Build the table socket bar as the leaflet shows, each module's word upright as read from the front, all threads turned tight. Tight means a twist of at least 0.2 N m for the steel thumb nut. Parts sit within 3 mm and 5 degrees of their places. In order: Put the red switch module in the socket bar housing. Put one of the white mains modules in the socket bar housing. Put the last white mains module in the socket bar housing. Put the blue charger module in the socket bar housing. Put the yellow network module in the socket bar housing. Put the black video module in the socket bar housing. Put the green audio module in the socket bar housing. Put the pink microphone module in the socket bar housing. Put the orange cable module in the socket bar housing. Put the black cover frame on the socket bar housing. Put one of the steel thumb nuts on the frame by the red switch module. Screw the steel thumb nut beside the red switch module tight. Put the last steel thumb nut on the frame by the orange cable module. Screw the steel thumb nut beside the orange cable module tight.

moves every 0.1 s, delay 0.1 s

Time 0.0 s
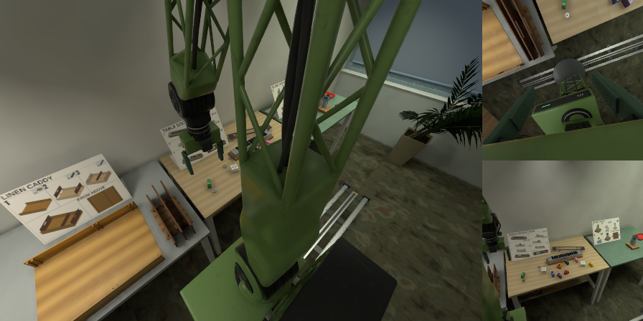C546 R468614356500600500583500556104e508461295

hold
B500499500
B500496502
B500492503
B500487505
B500483506
B499479508
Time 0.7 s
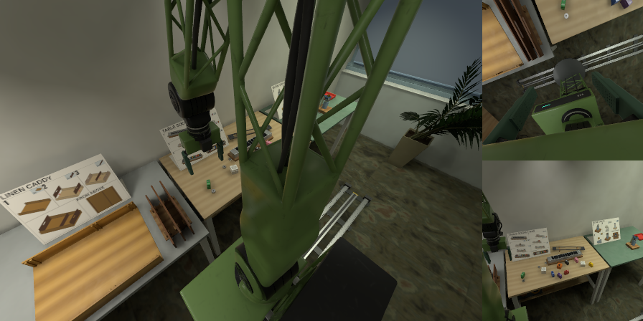C546 R468614356500600500583500556104e509461296

B499475510
B500471511
B499467513
B498463514
B498459515
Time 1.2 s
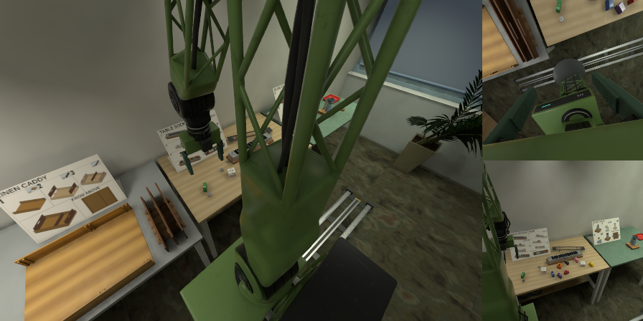C546 R468614356500600500583500556104e510461296

B497455516
B496452518
B495449520
B494446521
B493442521
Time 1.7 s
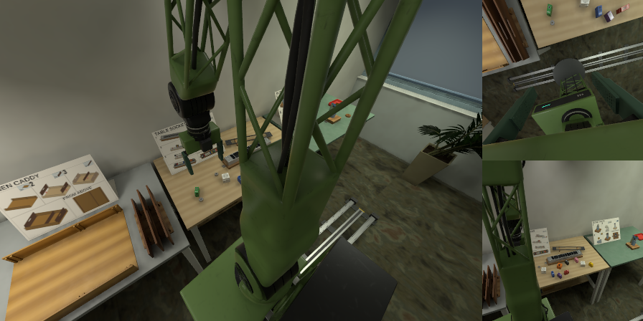C546 R468614356500600500583500556104e511461297

B492440522
B491437523
B489435525
B487433525
B486431526
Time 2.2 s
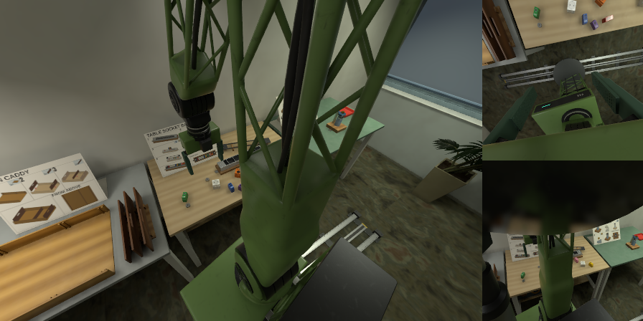C546 R468614356500600500583500556104e511461297

B484429526
B482428527
B481428527
B479427527
B477427528
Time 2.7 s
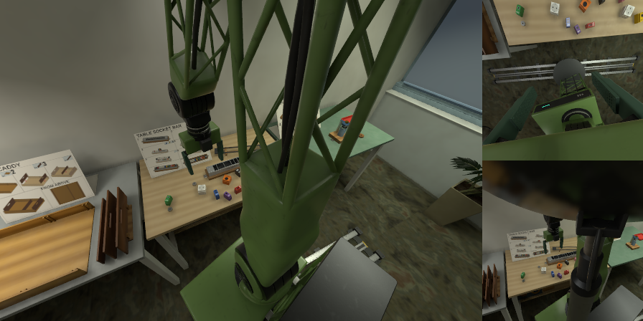C546 R468613356500600500583500556104e508461295

B476427528
B474428528
B472428528
B471429528
B470430527
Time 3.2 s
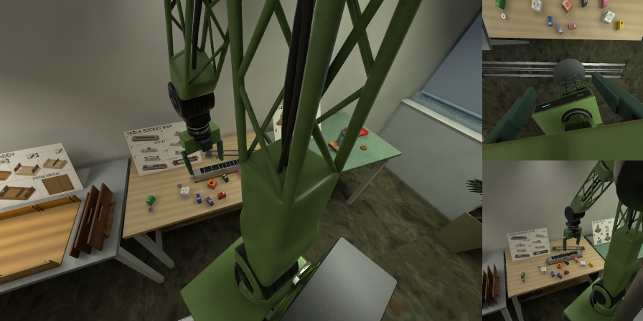C546 R468613356500600500583500556104e512461296

B469432527
B469434527
B468436526
B467439525
B467441524
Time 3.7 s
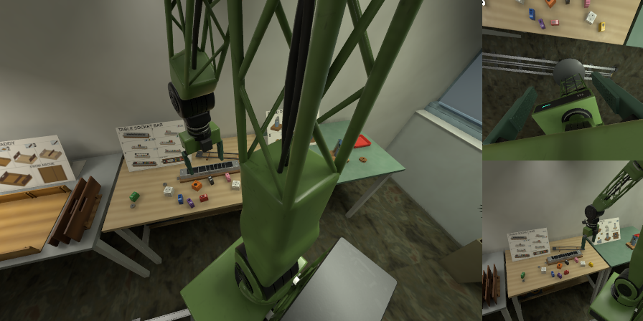C546 R468614356500600500583500556104e508461295

B468444524
B468447523
B468450522
B469452521
B470455520
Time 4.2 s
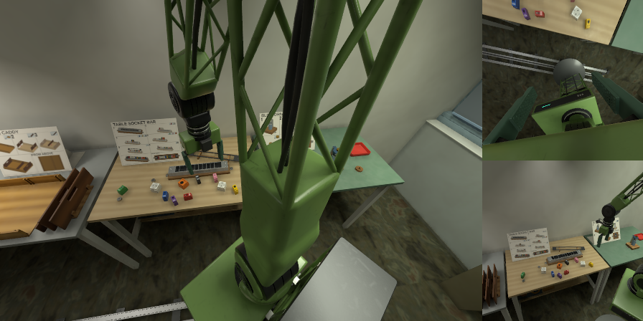C546 R468613356500600500583500556104e511461296

B471459519
B473462518
B474465516
B476469515
B478472514
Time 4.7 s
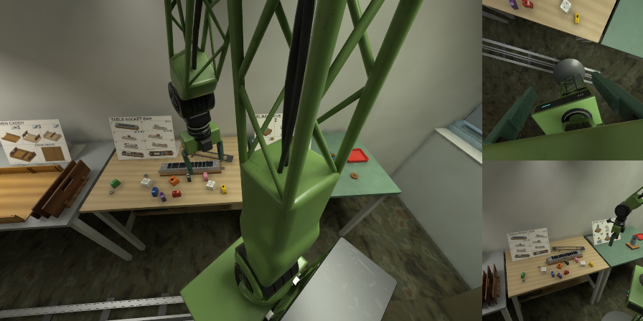C546 R468614356500600500583500556104e510461295

B480476512
B483479510
B486482509
B487485508
B489488506
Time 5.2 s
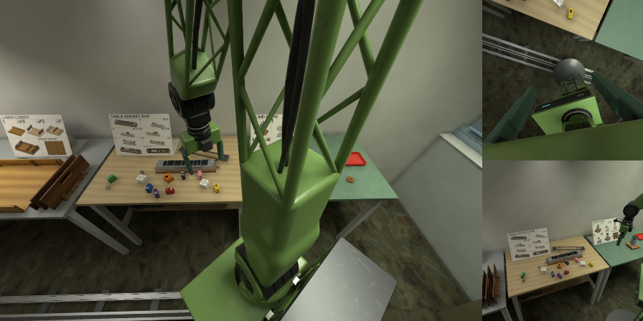C546 R468614356500600500583500556104e509461295

B493491504
B496495502
hold
hold
hold
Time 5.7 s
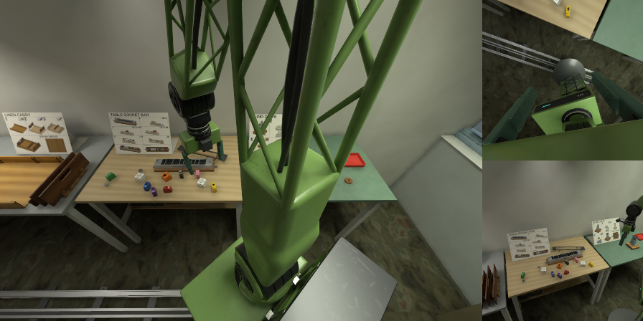C546 R468613356500600500583500556104e508461295

hold
hold
hold
hold
R494505503500495500460
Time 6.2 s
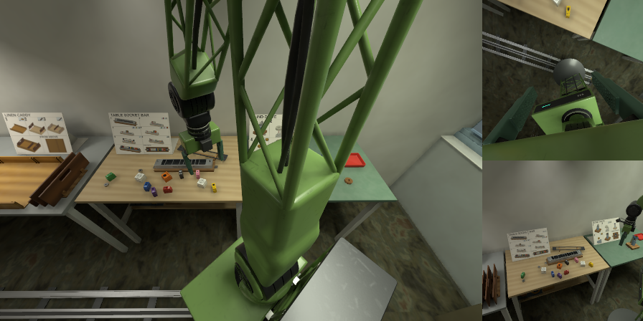C546 R468614356500600500583500556104e508461295

R488512508500489500460
R478521515500482500460
R472527518500477500462
R467532521500472500500
R464535523500469500500
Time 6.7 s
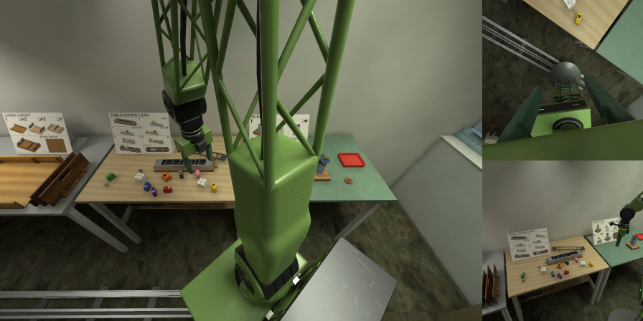C546 R458623363501600500563500578064e493464315

R462537524500468501500
R461538524500467501500
R461540525501466501500
R460541525501466501500
R461542525500466500500
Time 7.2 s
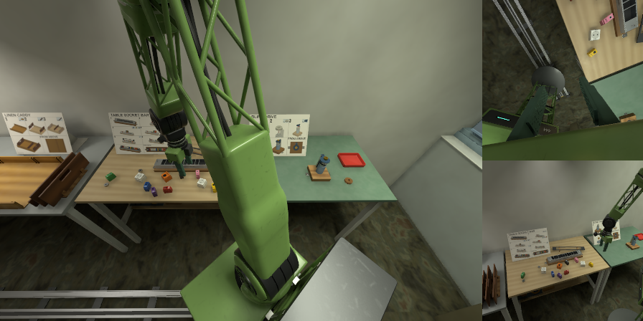C546 R437644376500600500506500600058e466477342

R461542525500465500500
R461543525500465501500
R462543524500465501500
R463544524501465501500
R463545524501465501500
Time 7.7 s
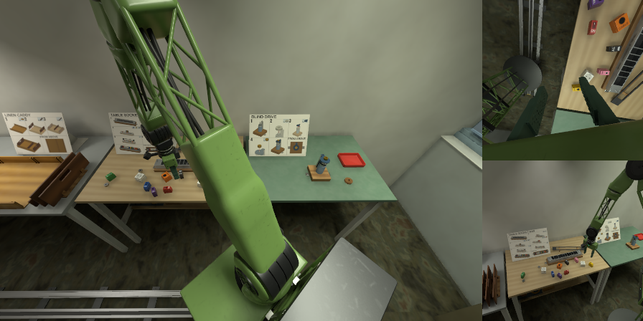C546 R417667389501600500445501583058e441497363

R464546523500465501500
R465547522500465501500
R466548521501465500500
R467548521501465500500
R469545520500468501500
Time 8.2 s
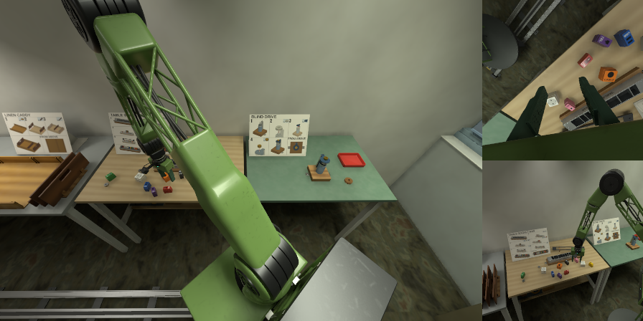C546 R398692401501600500405501532058e420521378

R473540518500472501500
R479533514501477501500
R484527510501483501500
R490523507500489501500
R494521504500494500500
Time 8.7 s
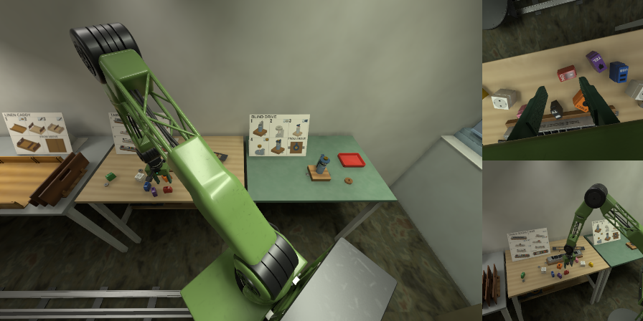C546 R386711408500600500401500489058e410538386

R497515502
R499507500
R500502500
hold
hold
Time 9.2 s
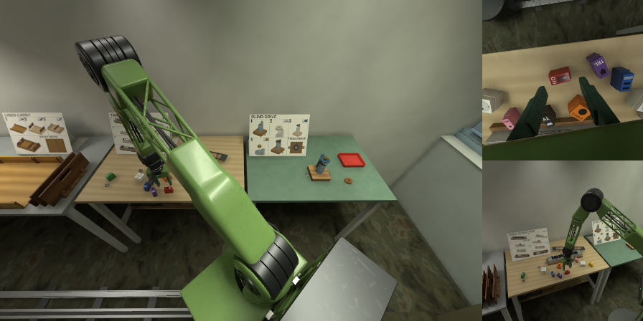C546 R385717409500600500401500486058e408542388

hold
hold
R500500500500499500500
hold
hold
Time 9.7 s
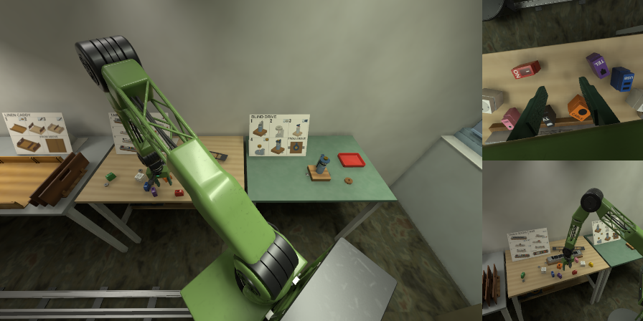C546 R385717409500600500401500485058e408542387

R506500498
R514499495
R525499492
R534499489
R533499490
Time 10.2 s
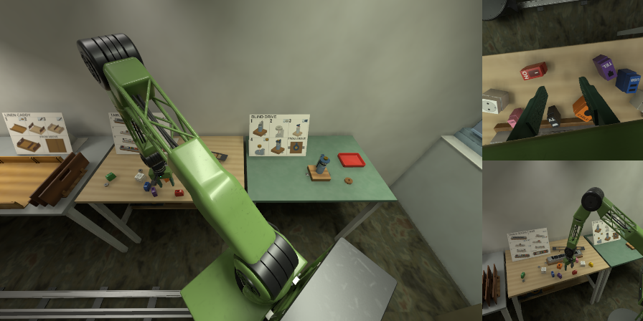C546 R393716406500600500401500485058e411540389

R526499492
R515500494
R506502498
hold
hold
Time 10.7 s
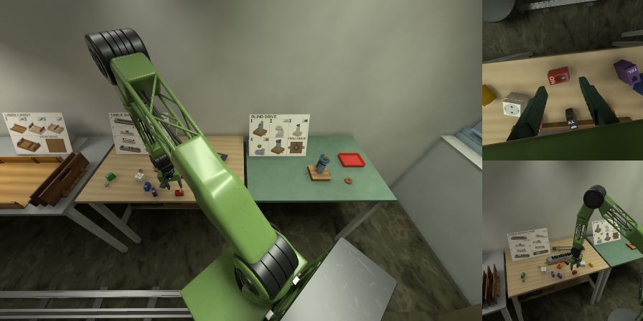C546 R402716403500600500401500485058e414539391

hold
hold
R502500499500502500500
R504499498500503500500
R503499498
R501501499500501500500
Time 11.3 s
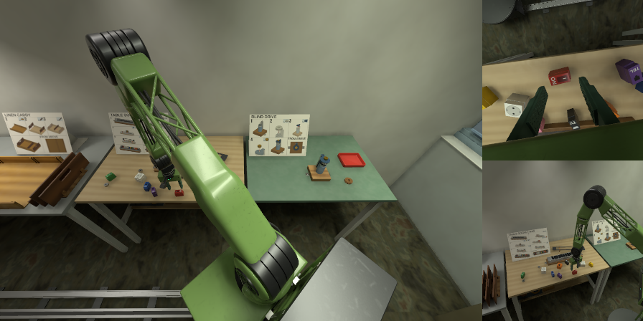C546 R403716403500600500401500488058e414538391

hold
hold
hold
R502511500
R503522500
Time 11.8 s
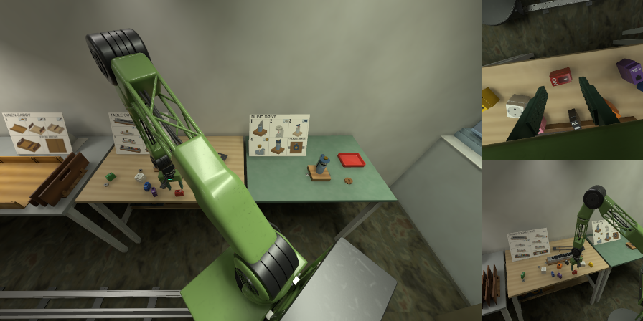C546 R403717403500600500401500488058e414540392

R503527500
R501522500
R500513499
hold
hold
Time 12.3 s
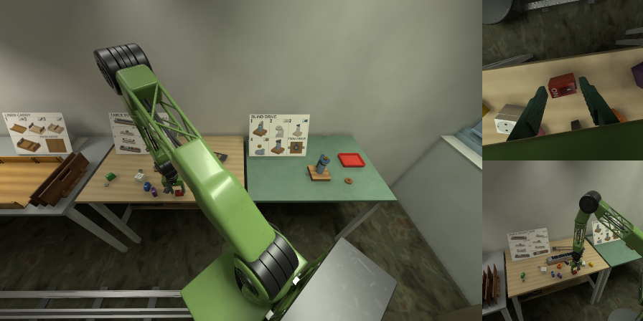C546 R404727402500600500401500488058e411549396

R501500500500500500472
hold
hold
hold
hold
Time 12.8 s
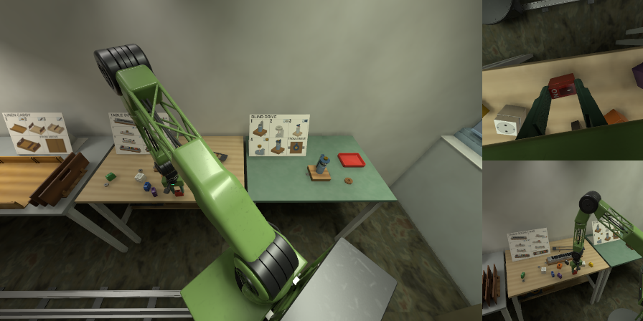C546 R404727403500600500401500488041e411549396

hold
hold
hold
R500488500
R499475501500501500500
R498460503500503500500
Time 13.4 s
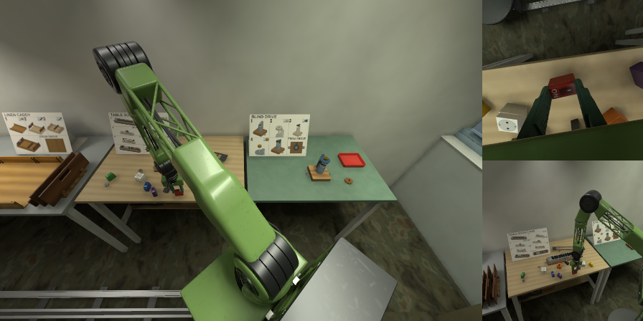C546 R404722403500600500401500489041e412544394

R494454508500507500500
R486460521500518500500
R477474534500528500500
R471489543500535500500
R469497545500538500500
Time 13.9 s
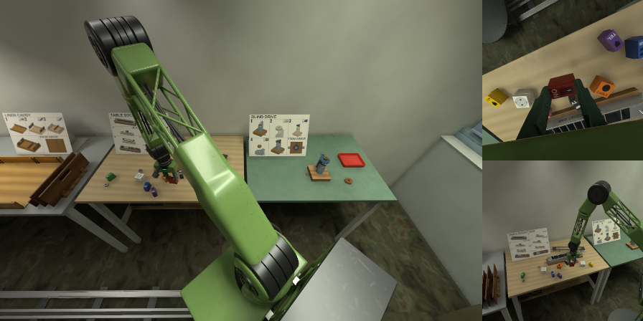C546 R395706416500600500404500527041e419532390

R469500545500539500500
R469501546500539500500
R469500546501539500500
R469500546501538500500
R470501544501537501500
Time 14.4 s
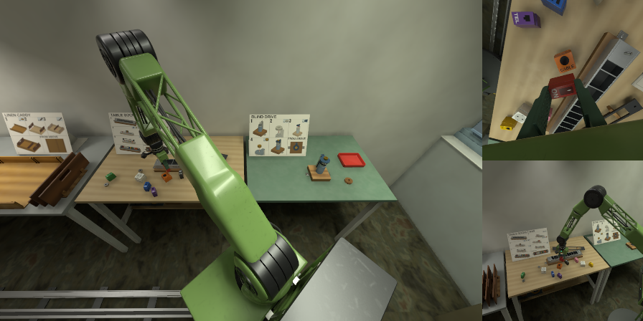C546 R380705438501600500440501580041e418540395

R472501542501536501500
R476500536501531500500
R480501529500524500500
R486507520500517501500
R490512514501512501500
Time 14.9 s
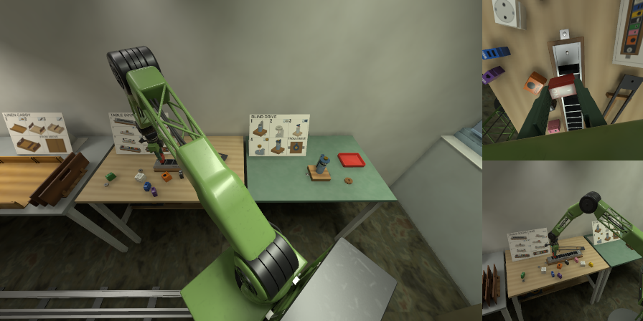C546 R367707458500600500494500600041e414553403

R495515507501507500500
R498515503
R500510501
R500505500
hold
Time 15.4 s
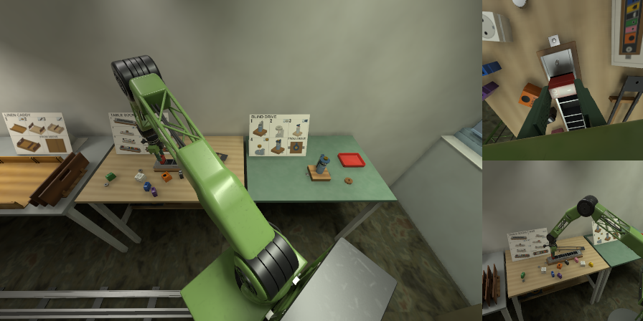C546 R366713460500600500500500600041e413559405

R500501500
hold
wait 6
R500501500
R500502500
R500502500
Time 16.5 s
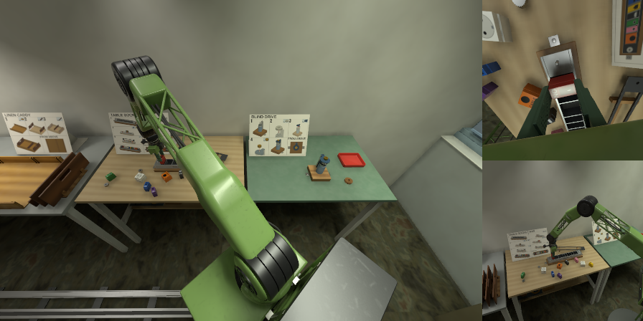C546 R366713460500600500500500600041e412559405

R500503500
R501504499
R500505500
R500504500
R500505500
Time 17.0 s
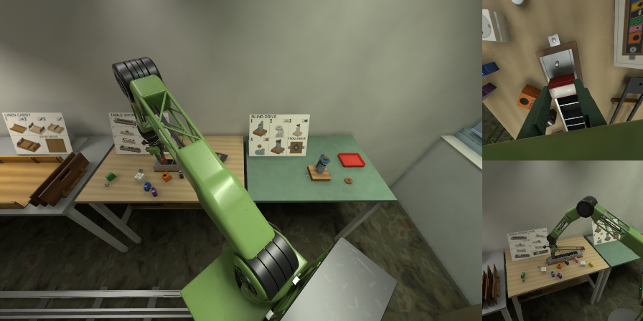C546 R366715460500600500500500600041e412561406

R500505500
R500505500
R500505500
R500505500
R500505500
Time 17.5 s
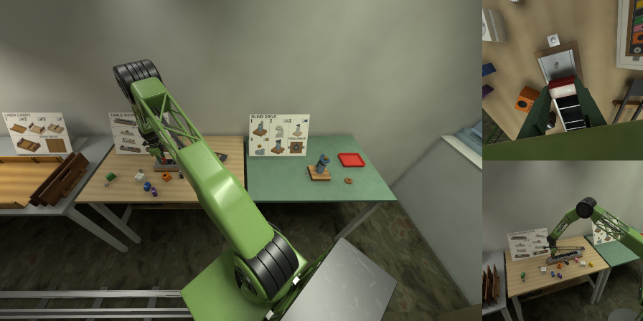C546 R366718460500600500500500600041e411563406

R500505500
R500505500
R500505500
R500505500
R500503500500501500510
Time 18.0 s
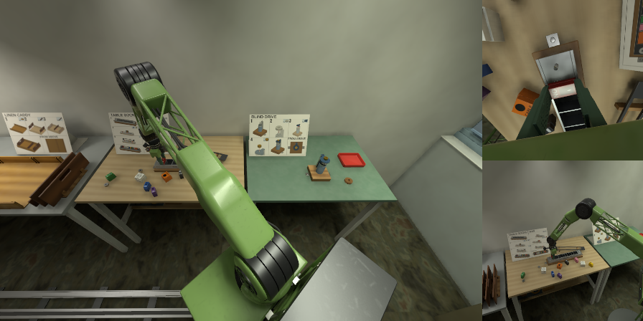C546 R366721460500600500500500600041e411565407

R500501500500501500509
hold
hold
hold
hold
R500488500
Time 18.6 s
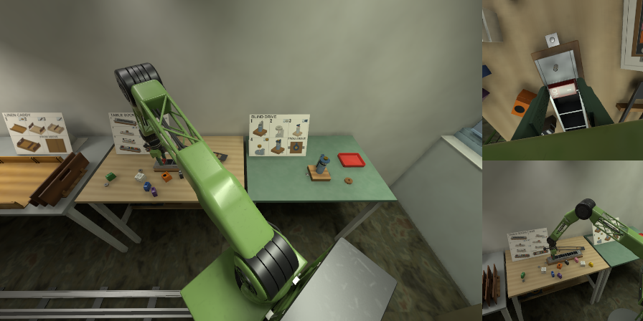C546 R366721460500600500501500600050e411565407

R498477498500500500508
R489473490500503500500
R477481480500506500500
R465490470500509500500
R459497464500512500500
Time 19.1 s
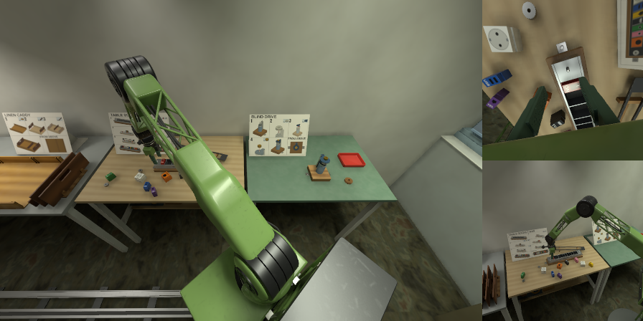C546 R357711452500600501508499600058e407558399

R456501462500513500500
R457503463500512500500
R465503469499510500500
R473505477499507500500
R483510486500505500500
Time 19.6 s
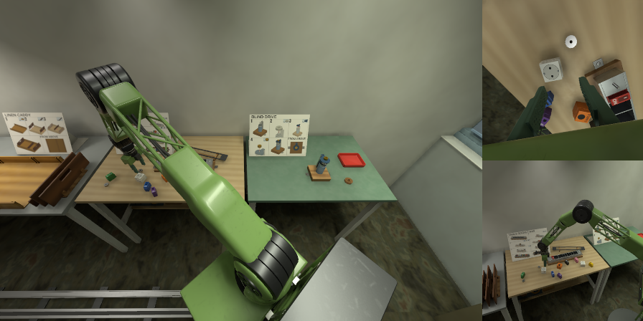C546 R337712435501600500528500596058e394561387

R489513491
R495510496500501501500
R499505499
hold
hold
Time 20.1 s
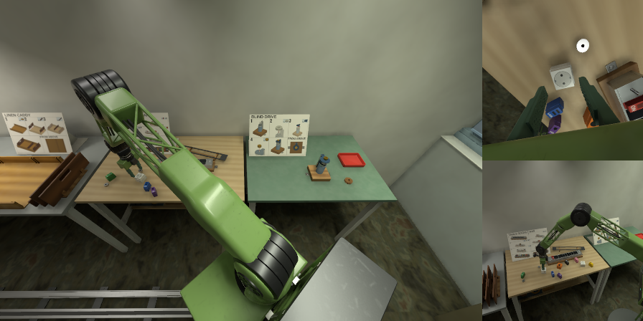C546 R334716433500600500530500595058e391564386

R500501501
hold
hold
hold
R500510500
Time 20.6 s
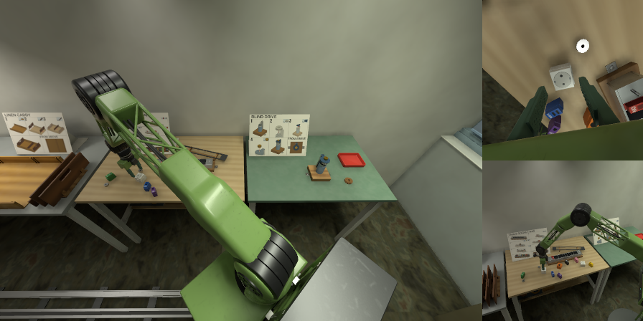C546 R334717433500600500530500595058e391564386

R500521500500501500500
R500526500
R500522500
R501513500
hold
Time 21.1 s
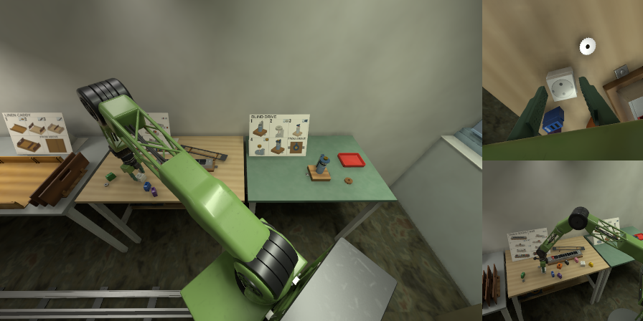C546 R334727433500600500531500595058e389572388

hold
R500500500500500500472
hold
hold
hold
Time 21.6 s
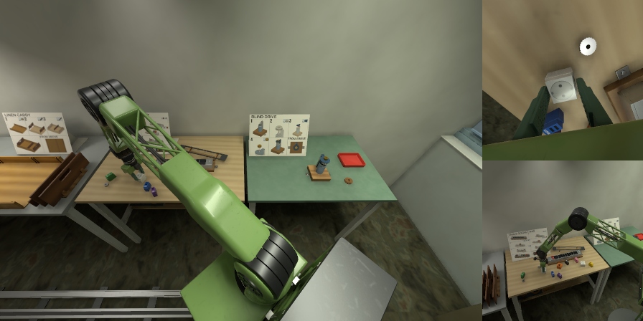C546 R334727433500600500531500595041e389572389

hold
hold
hold
hold
R500489500
R500476500
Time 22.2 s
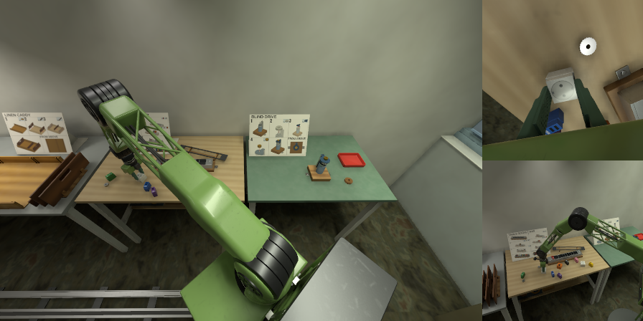C546 R334727433500600500531500595041e389572388

R503460501500499500500
R508454505500498499500
R521459515500495500500
R536473523500492500500
R545488530499491500500
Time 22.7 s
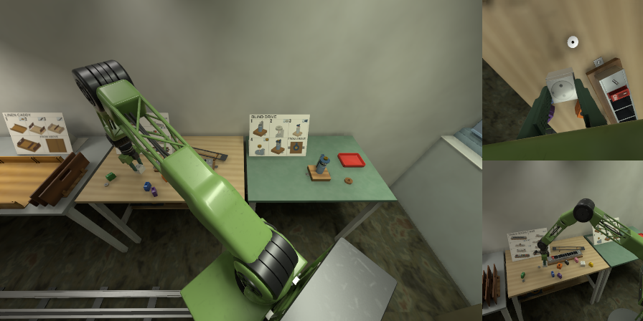C546 R343706438500600501524500597041e399555389

R547496532499490499500
R548500532500489499500
R547500531501490500500
R542500527500491500500
R534501523500492500500
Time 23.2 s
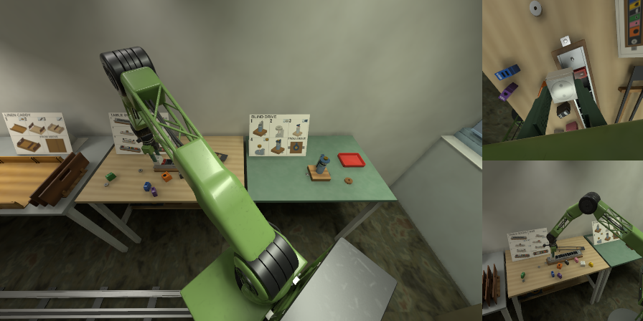C546 R367705455500600500506500600041e414551401

R524506516500495500500
R516511510500497500500
R507516505
R502516502
R500510500
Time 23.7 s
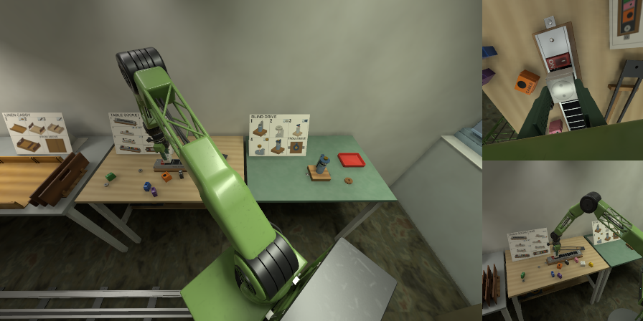C546 R375711460500600500501500600041e418553406

R500504500
R500501500
hold
hold
hold
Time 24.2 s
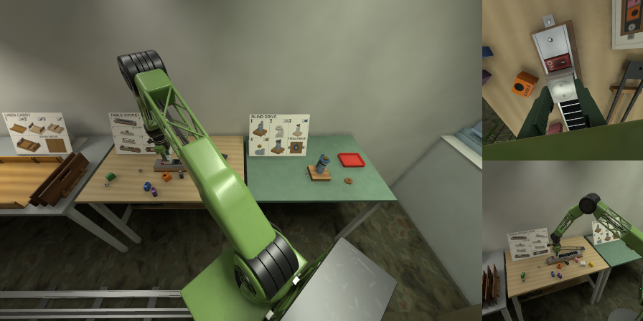C546 R375713460500600500501500600041e418555407

hold
R500501500
R501502500
R500502500
R500502500
R500503500
R500505500
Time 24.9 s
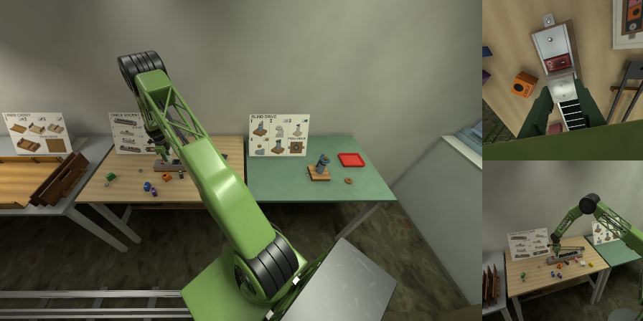C546 R375713460500600500501500600041e418556407

R500505500
R500505500
R500505500
R500506500
R500505500
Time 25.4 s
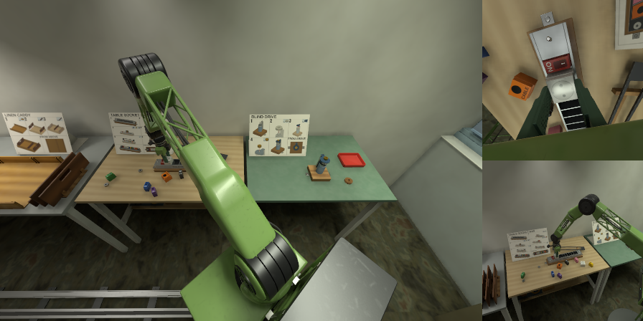C546 R375716460500600500501500600041e417558408

R500505500
R500505500
R500505500
R500504500
R500504500
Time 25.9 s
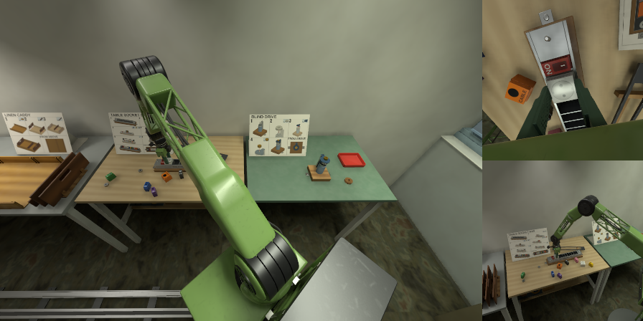C546 R375719460500600500501500600041e416560409

R500505500
R500505500500500500510
R500502500500500500509
hold
hold
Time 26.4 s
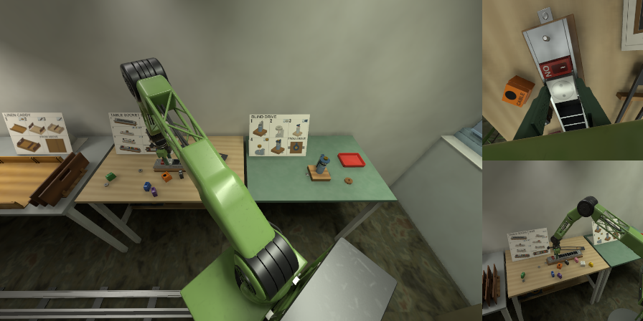C546 R375721460500600500501500600050e416562409

hold
hold
R501487500
R503475498500498500508
R515473490501491500500
R529482481500483500500
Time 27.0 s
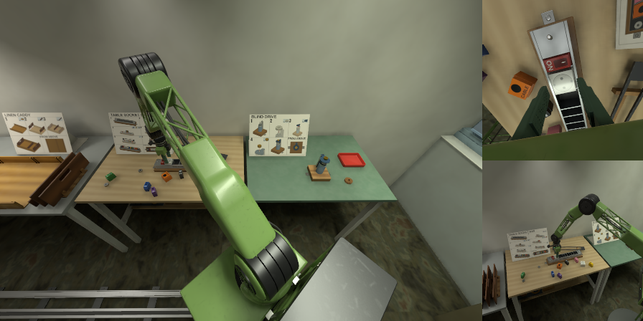C546 R378713458500600500495500600058e419554407

R542491473500476500500
R550497468500471500500
R553500466500469499500
R554501466500469499500
R555501465499469499500
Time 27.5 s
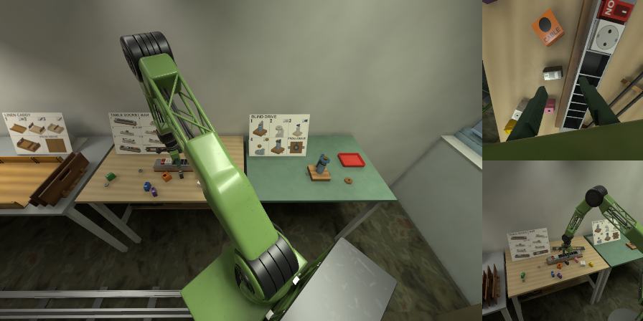C546 R404711442500600501446499584058e429541405

R554501465499469500500
R552501467499469500500
R549501469500471499500
R540502474500476499500
R531504480499482500500
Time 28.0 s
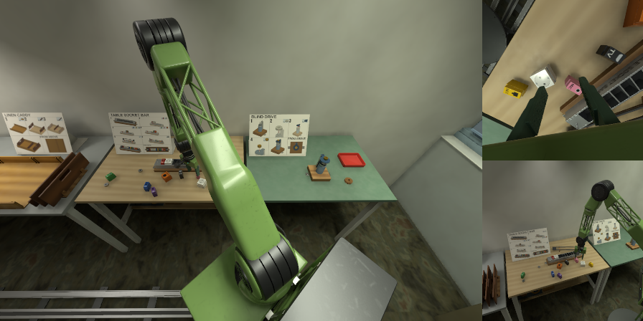C546 R430712425500600501411499545058e440534407

R521510487499488500500
R513514492500493500500
R505511496
R501505499499499500500
R500501500
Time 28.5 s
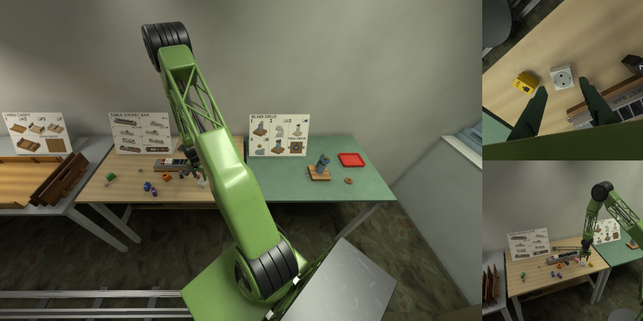C546 R436716421500600500406500534058e442538411

R500501500500500500500
hold
hold
hold
R500511500
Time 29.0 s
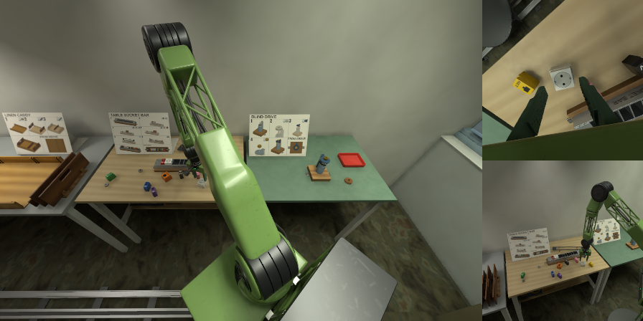C546 R436717421500600500406500534058e442538411

R500522501
R500526501
R500521500
R500513500
hold
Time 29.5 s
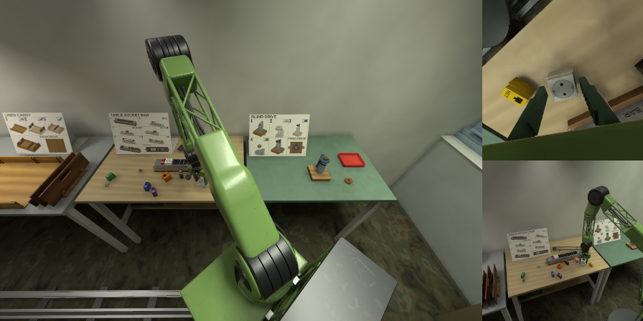C546 R436727421500600500406500534058e439548416

hold
R500499499500500500472
hold
hold
hold
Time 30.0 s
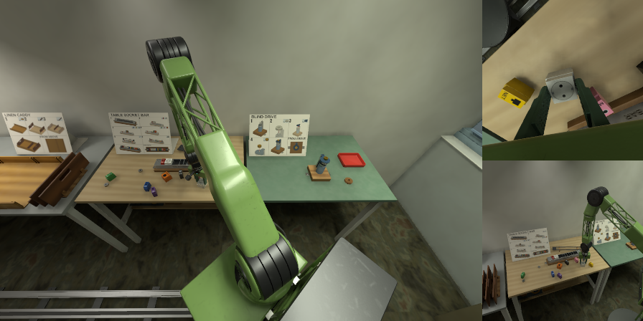C546 R436727421500600500406500534041e439548417

hold
hold
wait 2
R500488500
R500475501
R497459503500502500500
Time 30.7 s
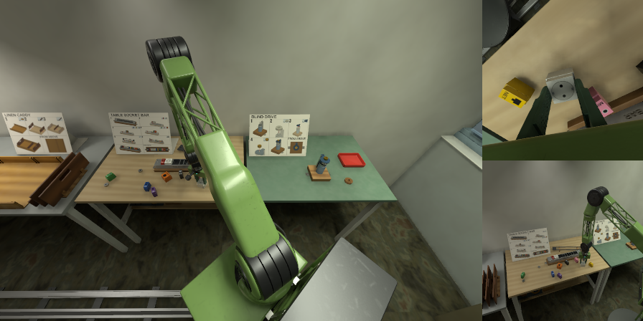C546 R436724421500600500406500534041e440543414

R492453507500506500500
R478460517500516500500
R464475528499525500500
R456490535499531500500
R454497537500533500500
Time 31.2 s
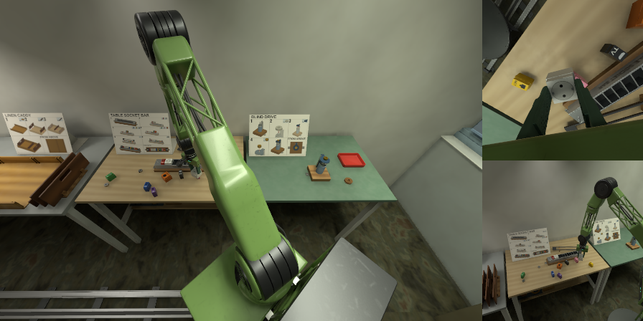C546 R425706430500600500419500558041e440531404

R453500537501534500500
R453501537501534500500
R454500536500533500500
R456500535500531500500
R462501530501527501500
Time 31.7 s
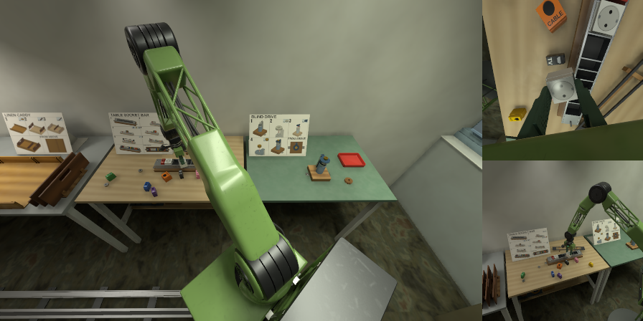C546 R400705449501600499468501595041e430541406

R470502524501522501500
R479505517501516501500
R486511511500510500500
R492516506500505500500
R497516502
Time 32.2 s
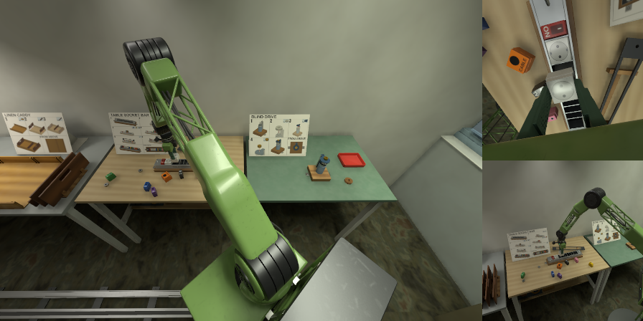C546 R388708460500600500499500600041e425549408

R500511500500501500500
R500504500
hold
hold
hold
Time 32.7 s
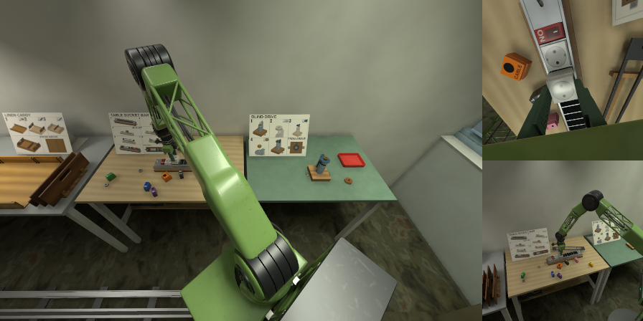C546 R387712460500600500500500600041e424552409

hold
R500501501
R501502501
R501502500
R500502500
R500503500
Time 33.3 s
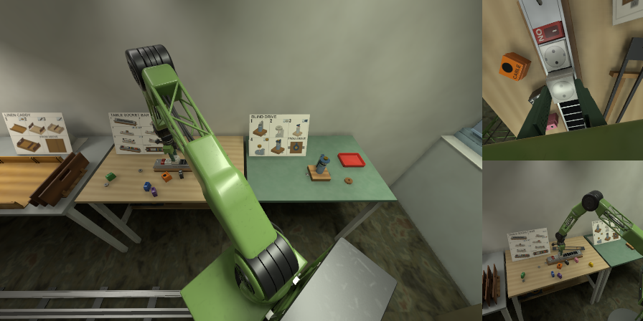C546 R387713460500600500500500600041e424552410

R500504500
R500505500
R500505500
R500505500
R500504500
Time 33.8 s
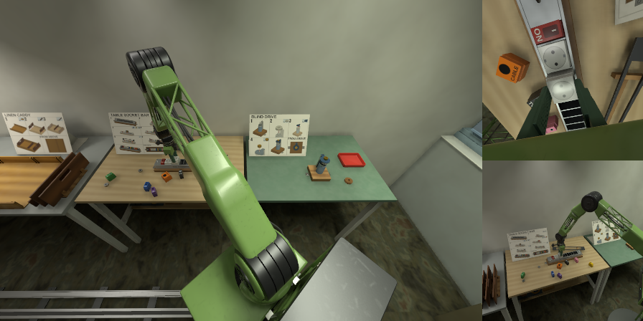C546 R387716460500600500500500600041e424554410

R500505500
R500505500
R500505500
R500504500
R500505500
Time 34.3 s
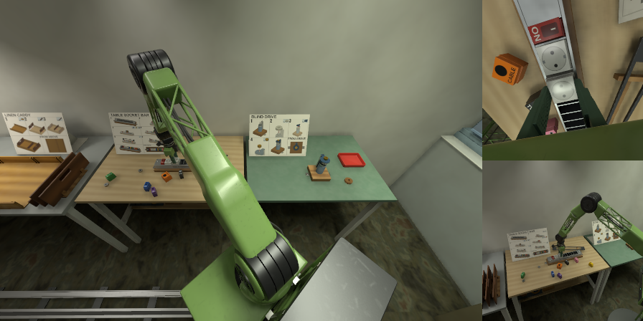C546 R387718460500600500500500600041e423556411

R500505500
R500505500
R500505500
R500504500501500500510
R500501500501500500509
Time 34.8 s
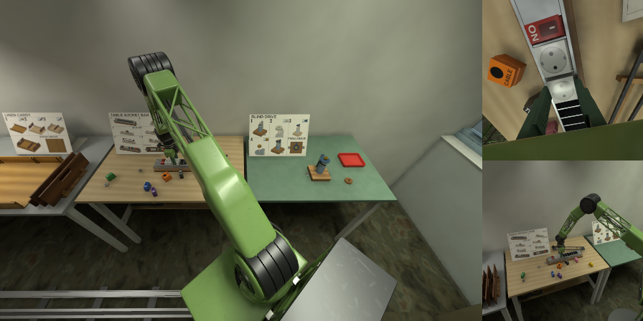C546 R387721460500600500500500600041e422558412

R500499499500500500500
hold
R500500500
hold
hold
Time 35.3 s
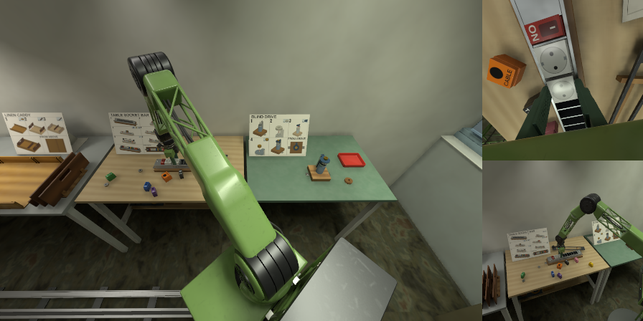C546 R387721460500600500500500600050e422558412

hold
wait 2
R500488500
R498477498500500500508
R489474487
R479480474
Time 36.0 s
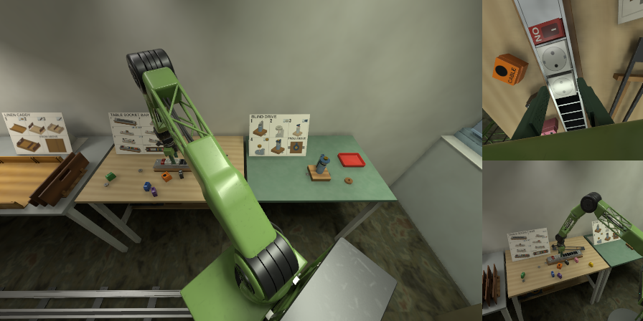C546 R386715459500600500500500600058e422552409

R470490461
R464496455
R462501452
R462502452
R462501452
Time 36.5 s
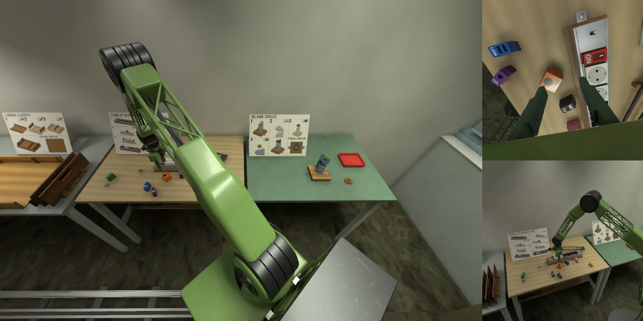C546 R369711437500600500500500600058e408548393

R464502454
R470503462
R477504471
R485509481
R491514488
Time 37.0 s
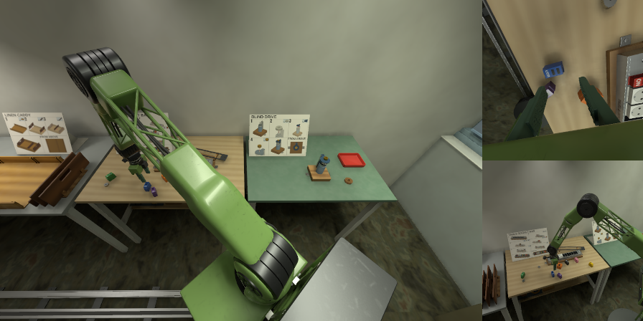C546 R353713417500600500500500600058e396549381

R496511496
R498505499
hold
R500501500
hold
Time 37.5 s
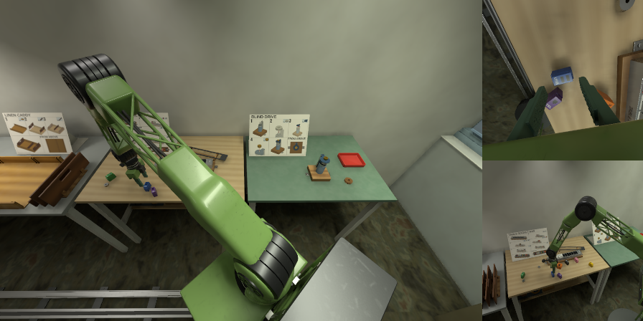C546 R351716415500600500500500600058e395551381

hold
hold
R500511500500499500500
R500522500
R500527500
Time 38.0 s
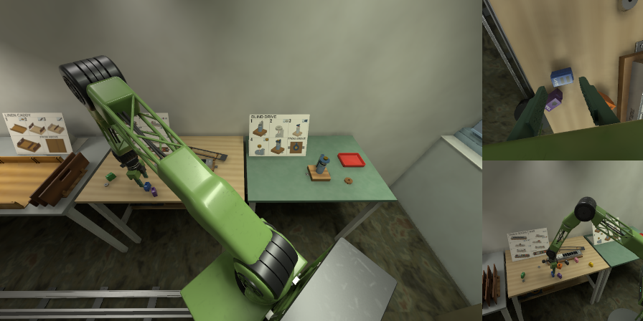C546 R352721415500600500499500600058e393555382

R500522500
R500512500
R500505500
hold
R500499500500500500472
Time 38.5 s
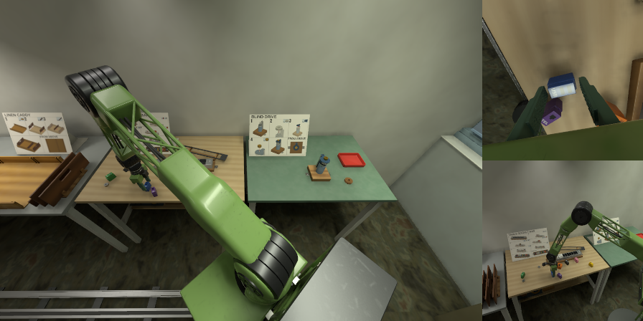C546 R352727415500600500499500600058e391560384

hold
hold
hold
hold
hold
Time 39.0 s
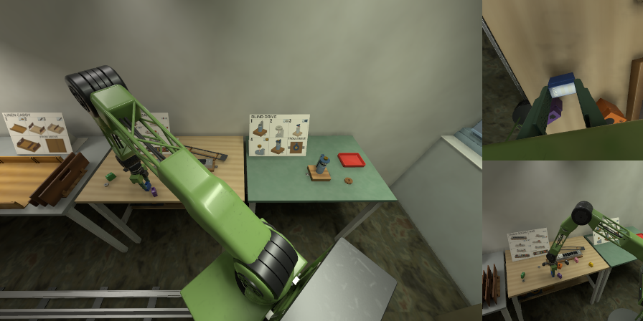C546 R352727415500600500499500600041e391560384

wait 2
R500489500
R501475500
R503459502
R508453507
R520461519
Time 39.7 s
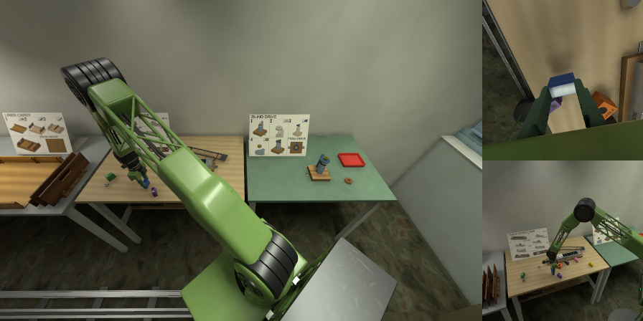C546 R352715416500600500499500600041e397548381

R532475532
R538489540
R541496541
R542500541
R543501542
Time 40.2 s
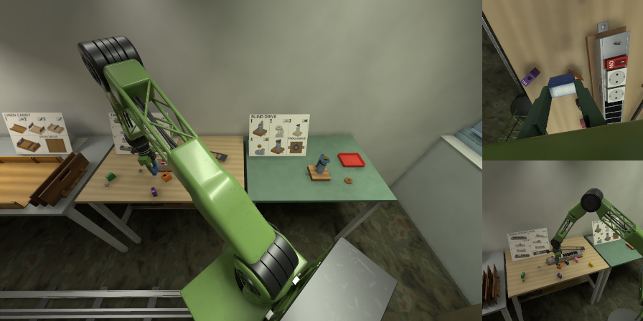C546 R370705434500600500499500600041e413542393

R542500542500501500500
R541499541
R537500537
R531502531
R521506521
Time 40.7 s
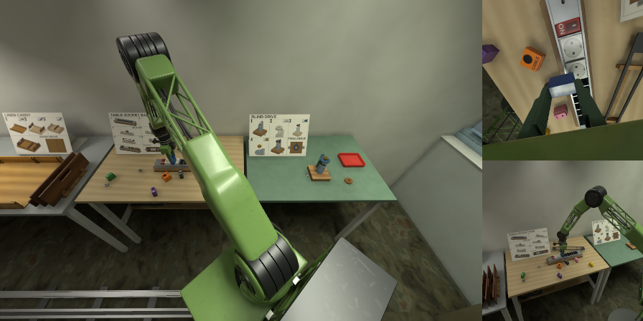C546 R392705455500600500500500600041e428544407

R513512513
R507516507
R503516503
R500510500
hold
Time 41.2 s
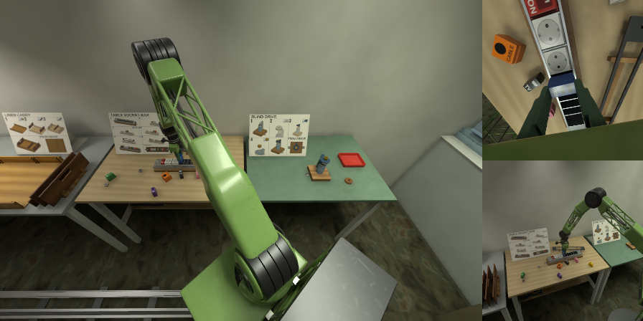C546 R397712460500600500500500600041e430549411

R500501500
hold
hold
hold
hold
R500501500
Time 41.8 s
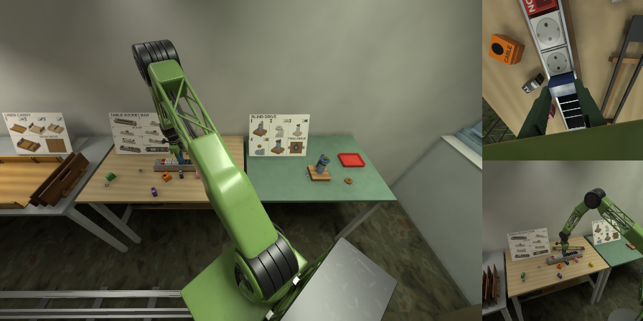C546 R397712460500600500500500600041e430549412

R500502500
R500503500
R500503500
R500503500
R500504500
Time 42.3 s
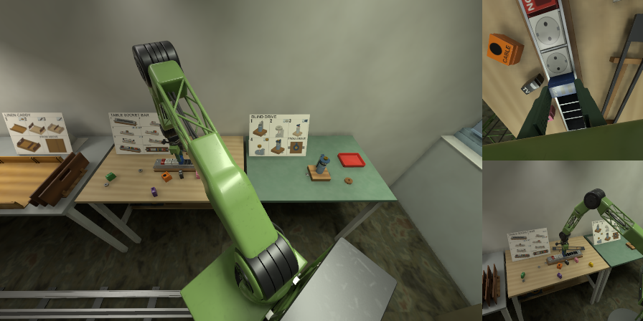C546 R397714460500600500500500600041e429550412

R500505500
R500505500
R500504500
R500505500
R500505500
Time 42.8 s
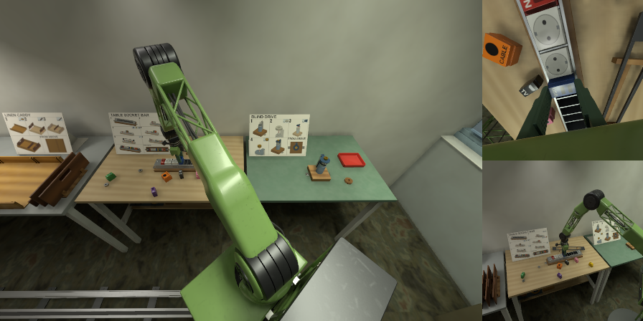C546 R397717460500600500500500600041e429552413

R500505500
R500505500
R500505500
R500505500
R500505500
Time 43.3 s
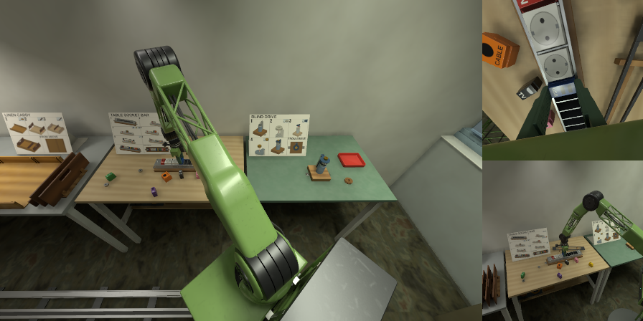C546 R397719460500600500500500600041e428554414

R500505500
R500505500500500500510
R500502500500500500509
R500500500
hold
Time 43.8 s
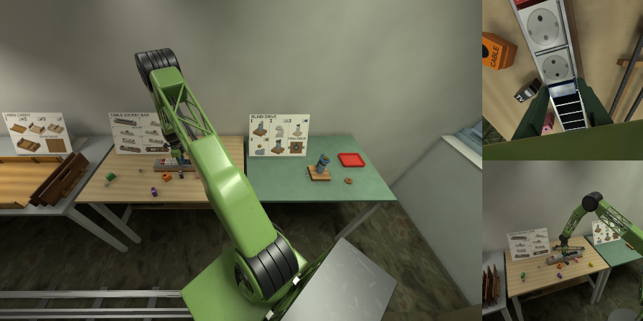C546 R397721460500600500500500600050e428556414

hold
hold
R501487500
R504475497500500500508
R516473487500498500500
R529482476500496500500
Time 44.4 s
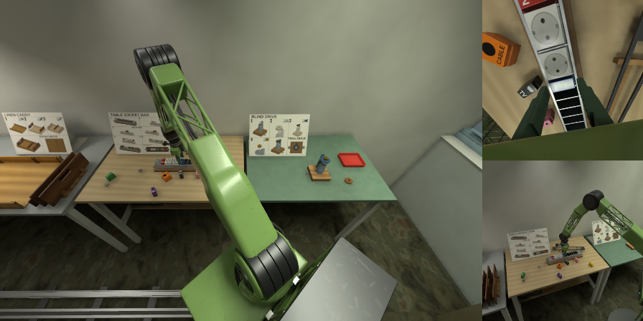C546 R398714459500600500500500600056e431548412

R541491468500494500500
R548497462500493500500
R551501460500493500500
R550501459500493500500
R551500459499493500500
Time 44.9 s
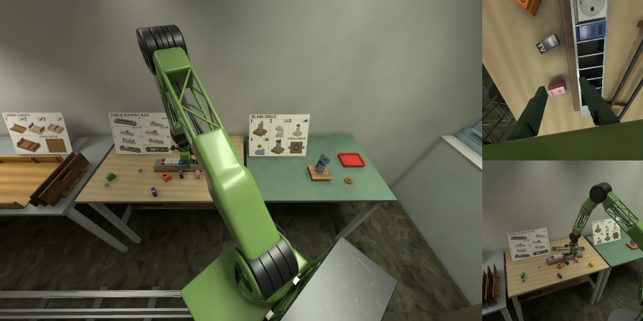C546 R422711440499600501488499599058e441537410

R551501460499493499500
R551501460499493499500
R548501460499494500500
R541502467500495500500
R532504475500496500500
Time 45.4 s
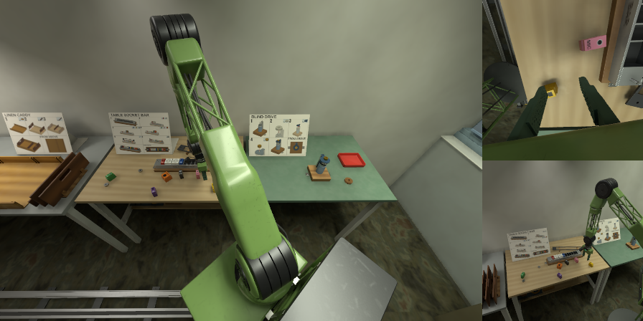C546 R448711419499600500476499597058e452533413

R521510483499497499500
R513514490499498499500
R505512496
R501505499
R500501500
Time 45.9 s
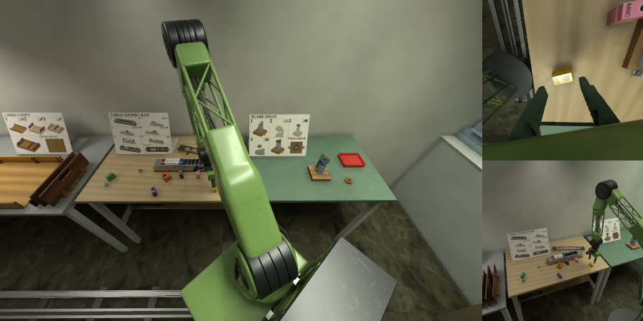C546 R456716412500600500472500596058e454537417

hold
hold
hold
R500511500
R500522500
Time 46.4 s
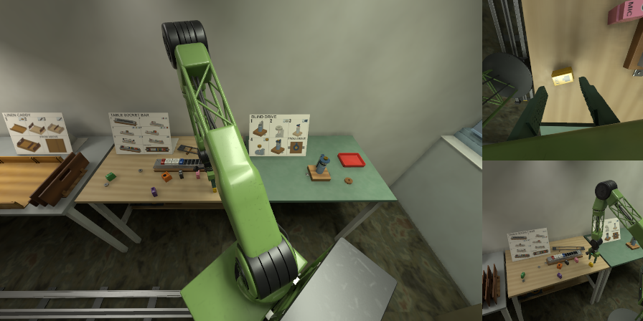C546 R456716412500600500472500596058e454538417

R500526501
R500522500
R500513499
hold
hold
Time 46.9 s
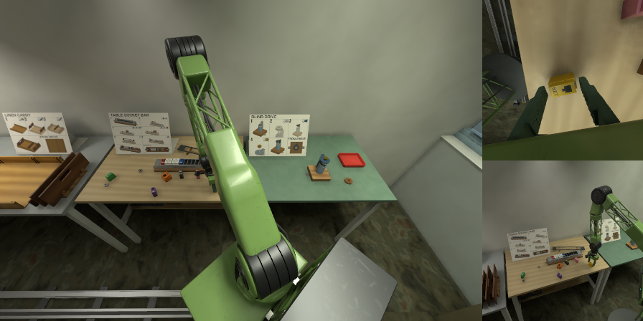C546 R456727412500600500472500596058e451549423

R500500500500500500472
hold
hold
hold
hold
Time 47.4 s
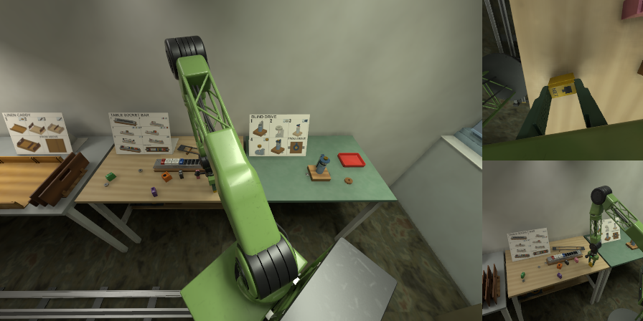C546 R456727412500600500472500596041e451549423

hold
hold
hold
R500487500
R500472501
R496457503
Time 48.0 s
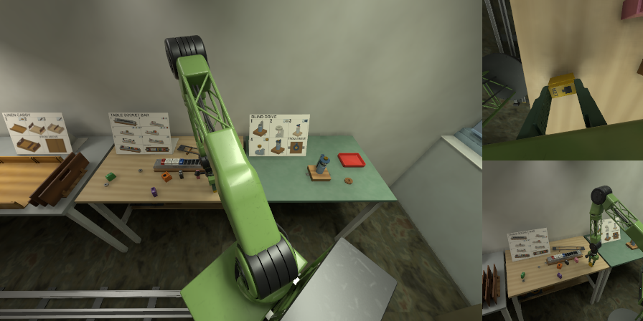C546 R456724412500600500472500596041e453543420

R489451509500502500500
R475461522500504500500
R462478534500506500500
R454493542500507500500
R453498542500507500500
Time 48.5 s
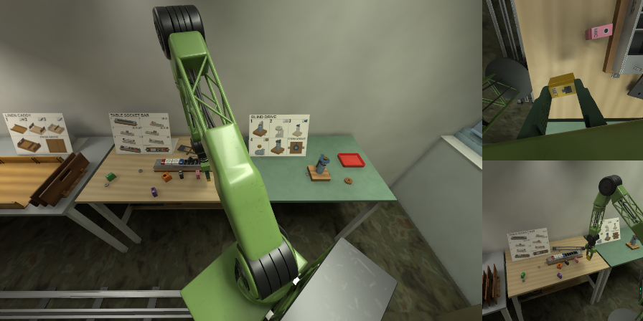C546 R444706423500600500479500598041e451528408

R453499542501507500500
R453501543501507501500
R453501542501507501500
R454501541500507501500
R456501538500506500500
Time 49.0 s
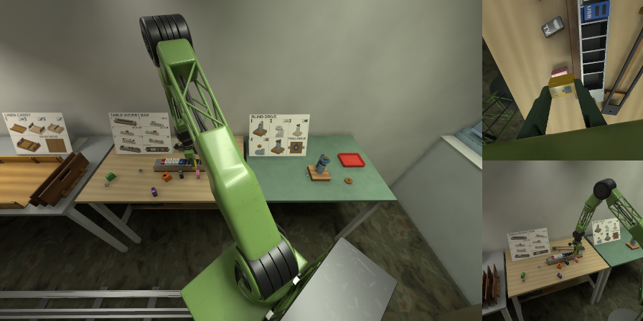C546 R419705446500600500492500600041e440536409

R462502534501506500500
R473505525501504501500
R483511515501503501500
R492515508
R496517503
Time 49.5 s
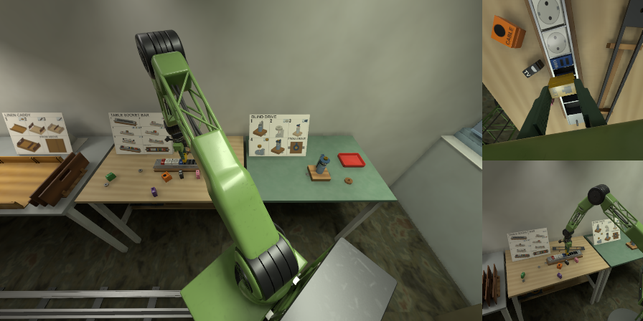C546 R404708459500600500500500600041e434545412

R500512500
R500505500
hold
hold
hold
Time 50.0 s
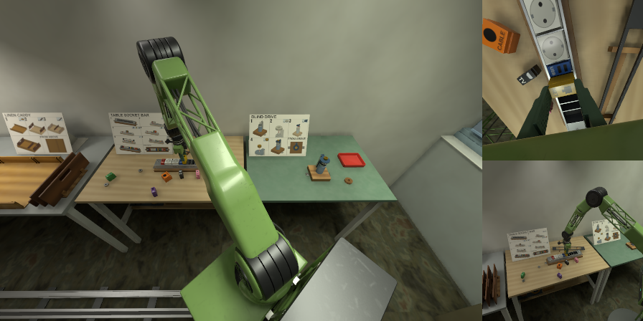C546 R403712460500600501500499600041e433547413

hold
hold
R501502500
hold
R501503500
R500503500
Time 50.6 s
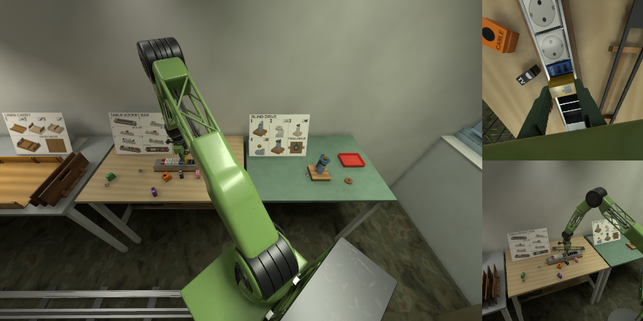C546 R403713460500600501500499600041e433548413

R500504500
R500504500
R500505500
R500505500
R500505500
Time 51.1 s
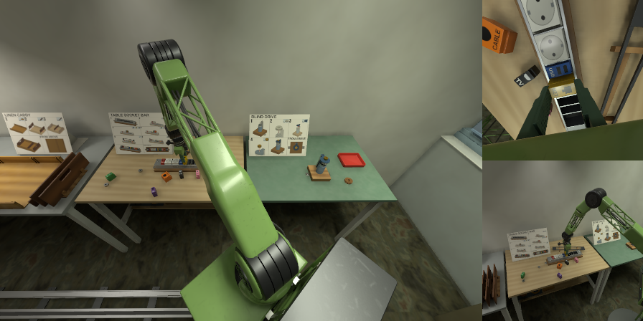C546 R404716460500600500500500600041e433550414

R500504500
R500505500
R500505500
R500505500
R500504500
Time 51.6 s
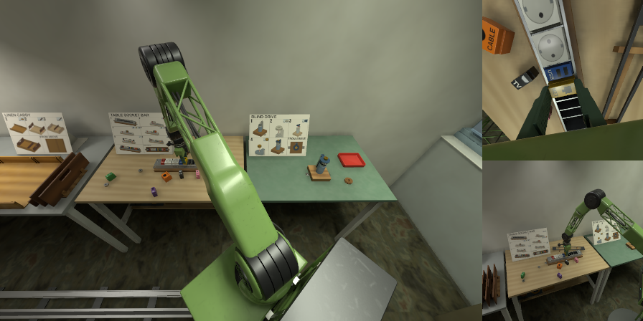C546 R404718460500600501500499600041e432552415

R500505500
R500505500
R500505500
R500505500500500500510
R500503500500500500509
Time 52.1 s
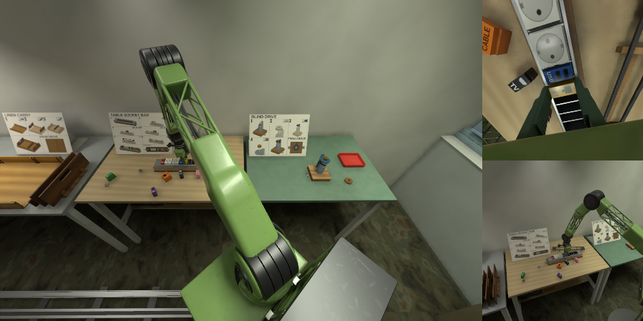C546 R404721460500600500500500600043e432554416

R500500500
hold
hold
hold
R500487499
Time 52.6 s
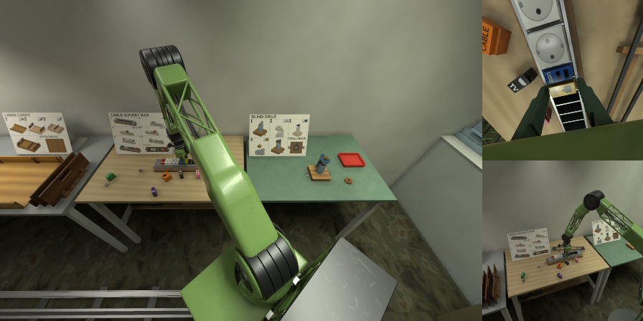C546 R404721460500600500500500600050e432554416

R499475496500498500508
R496474481500492500500
R492483466499485500500
R490494460499482499500
R491502463500483500500
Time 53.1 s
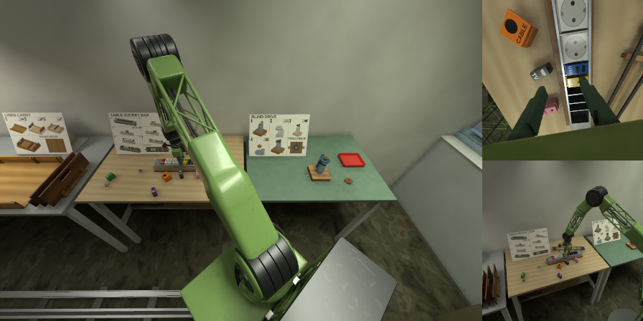C546 R401711448500600500482500598058e429543407

R494511473500488500500
R497514484500493500500
R499511493
R500506498
hold
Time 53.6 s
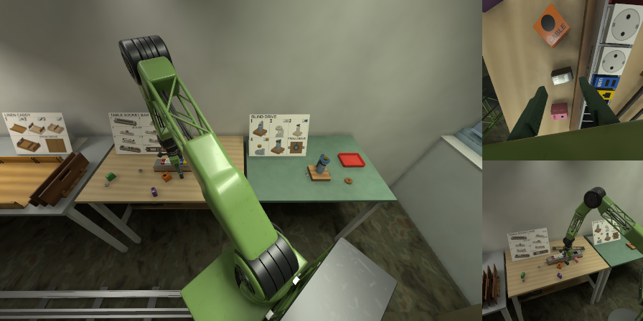C546 R399716440500600500470500595058e425545405

R500501500
hold
hold
hold
R500510500500500500494
R500521500
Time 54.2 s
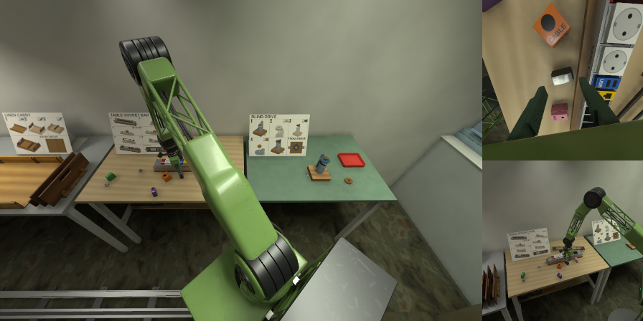C546 R399717440500600500470500595058e425546406

R499526500
R500522500
R500513500
hold
hold
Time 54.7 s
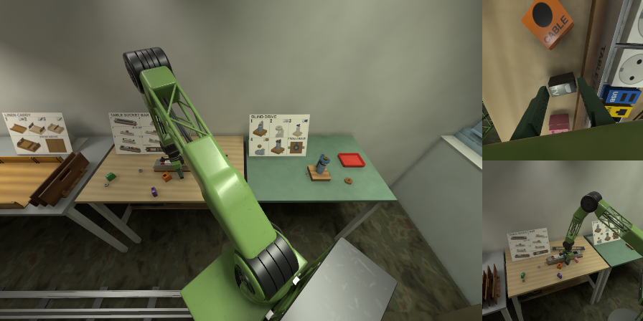C546 R399727440500600500470500595052e422554409

R500499500500500500478
R500500500
hold
hold
hold
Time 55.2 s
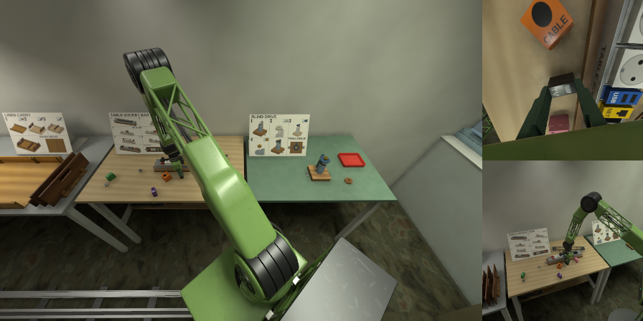C546 R399727440500600500470500595041e422554409

hold
hold
hold
R500489500
R500477500
R502462502500501500500
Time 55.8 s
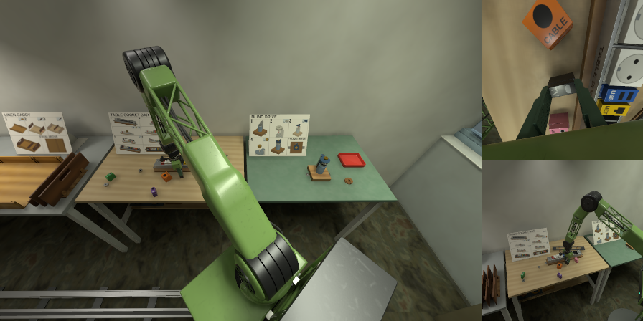C546 R399722440500600500470500595041e423550408

R504455507500503500500
R512459521500509500500
R519472534500515500500
R521488539499516500500
R518498534500515500500
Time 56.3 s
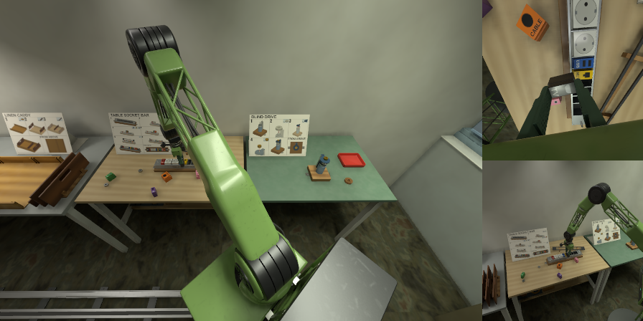C546 R405706450500600500485500599041e432539406

R513506524500511500500
R509512515500507500500
R504515508
R501515503
R500511501
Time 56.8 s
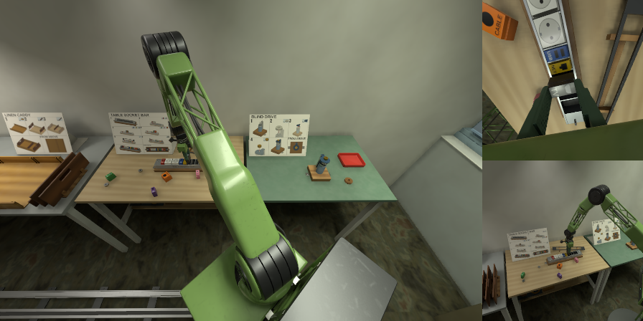C546 R410711460500600500500500600041e438545414

hold
R501500500
hold
R500501500
hold
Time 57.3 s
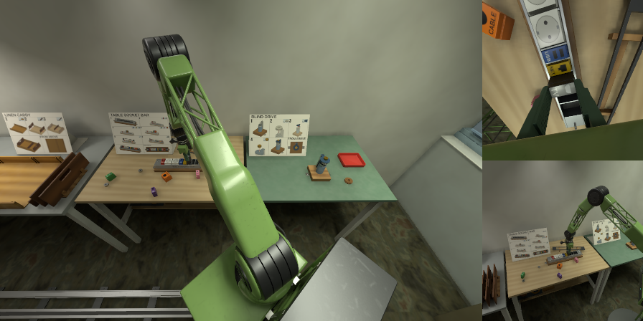C546 R410712460500600500499500600041e437546415

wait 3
R500501500
R501502500
R501503500
R500503500
R500504500
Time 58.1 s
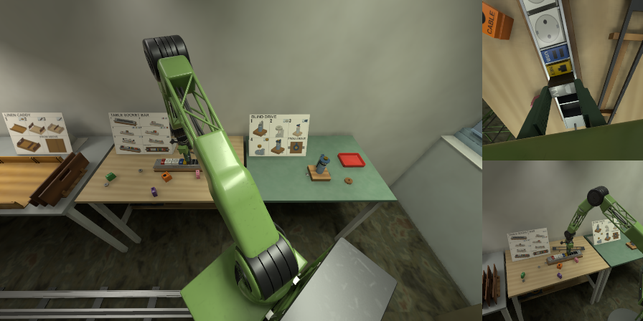C546 R410713460500600500499500600041e437547415

R500505500
R500505500
R500505500
R500505500
R500505500
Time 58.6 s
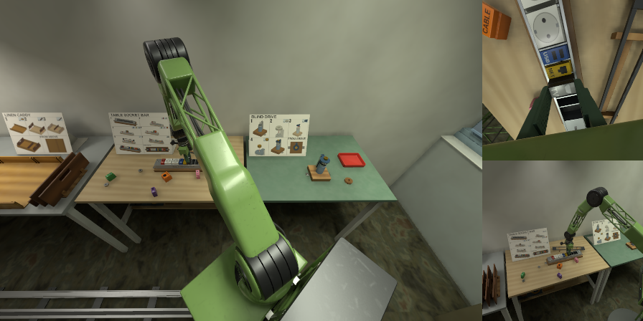C546 R410716460500600500499500600041e437549416

R500505500
R500505500
R500505500
R500505500
R500505500
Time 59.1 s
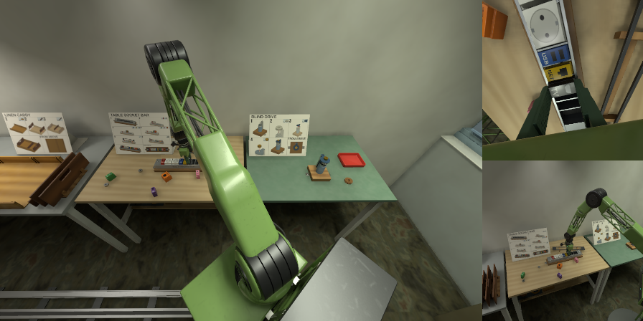C546 R410719460500600500499500600041e436551417

R500505500
R500505500
R500503500500501500510
R500501500500501500509
hold
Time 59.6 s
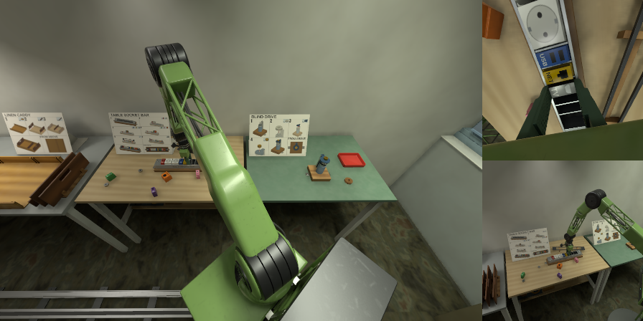C546 R410721460500600500500500600045e436553418

hold
hold
hold
R499487500
R496475499500500500508
R482473496500502500500
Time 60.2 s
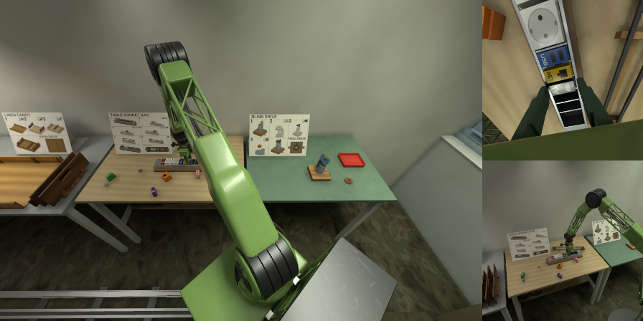C546 R409716460500600500500500600052e436549416

R465482493500504499500
R449492490500506499500
R441496488500507500500
R437500488500508500500
R437502487500508500500
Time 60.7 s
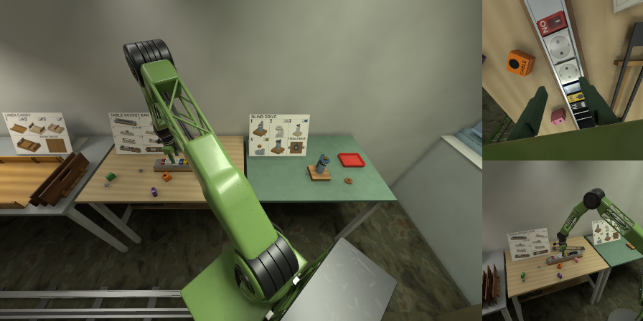C546 R383711455501600500512500599058e421550406

R437501486500508501500
R437500487500508501500
R437501488500508500500
R437501488500508500500
R437500488501508501500
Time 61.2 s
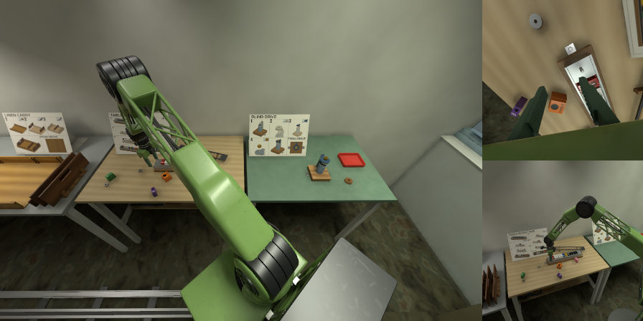C546 R350711448501600499526500596058e403559396

R438501487501508501500
R437501487500507501500
R437501487500507500500
R437500488500508500500
R437501487500508501500
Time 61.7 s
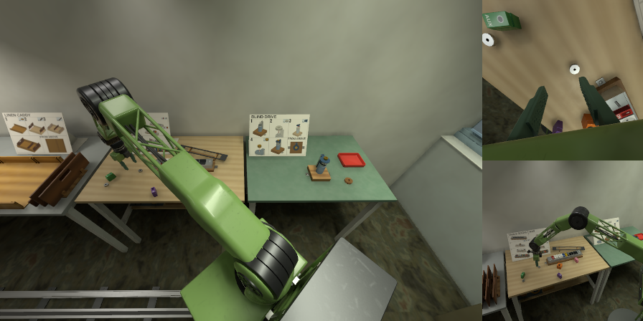C546 R316711441501600500540500592058e386574386

R439501488500508501500
R442501489501507501500
R451503490501506501500
R463505493500505500500
R476510496
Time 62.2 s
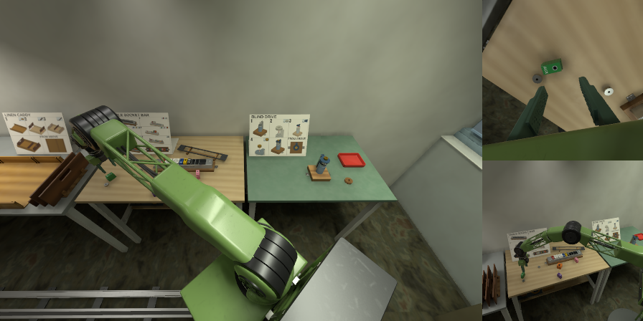C546 R288712436501600500551500586058e373595379

R485514498500502501500
R493510499
R498505499
R499502500
hold
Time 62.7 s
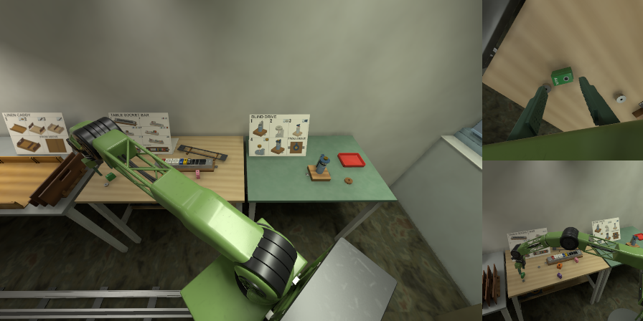C546 R284716435500600500553500585058e371602379

hold
hold
R501511500
R501522500
R500527500
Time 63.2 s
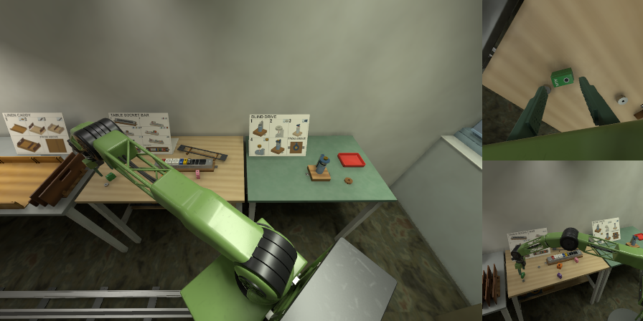C546 R284721435500600500552500585058e371605379

R500522500500499500500
R500512499
R500504500
hold
R500501500500500500472
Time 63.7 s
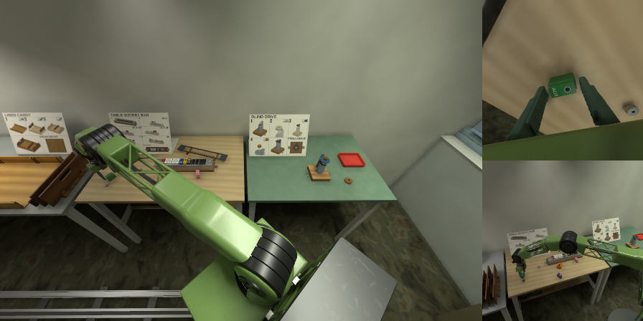C546 R284727435500600500552500586058e370609380

hold
hold
hold
hold
hold
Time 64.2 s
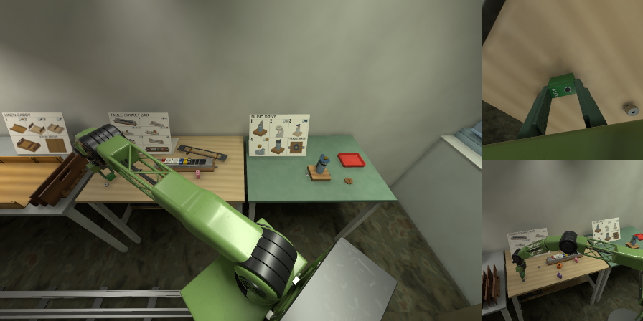C546 R284727435500600500552500586041e370610379

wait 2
R500487500
R501473500
R505456501
R513451503500499500500
R531461506500496499500
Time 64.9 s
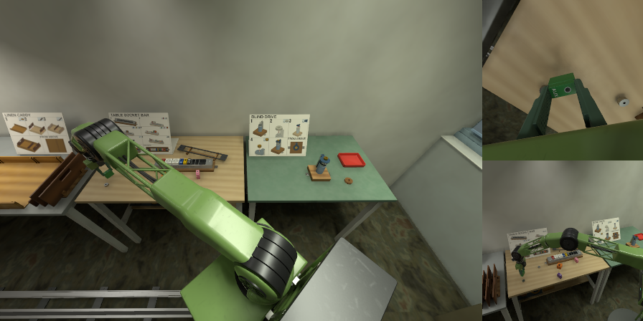C546 R286714435500600500551500586041e373595379

R549476509500494499500
R559491512499493500500
R561496512499493500500
R561500512500493499500
R560500511500493499500
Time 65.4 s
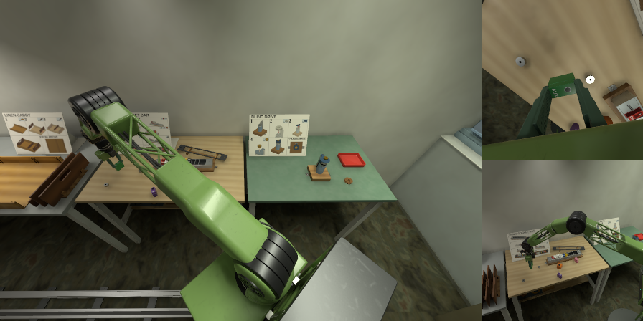C546 R313705440499600500541500591041e387569385

R561499512500493500500
R561499512500493500500
R561500511500493499500
R561500512500493499500
R561500512499493499500
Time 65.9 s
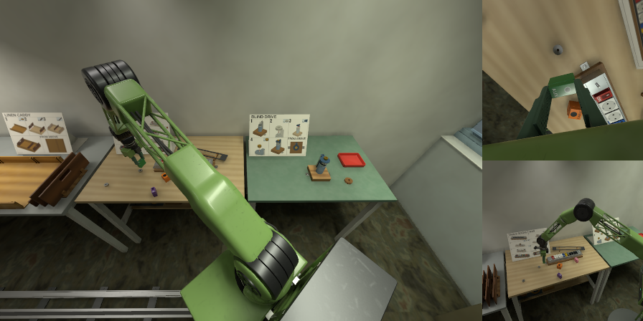C546 R346705446500600501529500596041e404555394

R561499512499493499500
R560500511500493499500
R560500512500493500500
R561500512500493500500
R561500512500492500500
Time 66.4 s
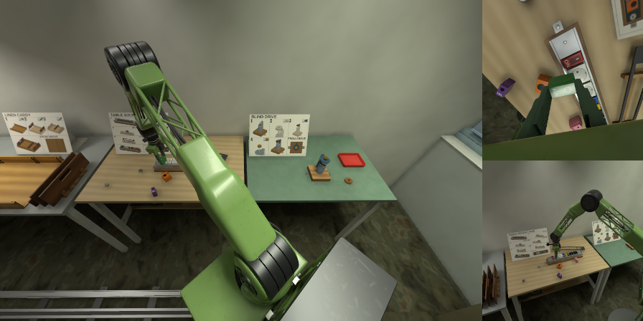C546 R375705452500600500517500598041e418547401

R560499511500492499500
R560499511500493499500
R554501511500494500500
R545501509500495500500
R532505506500496499500
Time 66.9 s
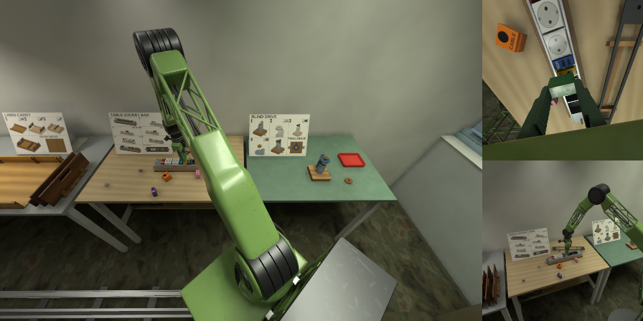C546 R409705458499600500503500600041e439540411

R520511504
R510516502
R504516501500499500500
R501511500
R500505500500500500500
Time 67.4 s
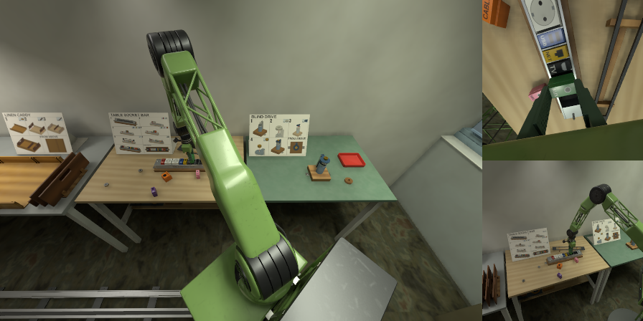C546 R417712460500600500500500600041e441545416

R500501500
hold
hold
R500501500
R500502500
R499503500
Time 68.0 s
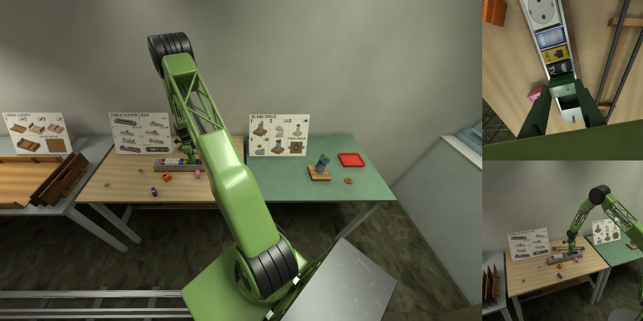C546 R417713460500600500500500600041e441545416

hold
R500502500
R501504500
R500505500
R500505500
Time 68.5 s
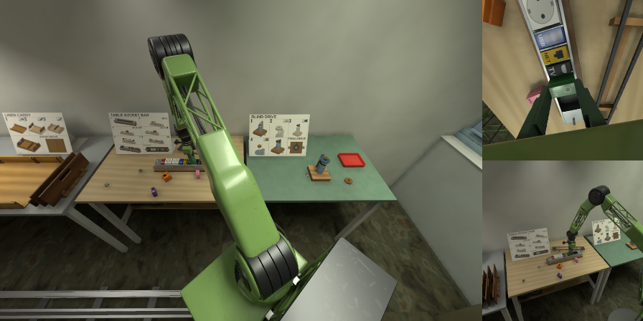C546 R417715460500600500500500600041e441547417

R500505500
R500505500
R500505500
R500505500
R500505500
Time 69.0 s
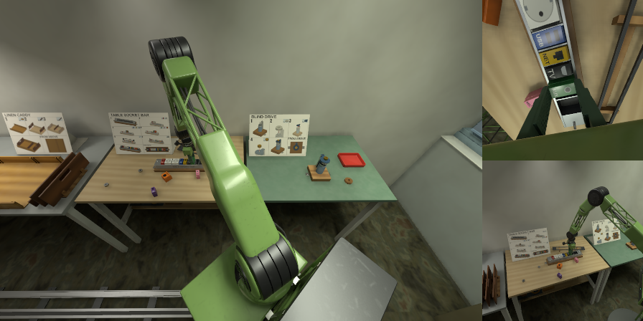C546 R416717460500600500500500600041e440549418

R500505500
R500505500
R500505500
R500505500
R500505500
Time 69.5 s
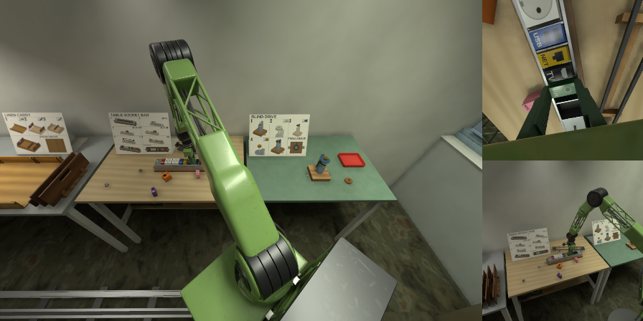C546 R417720460500600500500500600041e440551419

R500503500500500500510
R500501500500500500509
hold
R500500500
hold
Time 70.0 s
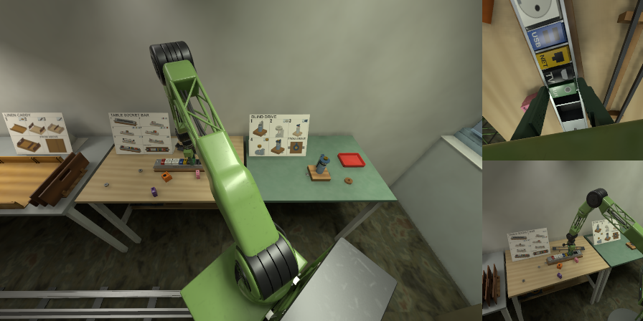C546 R416721460500600500500500600051e439552419

hold
hold
hold
hold
R500490500
R501481498500500500508
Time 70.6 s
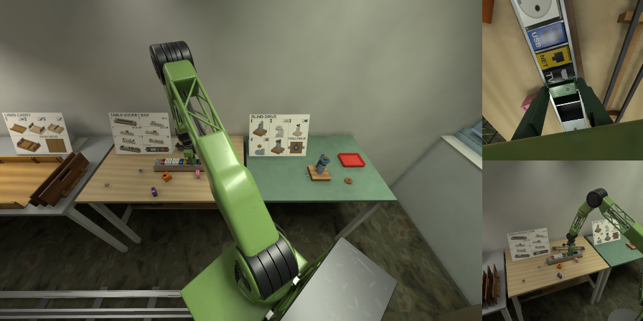C546 R417721460500600500500500600050e439552419

R505475490500498500500
R509478481500495500500
R515487470500492500500
R519497462500491500500
R517504466500492500500
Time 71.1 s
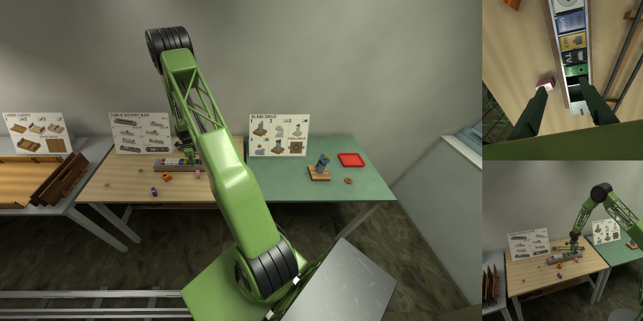C546 R422711448500600501490499599058e442539413

R514507473499494500500
R509511483499496500500
R505513490500497500500
R502510496
hold
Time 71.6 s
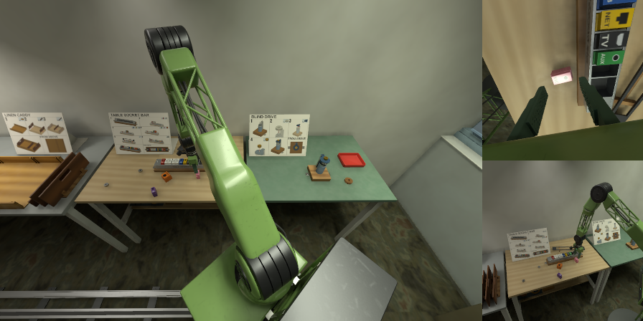C546 R427716439500600501482499598058e442541413

R500501500
hold
hold
R500500500
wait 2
R500511500500500500497
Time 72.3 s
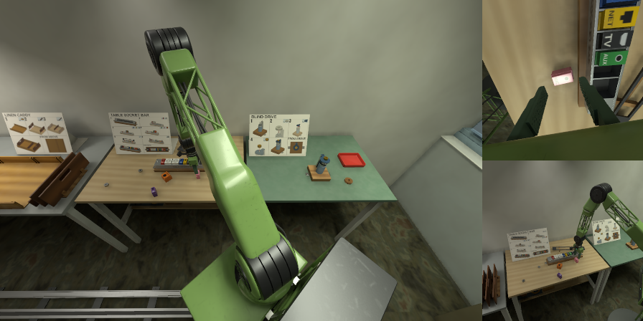C546 R427717439500600500482500598058e442541413

R500522500
R500527501
R500522500500501500500
R500512500
R500505500
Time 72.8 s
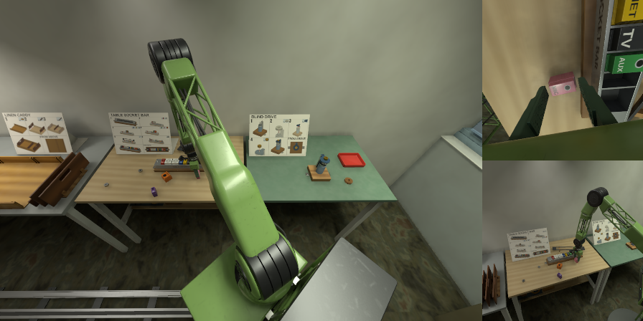C546 R427727439500600500483500599055e439550418

hold
R500499500500500500475
hold
hold
hold
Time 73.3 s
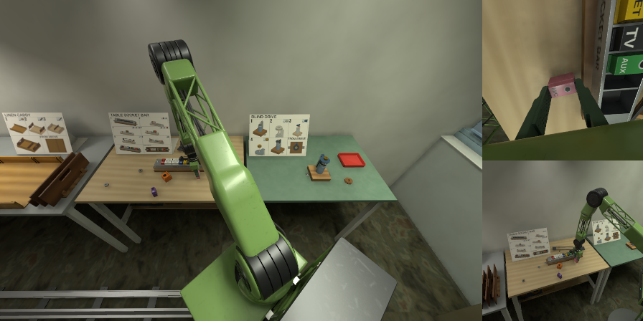C546 R427727439500600500483500599042e439550418

hold
hold
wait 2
R500490500
R500478500
R500464501
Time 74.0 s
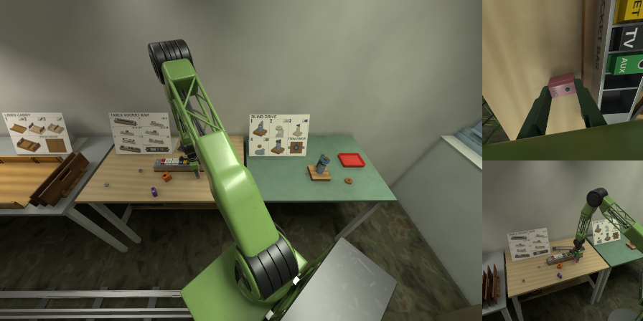C546 R427724439500600500483500599041e440546416

R499457506500501500500
R496460520499505500500
R494470534499508500500
R493485540500509500500
R493497536500509500500
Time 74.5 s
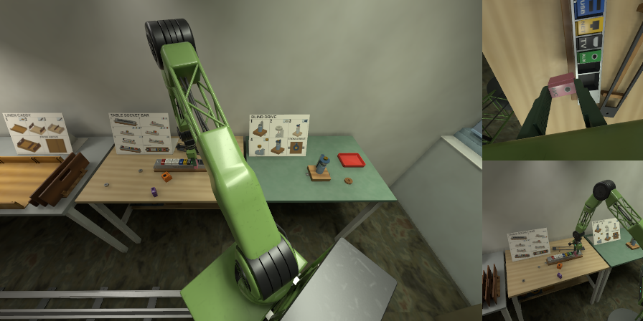C546 R425706449500600499491501600041e446536412

R495507526500507500500
R497513518501504500500
R499514508
R499514503
R500510501
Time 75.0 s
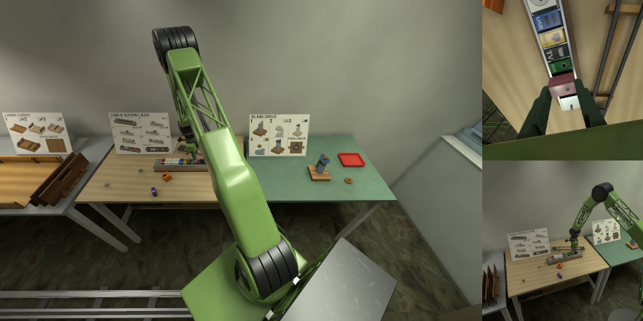C546 R423710460500600500500500600041e446541416

R500505500
hold
hold
hold
hold
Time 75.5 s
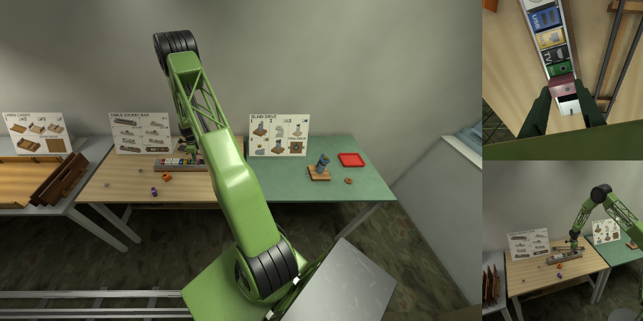C546 R423712460500600500500500600041e445544417

R500501500
R501502500
R501502500
R500502500
R500503500
R500504500
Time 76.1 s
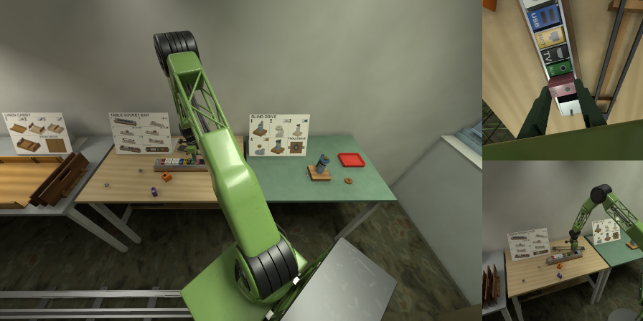C546 R423713460500600500500500600041e445545418

R500505500
R500505500
R500505500
R500504500
R500504500
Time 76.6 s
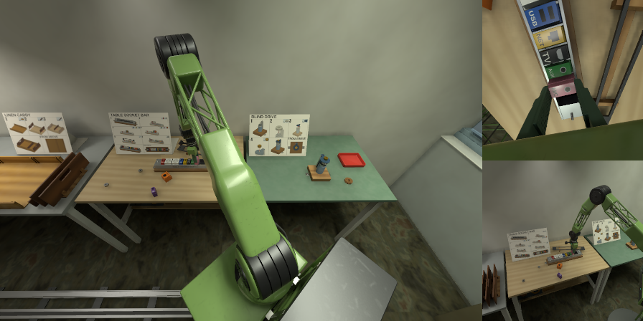C546 R423716460500600500500500600041e445547419

R500505500
R500505500
R500505500
R500505500
R500506500
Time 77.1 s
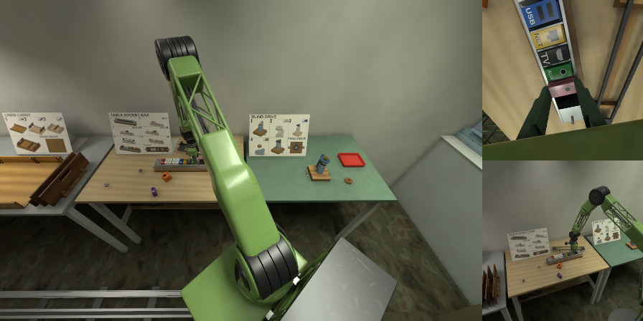C546 R423718460500600500500500600041e444548420

R500505500
R500505500
R500503500500500500510
R500501500500500500509
hold
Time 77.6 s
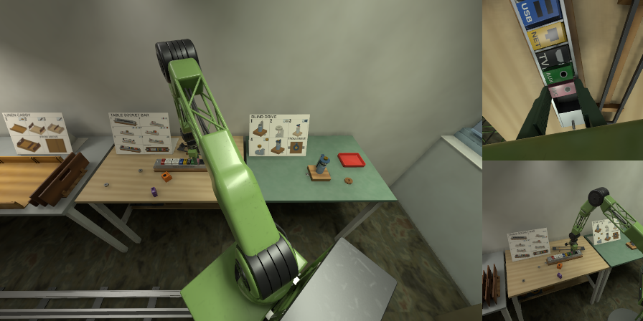C546 R423721460500600500500500600045e444551421

hold
hold
hold
R500488500
R498477498500501500508
R487474492500506500500
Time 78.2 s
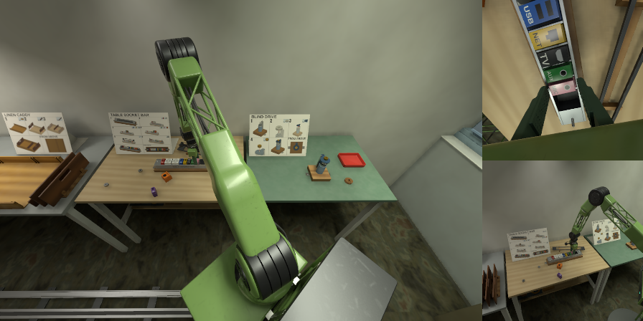C546 R423716460500600500500500600053e444546419

R474481485499512500500
R460490479499518499500
R452497474500522499500
R447501471500524500500
R448502471500524500500
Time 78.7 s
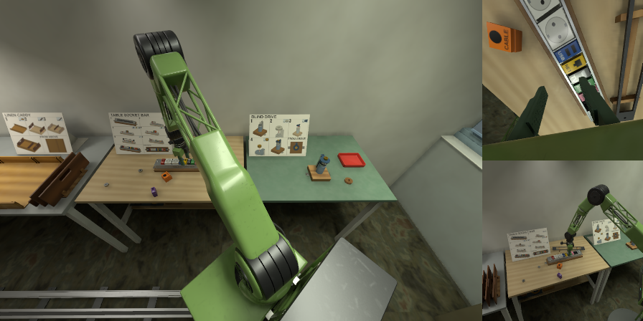C546 R402711448500600500533500594058e430543407

R450501472500523500500
R452502474500522501500
R461503479500518501500
R471505484500514500500
R480509490500509500500
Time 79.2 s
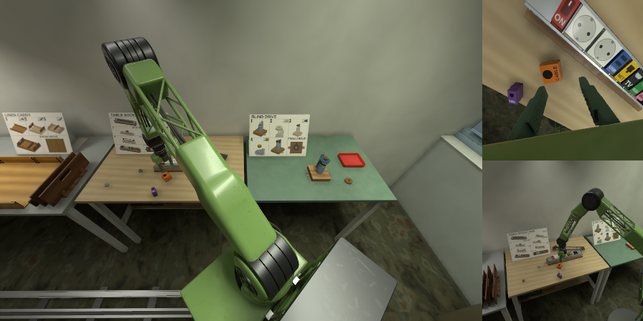C546 R379712436500600500564500576058e414546397

R488513493500505500500
R495510497
R499505499500501501500
R500502500
hold
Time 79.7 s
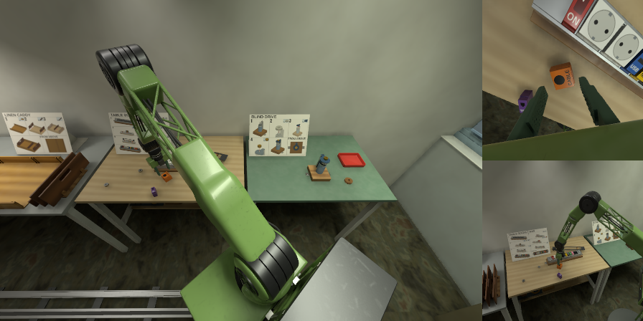C546 R376716434500600500568500573058e411549397

hold
hold
hold
hold
R500511500
R500521500
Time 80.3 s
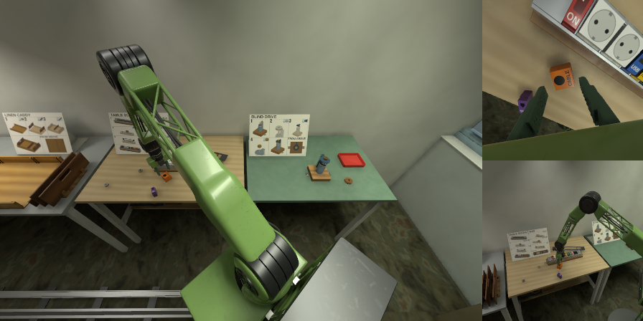C546 R376717434500600500568500573058e411549397

R500526500
R500521500
R500513500
hold
hold
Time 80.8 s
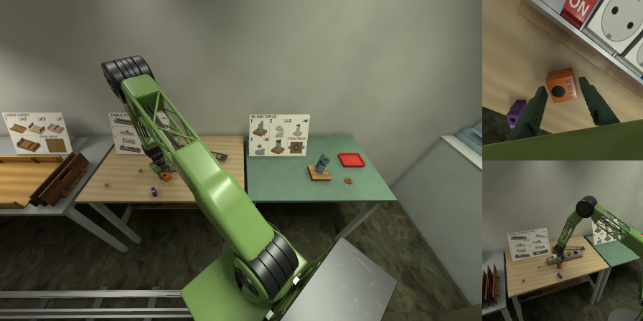C546 R376727434500600500568500573058e408558400

R500500500500500500472
hold
hold
hold
hold
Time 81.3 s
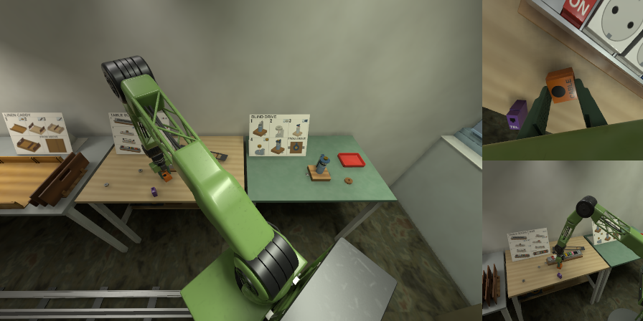C546 R376727434500600500568500573041e408558400

hold
hold
hold
R500487500
R501472500500501500500
R505457502500506500500
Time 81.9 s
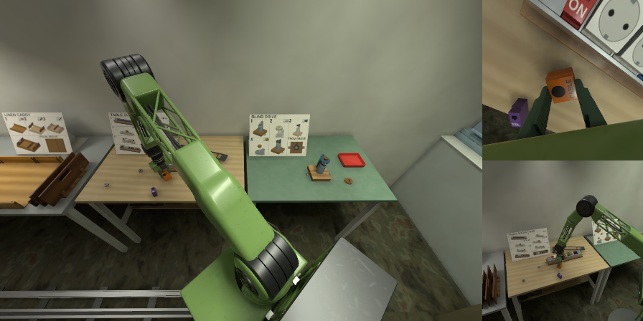C546 R376722434500600500569500573041e410553399

R511452505500513499500
R521462510499525499500
R529477513500536500500
R533492516500541500500
R534497516500541500500
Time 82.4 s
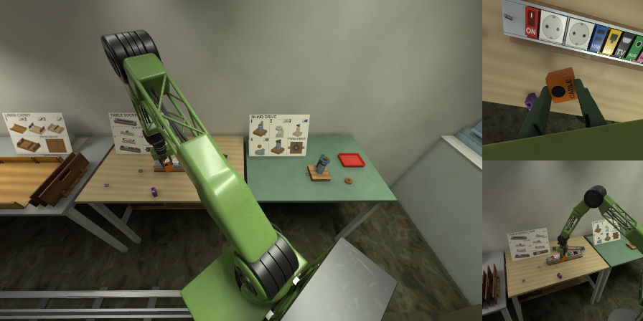C546 R388705440500600500595500531041e422539398

R534500516500541500500
R534500516500542500500
R534499515500542500500
R534500516500541500500
R534500516500541499500
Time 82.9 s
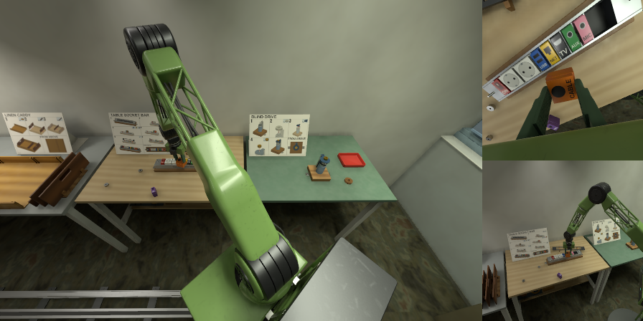C546 R406705448499600500590500456041e434538406

R534500515500541499500
R534499515500542500500
R533500516500542500500
R532500515500540500500
R530501514500536500500
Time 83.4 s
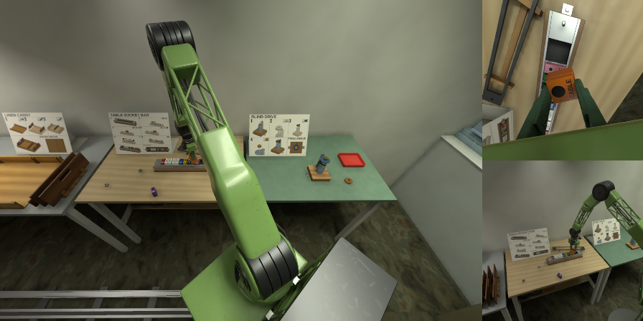C546 R424705456500600500534500406041e447537413

R524505511500529500500
R517510508500521499500
R509515504501512499500
R504517502501505500500
R501512501500502500500
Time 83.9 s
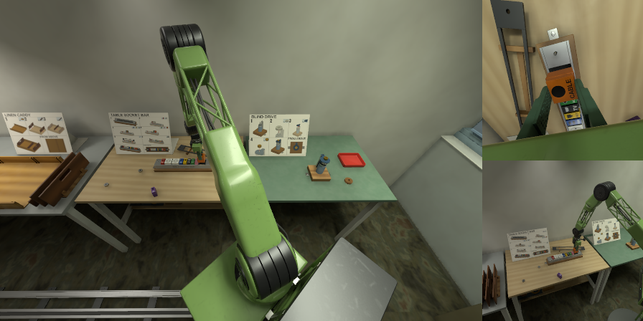C546 R432710460500600500501500400041e452540418

R500505501
hold
hold
hold
R500501500
R500502500
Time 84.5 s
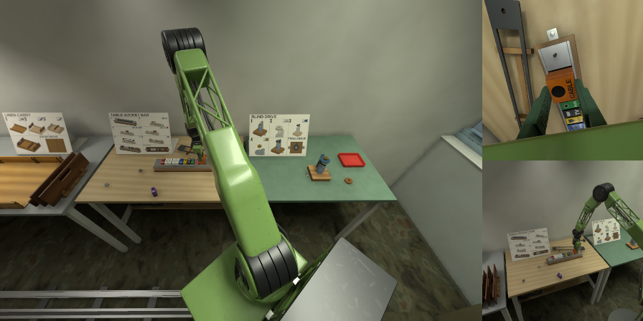C546 R432713460500600500500500400041e451542419

R501502500
R501502500
R500503500
R499505500
R500505500
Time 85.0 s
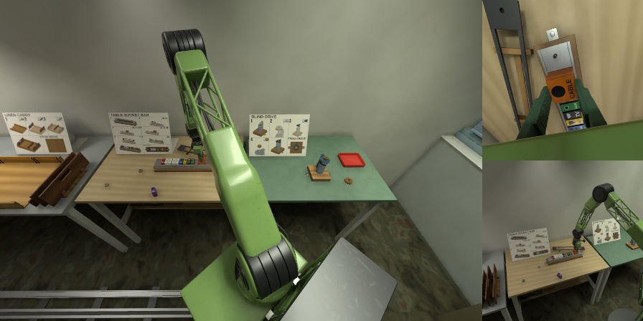C546 R432714460500600500500500400041e451544420

R500505500
R500505500
R500505500
R500504500
R500504500
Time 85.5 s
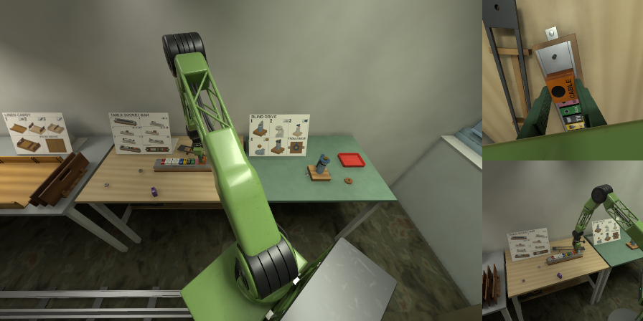C546 R432717460500600500500500400041e450546421

R500504500
R500505500
R500505500
R500505500
R500505500
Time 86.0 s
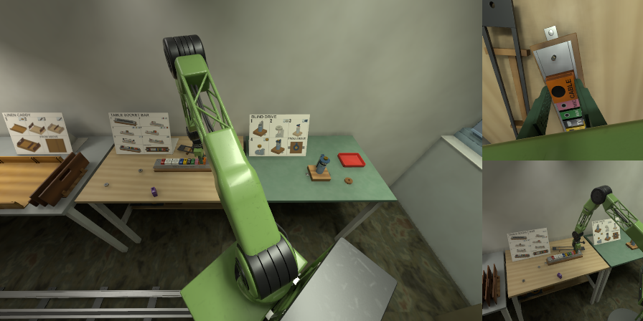C546 R432719460500600500500500400041e450548422

R500505500
R500504500500500500510
R500501500500500500509
hold
hold
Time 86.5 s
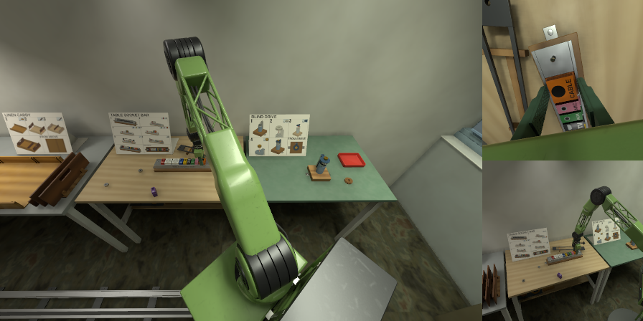C546 R432721460500600500500500400050e450549423

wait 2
R500489500
R500478502500500500526
R498472510500503500500
R496474522500507500500
R492483538500511500500
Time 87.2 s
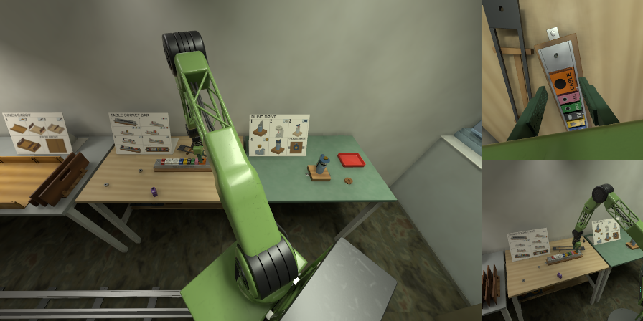C546 R432712463500600500497500400070e452543420

R490492548500513500500
R489498551500514500500
R490498547500513500500
R493497536501510500500
R495499524501507500500
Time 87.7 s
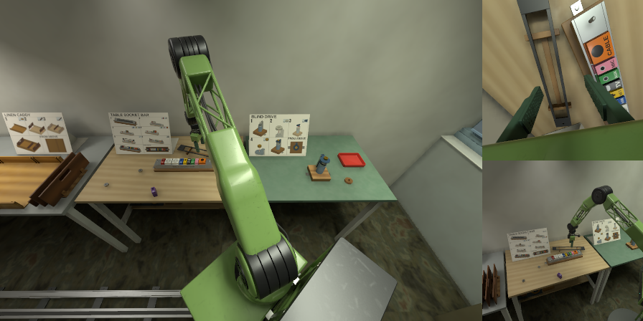C546 R427708485500600500476500403076e453549425

R497500512
R499501504500501501500
hold
hold
hold
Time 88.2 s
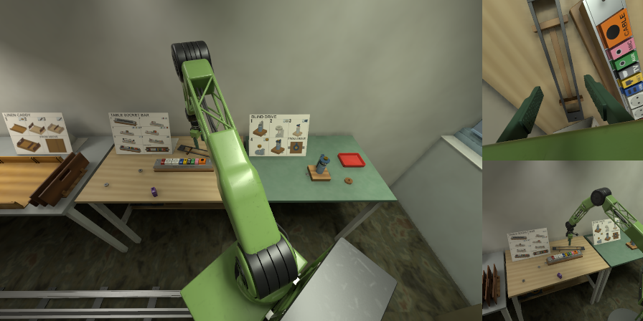C546 R426708491500600500470500405076e454553427

R500501500
hold
hold
R500510500
R500521500
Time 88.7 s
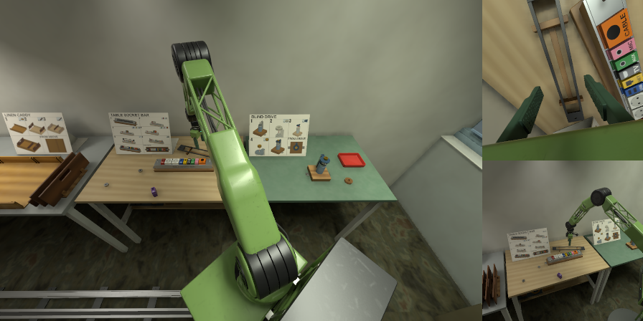C546 R426709492500600500470500405076e454554428

R500529500
R500528500
R500527500
R499525501
R500521500
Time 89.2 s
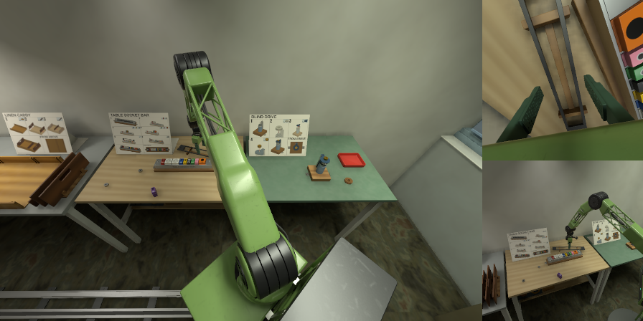C546 R426723491500600500470500405076e452565432

R500517500
R500510500
hold
hold
R500500500500500500471
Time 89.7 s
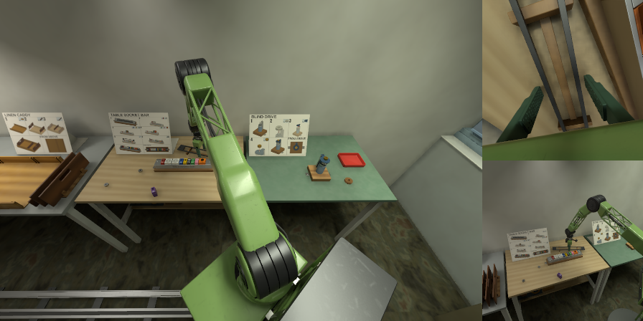C546 R426729492500600500470500405076e451569434

hold
hold
hold
hold
hold
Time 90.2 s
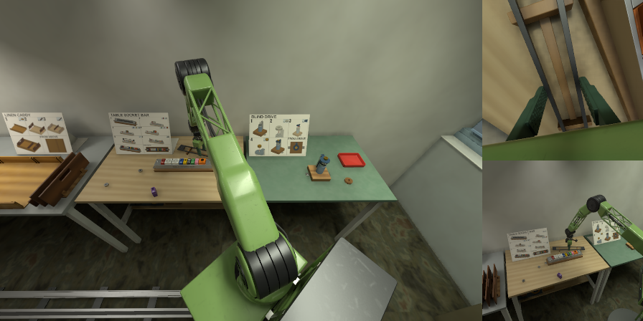C546 R426729491500600500470500405058e451569434

hold
hold
R500489500
R499476499
R496462494501498500500
R490457487500496500500
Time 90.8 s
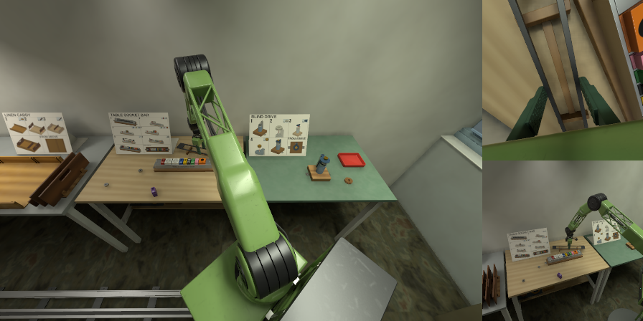C546 R426723491500600500470500405058e451565432

R479469473500493499500
R469487461500490499500
R463499455500488500500
R464500455499487500500
R468499459499488500500
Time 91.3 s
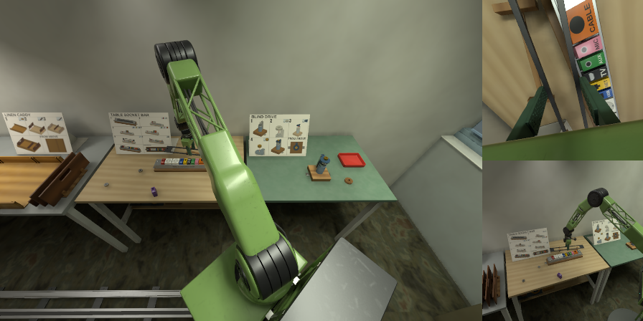C546 R410713471500600500489500401058e439550418

R472500465500491500500
R481503476500494500500
R489506486500496500500
R496506495
R499503498
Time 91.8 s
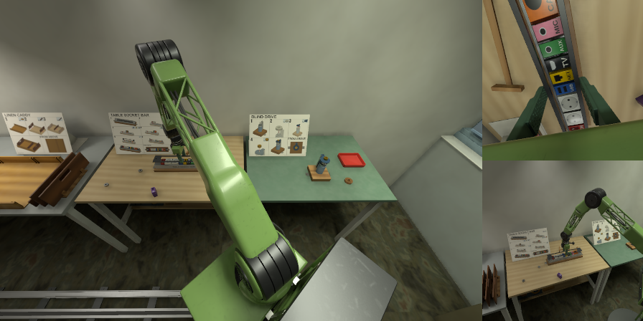C546 R401715460500600501500501400058e431550413

hold
hold
R500500501
hold
hold
hold
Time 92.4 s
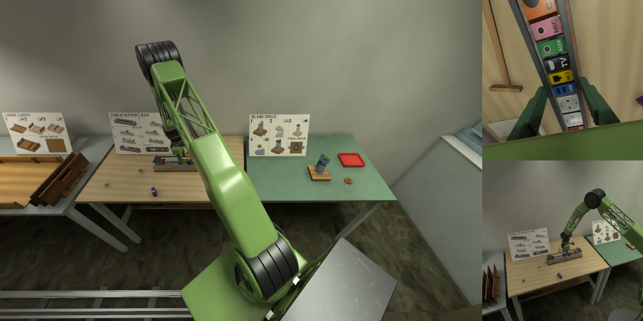C546 R401715460500600500500500400058e431550413

hold
R500500500
R500501500500499500500
R500503500
R500504500
R500504500
R500504500
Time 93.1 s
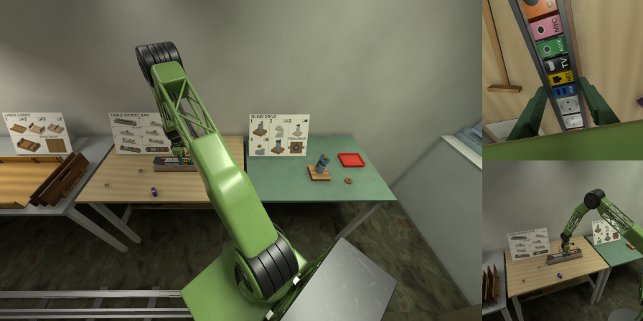C546 R401716460500600500501500400058e431551414

R500505500
R500505500
R500505500
R500505500
R500505500
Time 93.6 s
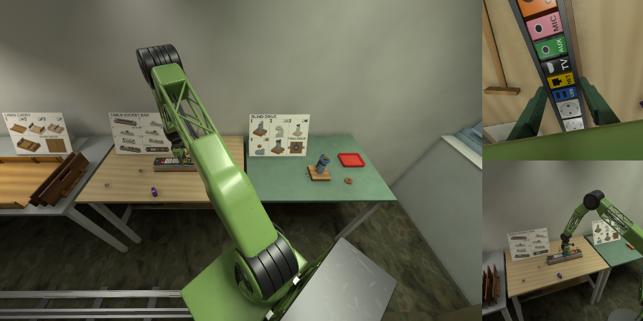C546 R400719460500600500501500400058e430554415

R500504500499500500510
R500502499
hold
hold
hold
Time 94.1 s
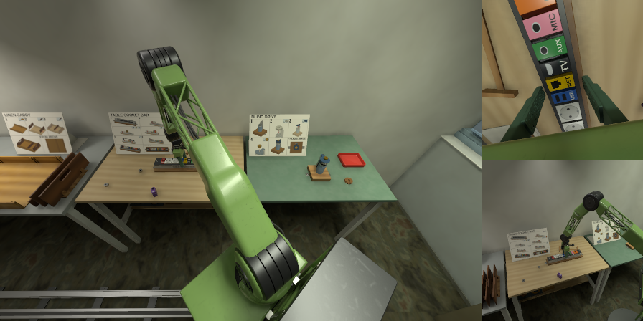C546 R400721460500600500501500400068e430555415

hold
R500488500
R498477500500498500474
R488474498501491500500
R476480497500482500500
R462489495500472500500
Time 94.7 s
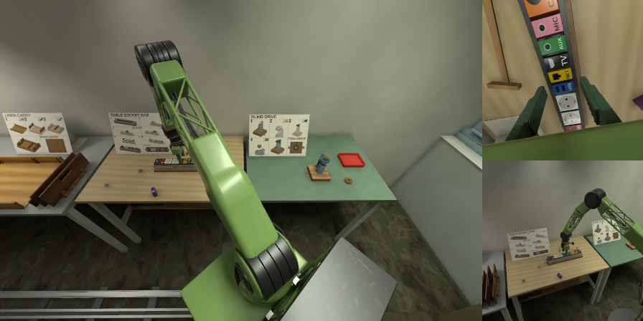C546 R397712459500600500510500400047e429548410

R455497494500466500500
R450501493500462500500
R449501493500461500500
R448500493500461501500
R448501493500461501500
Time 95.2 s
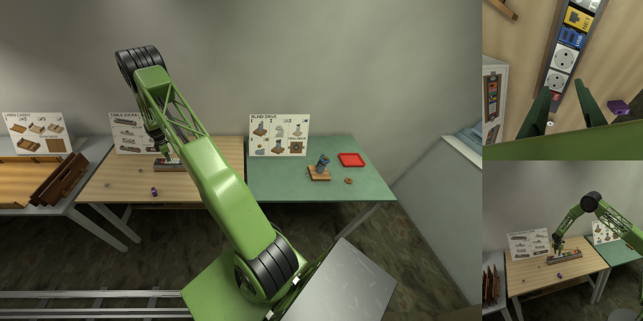C546 R372710456500600500568500427042e414554403

R449502493500461500500
R449501493500461500500
R449501493500462500500
R450501494500462501500
R454500493500465501500
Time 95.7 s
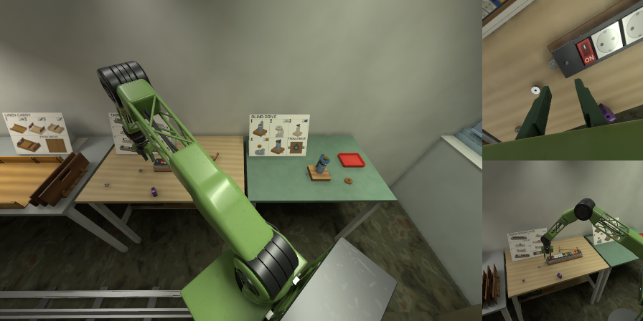C546 R345711452500600500600500490042e400564396

R461502494500470500500
R469506496500477500500
R477512497500483501500
R485516499500489501500
R492517499500494500500
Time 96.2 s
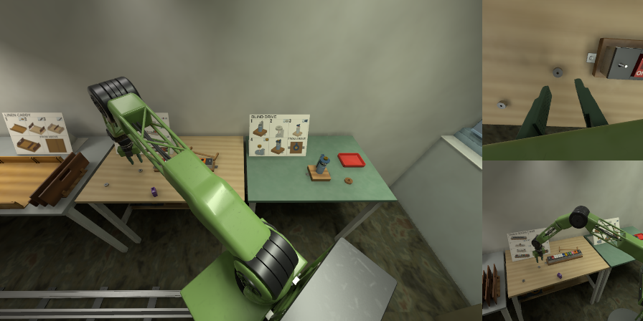C546 R327714450500600500594500535042e392575393

R498512500
R500505500
R501501500
R500502500
hold
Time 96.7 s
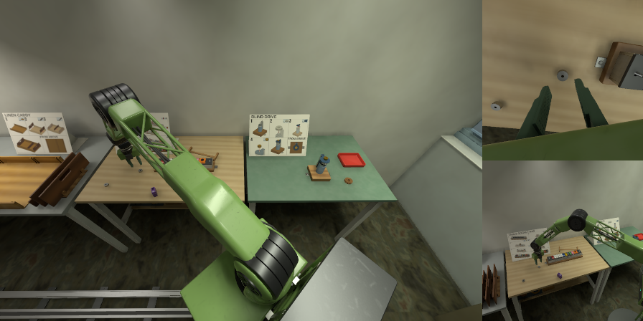C546 R326719450500600500592500538042e391578394

hold
hold
R500511500
R500521500
R500527500
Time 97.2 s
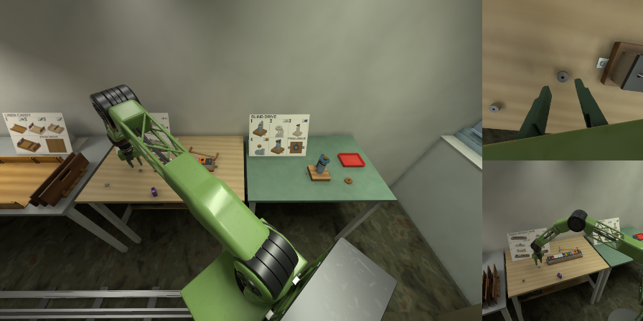C546 R326723450500600500592500538042e390581395

R500525500
R500523500
R500520500
R500510500
R500503500
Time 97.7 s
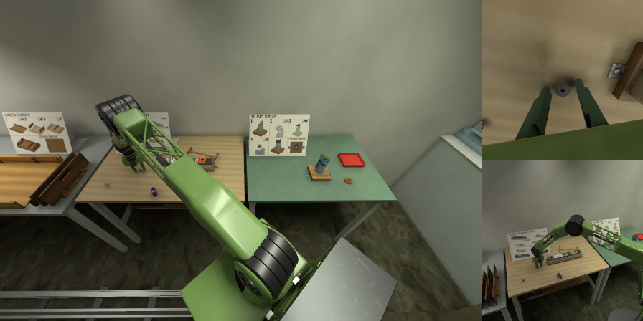C546 R326734450500600500592500538042e388589396

hold
R500501500500500500471
R500500500
hold
hold
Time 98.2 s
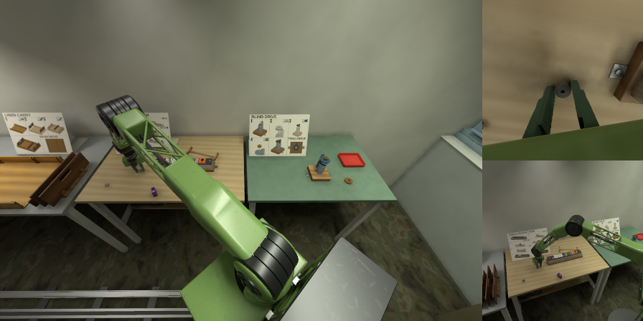C546 R326734450500600500592500538023e388589396

hold
hold
hold
hold
R500488500
R500474500
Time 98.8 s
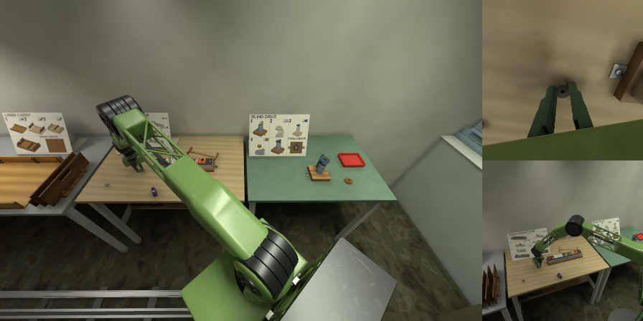C546 R326734450500600500592500538022e388589396

R500456500
R501448500500497500500
R505453501500485500500
R509465503500472500500
R512480504500464500500
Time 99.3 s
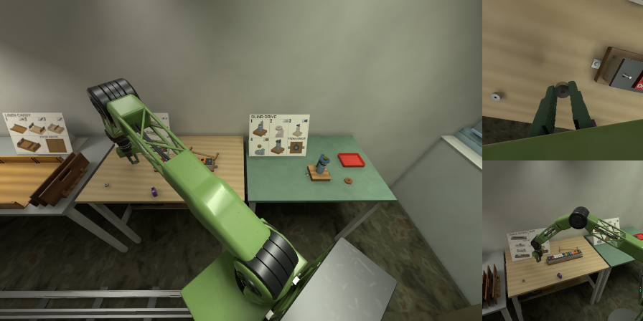C546 R328710451500600500582500557022e393570393

R513488504500461500500
R512494504500460500500
R512498504500460499500
R513500504500460499500
R513500505500460500500
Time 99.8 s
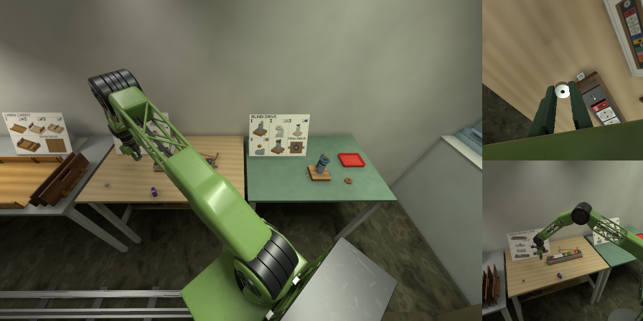C546 R335707453500600500523500597022e398565395

R513500505500460500500
R513500504500460500500
R512499504500460500500
R512500505500459500500
R513500504500459500500
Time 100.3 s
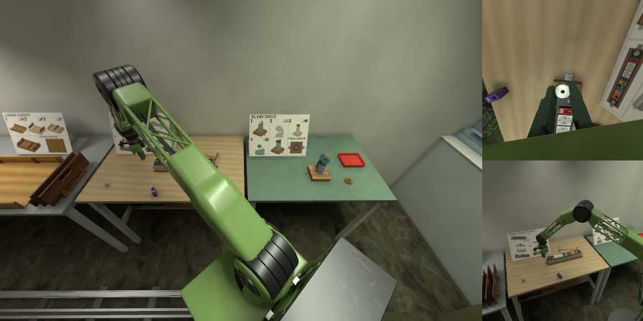C546 R342707455500600500451500587022e401563397

R513500504500460500500
R513500504500460500500
R513500504500460500500
R513500504500460500500
R512499504500460500500
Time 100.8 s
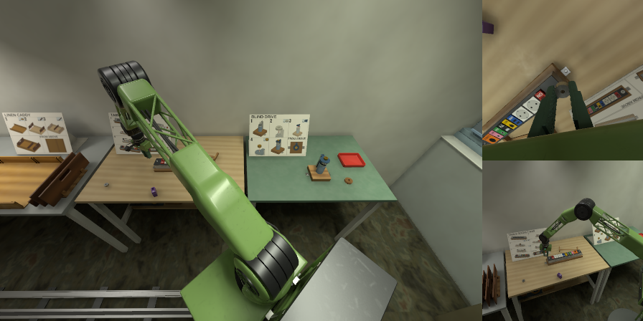C546 R349707457500600500405500531022e405561399

R512500505500459500500
R512500505500460500500
R512500504500464500500
R510500503500468500500
R507500502500476500500
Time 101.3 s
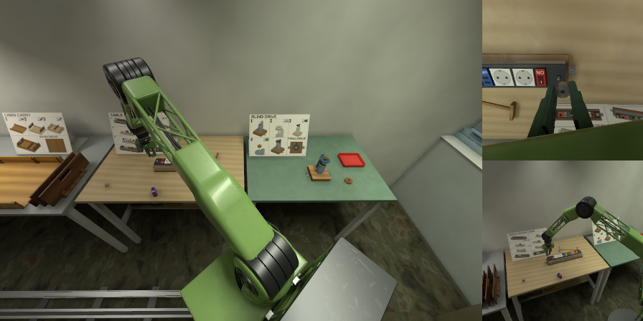C546 R355707459500600500407500463022e408559401

R505500502500484500500
R503500501500492500500
hold
R500501500
hold
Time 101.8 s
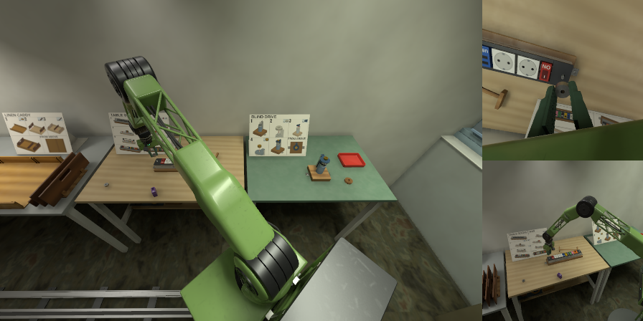C546 R356707460500600500414500450022e409559402

hold
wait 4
R500501500
R500503500
R500505500
R499506500
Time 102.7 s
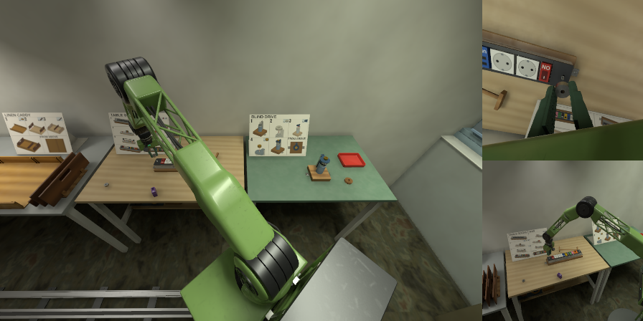C546 R356708460500600500413500450022e409560402

R499505500
R500505500
R500505500
R500506500
R500506500
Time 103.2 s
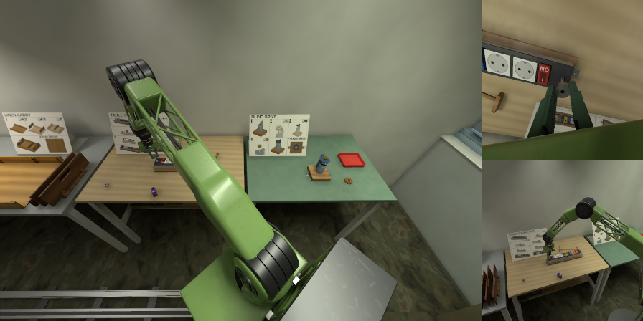C546 R356711460500600500413500450022e408562403

R500506500
R500506500
R500506500
R500505500
R500505500
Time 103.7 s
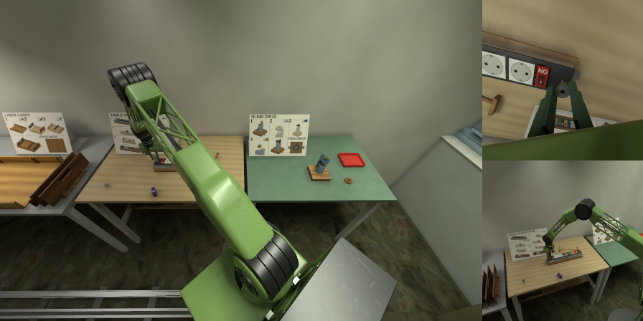C546 R356715460500600500413500450022e408564404

R500505500
R500506500
R500506500
R500506500
R500505500
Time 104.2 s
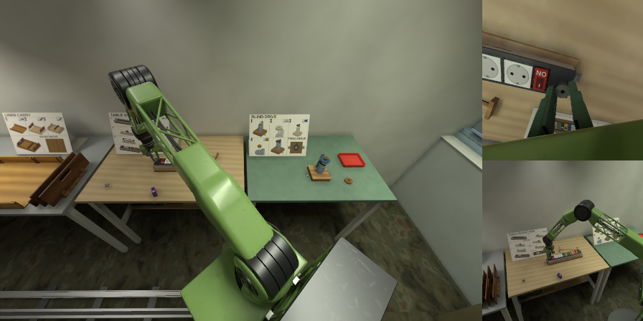C546 R356718460500600500413500450022e407566404

R500505500
R500500500
hold
hold
hold
hold
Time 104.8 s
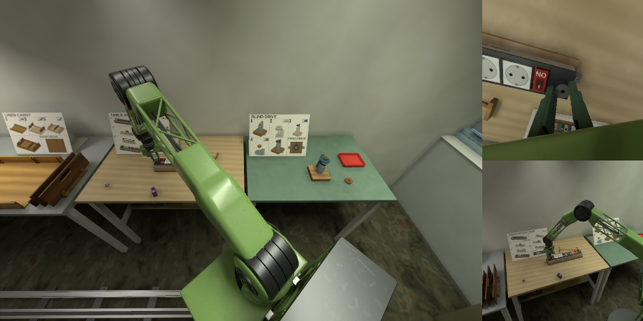C546 R356718460500600500413500450022e407566404

hold
R499500500500517500500
R500500500500534500500
R500500500500542500500
R500500500500543499500
R500500500500542499500
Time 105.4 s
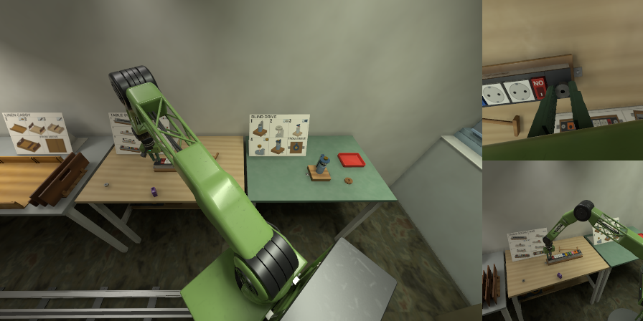C546 R356718460500600500400500504022e407567404

R500500500500542500500
R500500500500542500500
R500500500500542500500
R500500500500542500500
R500500500500543500500
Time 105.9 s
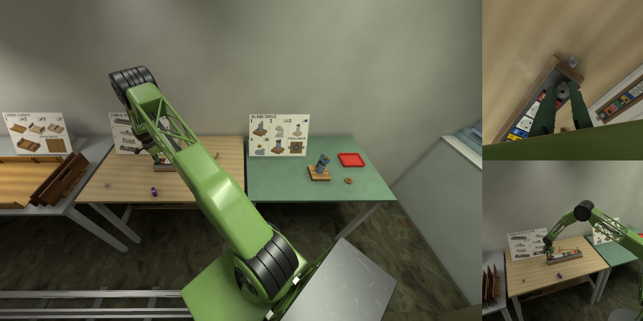C546 R356718460500600500431500573022e407567404

R500500500500543500500
R500500500500542500500
R500500500500542500500
R500500500500542500500
R500500500500542500500
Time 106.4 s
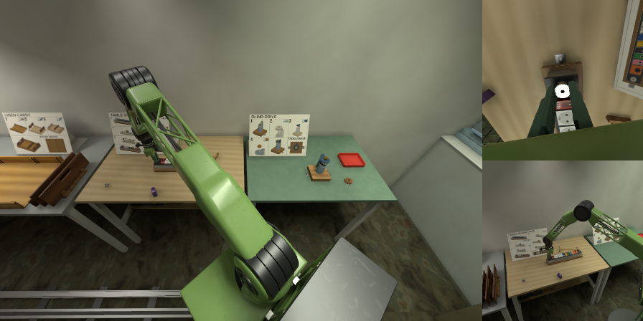C546 R356718460500600500502500600022e407567404

R500500500500543500500
R500500500500543500500
R500500500500542500500
R500500499500542500500
R500500499500542500500
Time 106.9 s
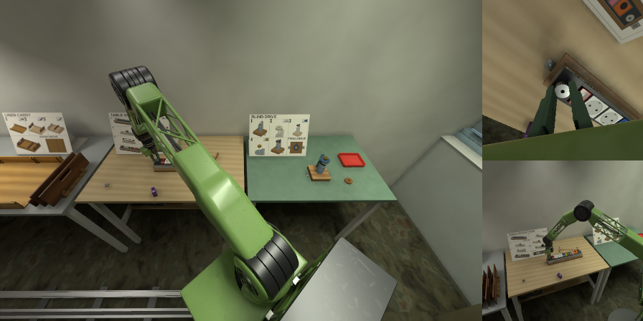C546 R356718460500600500572500569022e407567404

R500500499500543500500
R500500500500543500500
R500500499500541500500
R500500499500540500500
R500500499500541500500
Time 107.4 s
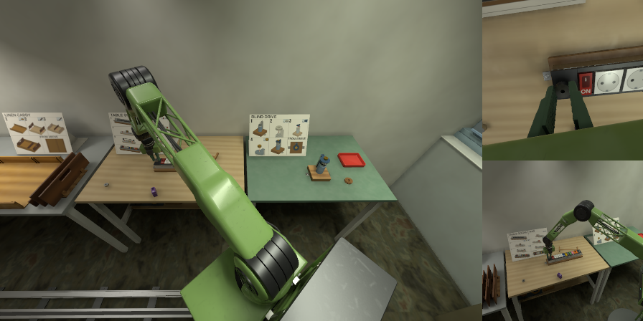C546 R356718460500600500600500499022e407567404

R500500499500542500500
R500500499500542500500
R500500499500541500500
R499500499500541500500
R499500499500542500500
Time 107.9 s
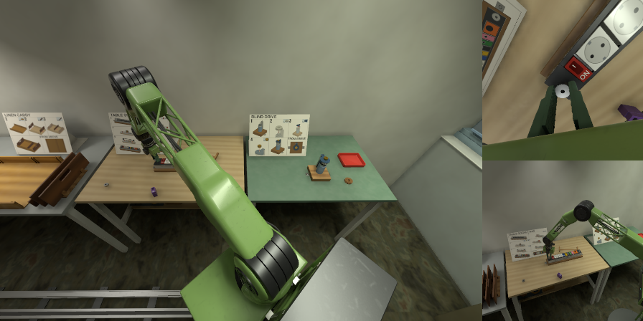C546 R356718460500600500571500430022e407567404

R499500500500542500500
R499500500500541500500
R499500500500541500500
R499500500500541500500
R499500500500542500500
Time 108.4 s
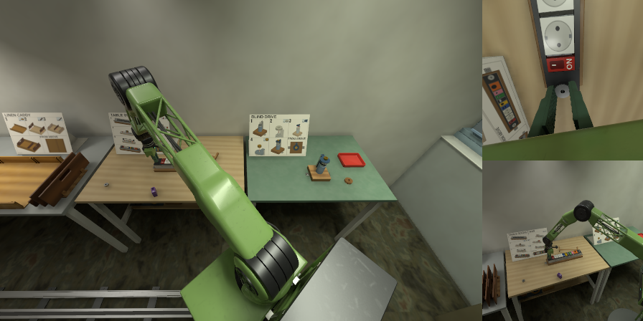C546 R356718460500600500503500400022e407567404

R499500500500542500500
R499500500500542500500
R499500500500536500510
R499500500500520500509
hold
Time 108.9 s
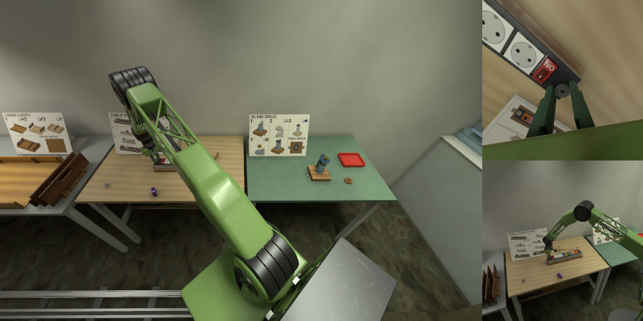C546 R356718460500600500442500418031e407567404

hold
R500500500500494500500
R500500500500478500500
R500500500500464500500
R500500500500458500500
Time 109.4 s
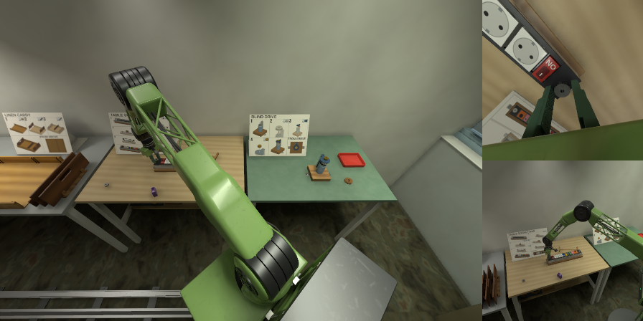C546 R356718460500600500468500405031e406567404

R500500500500457501500
R500500500500457501500
R501500500500458500500
R500500500500458500500
R500500500500458500500
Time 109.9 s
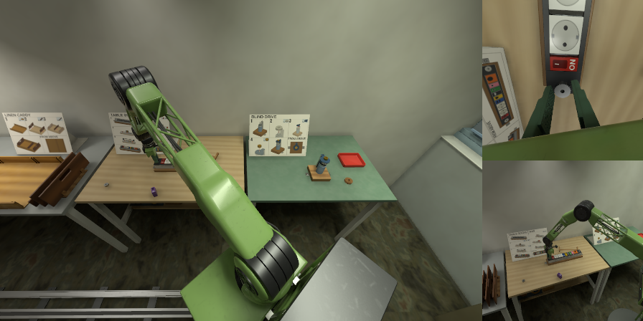C546 R356718460500600500544500410031e407567404

R500500500500458500500
R500500500500458500500
R500500500500458500500
R500500500500457500500
R500500500500457500500
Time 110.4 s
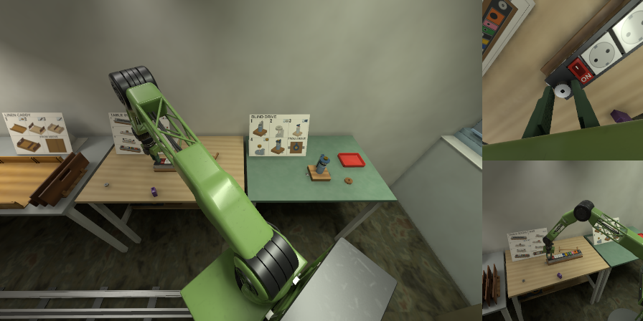C546 R356718460500600500595500468031e407567404

R500500500500458500500
R500500500500458500500
R500500500500458500500
R500500500500458500500
R500500500500458500500
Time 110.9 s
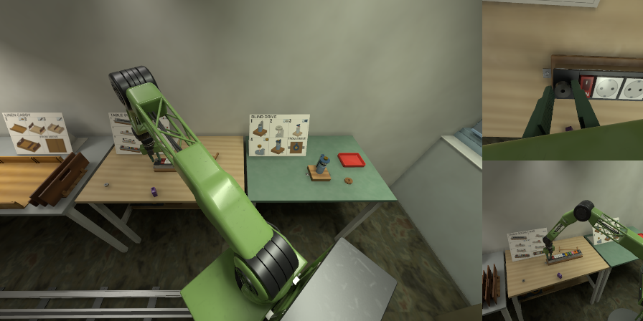C546 R356718460500600500590500544031e407567404

R500500500500458500500
R500500500500457500500
R500500500500457500500
R500500500500458500500
R500500500500458500500
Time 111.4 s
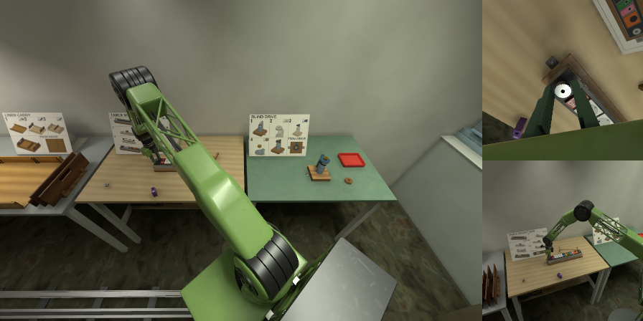C546 R356718460500600500533500594031e407567404

R500500500500458500500
R500500500500458500500
R500500500500458500500
R500500500500457500500
R500500500500457500500
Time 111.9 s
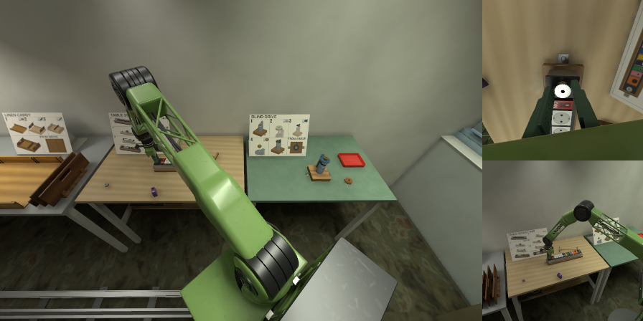C546 R356718460500600500456500590031e407567404

R500500500500458500500
R500500500500458500500
R500500500500458500500
R500500500500458500500
R500500500500458500500
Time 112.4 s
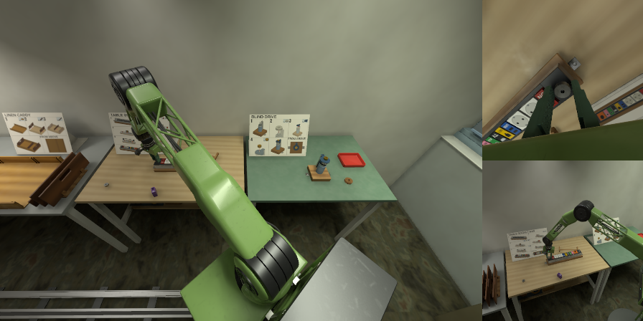C546 R356718460500600500406500533031e407567404

R500500500500458500500
R500500500500458500500
R500500500500457500500
R500500500500459500500
R500500500500474500500
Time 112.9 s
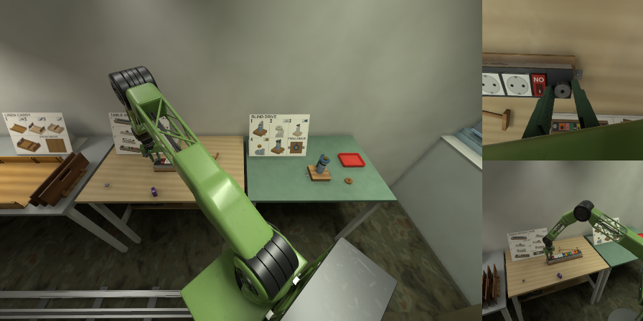C546 R356718460501600500409501458031e406567404

R500500500500490500500
hold
hold
R500500500500518500482
R500500500500535500500
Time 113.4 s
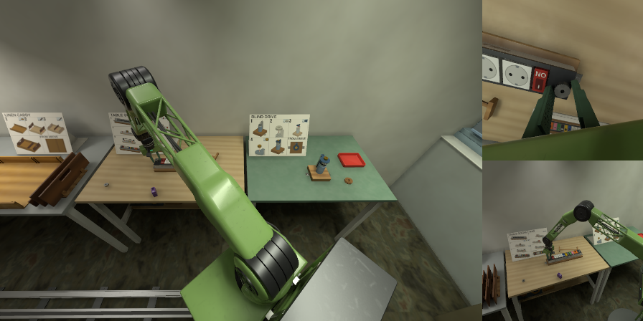C546 R356718460501600500409501458029e406567404

R500500500500542500500
R500500500500542500500
R500500500500542500500
R500500500500542500500
R500500500500543500500
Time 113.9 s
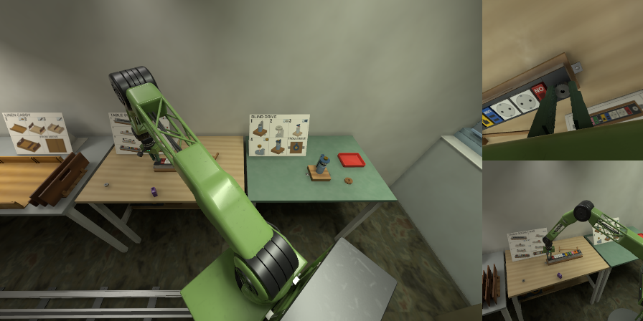C546 R356718460500600500406500534022e407567404

R500500500500543500500
R500500500500542500500
R500500500500542500500
R500500500500542500500
R500500500500542500500
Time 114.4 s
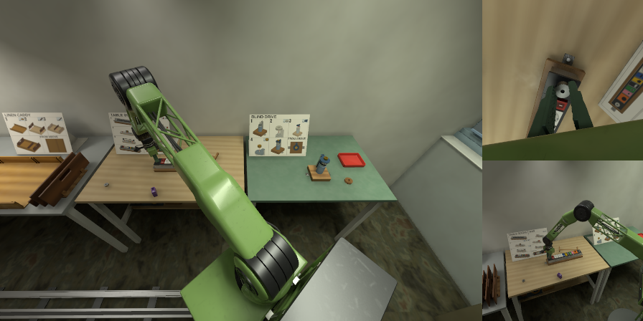C546 R356718460500600500457500590022e407567405

R500500500500543500500
R500500500500543500500
R500500500500542500500
R500500500500542500500
R500500500500542500500
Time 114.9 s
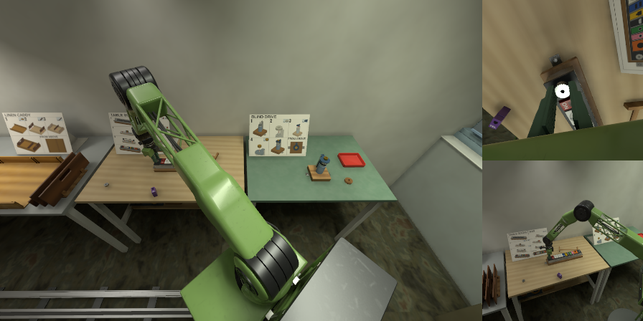C546 R356718460500600500534500594022e407567405

R500500500500542500500
R500500500500543500500
R500500500500543500500
R500500500500542500500
R500500500500542500500
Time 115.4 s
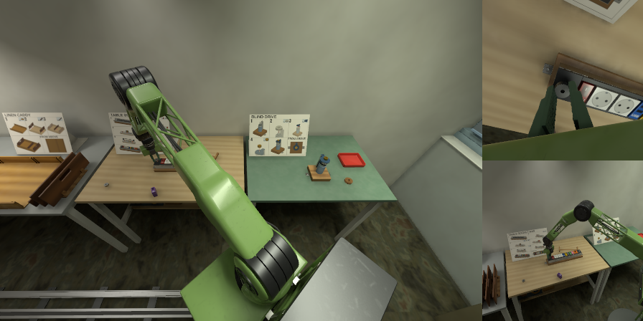C546 R356718460499600500590500543022e407567404

R500500500500542500500
R500500500500543500500
R500500500500543500500
R500500500500542500500
R500500500500542500500
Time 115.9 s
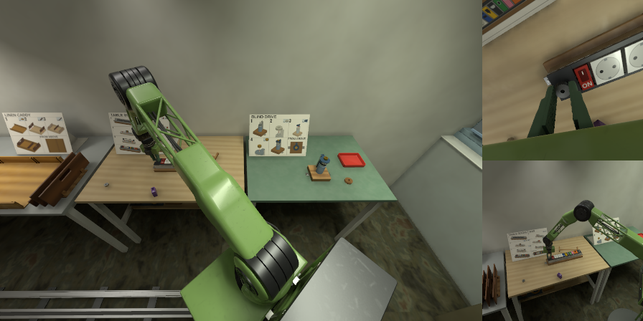C546 R356718460500600500594500467022e407567404

R500500500500542500500
R500500500500542500500
R500500500500543500500
R500500500500543500500
R500500500500542500500
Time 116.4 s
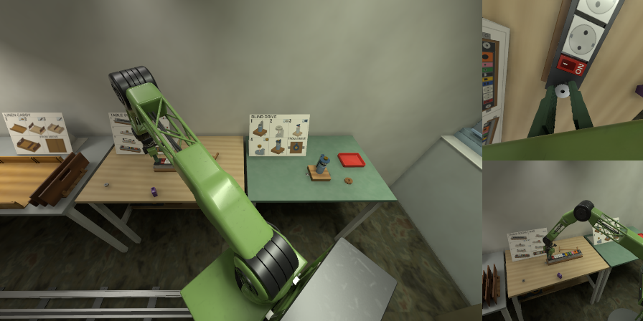C546 R356718460500600501543500410022e407567404

R500500500500542500500
R500500500500542500500
R500500500500542500500
R500500500500543500500
R500500500500543500510
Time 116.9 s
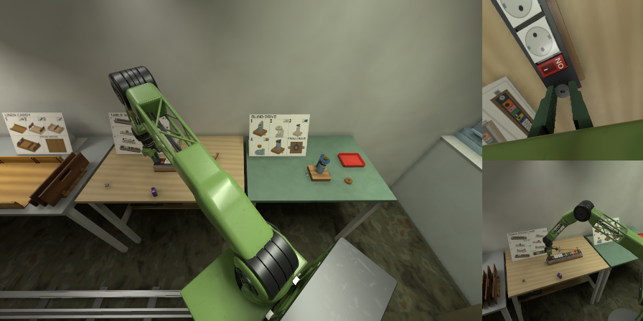C546 R356718460500600500467500406022e407567404

R500500500500531500509
R500500500500514500500
hold
hold
R500500500500489500500
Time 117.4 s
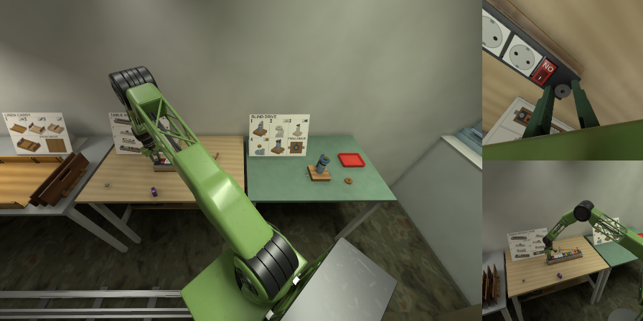C546 R356718460500600500442500419031e407567404

R500500500500472500500
R500500500500461500500
R500500500500458500500
R499500500500458500500
R499500500500458500500
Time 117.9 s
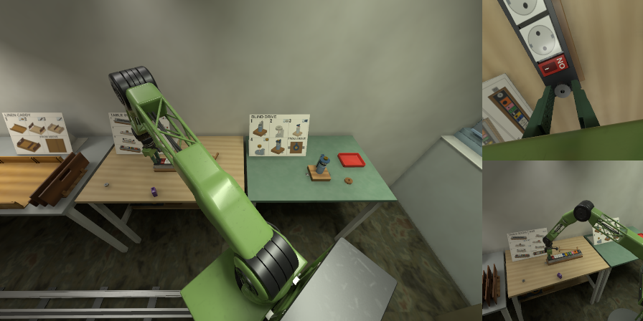C546 R356718460500600500503500400031e406567404

R500500500500458500500
R501500500499458500500
R500500500499458500500
R500500500500457500500
R500500499500457500500
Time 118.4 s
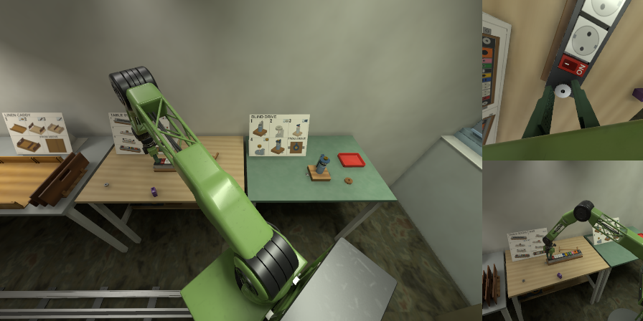C546 R356719460500600500573500432031e407567404

R500500500500458500500
R500500500500458500500
R500500500500458500500
R500500500500458500500
R500500500500458500500
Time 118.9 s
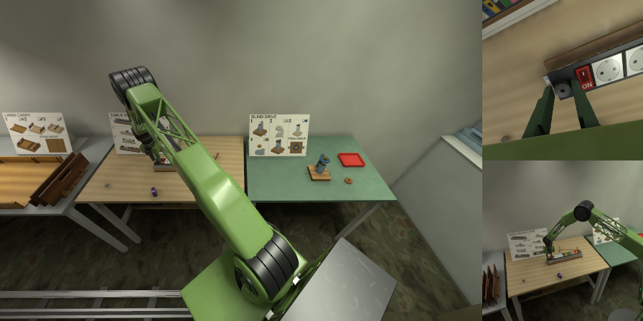C546 R356718460500600500600500503031e407567404

R500500500500458500500
R500500500500457500500
R500500500500457500500
R500500500500458500500
R500500500500458500500
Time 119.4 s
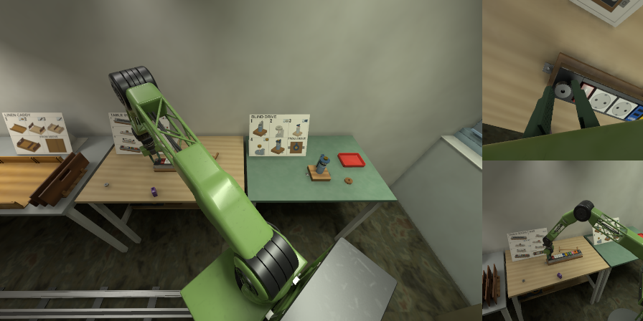C546 R356718460500600500569500573031e407567404

R500500500500458500500
R500500500500458500500
R500500500500458500500
R500500500500458500500
R500500500500457500500
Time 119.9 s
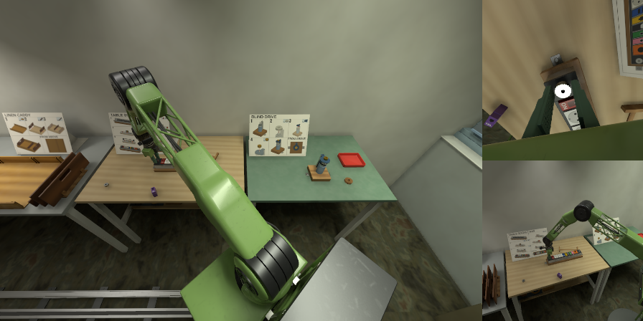C546 R356719460500600500498500600031e407567404

R500500500500457500500
R500500500500458500500
R500500500500458500500
R500500500500458500500
R500500500500458500500
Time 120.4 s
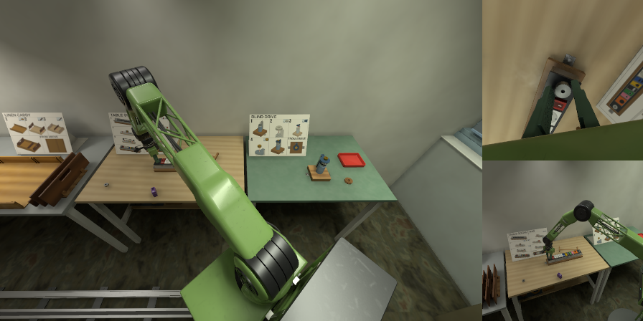C546 R356718460500600500428500569031e407567405

R500500500500458500500
R500500500500458500500
R500500500500457500500
R500500500500457500500
R500500500500458500500
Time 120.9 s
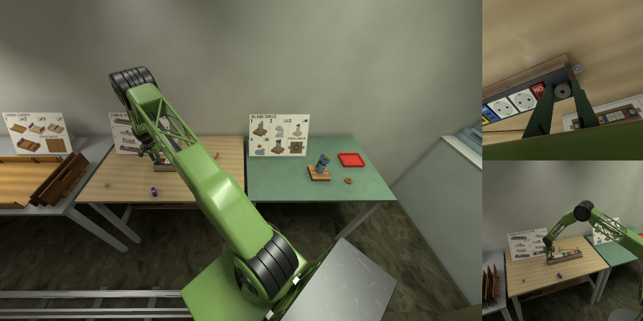C546 R356718460500600500400500497031e407567404

R500500500500458500500
R500500500500463500500
R500500500500479500500
R500500500500493500500
hold
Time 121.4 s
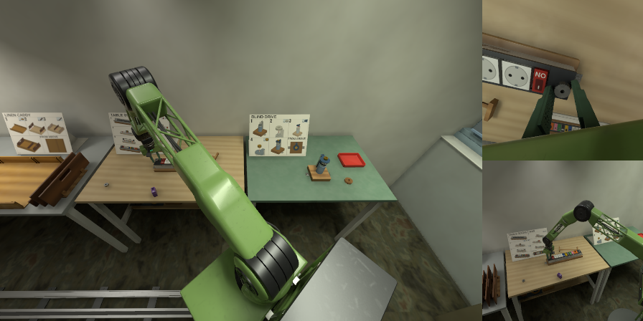C546 R356719460500600500414500450031e407567404

hold
R500500500500518500482
R500500500500535500500
R500500500500542500500
R500500500500542500500
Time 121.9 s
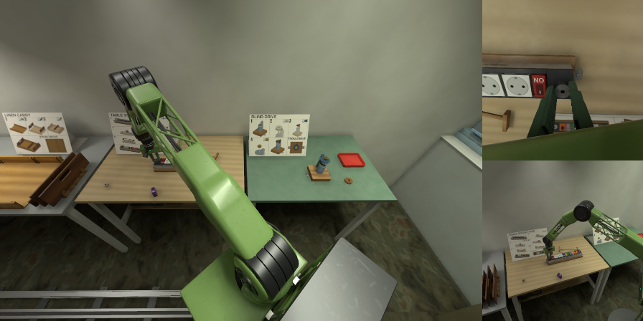C546 R356718460500600500401500488022e407567404

R500500500500542500500
R500500500500543500500
R500500500500543500500
R500500500500542500500
R500500500500542500500
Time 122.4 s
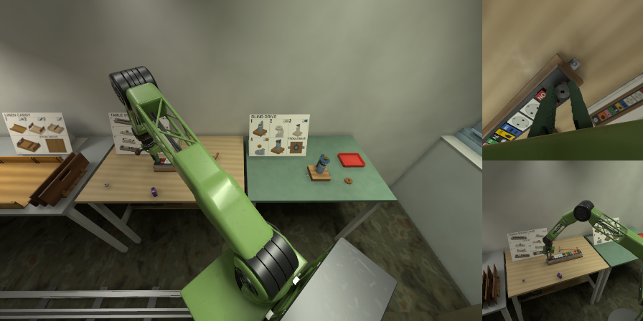C546 R356719460500600500421500561022e407567405

R500500500500542500500
R500500500500542500500
R500500500500543500500
R500500500500543499500
R500500500500542499500
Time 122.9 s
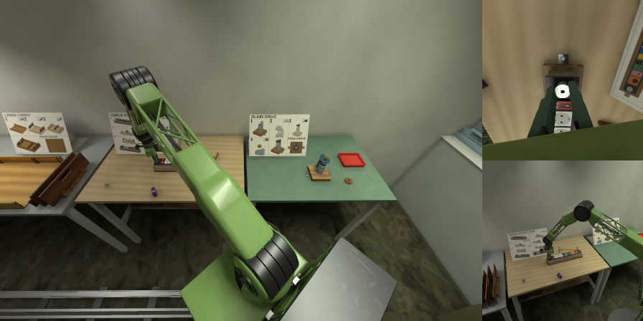C546 R356719460500600500488500599022e407567405

R500500500500542500500
R500500500500542500500
R500500500500542500500
R500500500500543500500
R500500500500543500500
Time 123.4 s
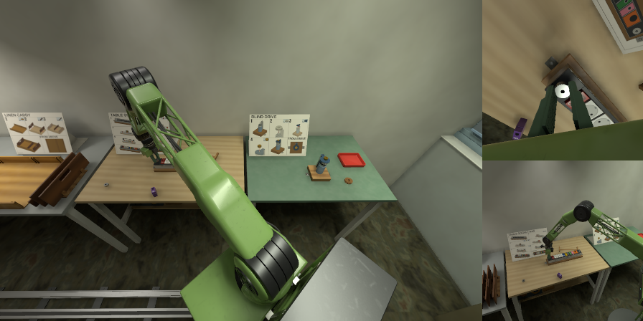C546 R356719460500600500561500579022e407567405

R500500500500542500500
R500500500500542500500
R500500499500542500500
R500500499500542500500
R500500499500543500500
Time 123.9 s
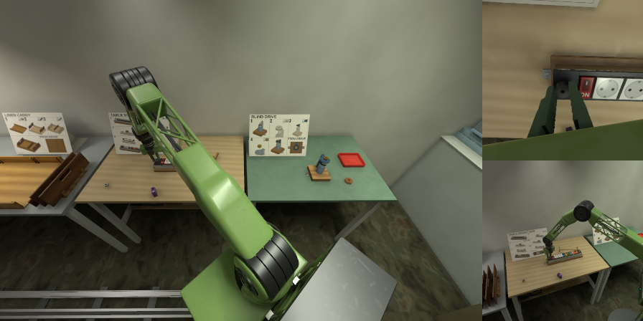C546 R356719460500600500599500513022e407567404

R500500500500543500500
R500500500500542500500
R500500500500542500500
R500500499500542500500
R499500499500542500500
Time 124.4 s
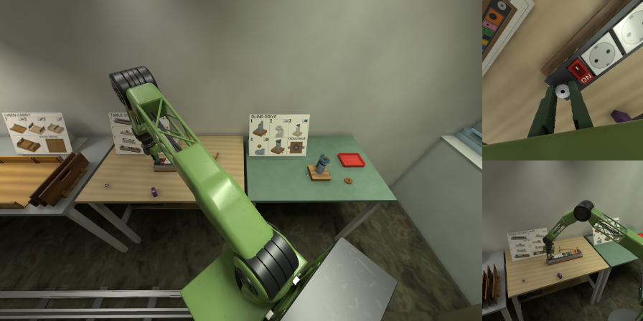C546 R356719460500600500580500439022e407567405

R499500499500543500500
R500500500500543500500
R500500500500542500500
R499500500500542500500
R499500500500542500500
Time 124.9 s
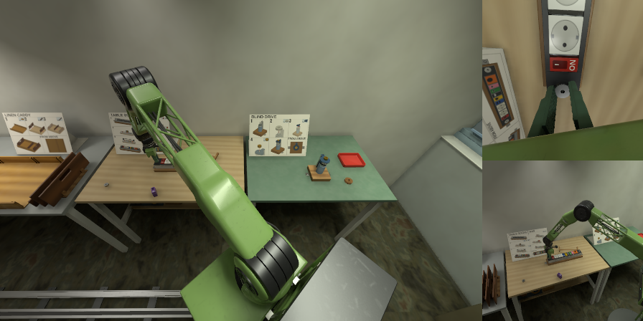C546 R356719460500600500514500401022e407567405

R499500500500542500500
R499500500500543500500
R499500500500543500510
R499500500500531500509
R499500500500514500500
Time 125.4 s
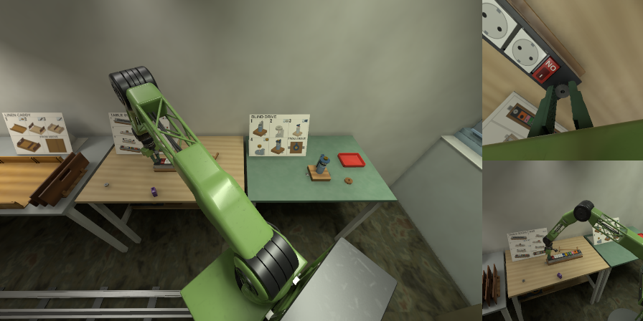C546 R356719460500600500444500417029e407567404

hold
hold
R500500500500489500500
R500500500500473500500
R500500500500461500500
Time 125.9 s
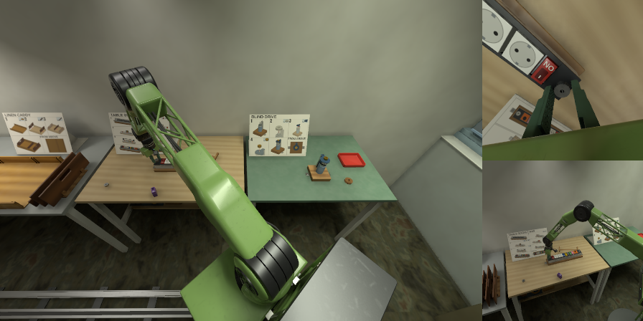C546 R356719460500600500458500409031e406567404

R500500500500458500500
R500500500500458500500
R500500500500458500500
R501500500500457500500
R500500500500457500500
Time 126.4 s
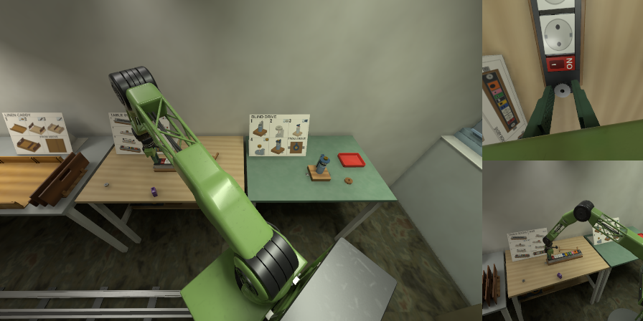C546 R356719460500600500534500406031e407567404

R500500500500458500500
R500500500500458500500
R500500500500458500500
R500500500500458500500
R500500500500458500500
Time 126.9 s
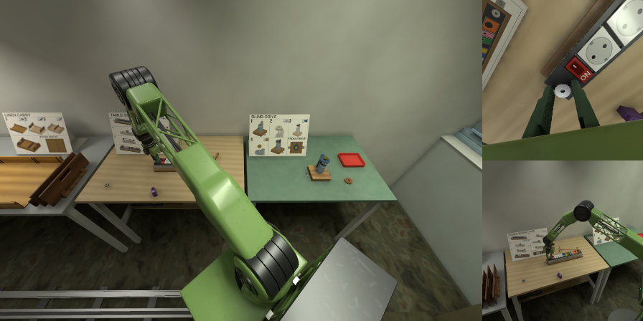C546 R356719460500600500590500457031e407567404

R500500500500458500500
R500500500500457500500
R500500500500457500500
R500500500500458500500
R500500500500458500500
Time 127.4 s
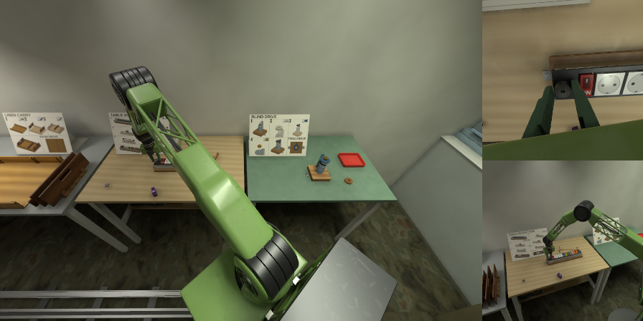C546 R356719460500600500594500534031e407567405

R500500500500458500500
R500500500500458500500
R500500500500458500500
R500500500500457500500
R500500500500457500500
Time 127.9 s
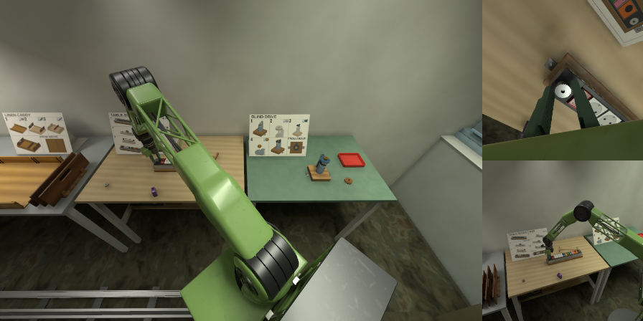C546 R356719460500600500543500590031e407567405

R500500500500458500500
R500500500500458500500
R500500500500458500500
R500500500500458500500
R500500500500458500500
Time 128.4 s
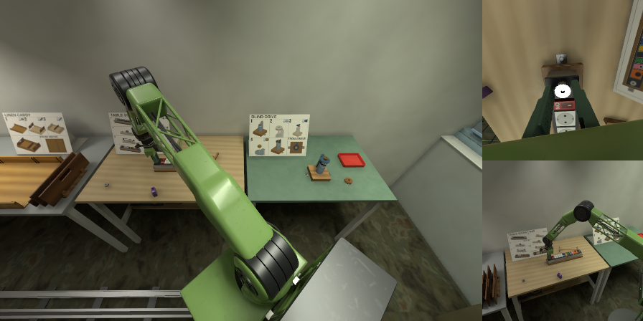C546 R356719460500600500467500594031e407567405

R500500500500458500500
R500500500500458500500
R500500500500457500500
R500500500500457500500
R500500500500458500500
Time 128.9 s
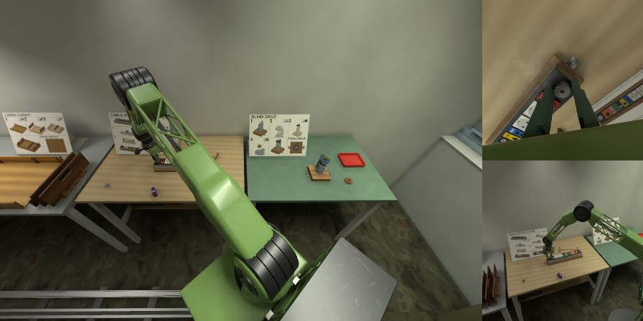C546 R356719460500600500410501543031e406567404

R500500500500458500500
R500500500500458501500
R500500500500458501500
R500500500500458500500
R500500500500463500500
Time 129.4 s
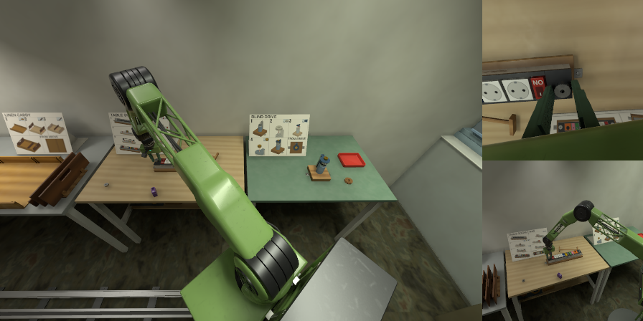C546 R356719460500600500403500475031e407567405

R500500500500478500500
hold
hold
R500500500500518500482
R500500500500535500500
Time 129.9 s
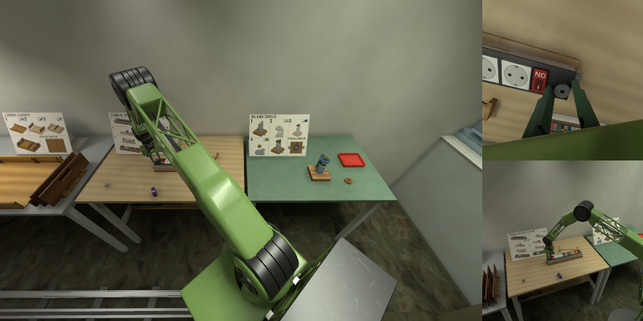C546 R356719460500600500412500452031e407567404

R500500500500542500500
R500500500500542500500
R500500500500542500500
R500500500500543500500
R500500500500543500500
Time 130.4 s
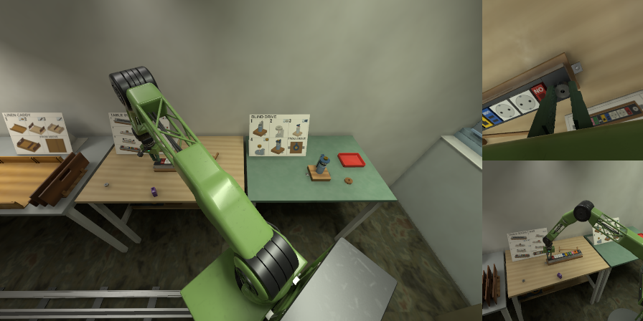C546 R356719460500600500406500534022e407567405

R500500500500542500500
R500500500500542500500
R500500500500542500500
R500500500500542500500
R500500500500543500500
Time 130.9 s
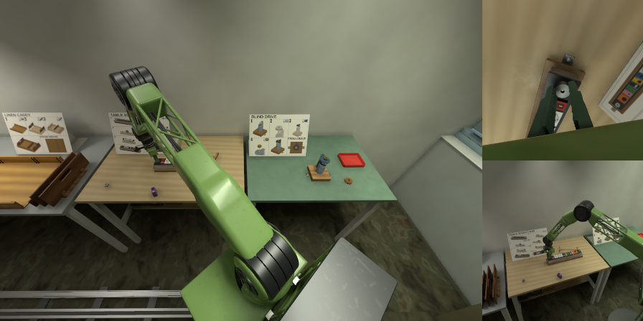C546 R356719460500600500457500590022e407567405

R500500500500543500500
R500500500500542500500
R500500500500542500500
R500500500500542500500
R500500500500542500500
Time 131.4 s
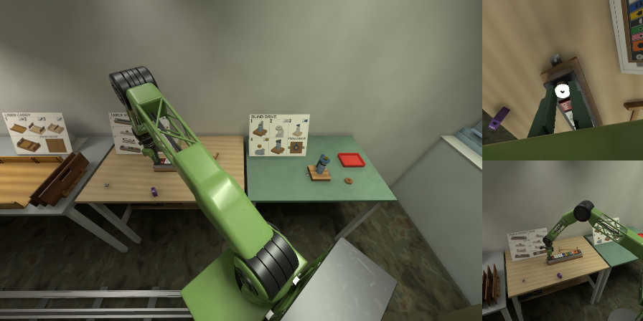C546 R356719460500600500533500594022e407567405

R500500500500543500500
R500500500500543500500
R500500500500542500500
R500500500500542500500
R500500500500542500500
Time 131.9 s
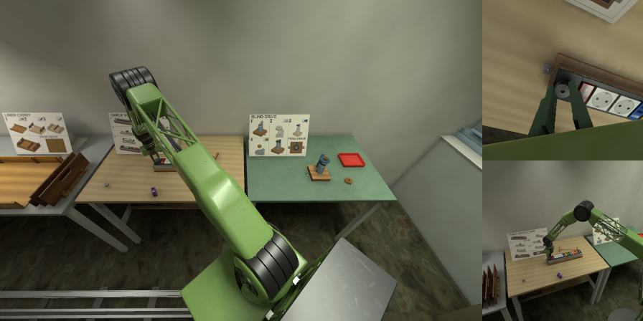C546 R356719460500600500590500543022e407567405

R500500500500542500500
R500500500500543500500
R500500500500543500500
R500500500500542500500
R500500500500542500500
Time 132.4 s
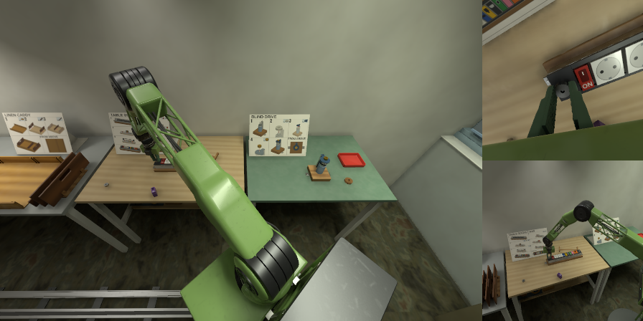C546 R356719460500600500594500467022e407567404

R500500500500542500500
R500500500500543500500
R500500500500543500500
R500500500500542500500
R500500500500542500500
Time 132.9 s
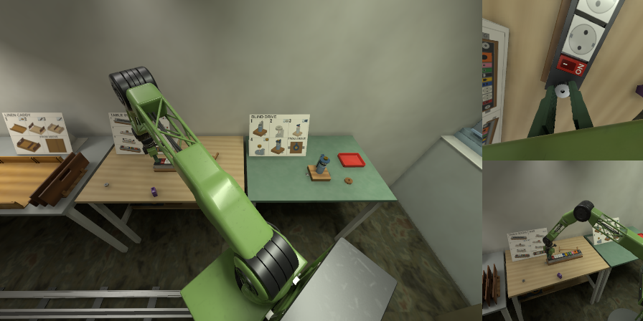C546 R356719460500600500543500410022e407567405

R500500500500542500500
R500500500500542500500
R500500500500543500500
R500500500500543500500
R500500500500542500510
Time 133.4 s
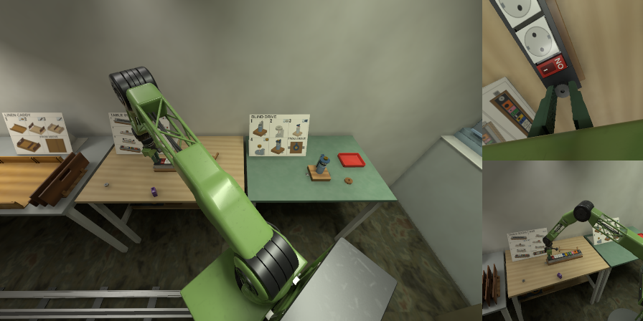C546 R356719460500600500467500406022e407567405

R500500500500531500509
R500500500500515500500
hold
hold
R500500500500489500500
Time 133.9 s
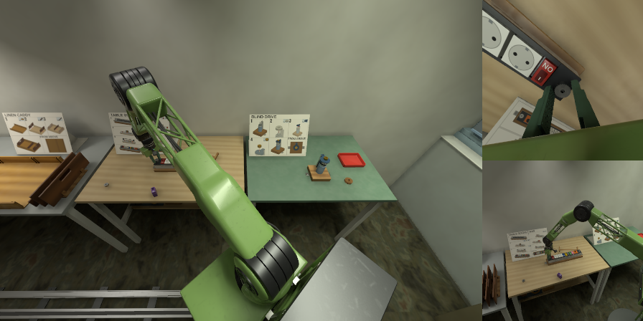C546 R356719460500600500441500419031e407567405

R500500500500472500500
R500500500500462500500
R500500500500459500500
R500500500500458500500
R500500500500458500500
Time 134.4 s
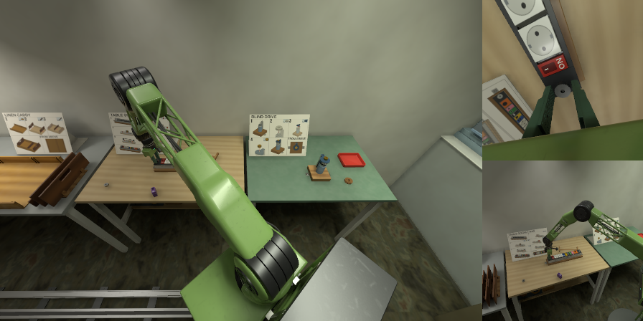C546 R356719460500600500502500400031e407567405

R500500500500459500500
R500500500500459500500
R500500500500458500500
R500500500500458500500
R500500500500459500500
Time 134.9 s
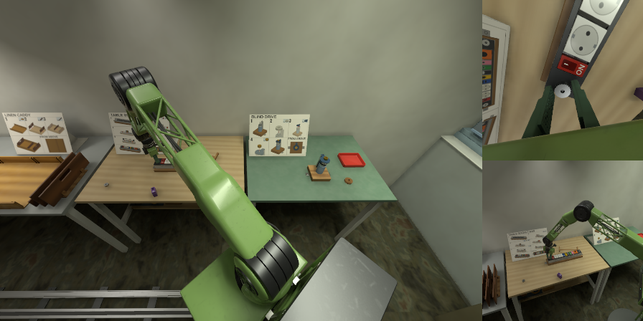C546 R356719460500600500571500430031e407567404

R500500500500459500500
R500500500500459500500
R500500500500458500500
R500500500500458500500
R500500500500459500500
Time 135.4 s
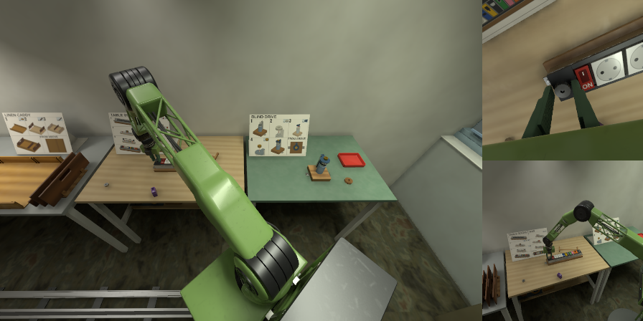C546 R356719460500600500600500499031e407567404

R500500500499459500500
R500500500500458500500
R500500500500458500500
R500500499500459500500
R500500500500459500500
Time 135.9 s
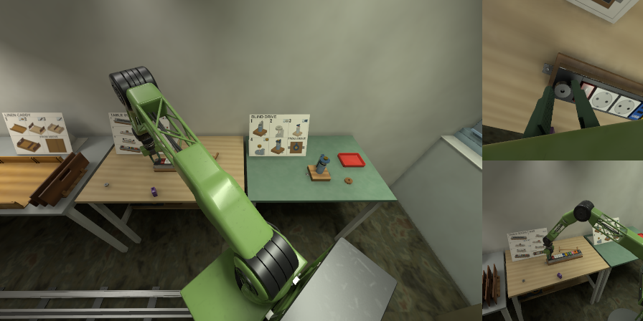C546 R356719460500600500573500569031e407567405

R500500500500459500500
R500500500500458500500
R500500500500458500500
R500500500500459500500
R500500500500459500500
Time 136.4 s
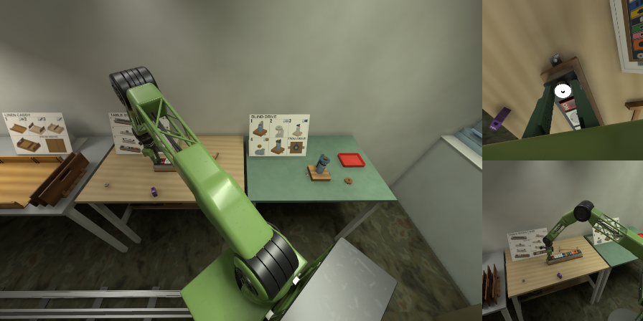C546 R356719460500600500505500600031e407567405

R500500500500458500500
R500500500500458500500
R500500500500459500500
R500500500500459500500
R500500500500459500500
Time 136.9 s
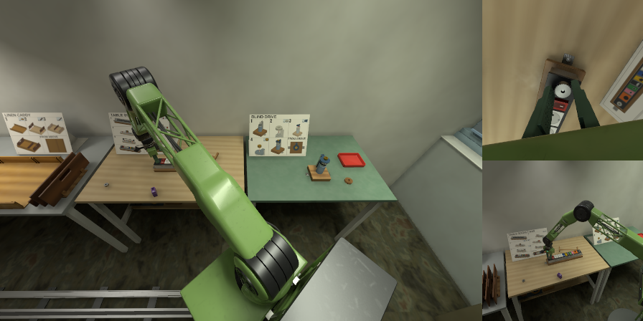C546 R356719460500600500434500575031e407567405

R500500500500459500500
R500500500500459500500
R500500500500469500500
R500500500500485500500
hold
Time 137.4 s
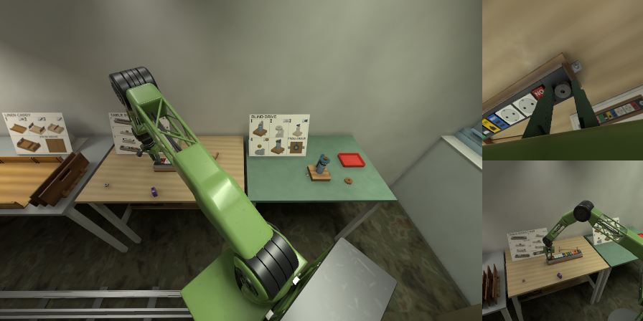C546 R356719460500600500403500526031e406567405

hold
R500500500500515500476
R500500500500530500500
R500500500500536500500
R500500500500536500500
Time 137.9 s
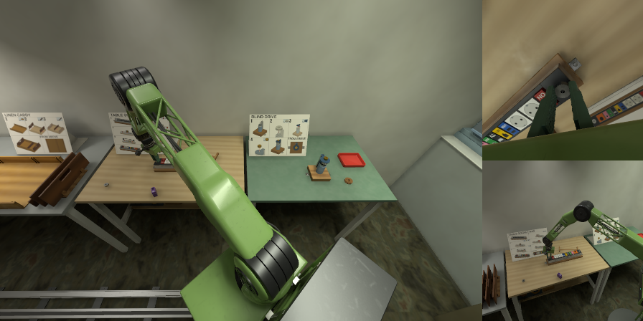C546 R356719460500600500418500557023e407567405

R500500500500536500500
R500500500500536500500
R500500500500536500500
R500500500500536500500
R500500500500536500500
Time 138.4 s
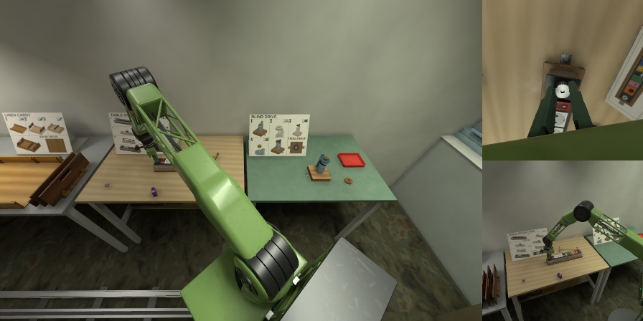C546 R356719460500600500471500596022e407567405

R500500500500536500500
R500500500500536500500
R500500500500536500500
R500500500500536500500
R500500500500534500500
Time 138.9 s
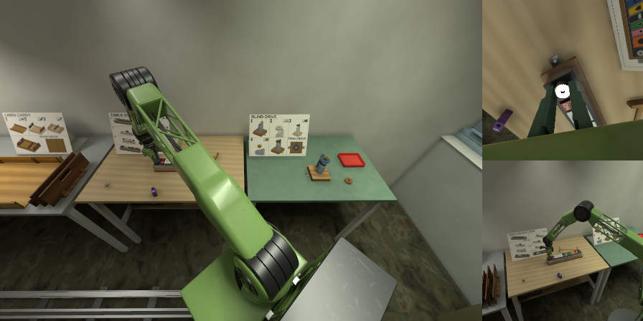C546 R356719460500600500536500593022e407567405

R500500500500526500500
R500500500500518500500
R500500500500513500500
R500500500500512500500
R500500500500512500500
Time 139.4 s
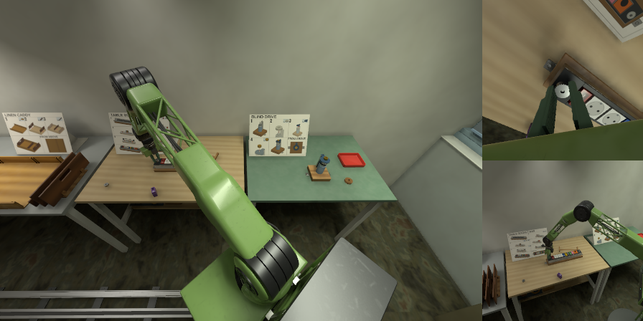C546 R356719460499600500566501575022e407567405

R500500499500513500500
R500500499500521499500
R500500499500531499500
R500500500500535500500
R500500500500536500500
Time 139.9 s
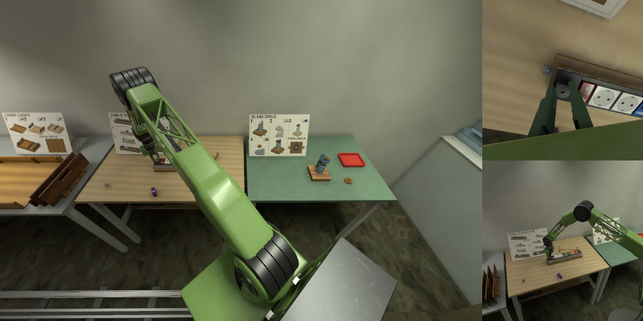C546 R356719460500600500592500539022e407567405

R500500500500536500500
R500500499500536500500
R500500499500536500500
R500500499500536500500
R500500499500536500500
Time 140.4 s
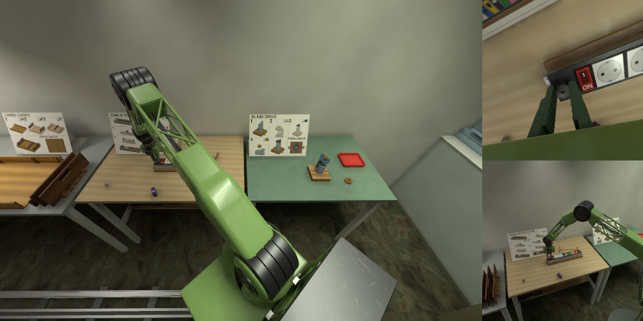C546 R356719460500600500597500474022e407567405

R500500500500535500500
R500500500500490500500
hold
hold
hold
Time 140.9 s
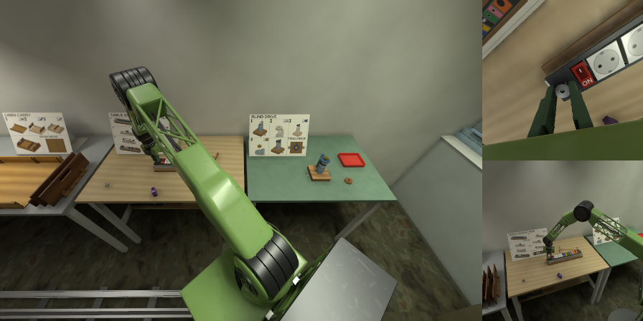C546 R356719460500600500595500469022e407567405

hold
R500500500500516500500
R500500500500533500500
R500500500500542500500
R500500500500544500500
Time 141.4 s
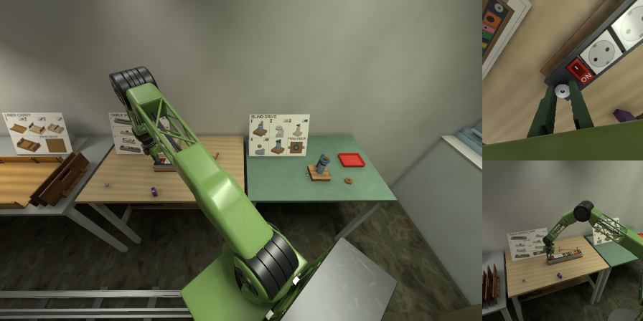C546 R356719460500600500577500436024e407567405

R500500500500544500500
R500500500500543500500
R500500500500543500500
R500500500500539500511
R500500500500525500500
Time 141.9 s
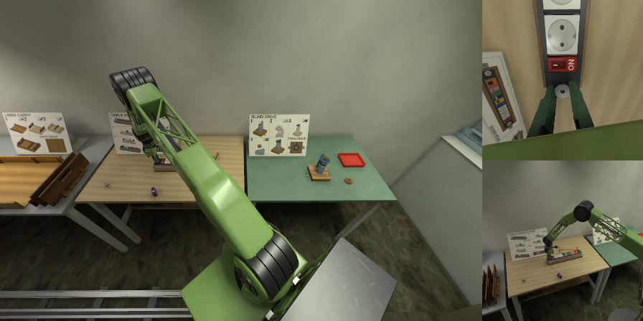C546 R356719460500600500511500401024e407567405

R500500500500510500500
hold
hold
hold
R498488499
R493478496500498500508
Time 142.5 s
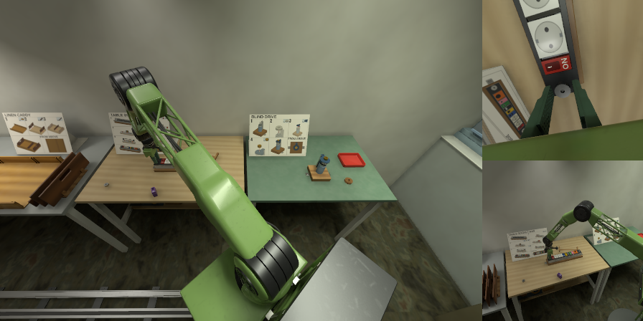C546 R356719460500600500502500400034e407567405

R479479488500494500500
R464489480500491500500
R452498474500488500500
R448499472500487500500
R447501471500486500500
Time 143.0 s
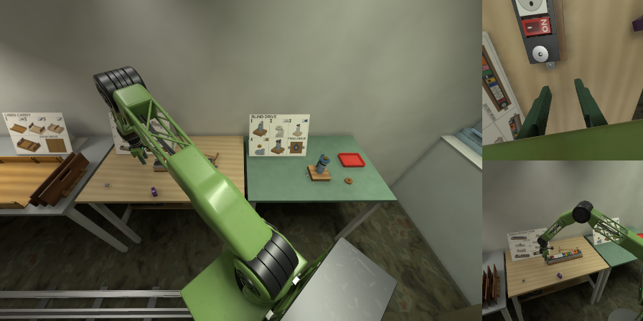C546 R337712449500600500519500402042e397566394

R446501471500486500500
R446501471500486500500
R446501471500487500500
R447501471500487501500
R447501471500486501500
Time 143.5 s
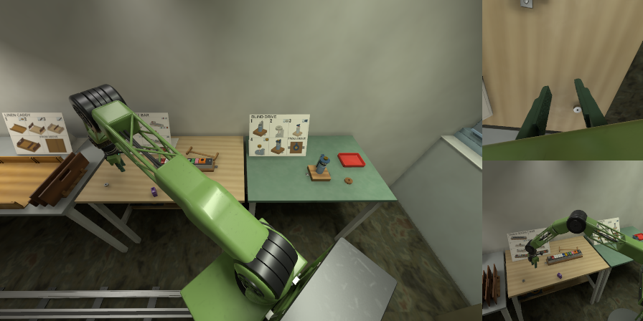C546 R308712434500600500543500410042e381576381

R449501472500487500500
R453502474500488500500
R463504480500491501500
R473508486500493501500
R484513491
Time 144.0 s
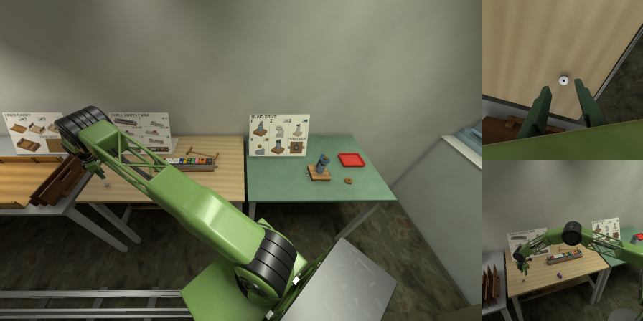C546 R287713423500600500559500419042e372587373

R491517495500498500500
R496511499
R499505500
hold
R500502500
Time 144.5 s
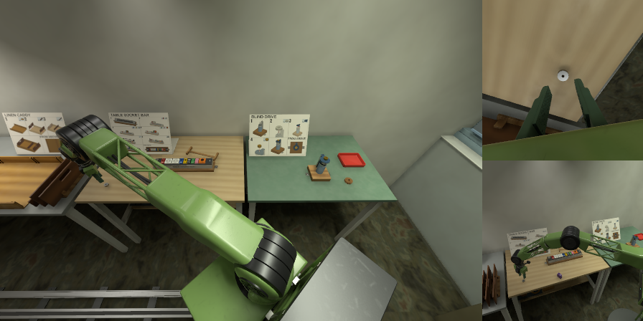C546 R283719421500600500562500421042e368594371

hold
hold
hold
R501510500
R500521500
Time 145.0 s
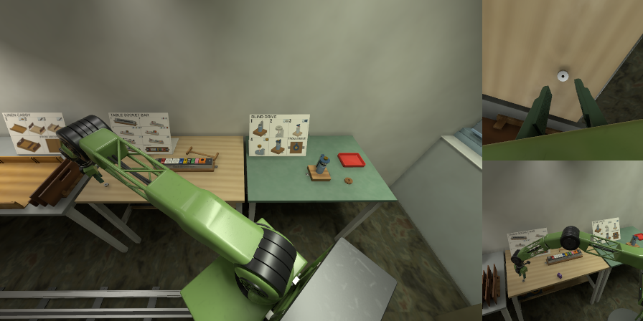C546 R283720421500600500562500421042e368596371

R500527500
R500525500
R500523500
R500520500
R500511500
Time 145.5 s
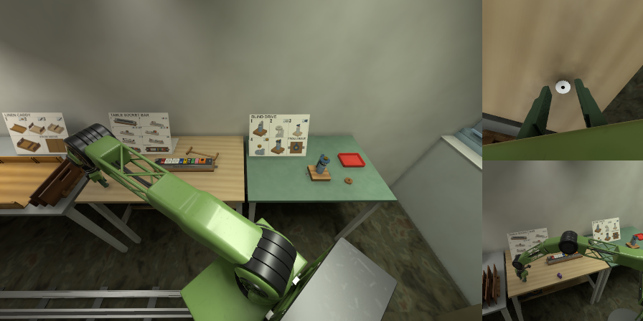C546 R283733420500600500562500421042e367606372

hold
hold
R500500500500500500471
hold
hold
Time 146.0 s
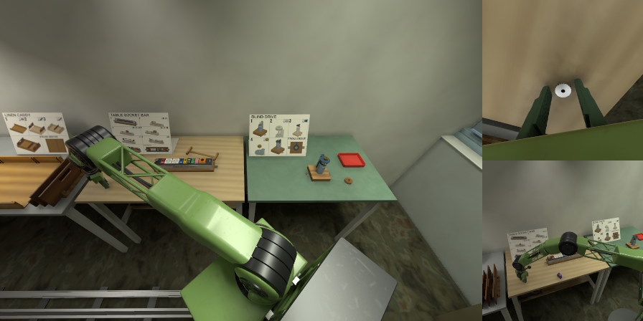C546 R283734421500600500562500421032e366606372

hold
hold
hold
hold
hold
R500487500
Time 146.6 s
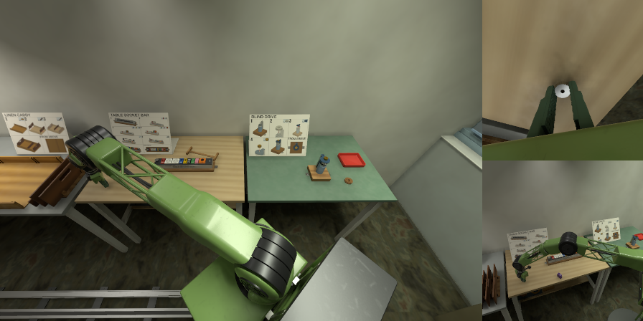C546 R283734421500600500562500421023e366606372

R500472500
R501454500
R503447501500497500500
R517449504500487500500
R532461508500477500500
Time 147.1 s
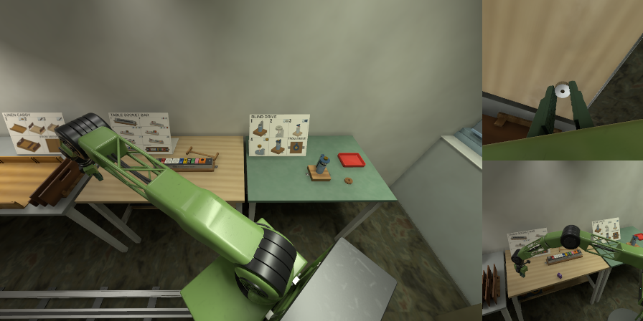C546 R286712421500600501568501427023e371587371

R542479511500469500500
R546493511499465499500
R548500511499464499500
R548500512500464500500
R549500512500464500500
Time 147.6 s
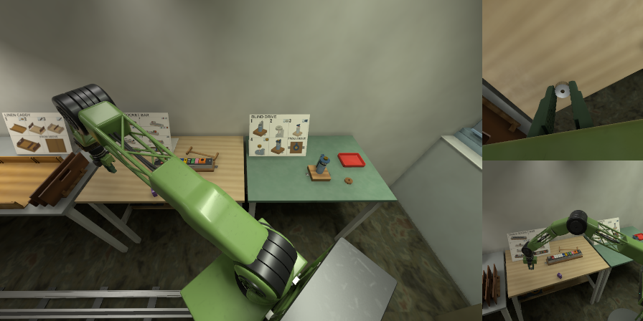C546 R310707427499600500598501480023e383567377

R549500512500463499500
R548500512500463499500
R548499511500464499500
R548499512500464500500
R548500512500464500500
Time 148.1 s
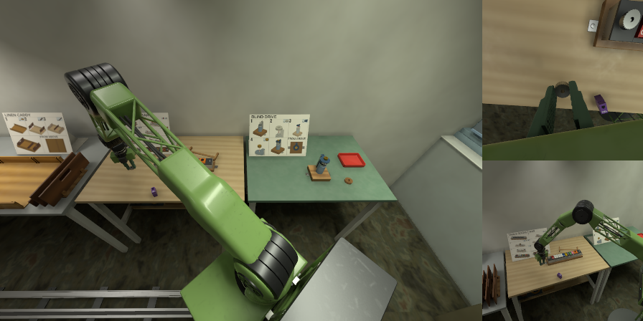C546 R336707433499600500589501546023e395556385

R548500512500464500500
R548500512500463499500
R549500512500463499500
R548500512500464499500
R548499512500464500500
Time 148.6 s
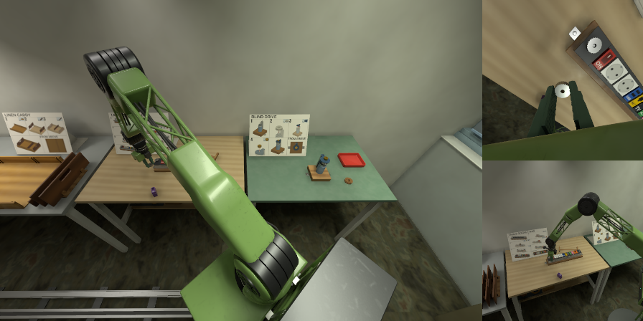C546 R362707440500600500541500591023e408548393

R548500512500463500500
R548500512500464500500
R546499511500465499500
R546500511500465499500
R546500512500465499500
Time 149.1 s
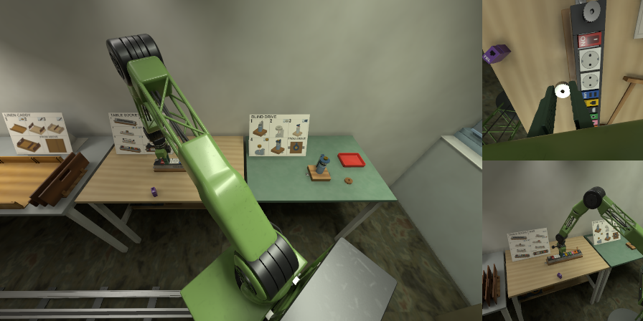C546 R387707446500600500476500597023e423542402

R546500512500465500500
R546499511500465500500
R546500511500465500500
R546500511500465499500
R546500511500465499500
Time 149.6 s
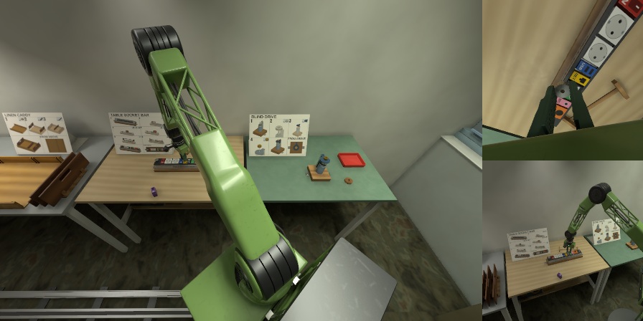C546 R412707452500600500423500563023e438539410

R546500512500465500500
R546500512500466500500
R545500512500467500500
R542499510500468500500
R538500509500471500500
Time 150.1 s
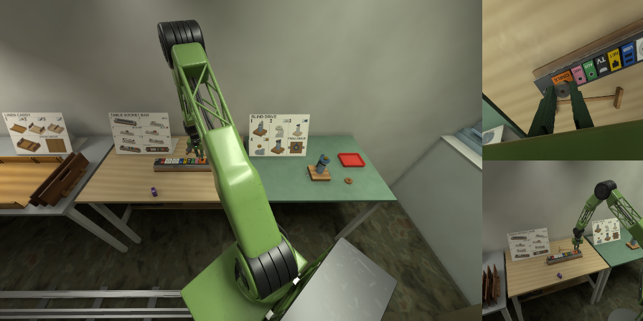C546 R436707458500600500400500506023e455537417

R528500507500478499500
R519500505500485499500
R509500502500492500500
hold
R500501500
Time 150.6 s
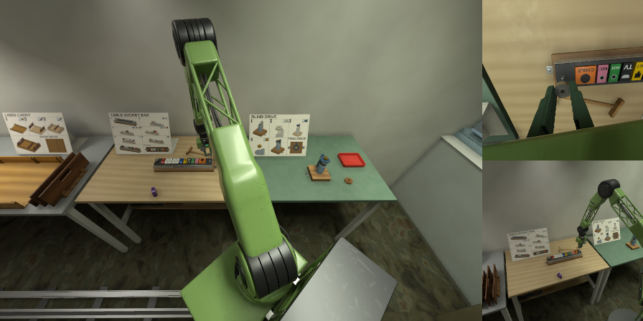C546 R445707460500600500402500482023e461536419

hold
hold
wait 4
R500501500
R500503500
R500505501
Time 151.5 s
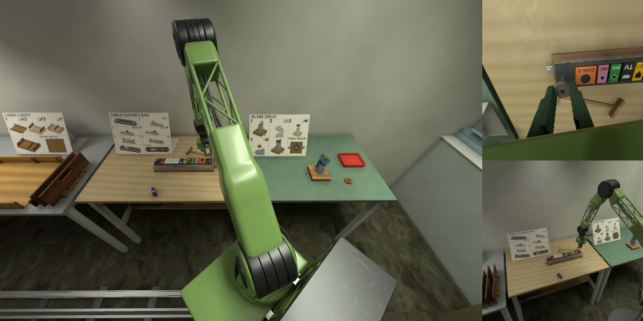C546 R445707460500600500402500482023e461537420

R501506501
R501506500
R500505500
R499505500
R500506500
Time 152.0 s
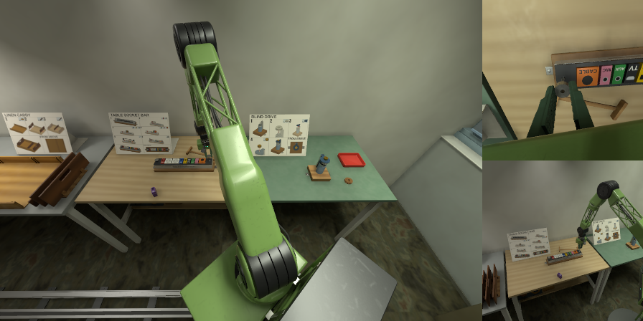C546 R445710460500600500402500482023e461539421

R500506500
R500506500
R500505500
R500505500
R500505500
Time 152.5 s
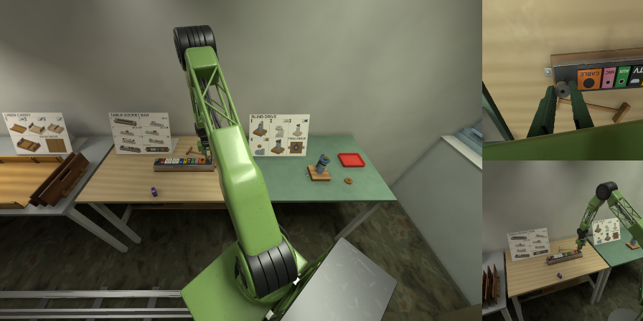C546 R445713460500600500402500482023e460542423

R500506500
R500506500
R500506500
R500506500
R500506500
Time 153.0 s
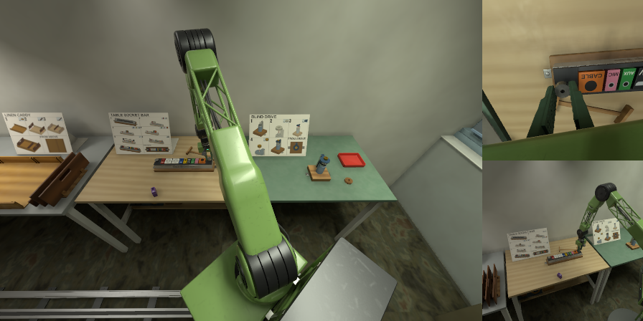C546 R445717460500600500402500482023e459544424

R500505500
R500505500
R500500500
hold
hold
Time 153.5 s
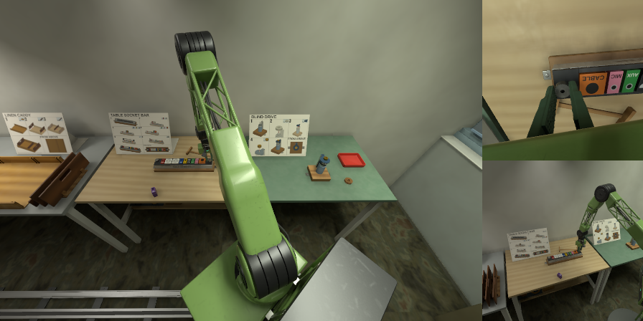C546 R445718460500600500402500482023e459545425

hold
hold
hold
R500500500500517500500
R501500500500535500500
R501500500500542500500
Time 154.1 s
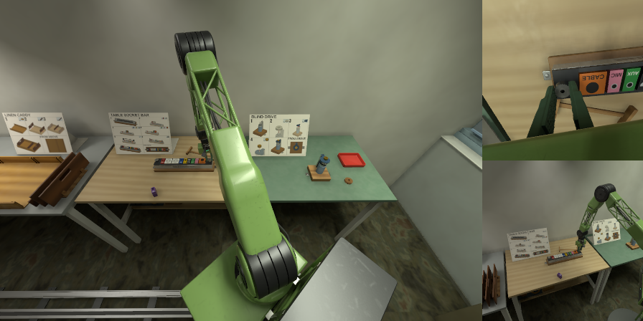C546 R445718460500600500400500499022e459545425

R501500500500542499500
R501500500500542499500
R501500500500542500500
R501500500500542500500
R501500500500543500500
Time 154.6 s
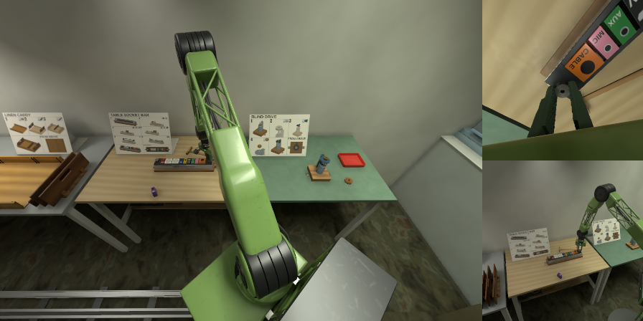C546 R445718460500600500428500570022e459545425

R501500500500543500500
R501500500500542499500
R501500499500542499500
R501500499500542500500
R501500499500542500500
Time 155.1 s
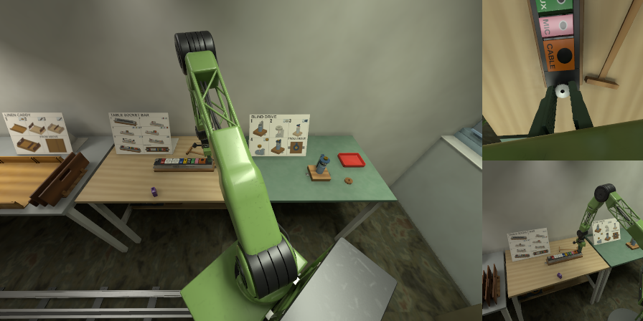C546 R445718460500600500499500600022e459545425

R501500499500542500500
R501500499499543500500
R501500499499543500500
R501500499500542500500
R501500499500542500500
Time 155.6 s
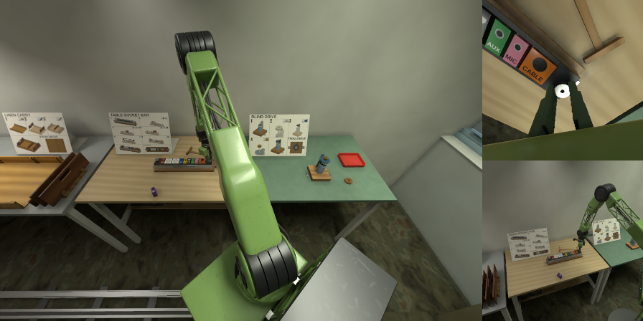C546 R445718460500600500570500572022e459545425

R500500499499542500500
R500500499499542500500
R500500499500542500500
R500500499500541500500
R500500499500540500500
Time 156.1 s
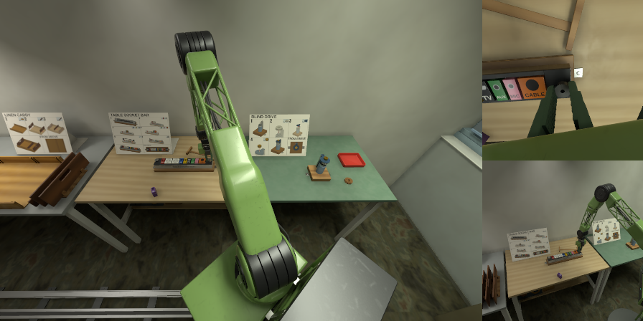C546 R445718460500600500600500502022e459545425

R500500499499540500500
R500500499499541500500
R500500499500541500500
R500500499500540500500
R500500499500540500500
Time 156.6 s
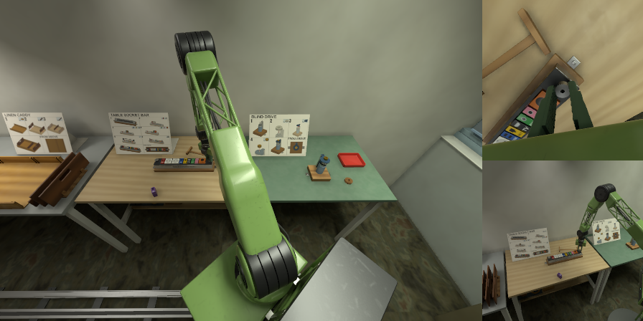C546 R445718460500600500575501434022e459545425

R500500499500541500500
R500500499500541500500
R500500500500540500500
R500500500500540500500
R500500500500541500500
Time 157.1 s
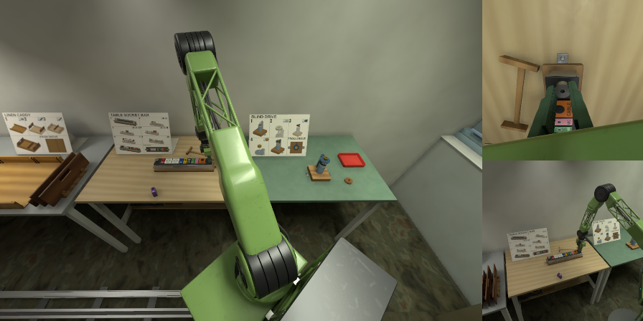C546 R445718460500600501510500401022e459545425

R500500500500541500500
R500500500500540500500
R500499500500540500500
R500499500500541500500
R500500500500540500510
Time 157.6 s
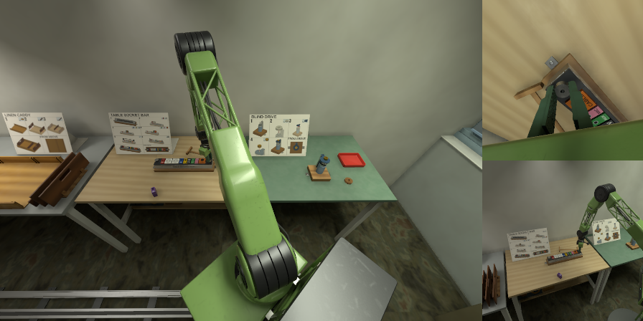C546 R445718460500600500440500420022e459545425

R500500500500527500509
R500500500500511500500
hold
R501499500500499500500
R501500500500487500500
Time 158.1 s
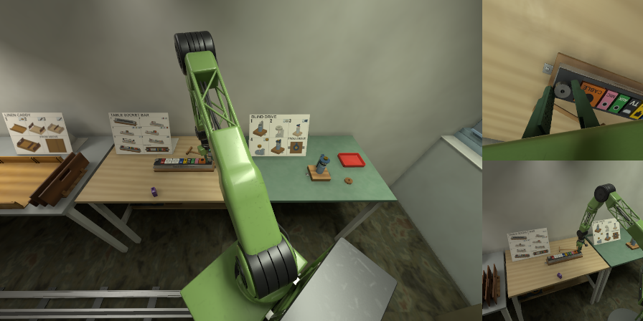C546 R445718460500600500418500443031e459545425

R500500499500471500500
R499500499500461500500
R500500500500459500500
R500500500500460500500
R500500500500460500500
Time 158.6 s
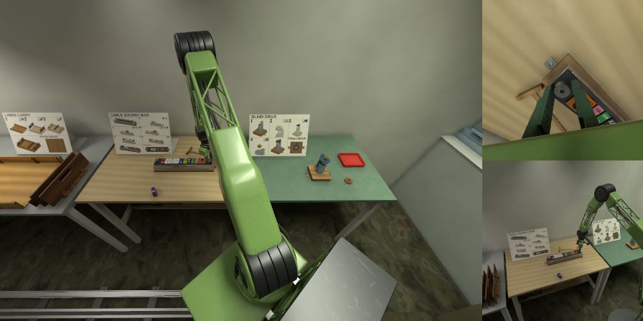C546 R445718460500600500462500407031e459545425

R500500500500459500500
R500500500500459500500
R500500500500460500500
R500500500500460500500
R500500500500460500500
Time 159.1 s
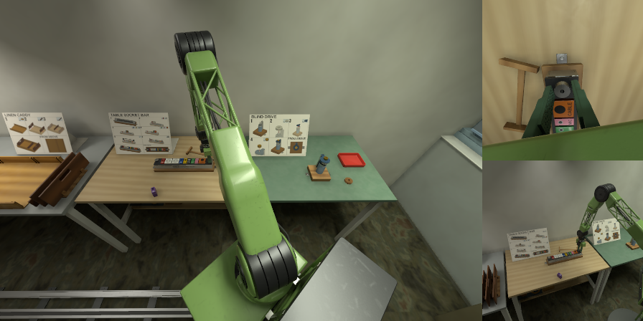C546 R445718460500600501535501406031e459545425

R500500500499459500500
R500500500500459500500
R500500500500460500500
R500500500500460500500
R500500500500460500500
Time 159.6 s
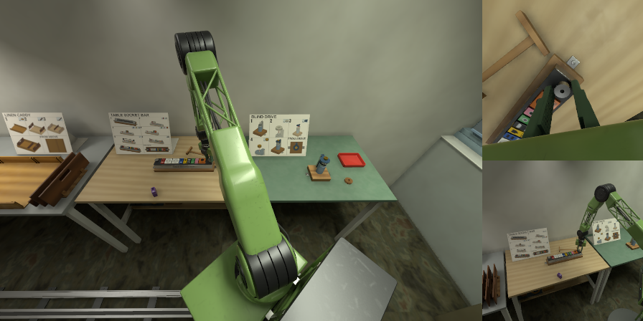C546 R445718460500600500589500455031e459545425

R500500500500459500500
R500500500500459500500
R500500500500459500500
R500500500500459500500
R500500500500458500500
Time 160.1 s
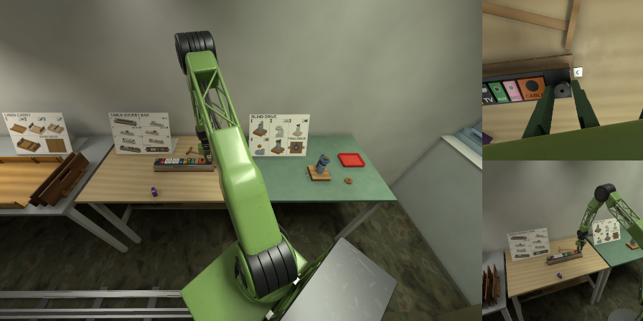C546 R445718460500600500598500522031e459545425

R500500500500458500500
R500500500500458500500
R500500500500458500500
R500500500500458500500
R500500500500457500500
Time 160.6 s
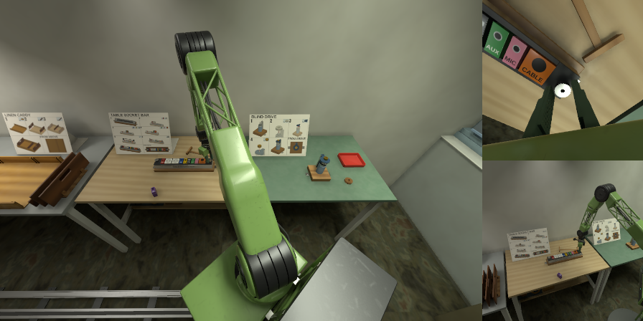C546 R445718460500600500548500588031e459545425

R500500500500457500500
R500500500500458500500
R500500500500458500500
R500500500500458500500
R500500500500458500500
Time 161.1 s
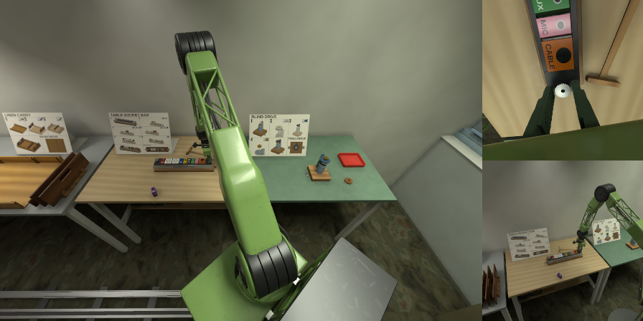C546 R445718460500600500472500596031e459545425

R500500500500458500500
R500500500500458500500
R500500500500458500500
R500500500500457500500
R500500500500457500500
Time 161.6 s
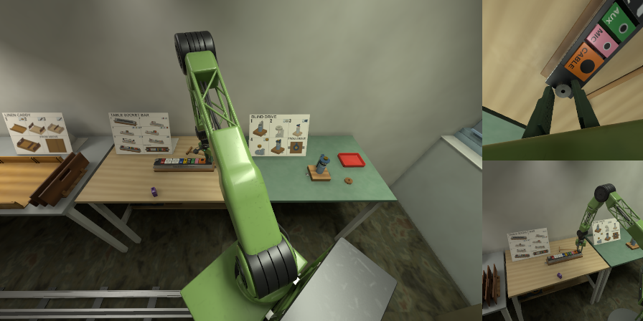C546 R445718460500600500416500555031e459545425

R500500500500458500500
R500500500500458500500
R500500500500469500500
R500500500500486500500
hold
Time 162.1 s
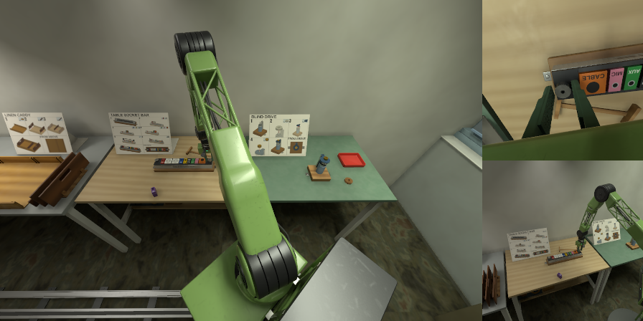C546 R445718460501600500401501483031e459545425

hold
R500500500500517500482
R500500500500534500500
R500500500500542500500
R500500500500543500500
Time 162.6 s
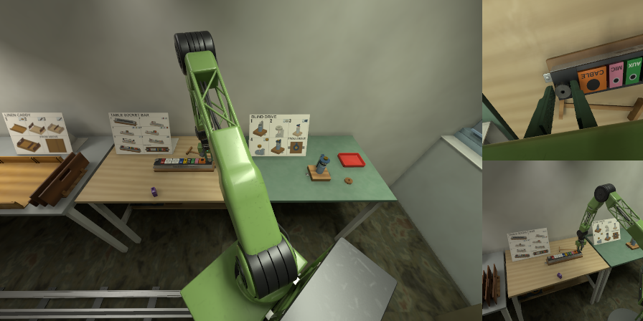C546 R445718460500600500401501514023e459545425

R500500500500543500500
R501500500500542500500
R501500500500542500500
R501500500500542500500
R501500500500542500500
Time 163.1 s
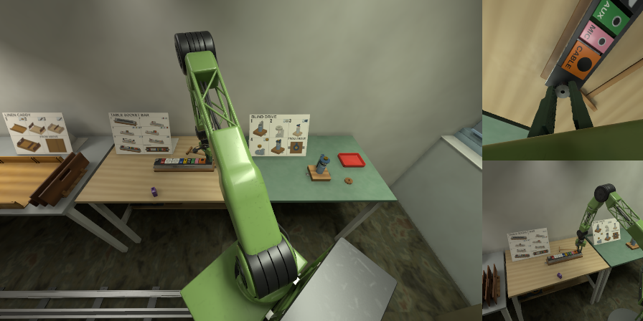C546 R445718460500600500440500580022e459546425

R501500500500543500500
R501500500500543500500
R501500500500542500500
R501500500500542499500
R501500499500542499500
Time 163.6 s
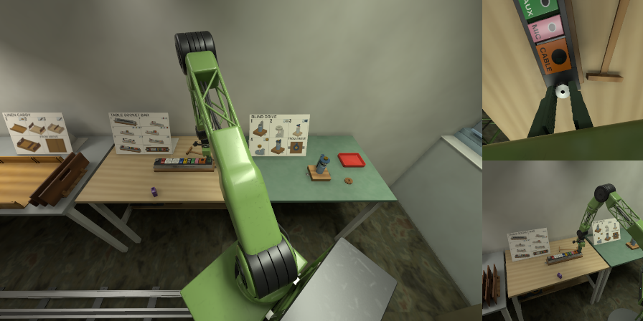C546 R445718460500600500514500599022e459546425

R501500499500542500500
R501500499500543500500
R501500499500543500500
R501500499500542500500
R501500499500542500500
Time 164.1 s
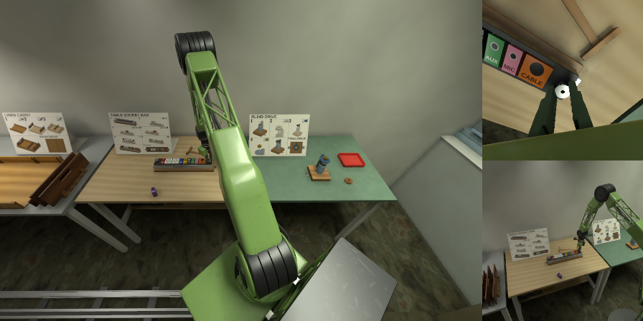C546 R445718460499600500580500560022e459546425

R501500499500542500500
R501500499499541500500
R501500499499541500500
R501500499500541500500
R500500499500540500500
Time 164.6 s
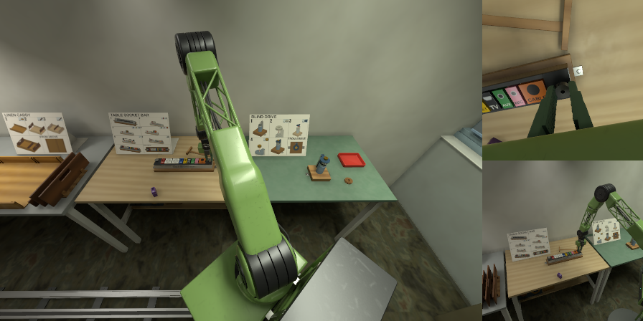C546 R445718460499600500599501487022e459546425

R500500499499540500500
R500500499500540500500
R500500499500541500500
R500500499499541500500
R500500499499540500500
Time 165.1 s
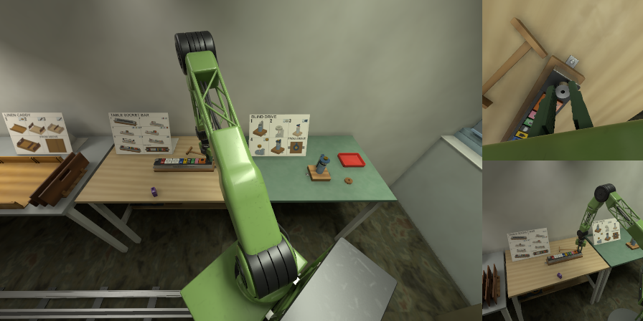C546 R445718460500600501564501423022e459546425

R500500499500540500500
R500500499500541500500
R500500499500541500500
R500500499500540500500
R500500500500540500500
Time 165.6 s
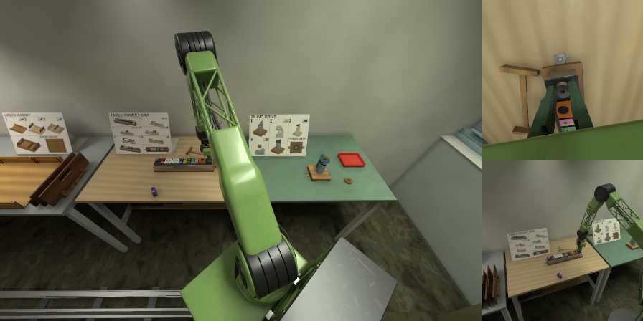C546 R445718460500600501495501400022e459545425

R500500500500541500500
R500500500500541500500
R500500500500540500500
R500500500500539500510
R500500500500527500509
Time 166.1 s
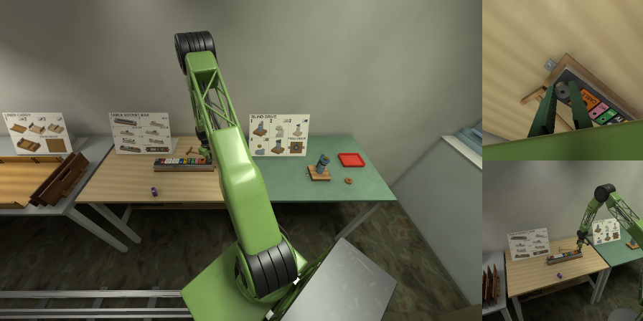C546 R445718460500600500428500430022e459546425

R500500500500511500500
hold
R500500500500499500500
R500500500500487500500
R500500500500471500500
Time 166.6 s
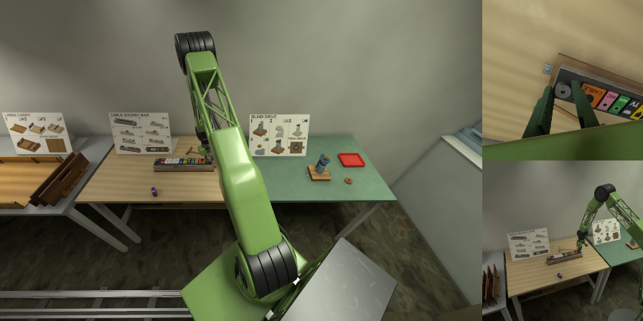C546 R445718460500600500419500441031e459546425

R500500500500461500500
R500500500500459500500
R500500500500460500500
R500500500500460500500
R500500500500459500500
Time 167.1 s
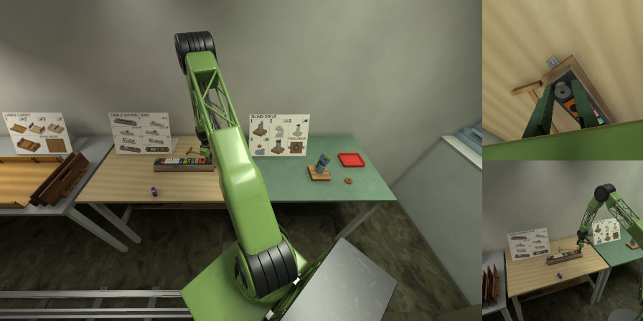C546 R445719460500600500469500405031e459546425

R500500500500459500500
R500500500500460500500
R500500500500460500500
R500500500500460500500
R500500500500460500500
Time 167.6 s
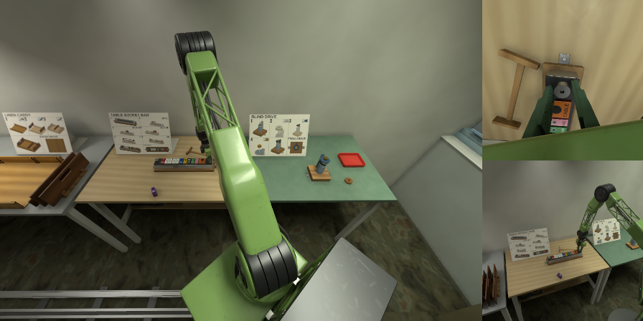C546 R445719460500600501549501413031e459546425

R500500500500459500500
R500500500500459500500
R500500500500460500500
R500500500500460500500
R500500500500459500500
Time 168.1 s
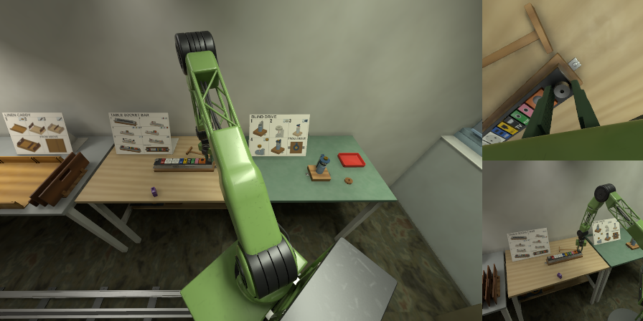C546 R445719460499600500595501469031e459546425

R500500500500459500500
R500500500500459500500
R499500500500459500500
R499500500500458500500
R500500500500458500500
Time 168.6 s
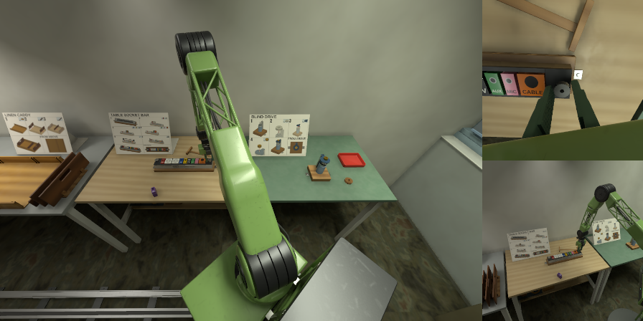C546 R445719460499600500590501543031e459546425

R501500500500458500500
R500500500500458500500
R500500500500458500500
R500500500500458500500
R500500500500458500500
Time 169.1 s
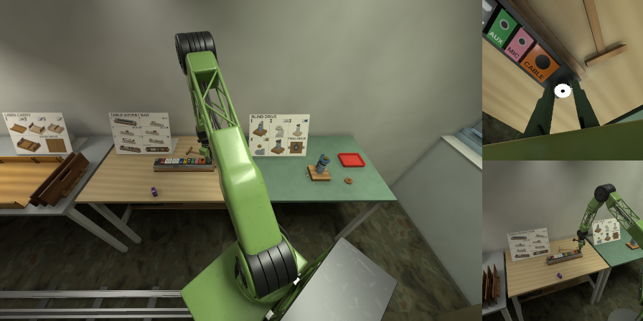C546 R445719460500600499534501594031e459546425

R500500500500457500500
R500500500500457500500
R500500500500458500500
R500500500500458500500
R500500500500458500500
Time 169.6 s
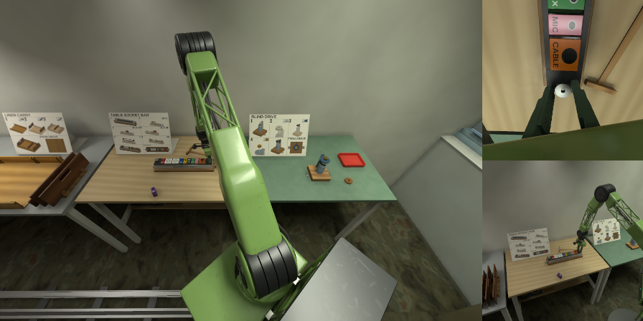C546 R445719460500600499457501590031e459546425

R500499500500458500500
R500499500500458500500
R500500500500458500500
R500501500500457500500
R500500500500457500500
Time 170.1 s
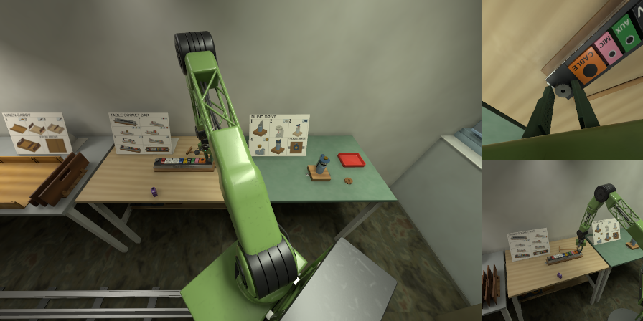C546 R445718460501600500406501534031e459546425

R500500500500458501500
R500500500500469501500
R500500501500486500500
hold
R500500500500500500500
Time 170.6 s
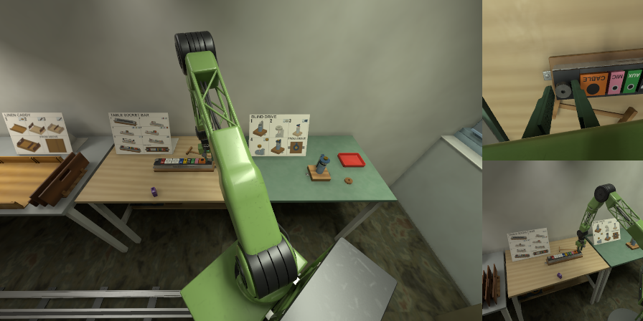C546 R445718460500600500402500482031e459546425

hold
R500500500500500500482
R500500500500511500500
R500500500500528500500
R500500500500539500500
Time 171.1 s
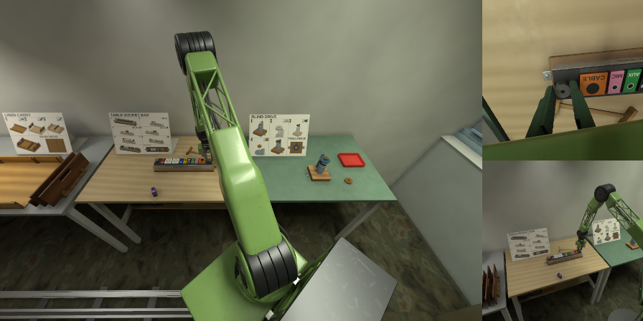C546 R445718460500600500400500494023e459546425

R500500500500542500500
R500500500500542500500
R501500500500542500500
R501500500500542499500
R501500500500543499500
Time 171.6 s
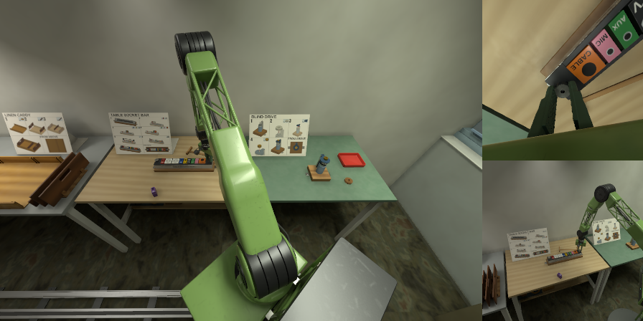C546 R445718460500600500424500565022e459546425

R500500500500543500500
R500500500500542500500
R501500500500542500500
R501500500500543500500
R501500500500542500500
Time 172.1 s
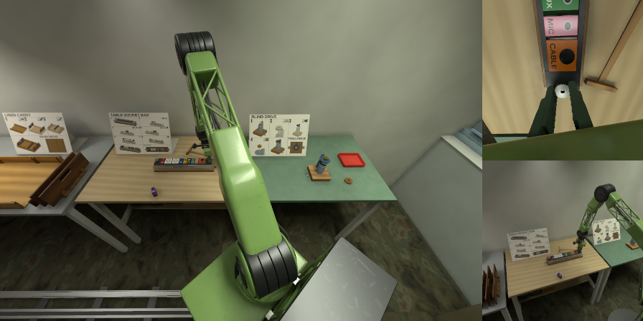C546 R445719460500600500493500600022e459546425

R501500499500542500500
R501500499500542500500
R501500499500542500500
R501500499500542500500
R501500499499543500500
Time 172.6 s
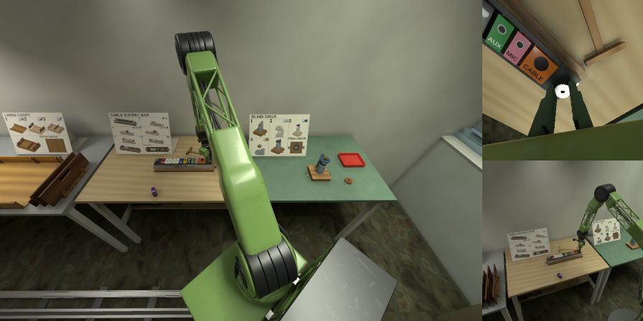C546 R445719460500600500565500576022e459546425

R501500499499543500500
R501500499500542500500
R501500499500541500500
R500500499499541500500
R500500499499541500500
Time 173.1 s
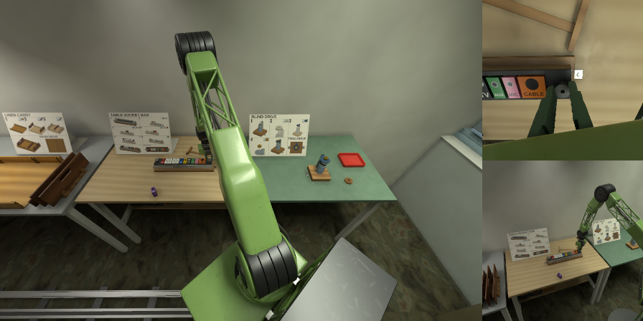C546 R445719460500600500600500509022e459546425

R501500499500540500500
R501500499500540500500
R500500499500541500500
R500500499500541500500
R500500499500540500500
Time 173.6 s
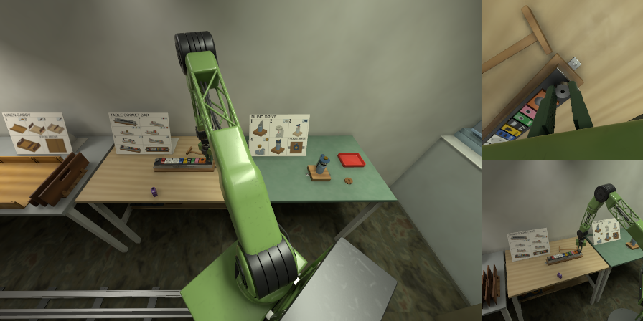C546 R445719460500600501578501438022e459546425

R500500499500540500500
R500500499500540500500
R500500499500541500500
R500500499500541500500
R500500500500540500500
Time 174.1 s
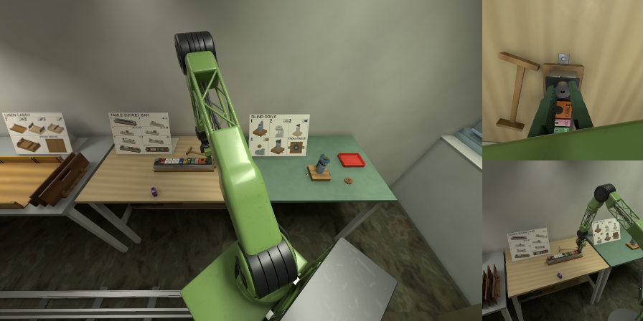C546 R445719460500600501515501401022e459546425

R500500500500540500500
R500500500500540500500
R500500500500540500500
R500500500500541500500
R500500500500541500500
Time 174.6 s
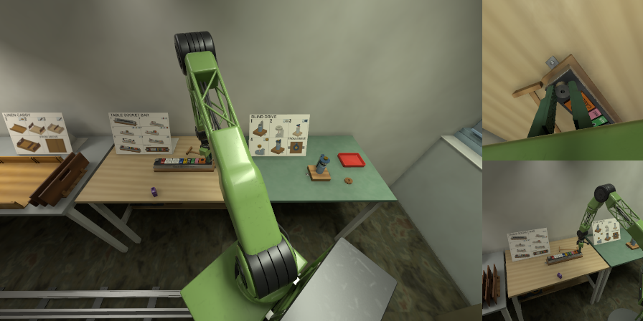C546 R445719460500600500444501417022e459546425

R500500500500533500510
R500500500500517500509
hold
hold
R500500500500492500500
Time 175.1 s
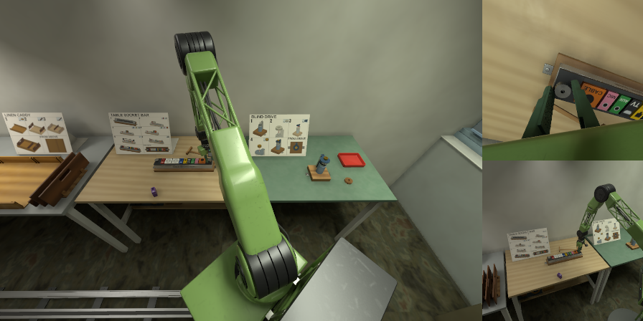C546 R445719460500600500417500444031e459546425

R500500500500477500500
R500500500500465500500
R500500500500460500500
R500500500500459500500
R500500500500459500500
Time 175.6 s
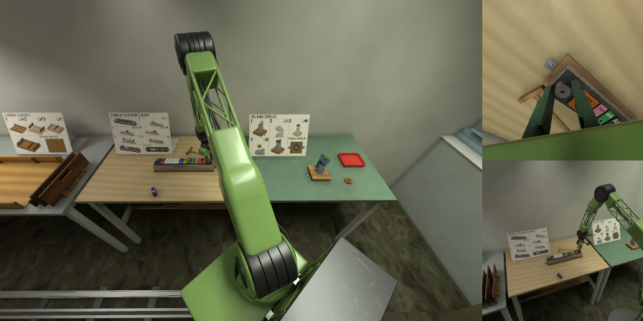C546 R445719460500600500457501410031e459546425

R500500500500460500500
R500500500500460500500
R500500500500460500500
R500500500499460500500
R500500500499459500500
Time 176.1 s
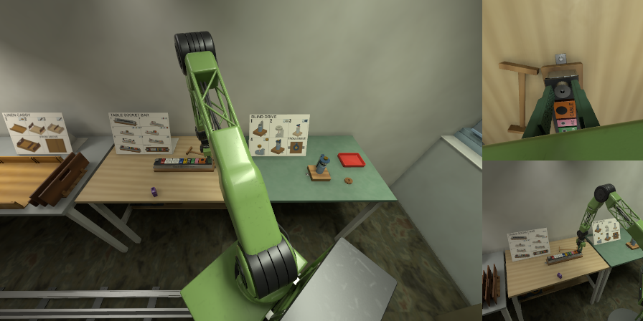C546 R445719460500600501529501404031e459546425

R500500500500459500500
R500500500500460500500
R500500500500460500500
R500500500500460500500
R500500500500459500500
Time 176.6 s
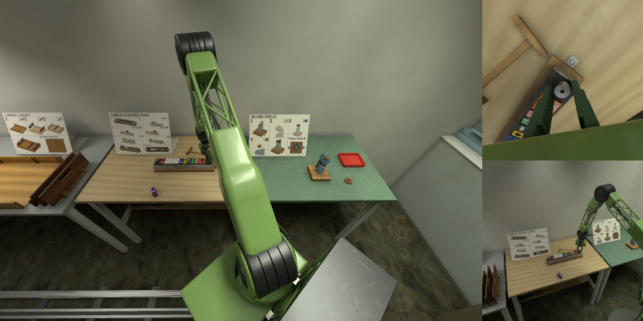C546 R445719460500600500587500450031e459546425

R500500500500459500500
R500500500500460500500
R500499500500460500500
R500500500500459500500
R500500500500458500500
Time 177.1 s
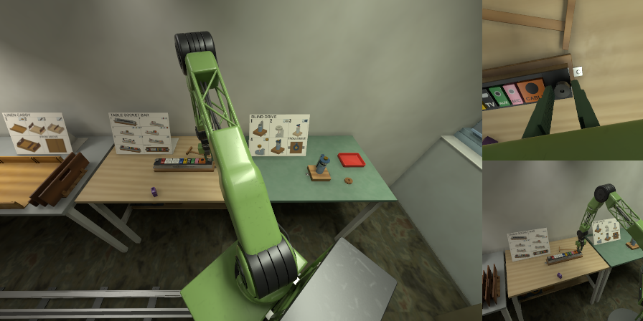C546 R445719460500600500597500523031e459546425

R500500500500458500500
R500500500500458500500
R500500500500457500500
R500500500500457500500
R500500500500458500500
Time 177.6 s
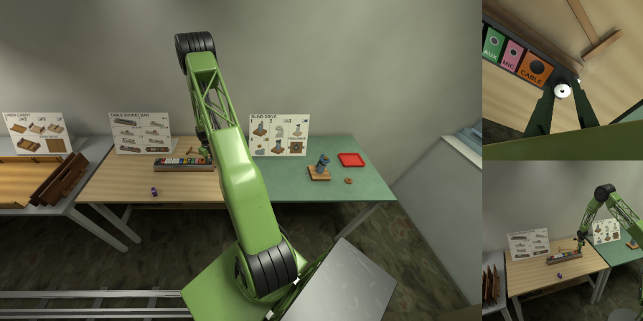C546 R445719460500600500553500585031e459546425

R500500500500458500500
R500500500500458500500
R500500500500458500500
R500500500500458500500
R500500500500458500500
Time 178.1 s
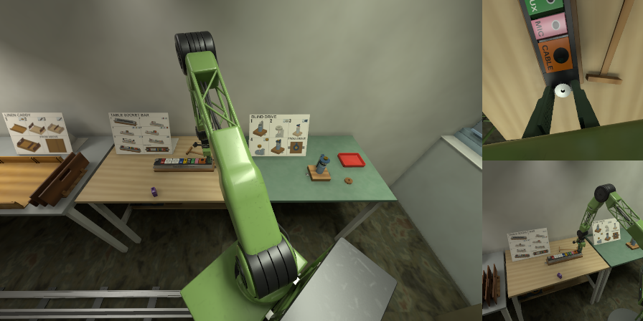C546 R445719460500600500486500599031e459546425

R500500500500457500500
R500500500500457500500
R500500500500458500500
R500500500500458500500
R500500500500458500500
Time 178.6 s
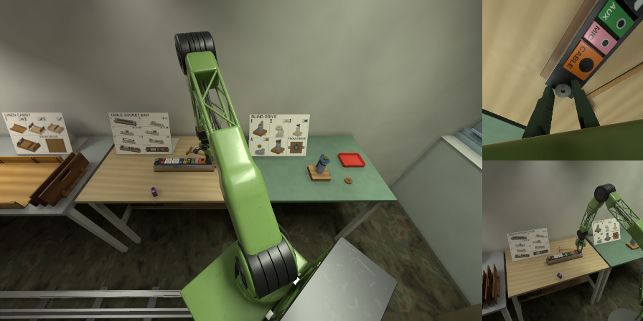C546 R445719460500600500415500553031e459546425

R500500500500458500500
R500500500500458500500
R500500500500463500500
R500500500500478500500
hold
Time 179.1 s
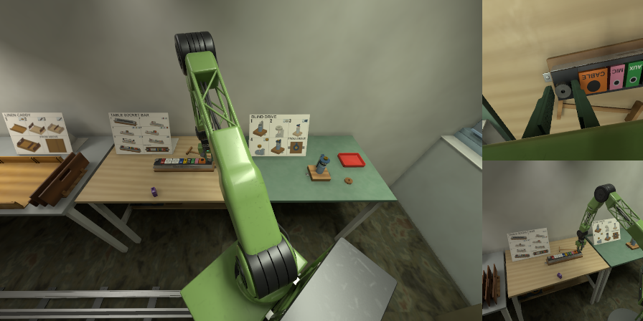C546 R445719460500600500401500485031e459546425

hold
R500500500500518500482
R500500500500535500500
R500500500500542500500
R500500500500543500500
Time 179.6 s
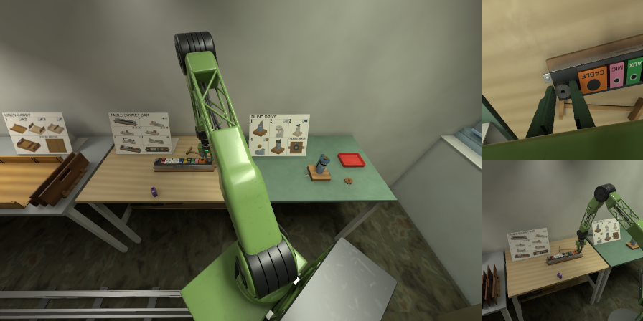C546 R445719460500600500401500514023e459546425

R500500500500543500500
R501500500500542500500
R501500500500542500500
R501500500500542500500
R501500500500542499500
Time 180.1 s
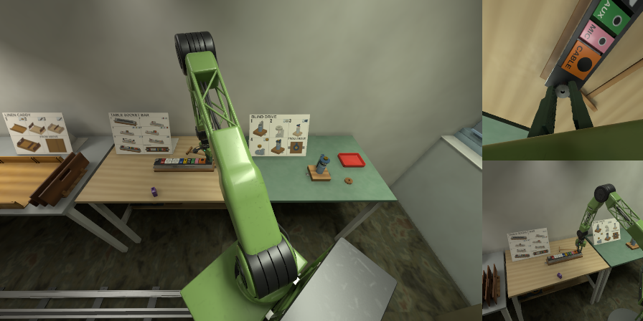C546 R445719460500600500440500580022e459546425

R501500500500542499500
R501500500500543500500
R501500500500543500500
R501500500500542500500
R501500499500542500500
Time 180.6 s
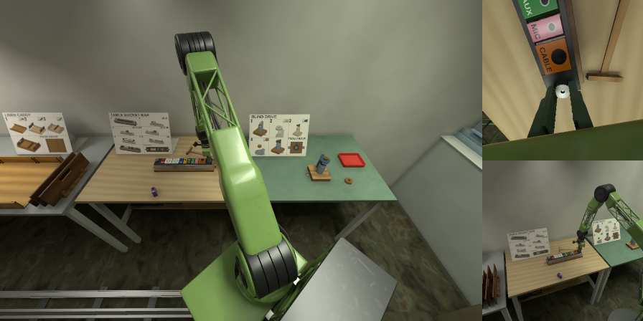C546 R445719460500600500514500599022e459546425

R501500499500542500500
R501500499500542500500
R501500499499543500500
R501500499499543500500
R501500499500542500500
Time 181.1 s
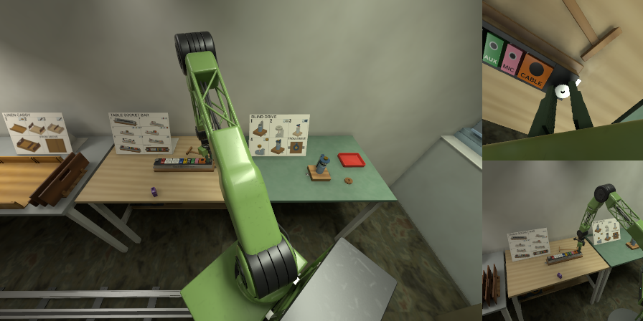C546 R445719460500600500580500560022e459546425

R501500499500542500500
R501500499499541500500
R501500499499541500500
R500500499500541500500
R500500499500540500500
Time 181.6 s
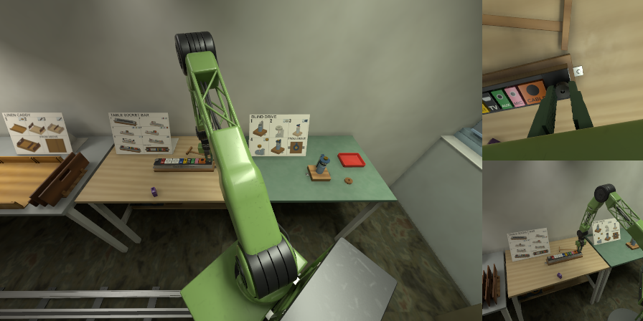C546 R445719460500600500599500487022e459546425

R500500499500540500500
R500500499500540500500
R500500499500541500500
R500500499500541500500
R500500499500540500500
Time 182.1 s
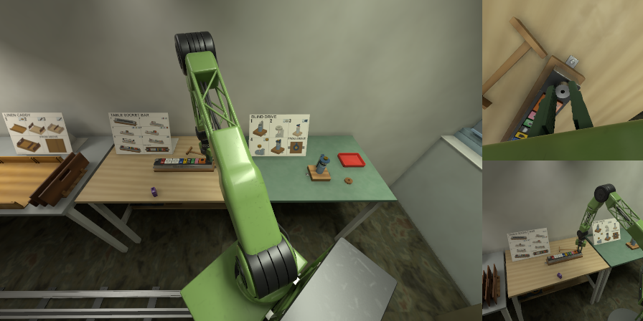C546 R445719460500600501564501423022e459546425

R500500499500540500500
R500500499500541500500
R500500499500541500500
R500500499500540500500
R500500500500540500500
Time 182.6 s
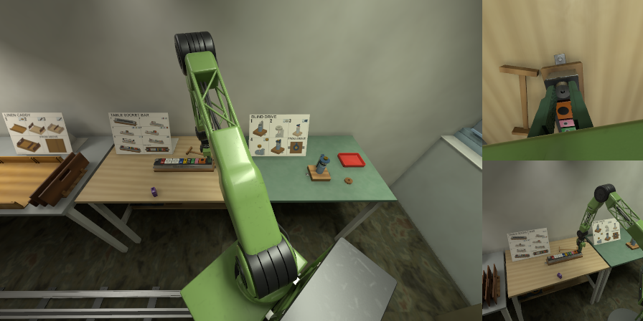C546 R445719460500600501495501400022e459546425

R500500500500540500500
R500500500500541500500
R500500500500541500500
R500500500500539500510
R500500500500527500509
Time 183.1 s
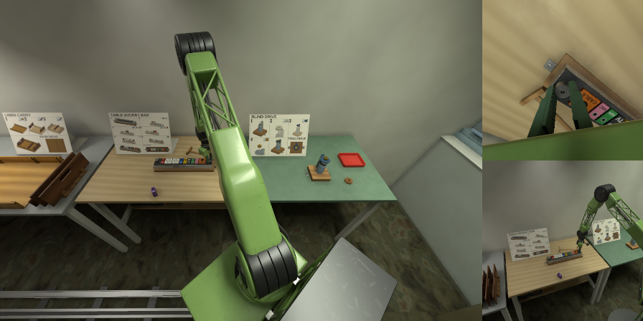C546 R445719460500600500428500430022e459546425

hold
R500500500500502500500
R500500500500499500500
R500500500500486500500
R500500500500470500500
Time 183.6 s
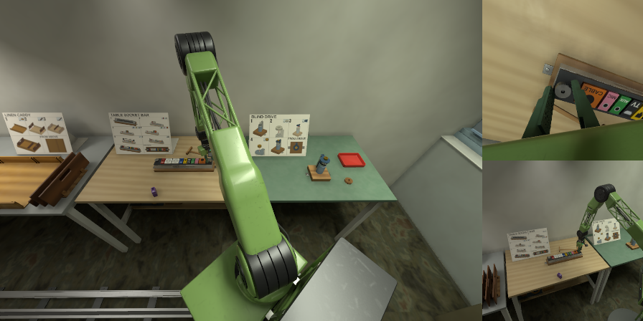C546 R445719460500600500419500441031e459546425

R500500500500461500500
R500500500500458500500
R500500500500458500500
R500500500500459500500
R500500500500459500500
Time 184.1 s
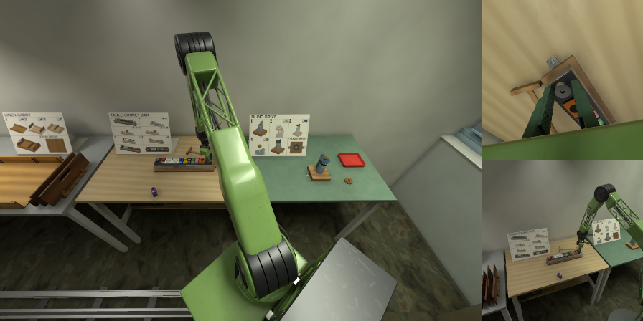C546 R445719460500600500478500402031e459546425

R500500500500458500500
R500500500500458500500
R500500500500459500500
R500500500499459500500
R500500500499459500500
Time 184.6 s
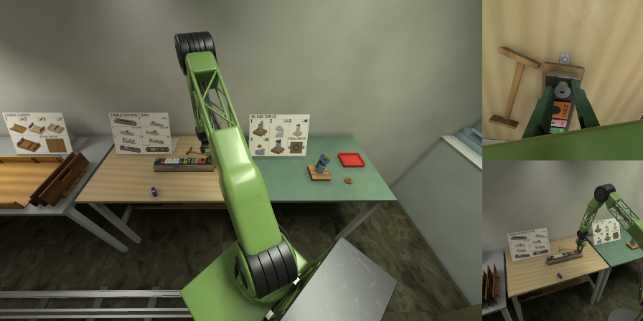C546 R445719460500600501552500415031e459546425

R500500500500458500500
R500500500500458500500
R499500500500459500500
R500500500500459500500
R500500500500458500500
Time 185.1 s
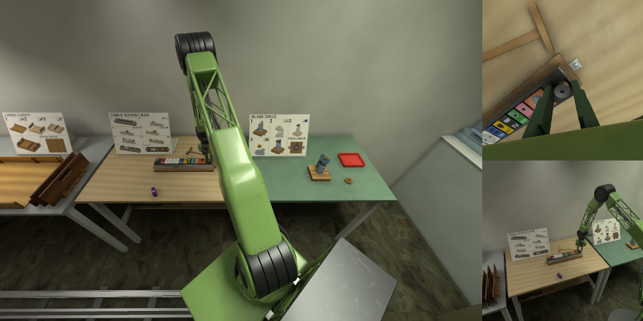C546 R445719460500600500597500475031e459546425

R500500500500458500500
R500500500500459500500
R500500500500459500500
R500500500500459500500
R500500500500458500500
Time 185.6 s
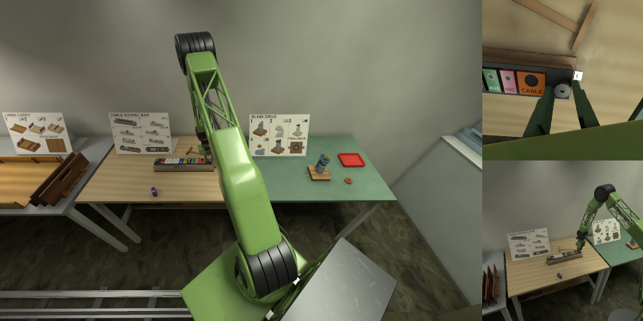C546 R445719460500600500587500549031e459546425

R500500500500458500500
R500500500500459500500
R500500500500459500500
R500500500500459500500
R500500500500458500500
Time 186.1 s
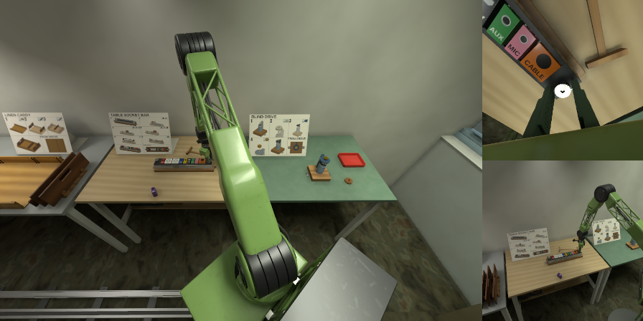C546 R445719460500600500528500596031e459546425

R500500500500458500500
R500500500500459500500
R500500500500459500500
R500500500500458500500
R500500500500458500500
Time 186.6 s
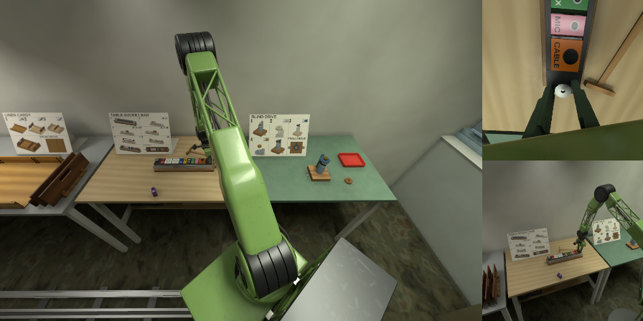C546 R445719460500600500454500589031e459546425

R500499500500460500500
R500500500500473500500
R500500500500489500500
hold
R500500500500500500500
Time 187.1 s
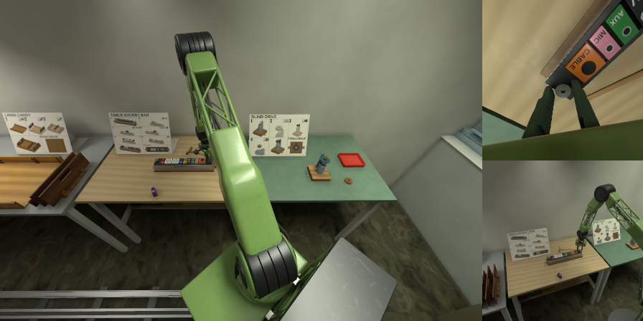C546 R445719460500600500418500557031e459546425

R500500500500501500476
R500500500500512500500
R500500500500526500500
R501500500500534500500
R501500500500536500500
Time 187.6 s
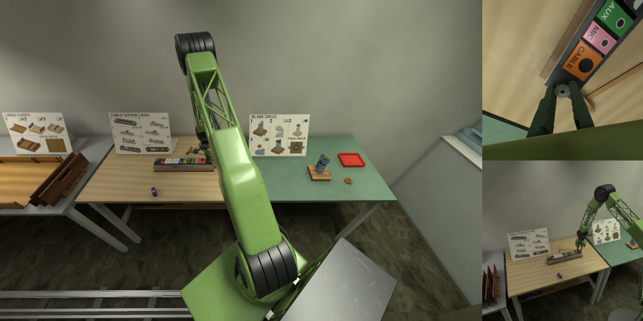C546 R445719460500600500434500576023e459546425

R500500500500537500500
R500500500500537500500
R501500500500536500500
R501500500500536500500
R501499499500536500500
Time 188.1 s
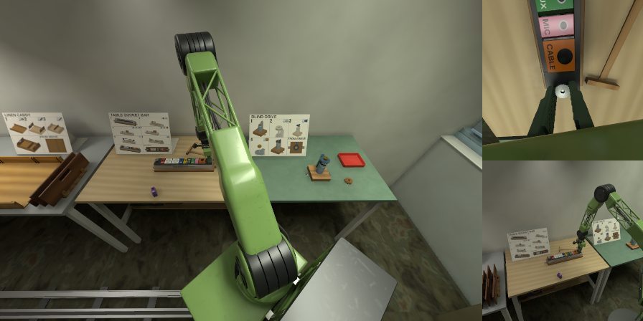C546 R445719460500600500496500600023e459546425

R500499499500536500500
R500499500499536500500
R500499500499536500500
R500499500500536500500
R500499500500536500500
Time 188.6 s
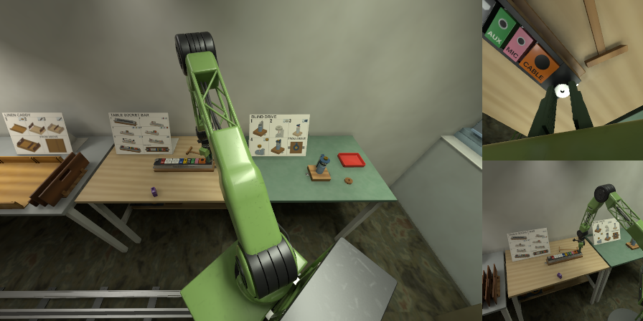C546 R445719460500600500553500585022e459546425

R500499500500536500500
R500499500500536500500
R500499500500536500500
R500499500500536500500
R500499500500536500500
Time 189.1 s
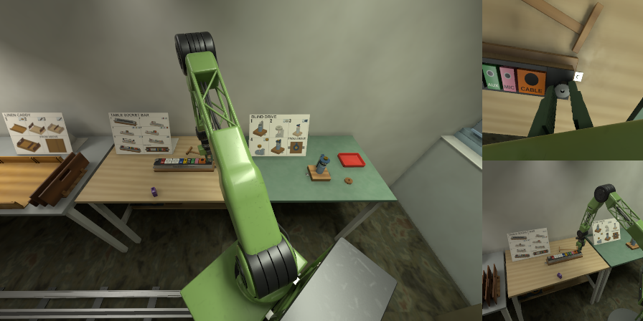C546 R445719460500600500596500527022e459546425

R500499500500536500500
R500499500500536500500
R500499500500536500500
R500499500500536500500
R501499500500536500500
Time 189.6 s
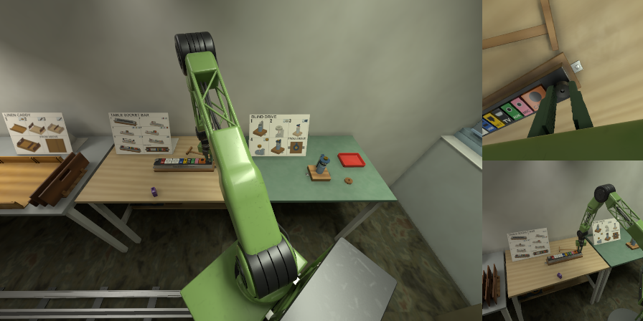C546 R445719460500600500592500462022e459546425

R501499500500536500500
R501499500500536500500
R501499500500536500500
R501499500500536500500
R500500500500494500500
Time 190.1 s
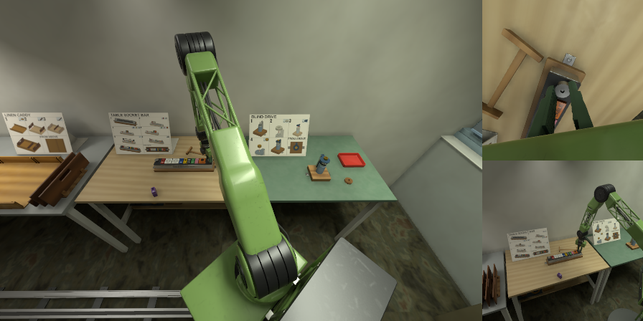C546 R445719460500600501550501413022e459546425

hold
hold
hold
hold
R500500499500516500500
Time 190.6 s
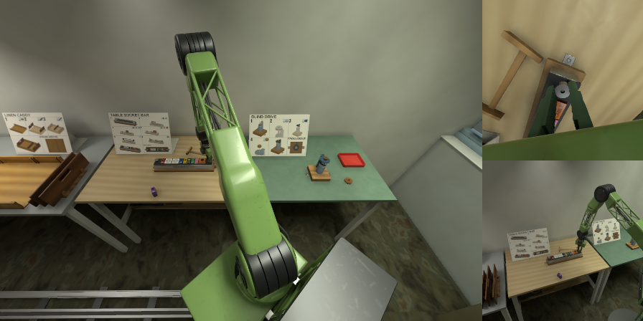C546 R445719460500600500559501419022e459546425

R500499499500532500500
R500499499500540500500
R500499499500542500500
R500500499500542500500
R501500499500542500500
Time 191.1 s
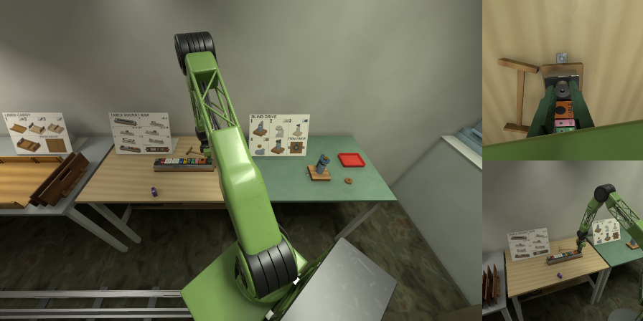C546 R445719460500600501505501400024e459546425

R501500499500542500500
R501500499500541500510
R500500499499530500500
R500500499499515500500
hold
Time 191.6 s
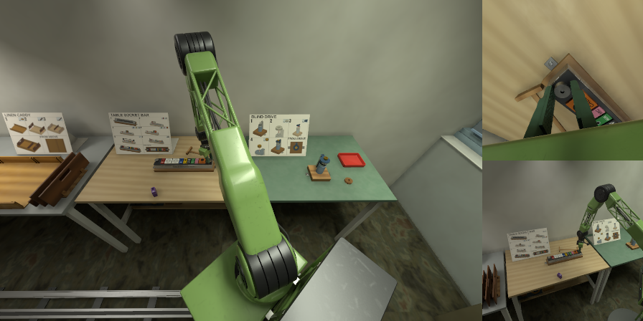C546 R445719460500600500444500417034e459546425

hold
hold
R500490500
R500479499500500500536
R502469495
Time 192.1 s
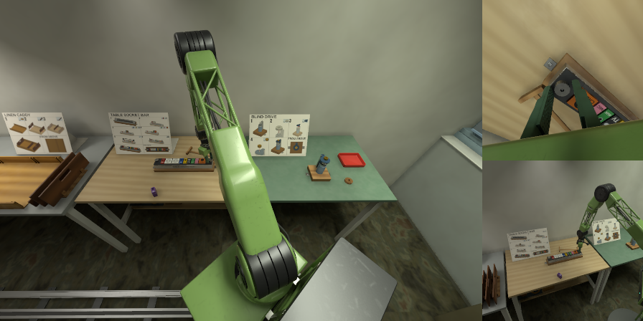C546 R445715460500600500443500418036e460542423

R505465490
R509462481
R511460473
R513462469
R513465470
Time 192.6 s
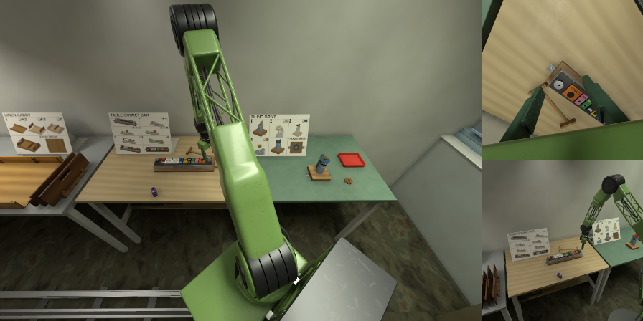C546 R450695449500600501443500418070e465523410

R510474477
R506483484
R503492492
hold
hold
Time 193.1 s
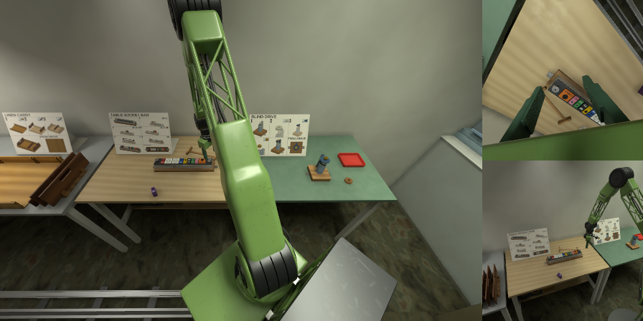C546 R453686441500600500443500418070e468515403

hold
hold
hold
hold
hold
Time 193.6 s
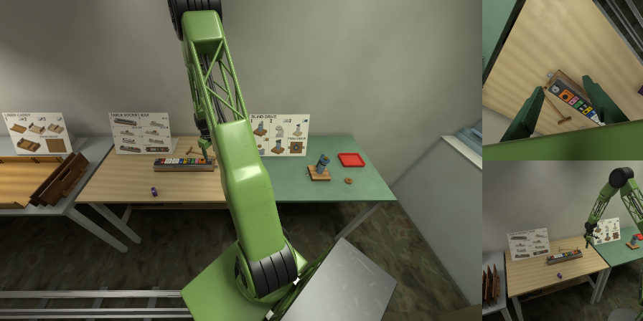C546 R453687441500600500443500418070e468515403

hold
hold
hold
hold
hold
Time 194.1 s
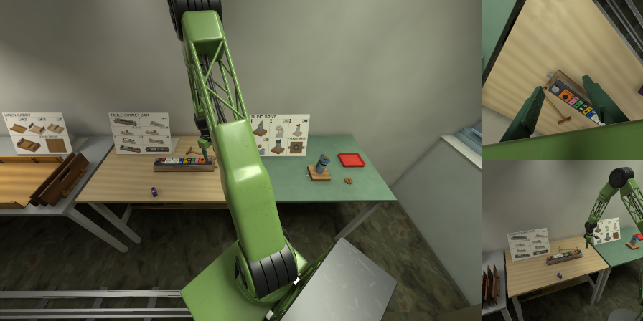C546 R453687441500600500443500418070e468515403

done
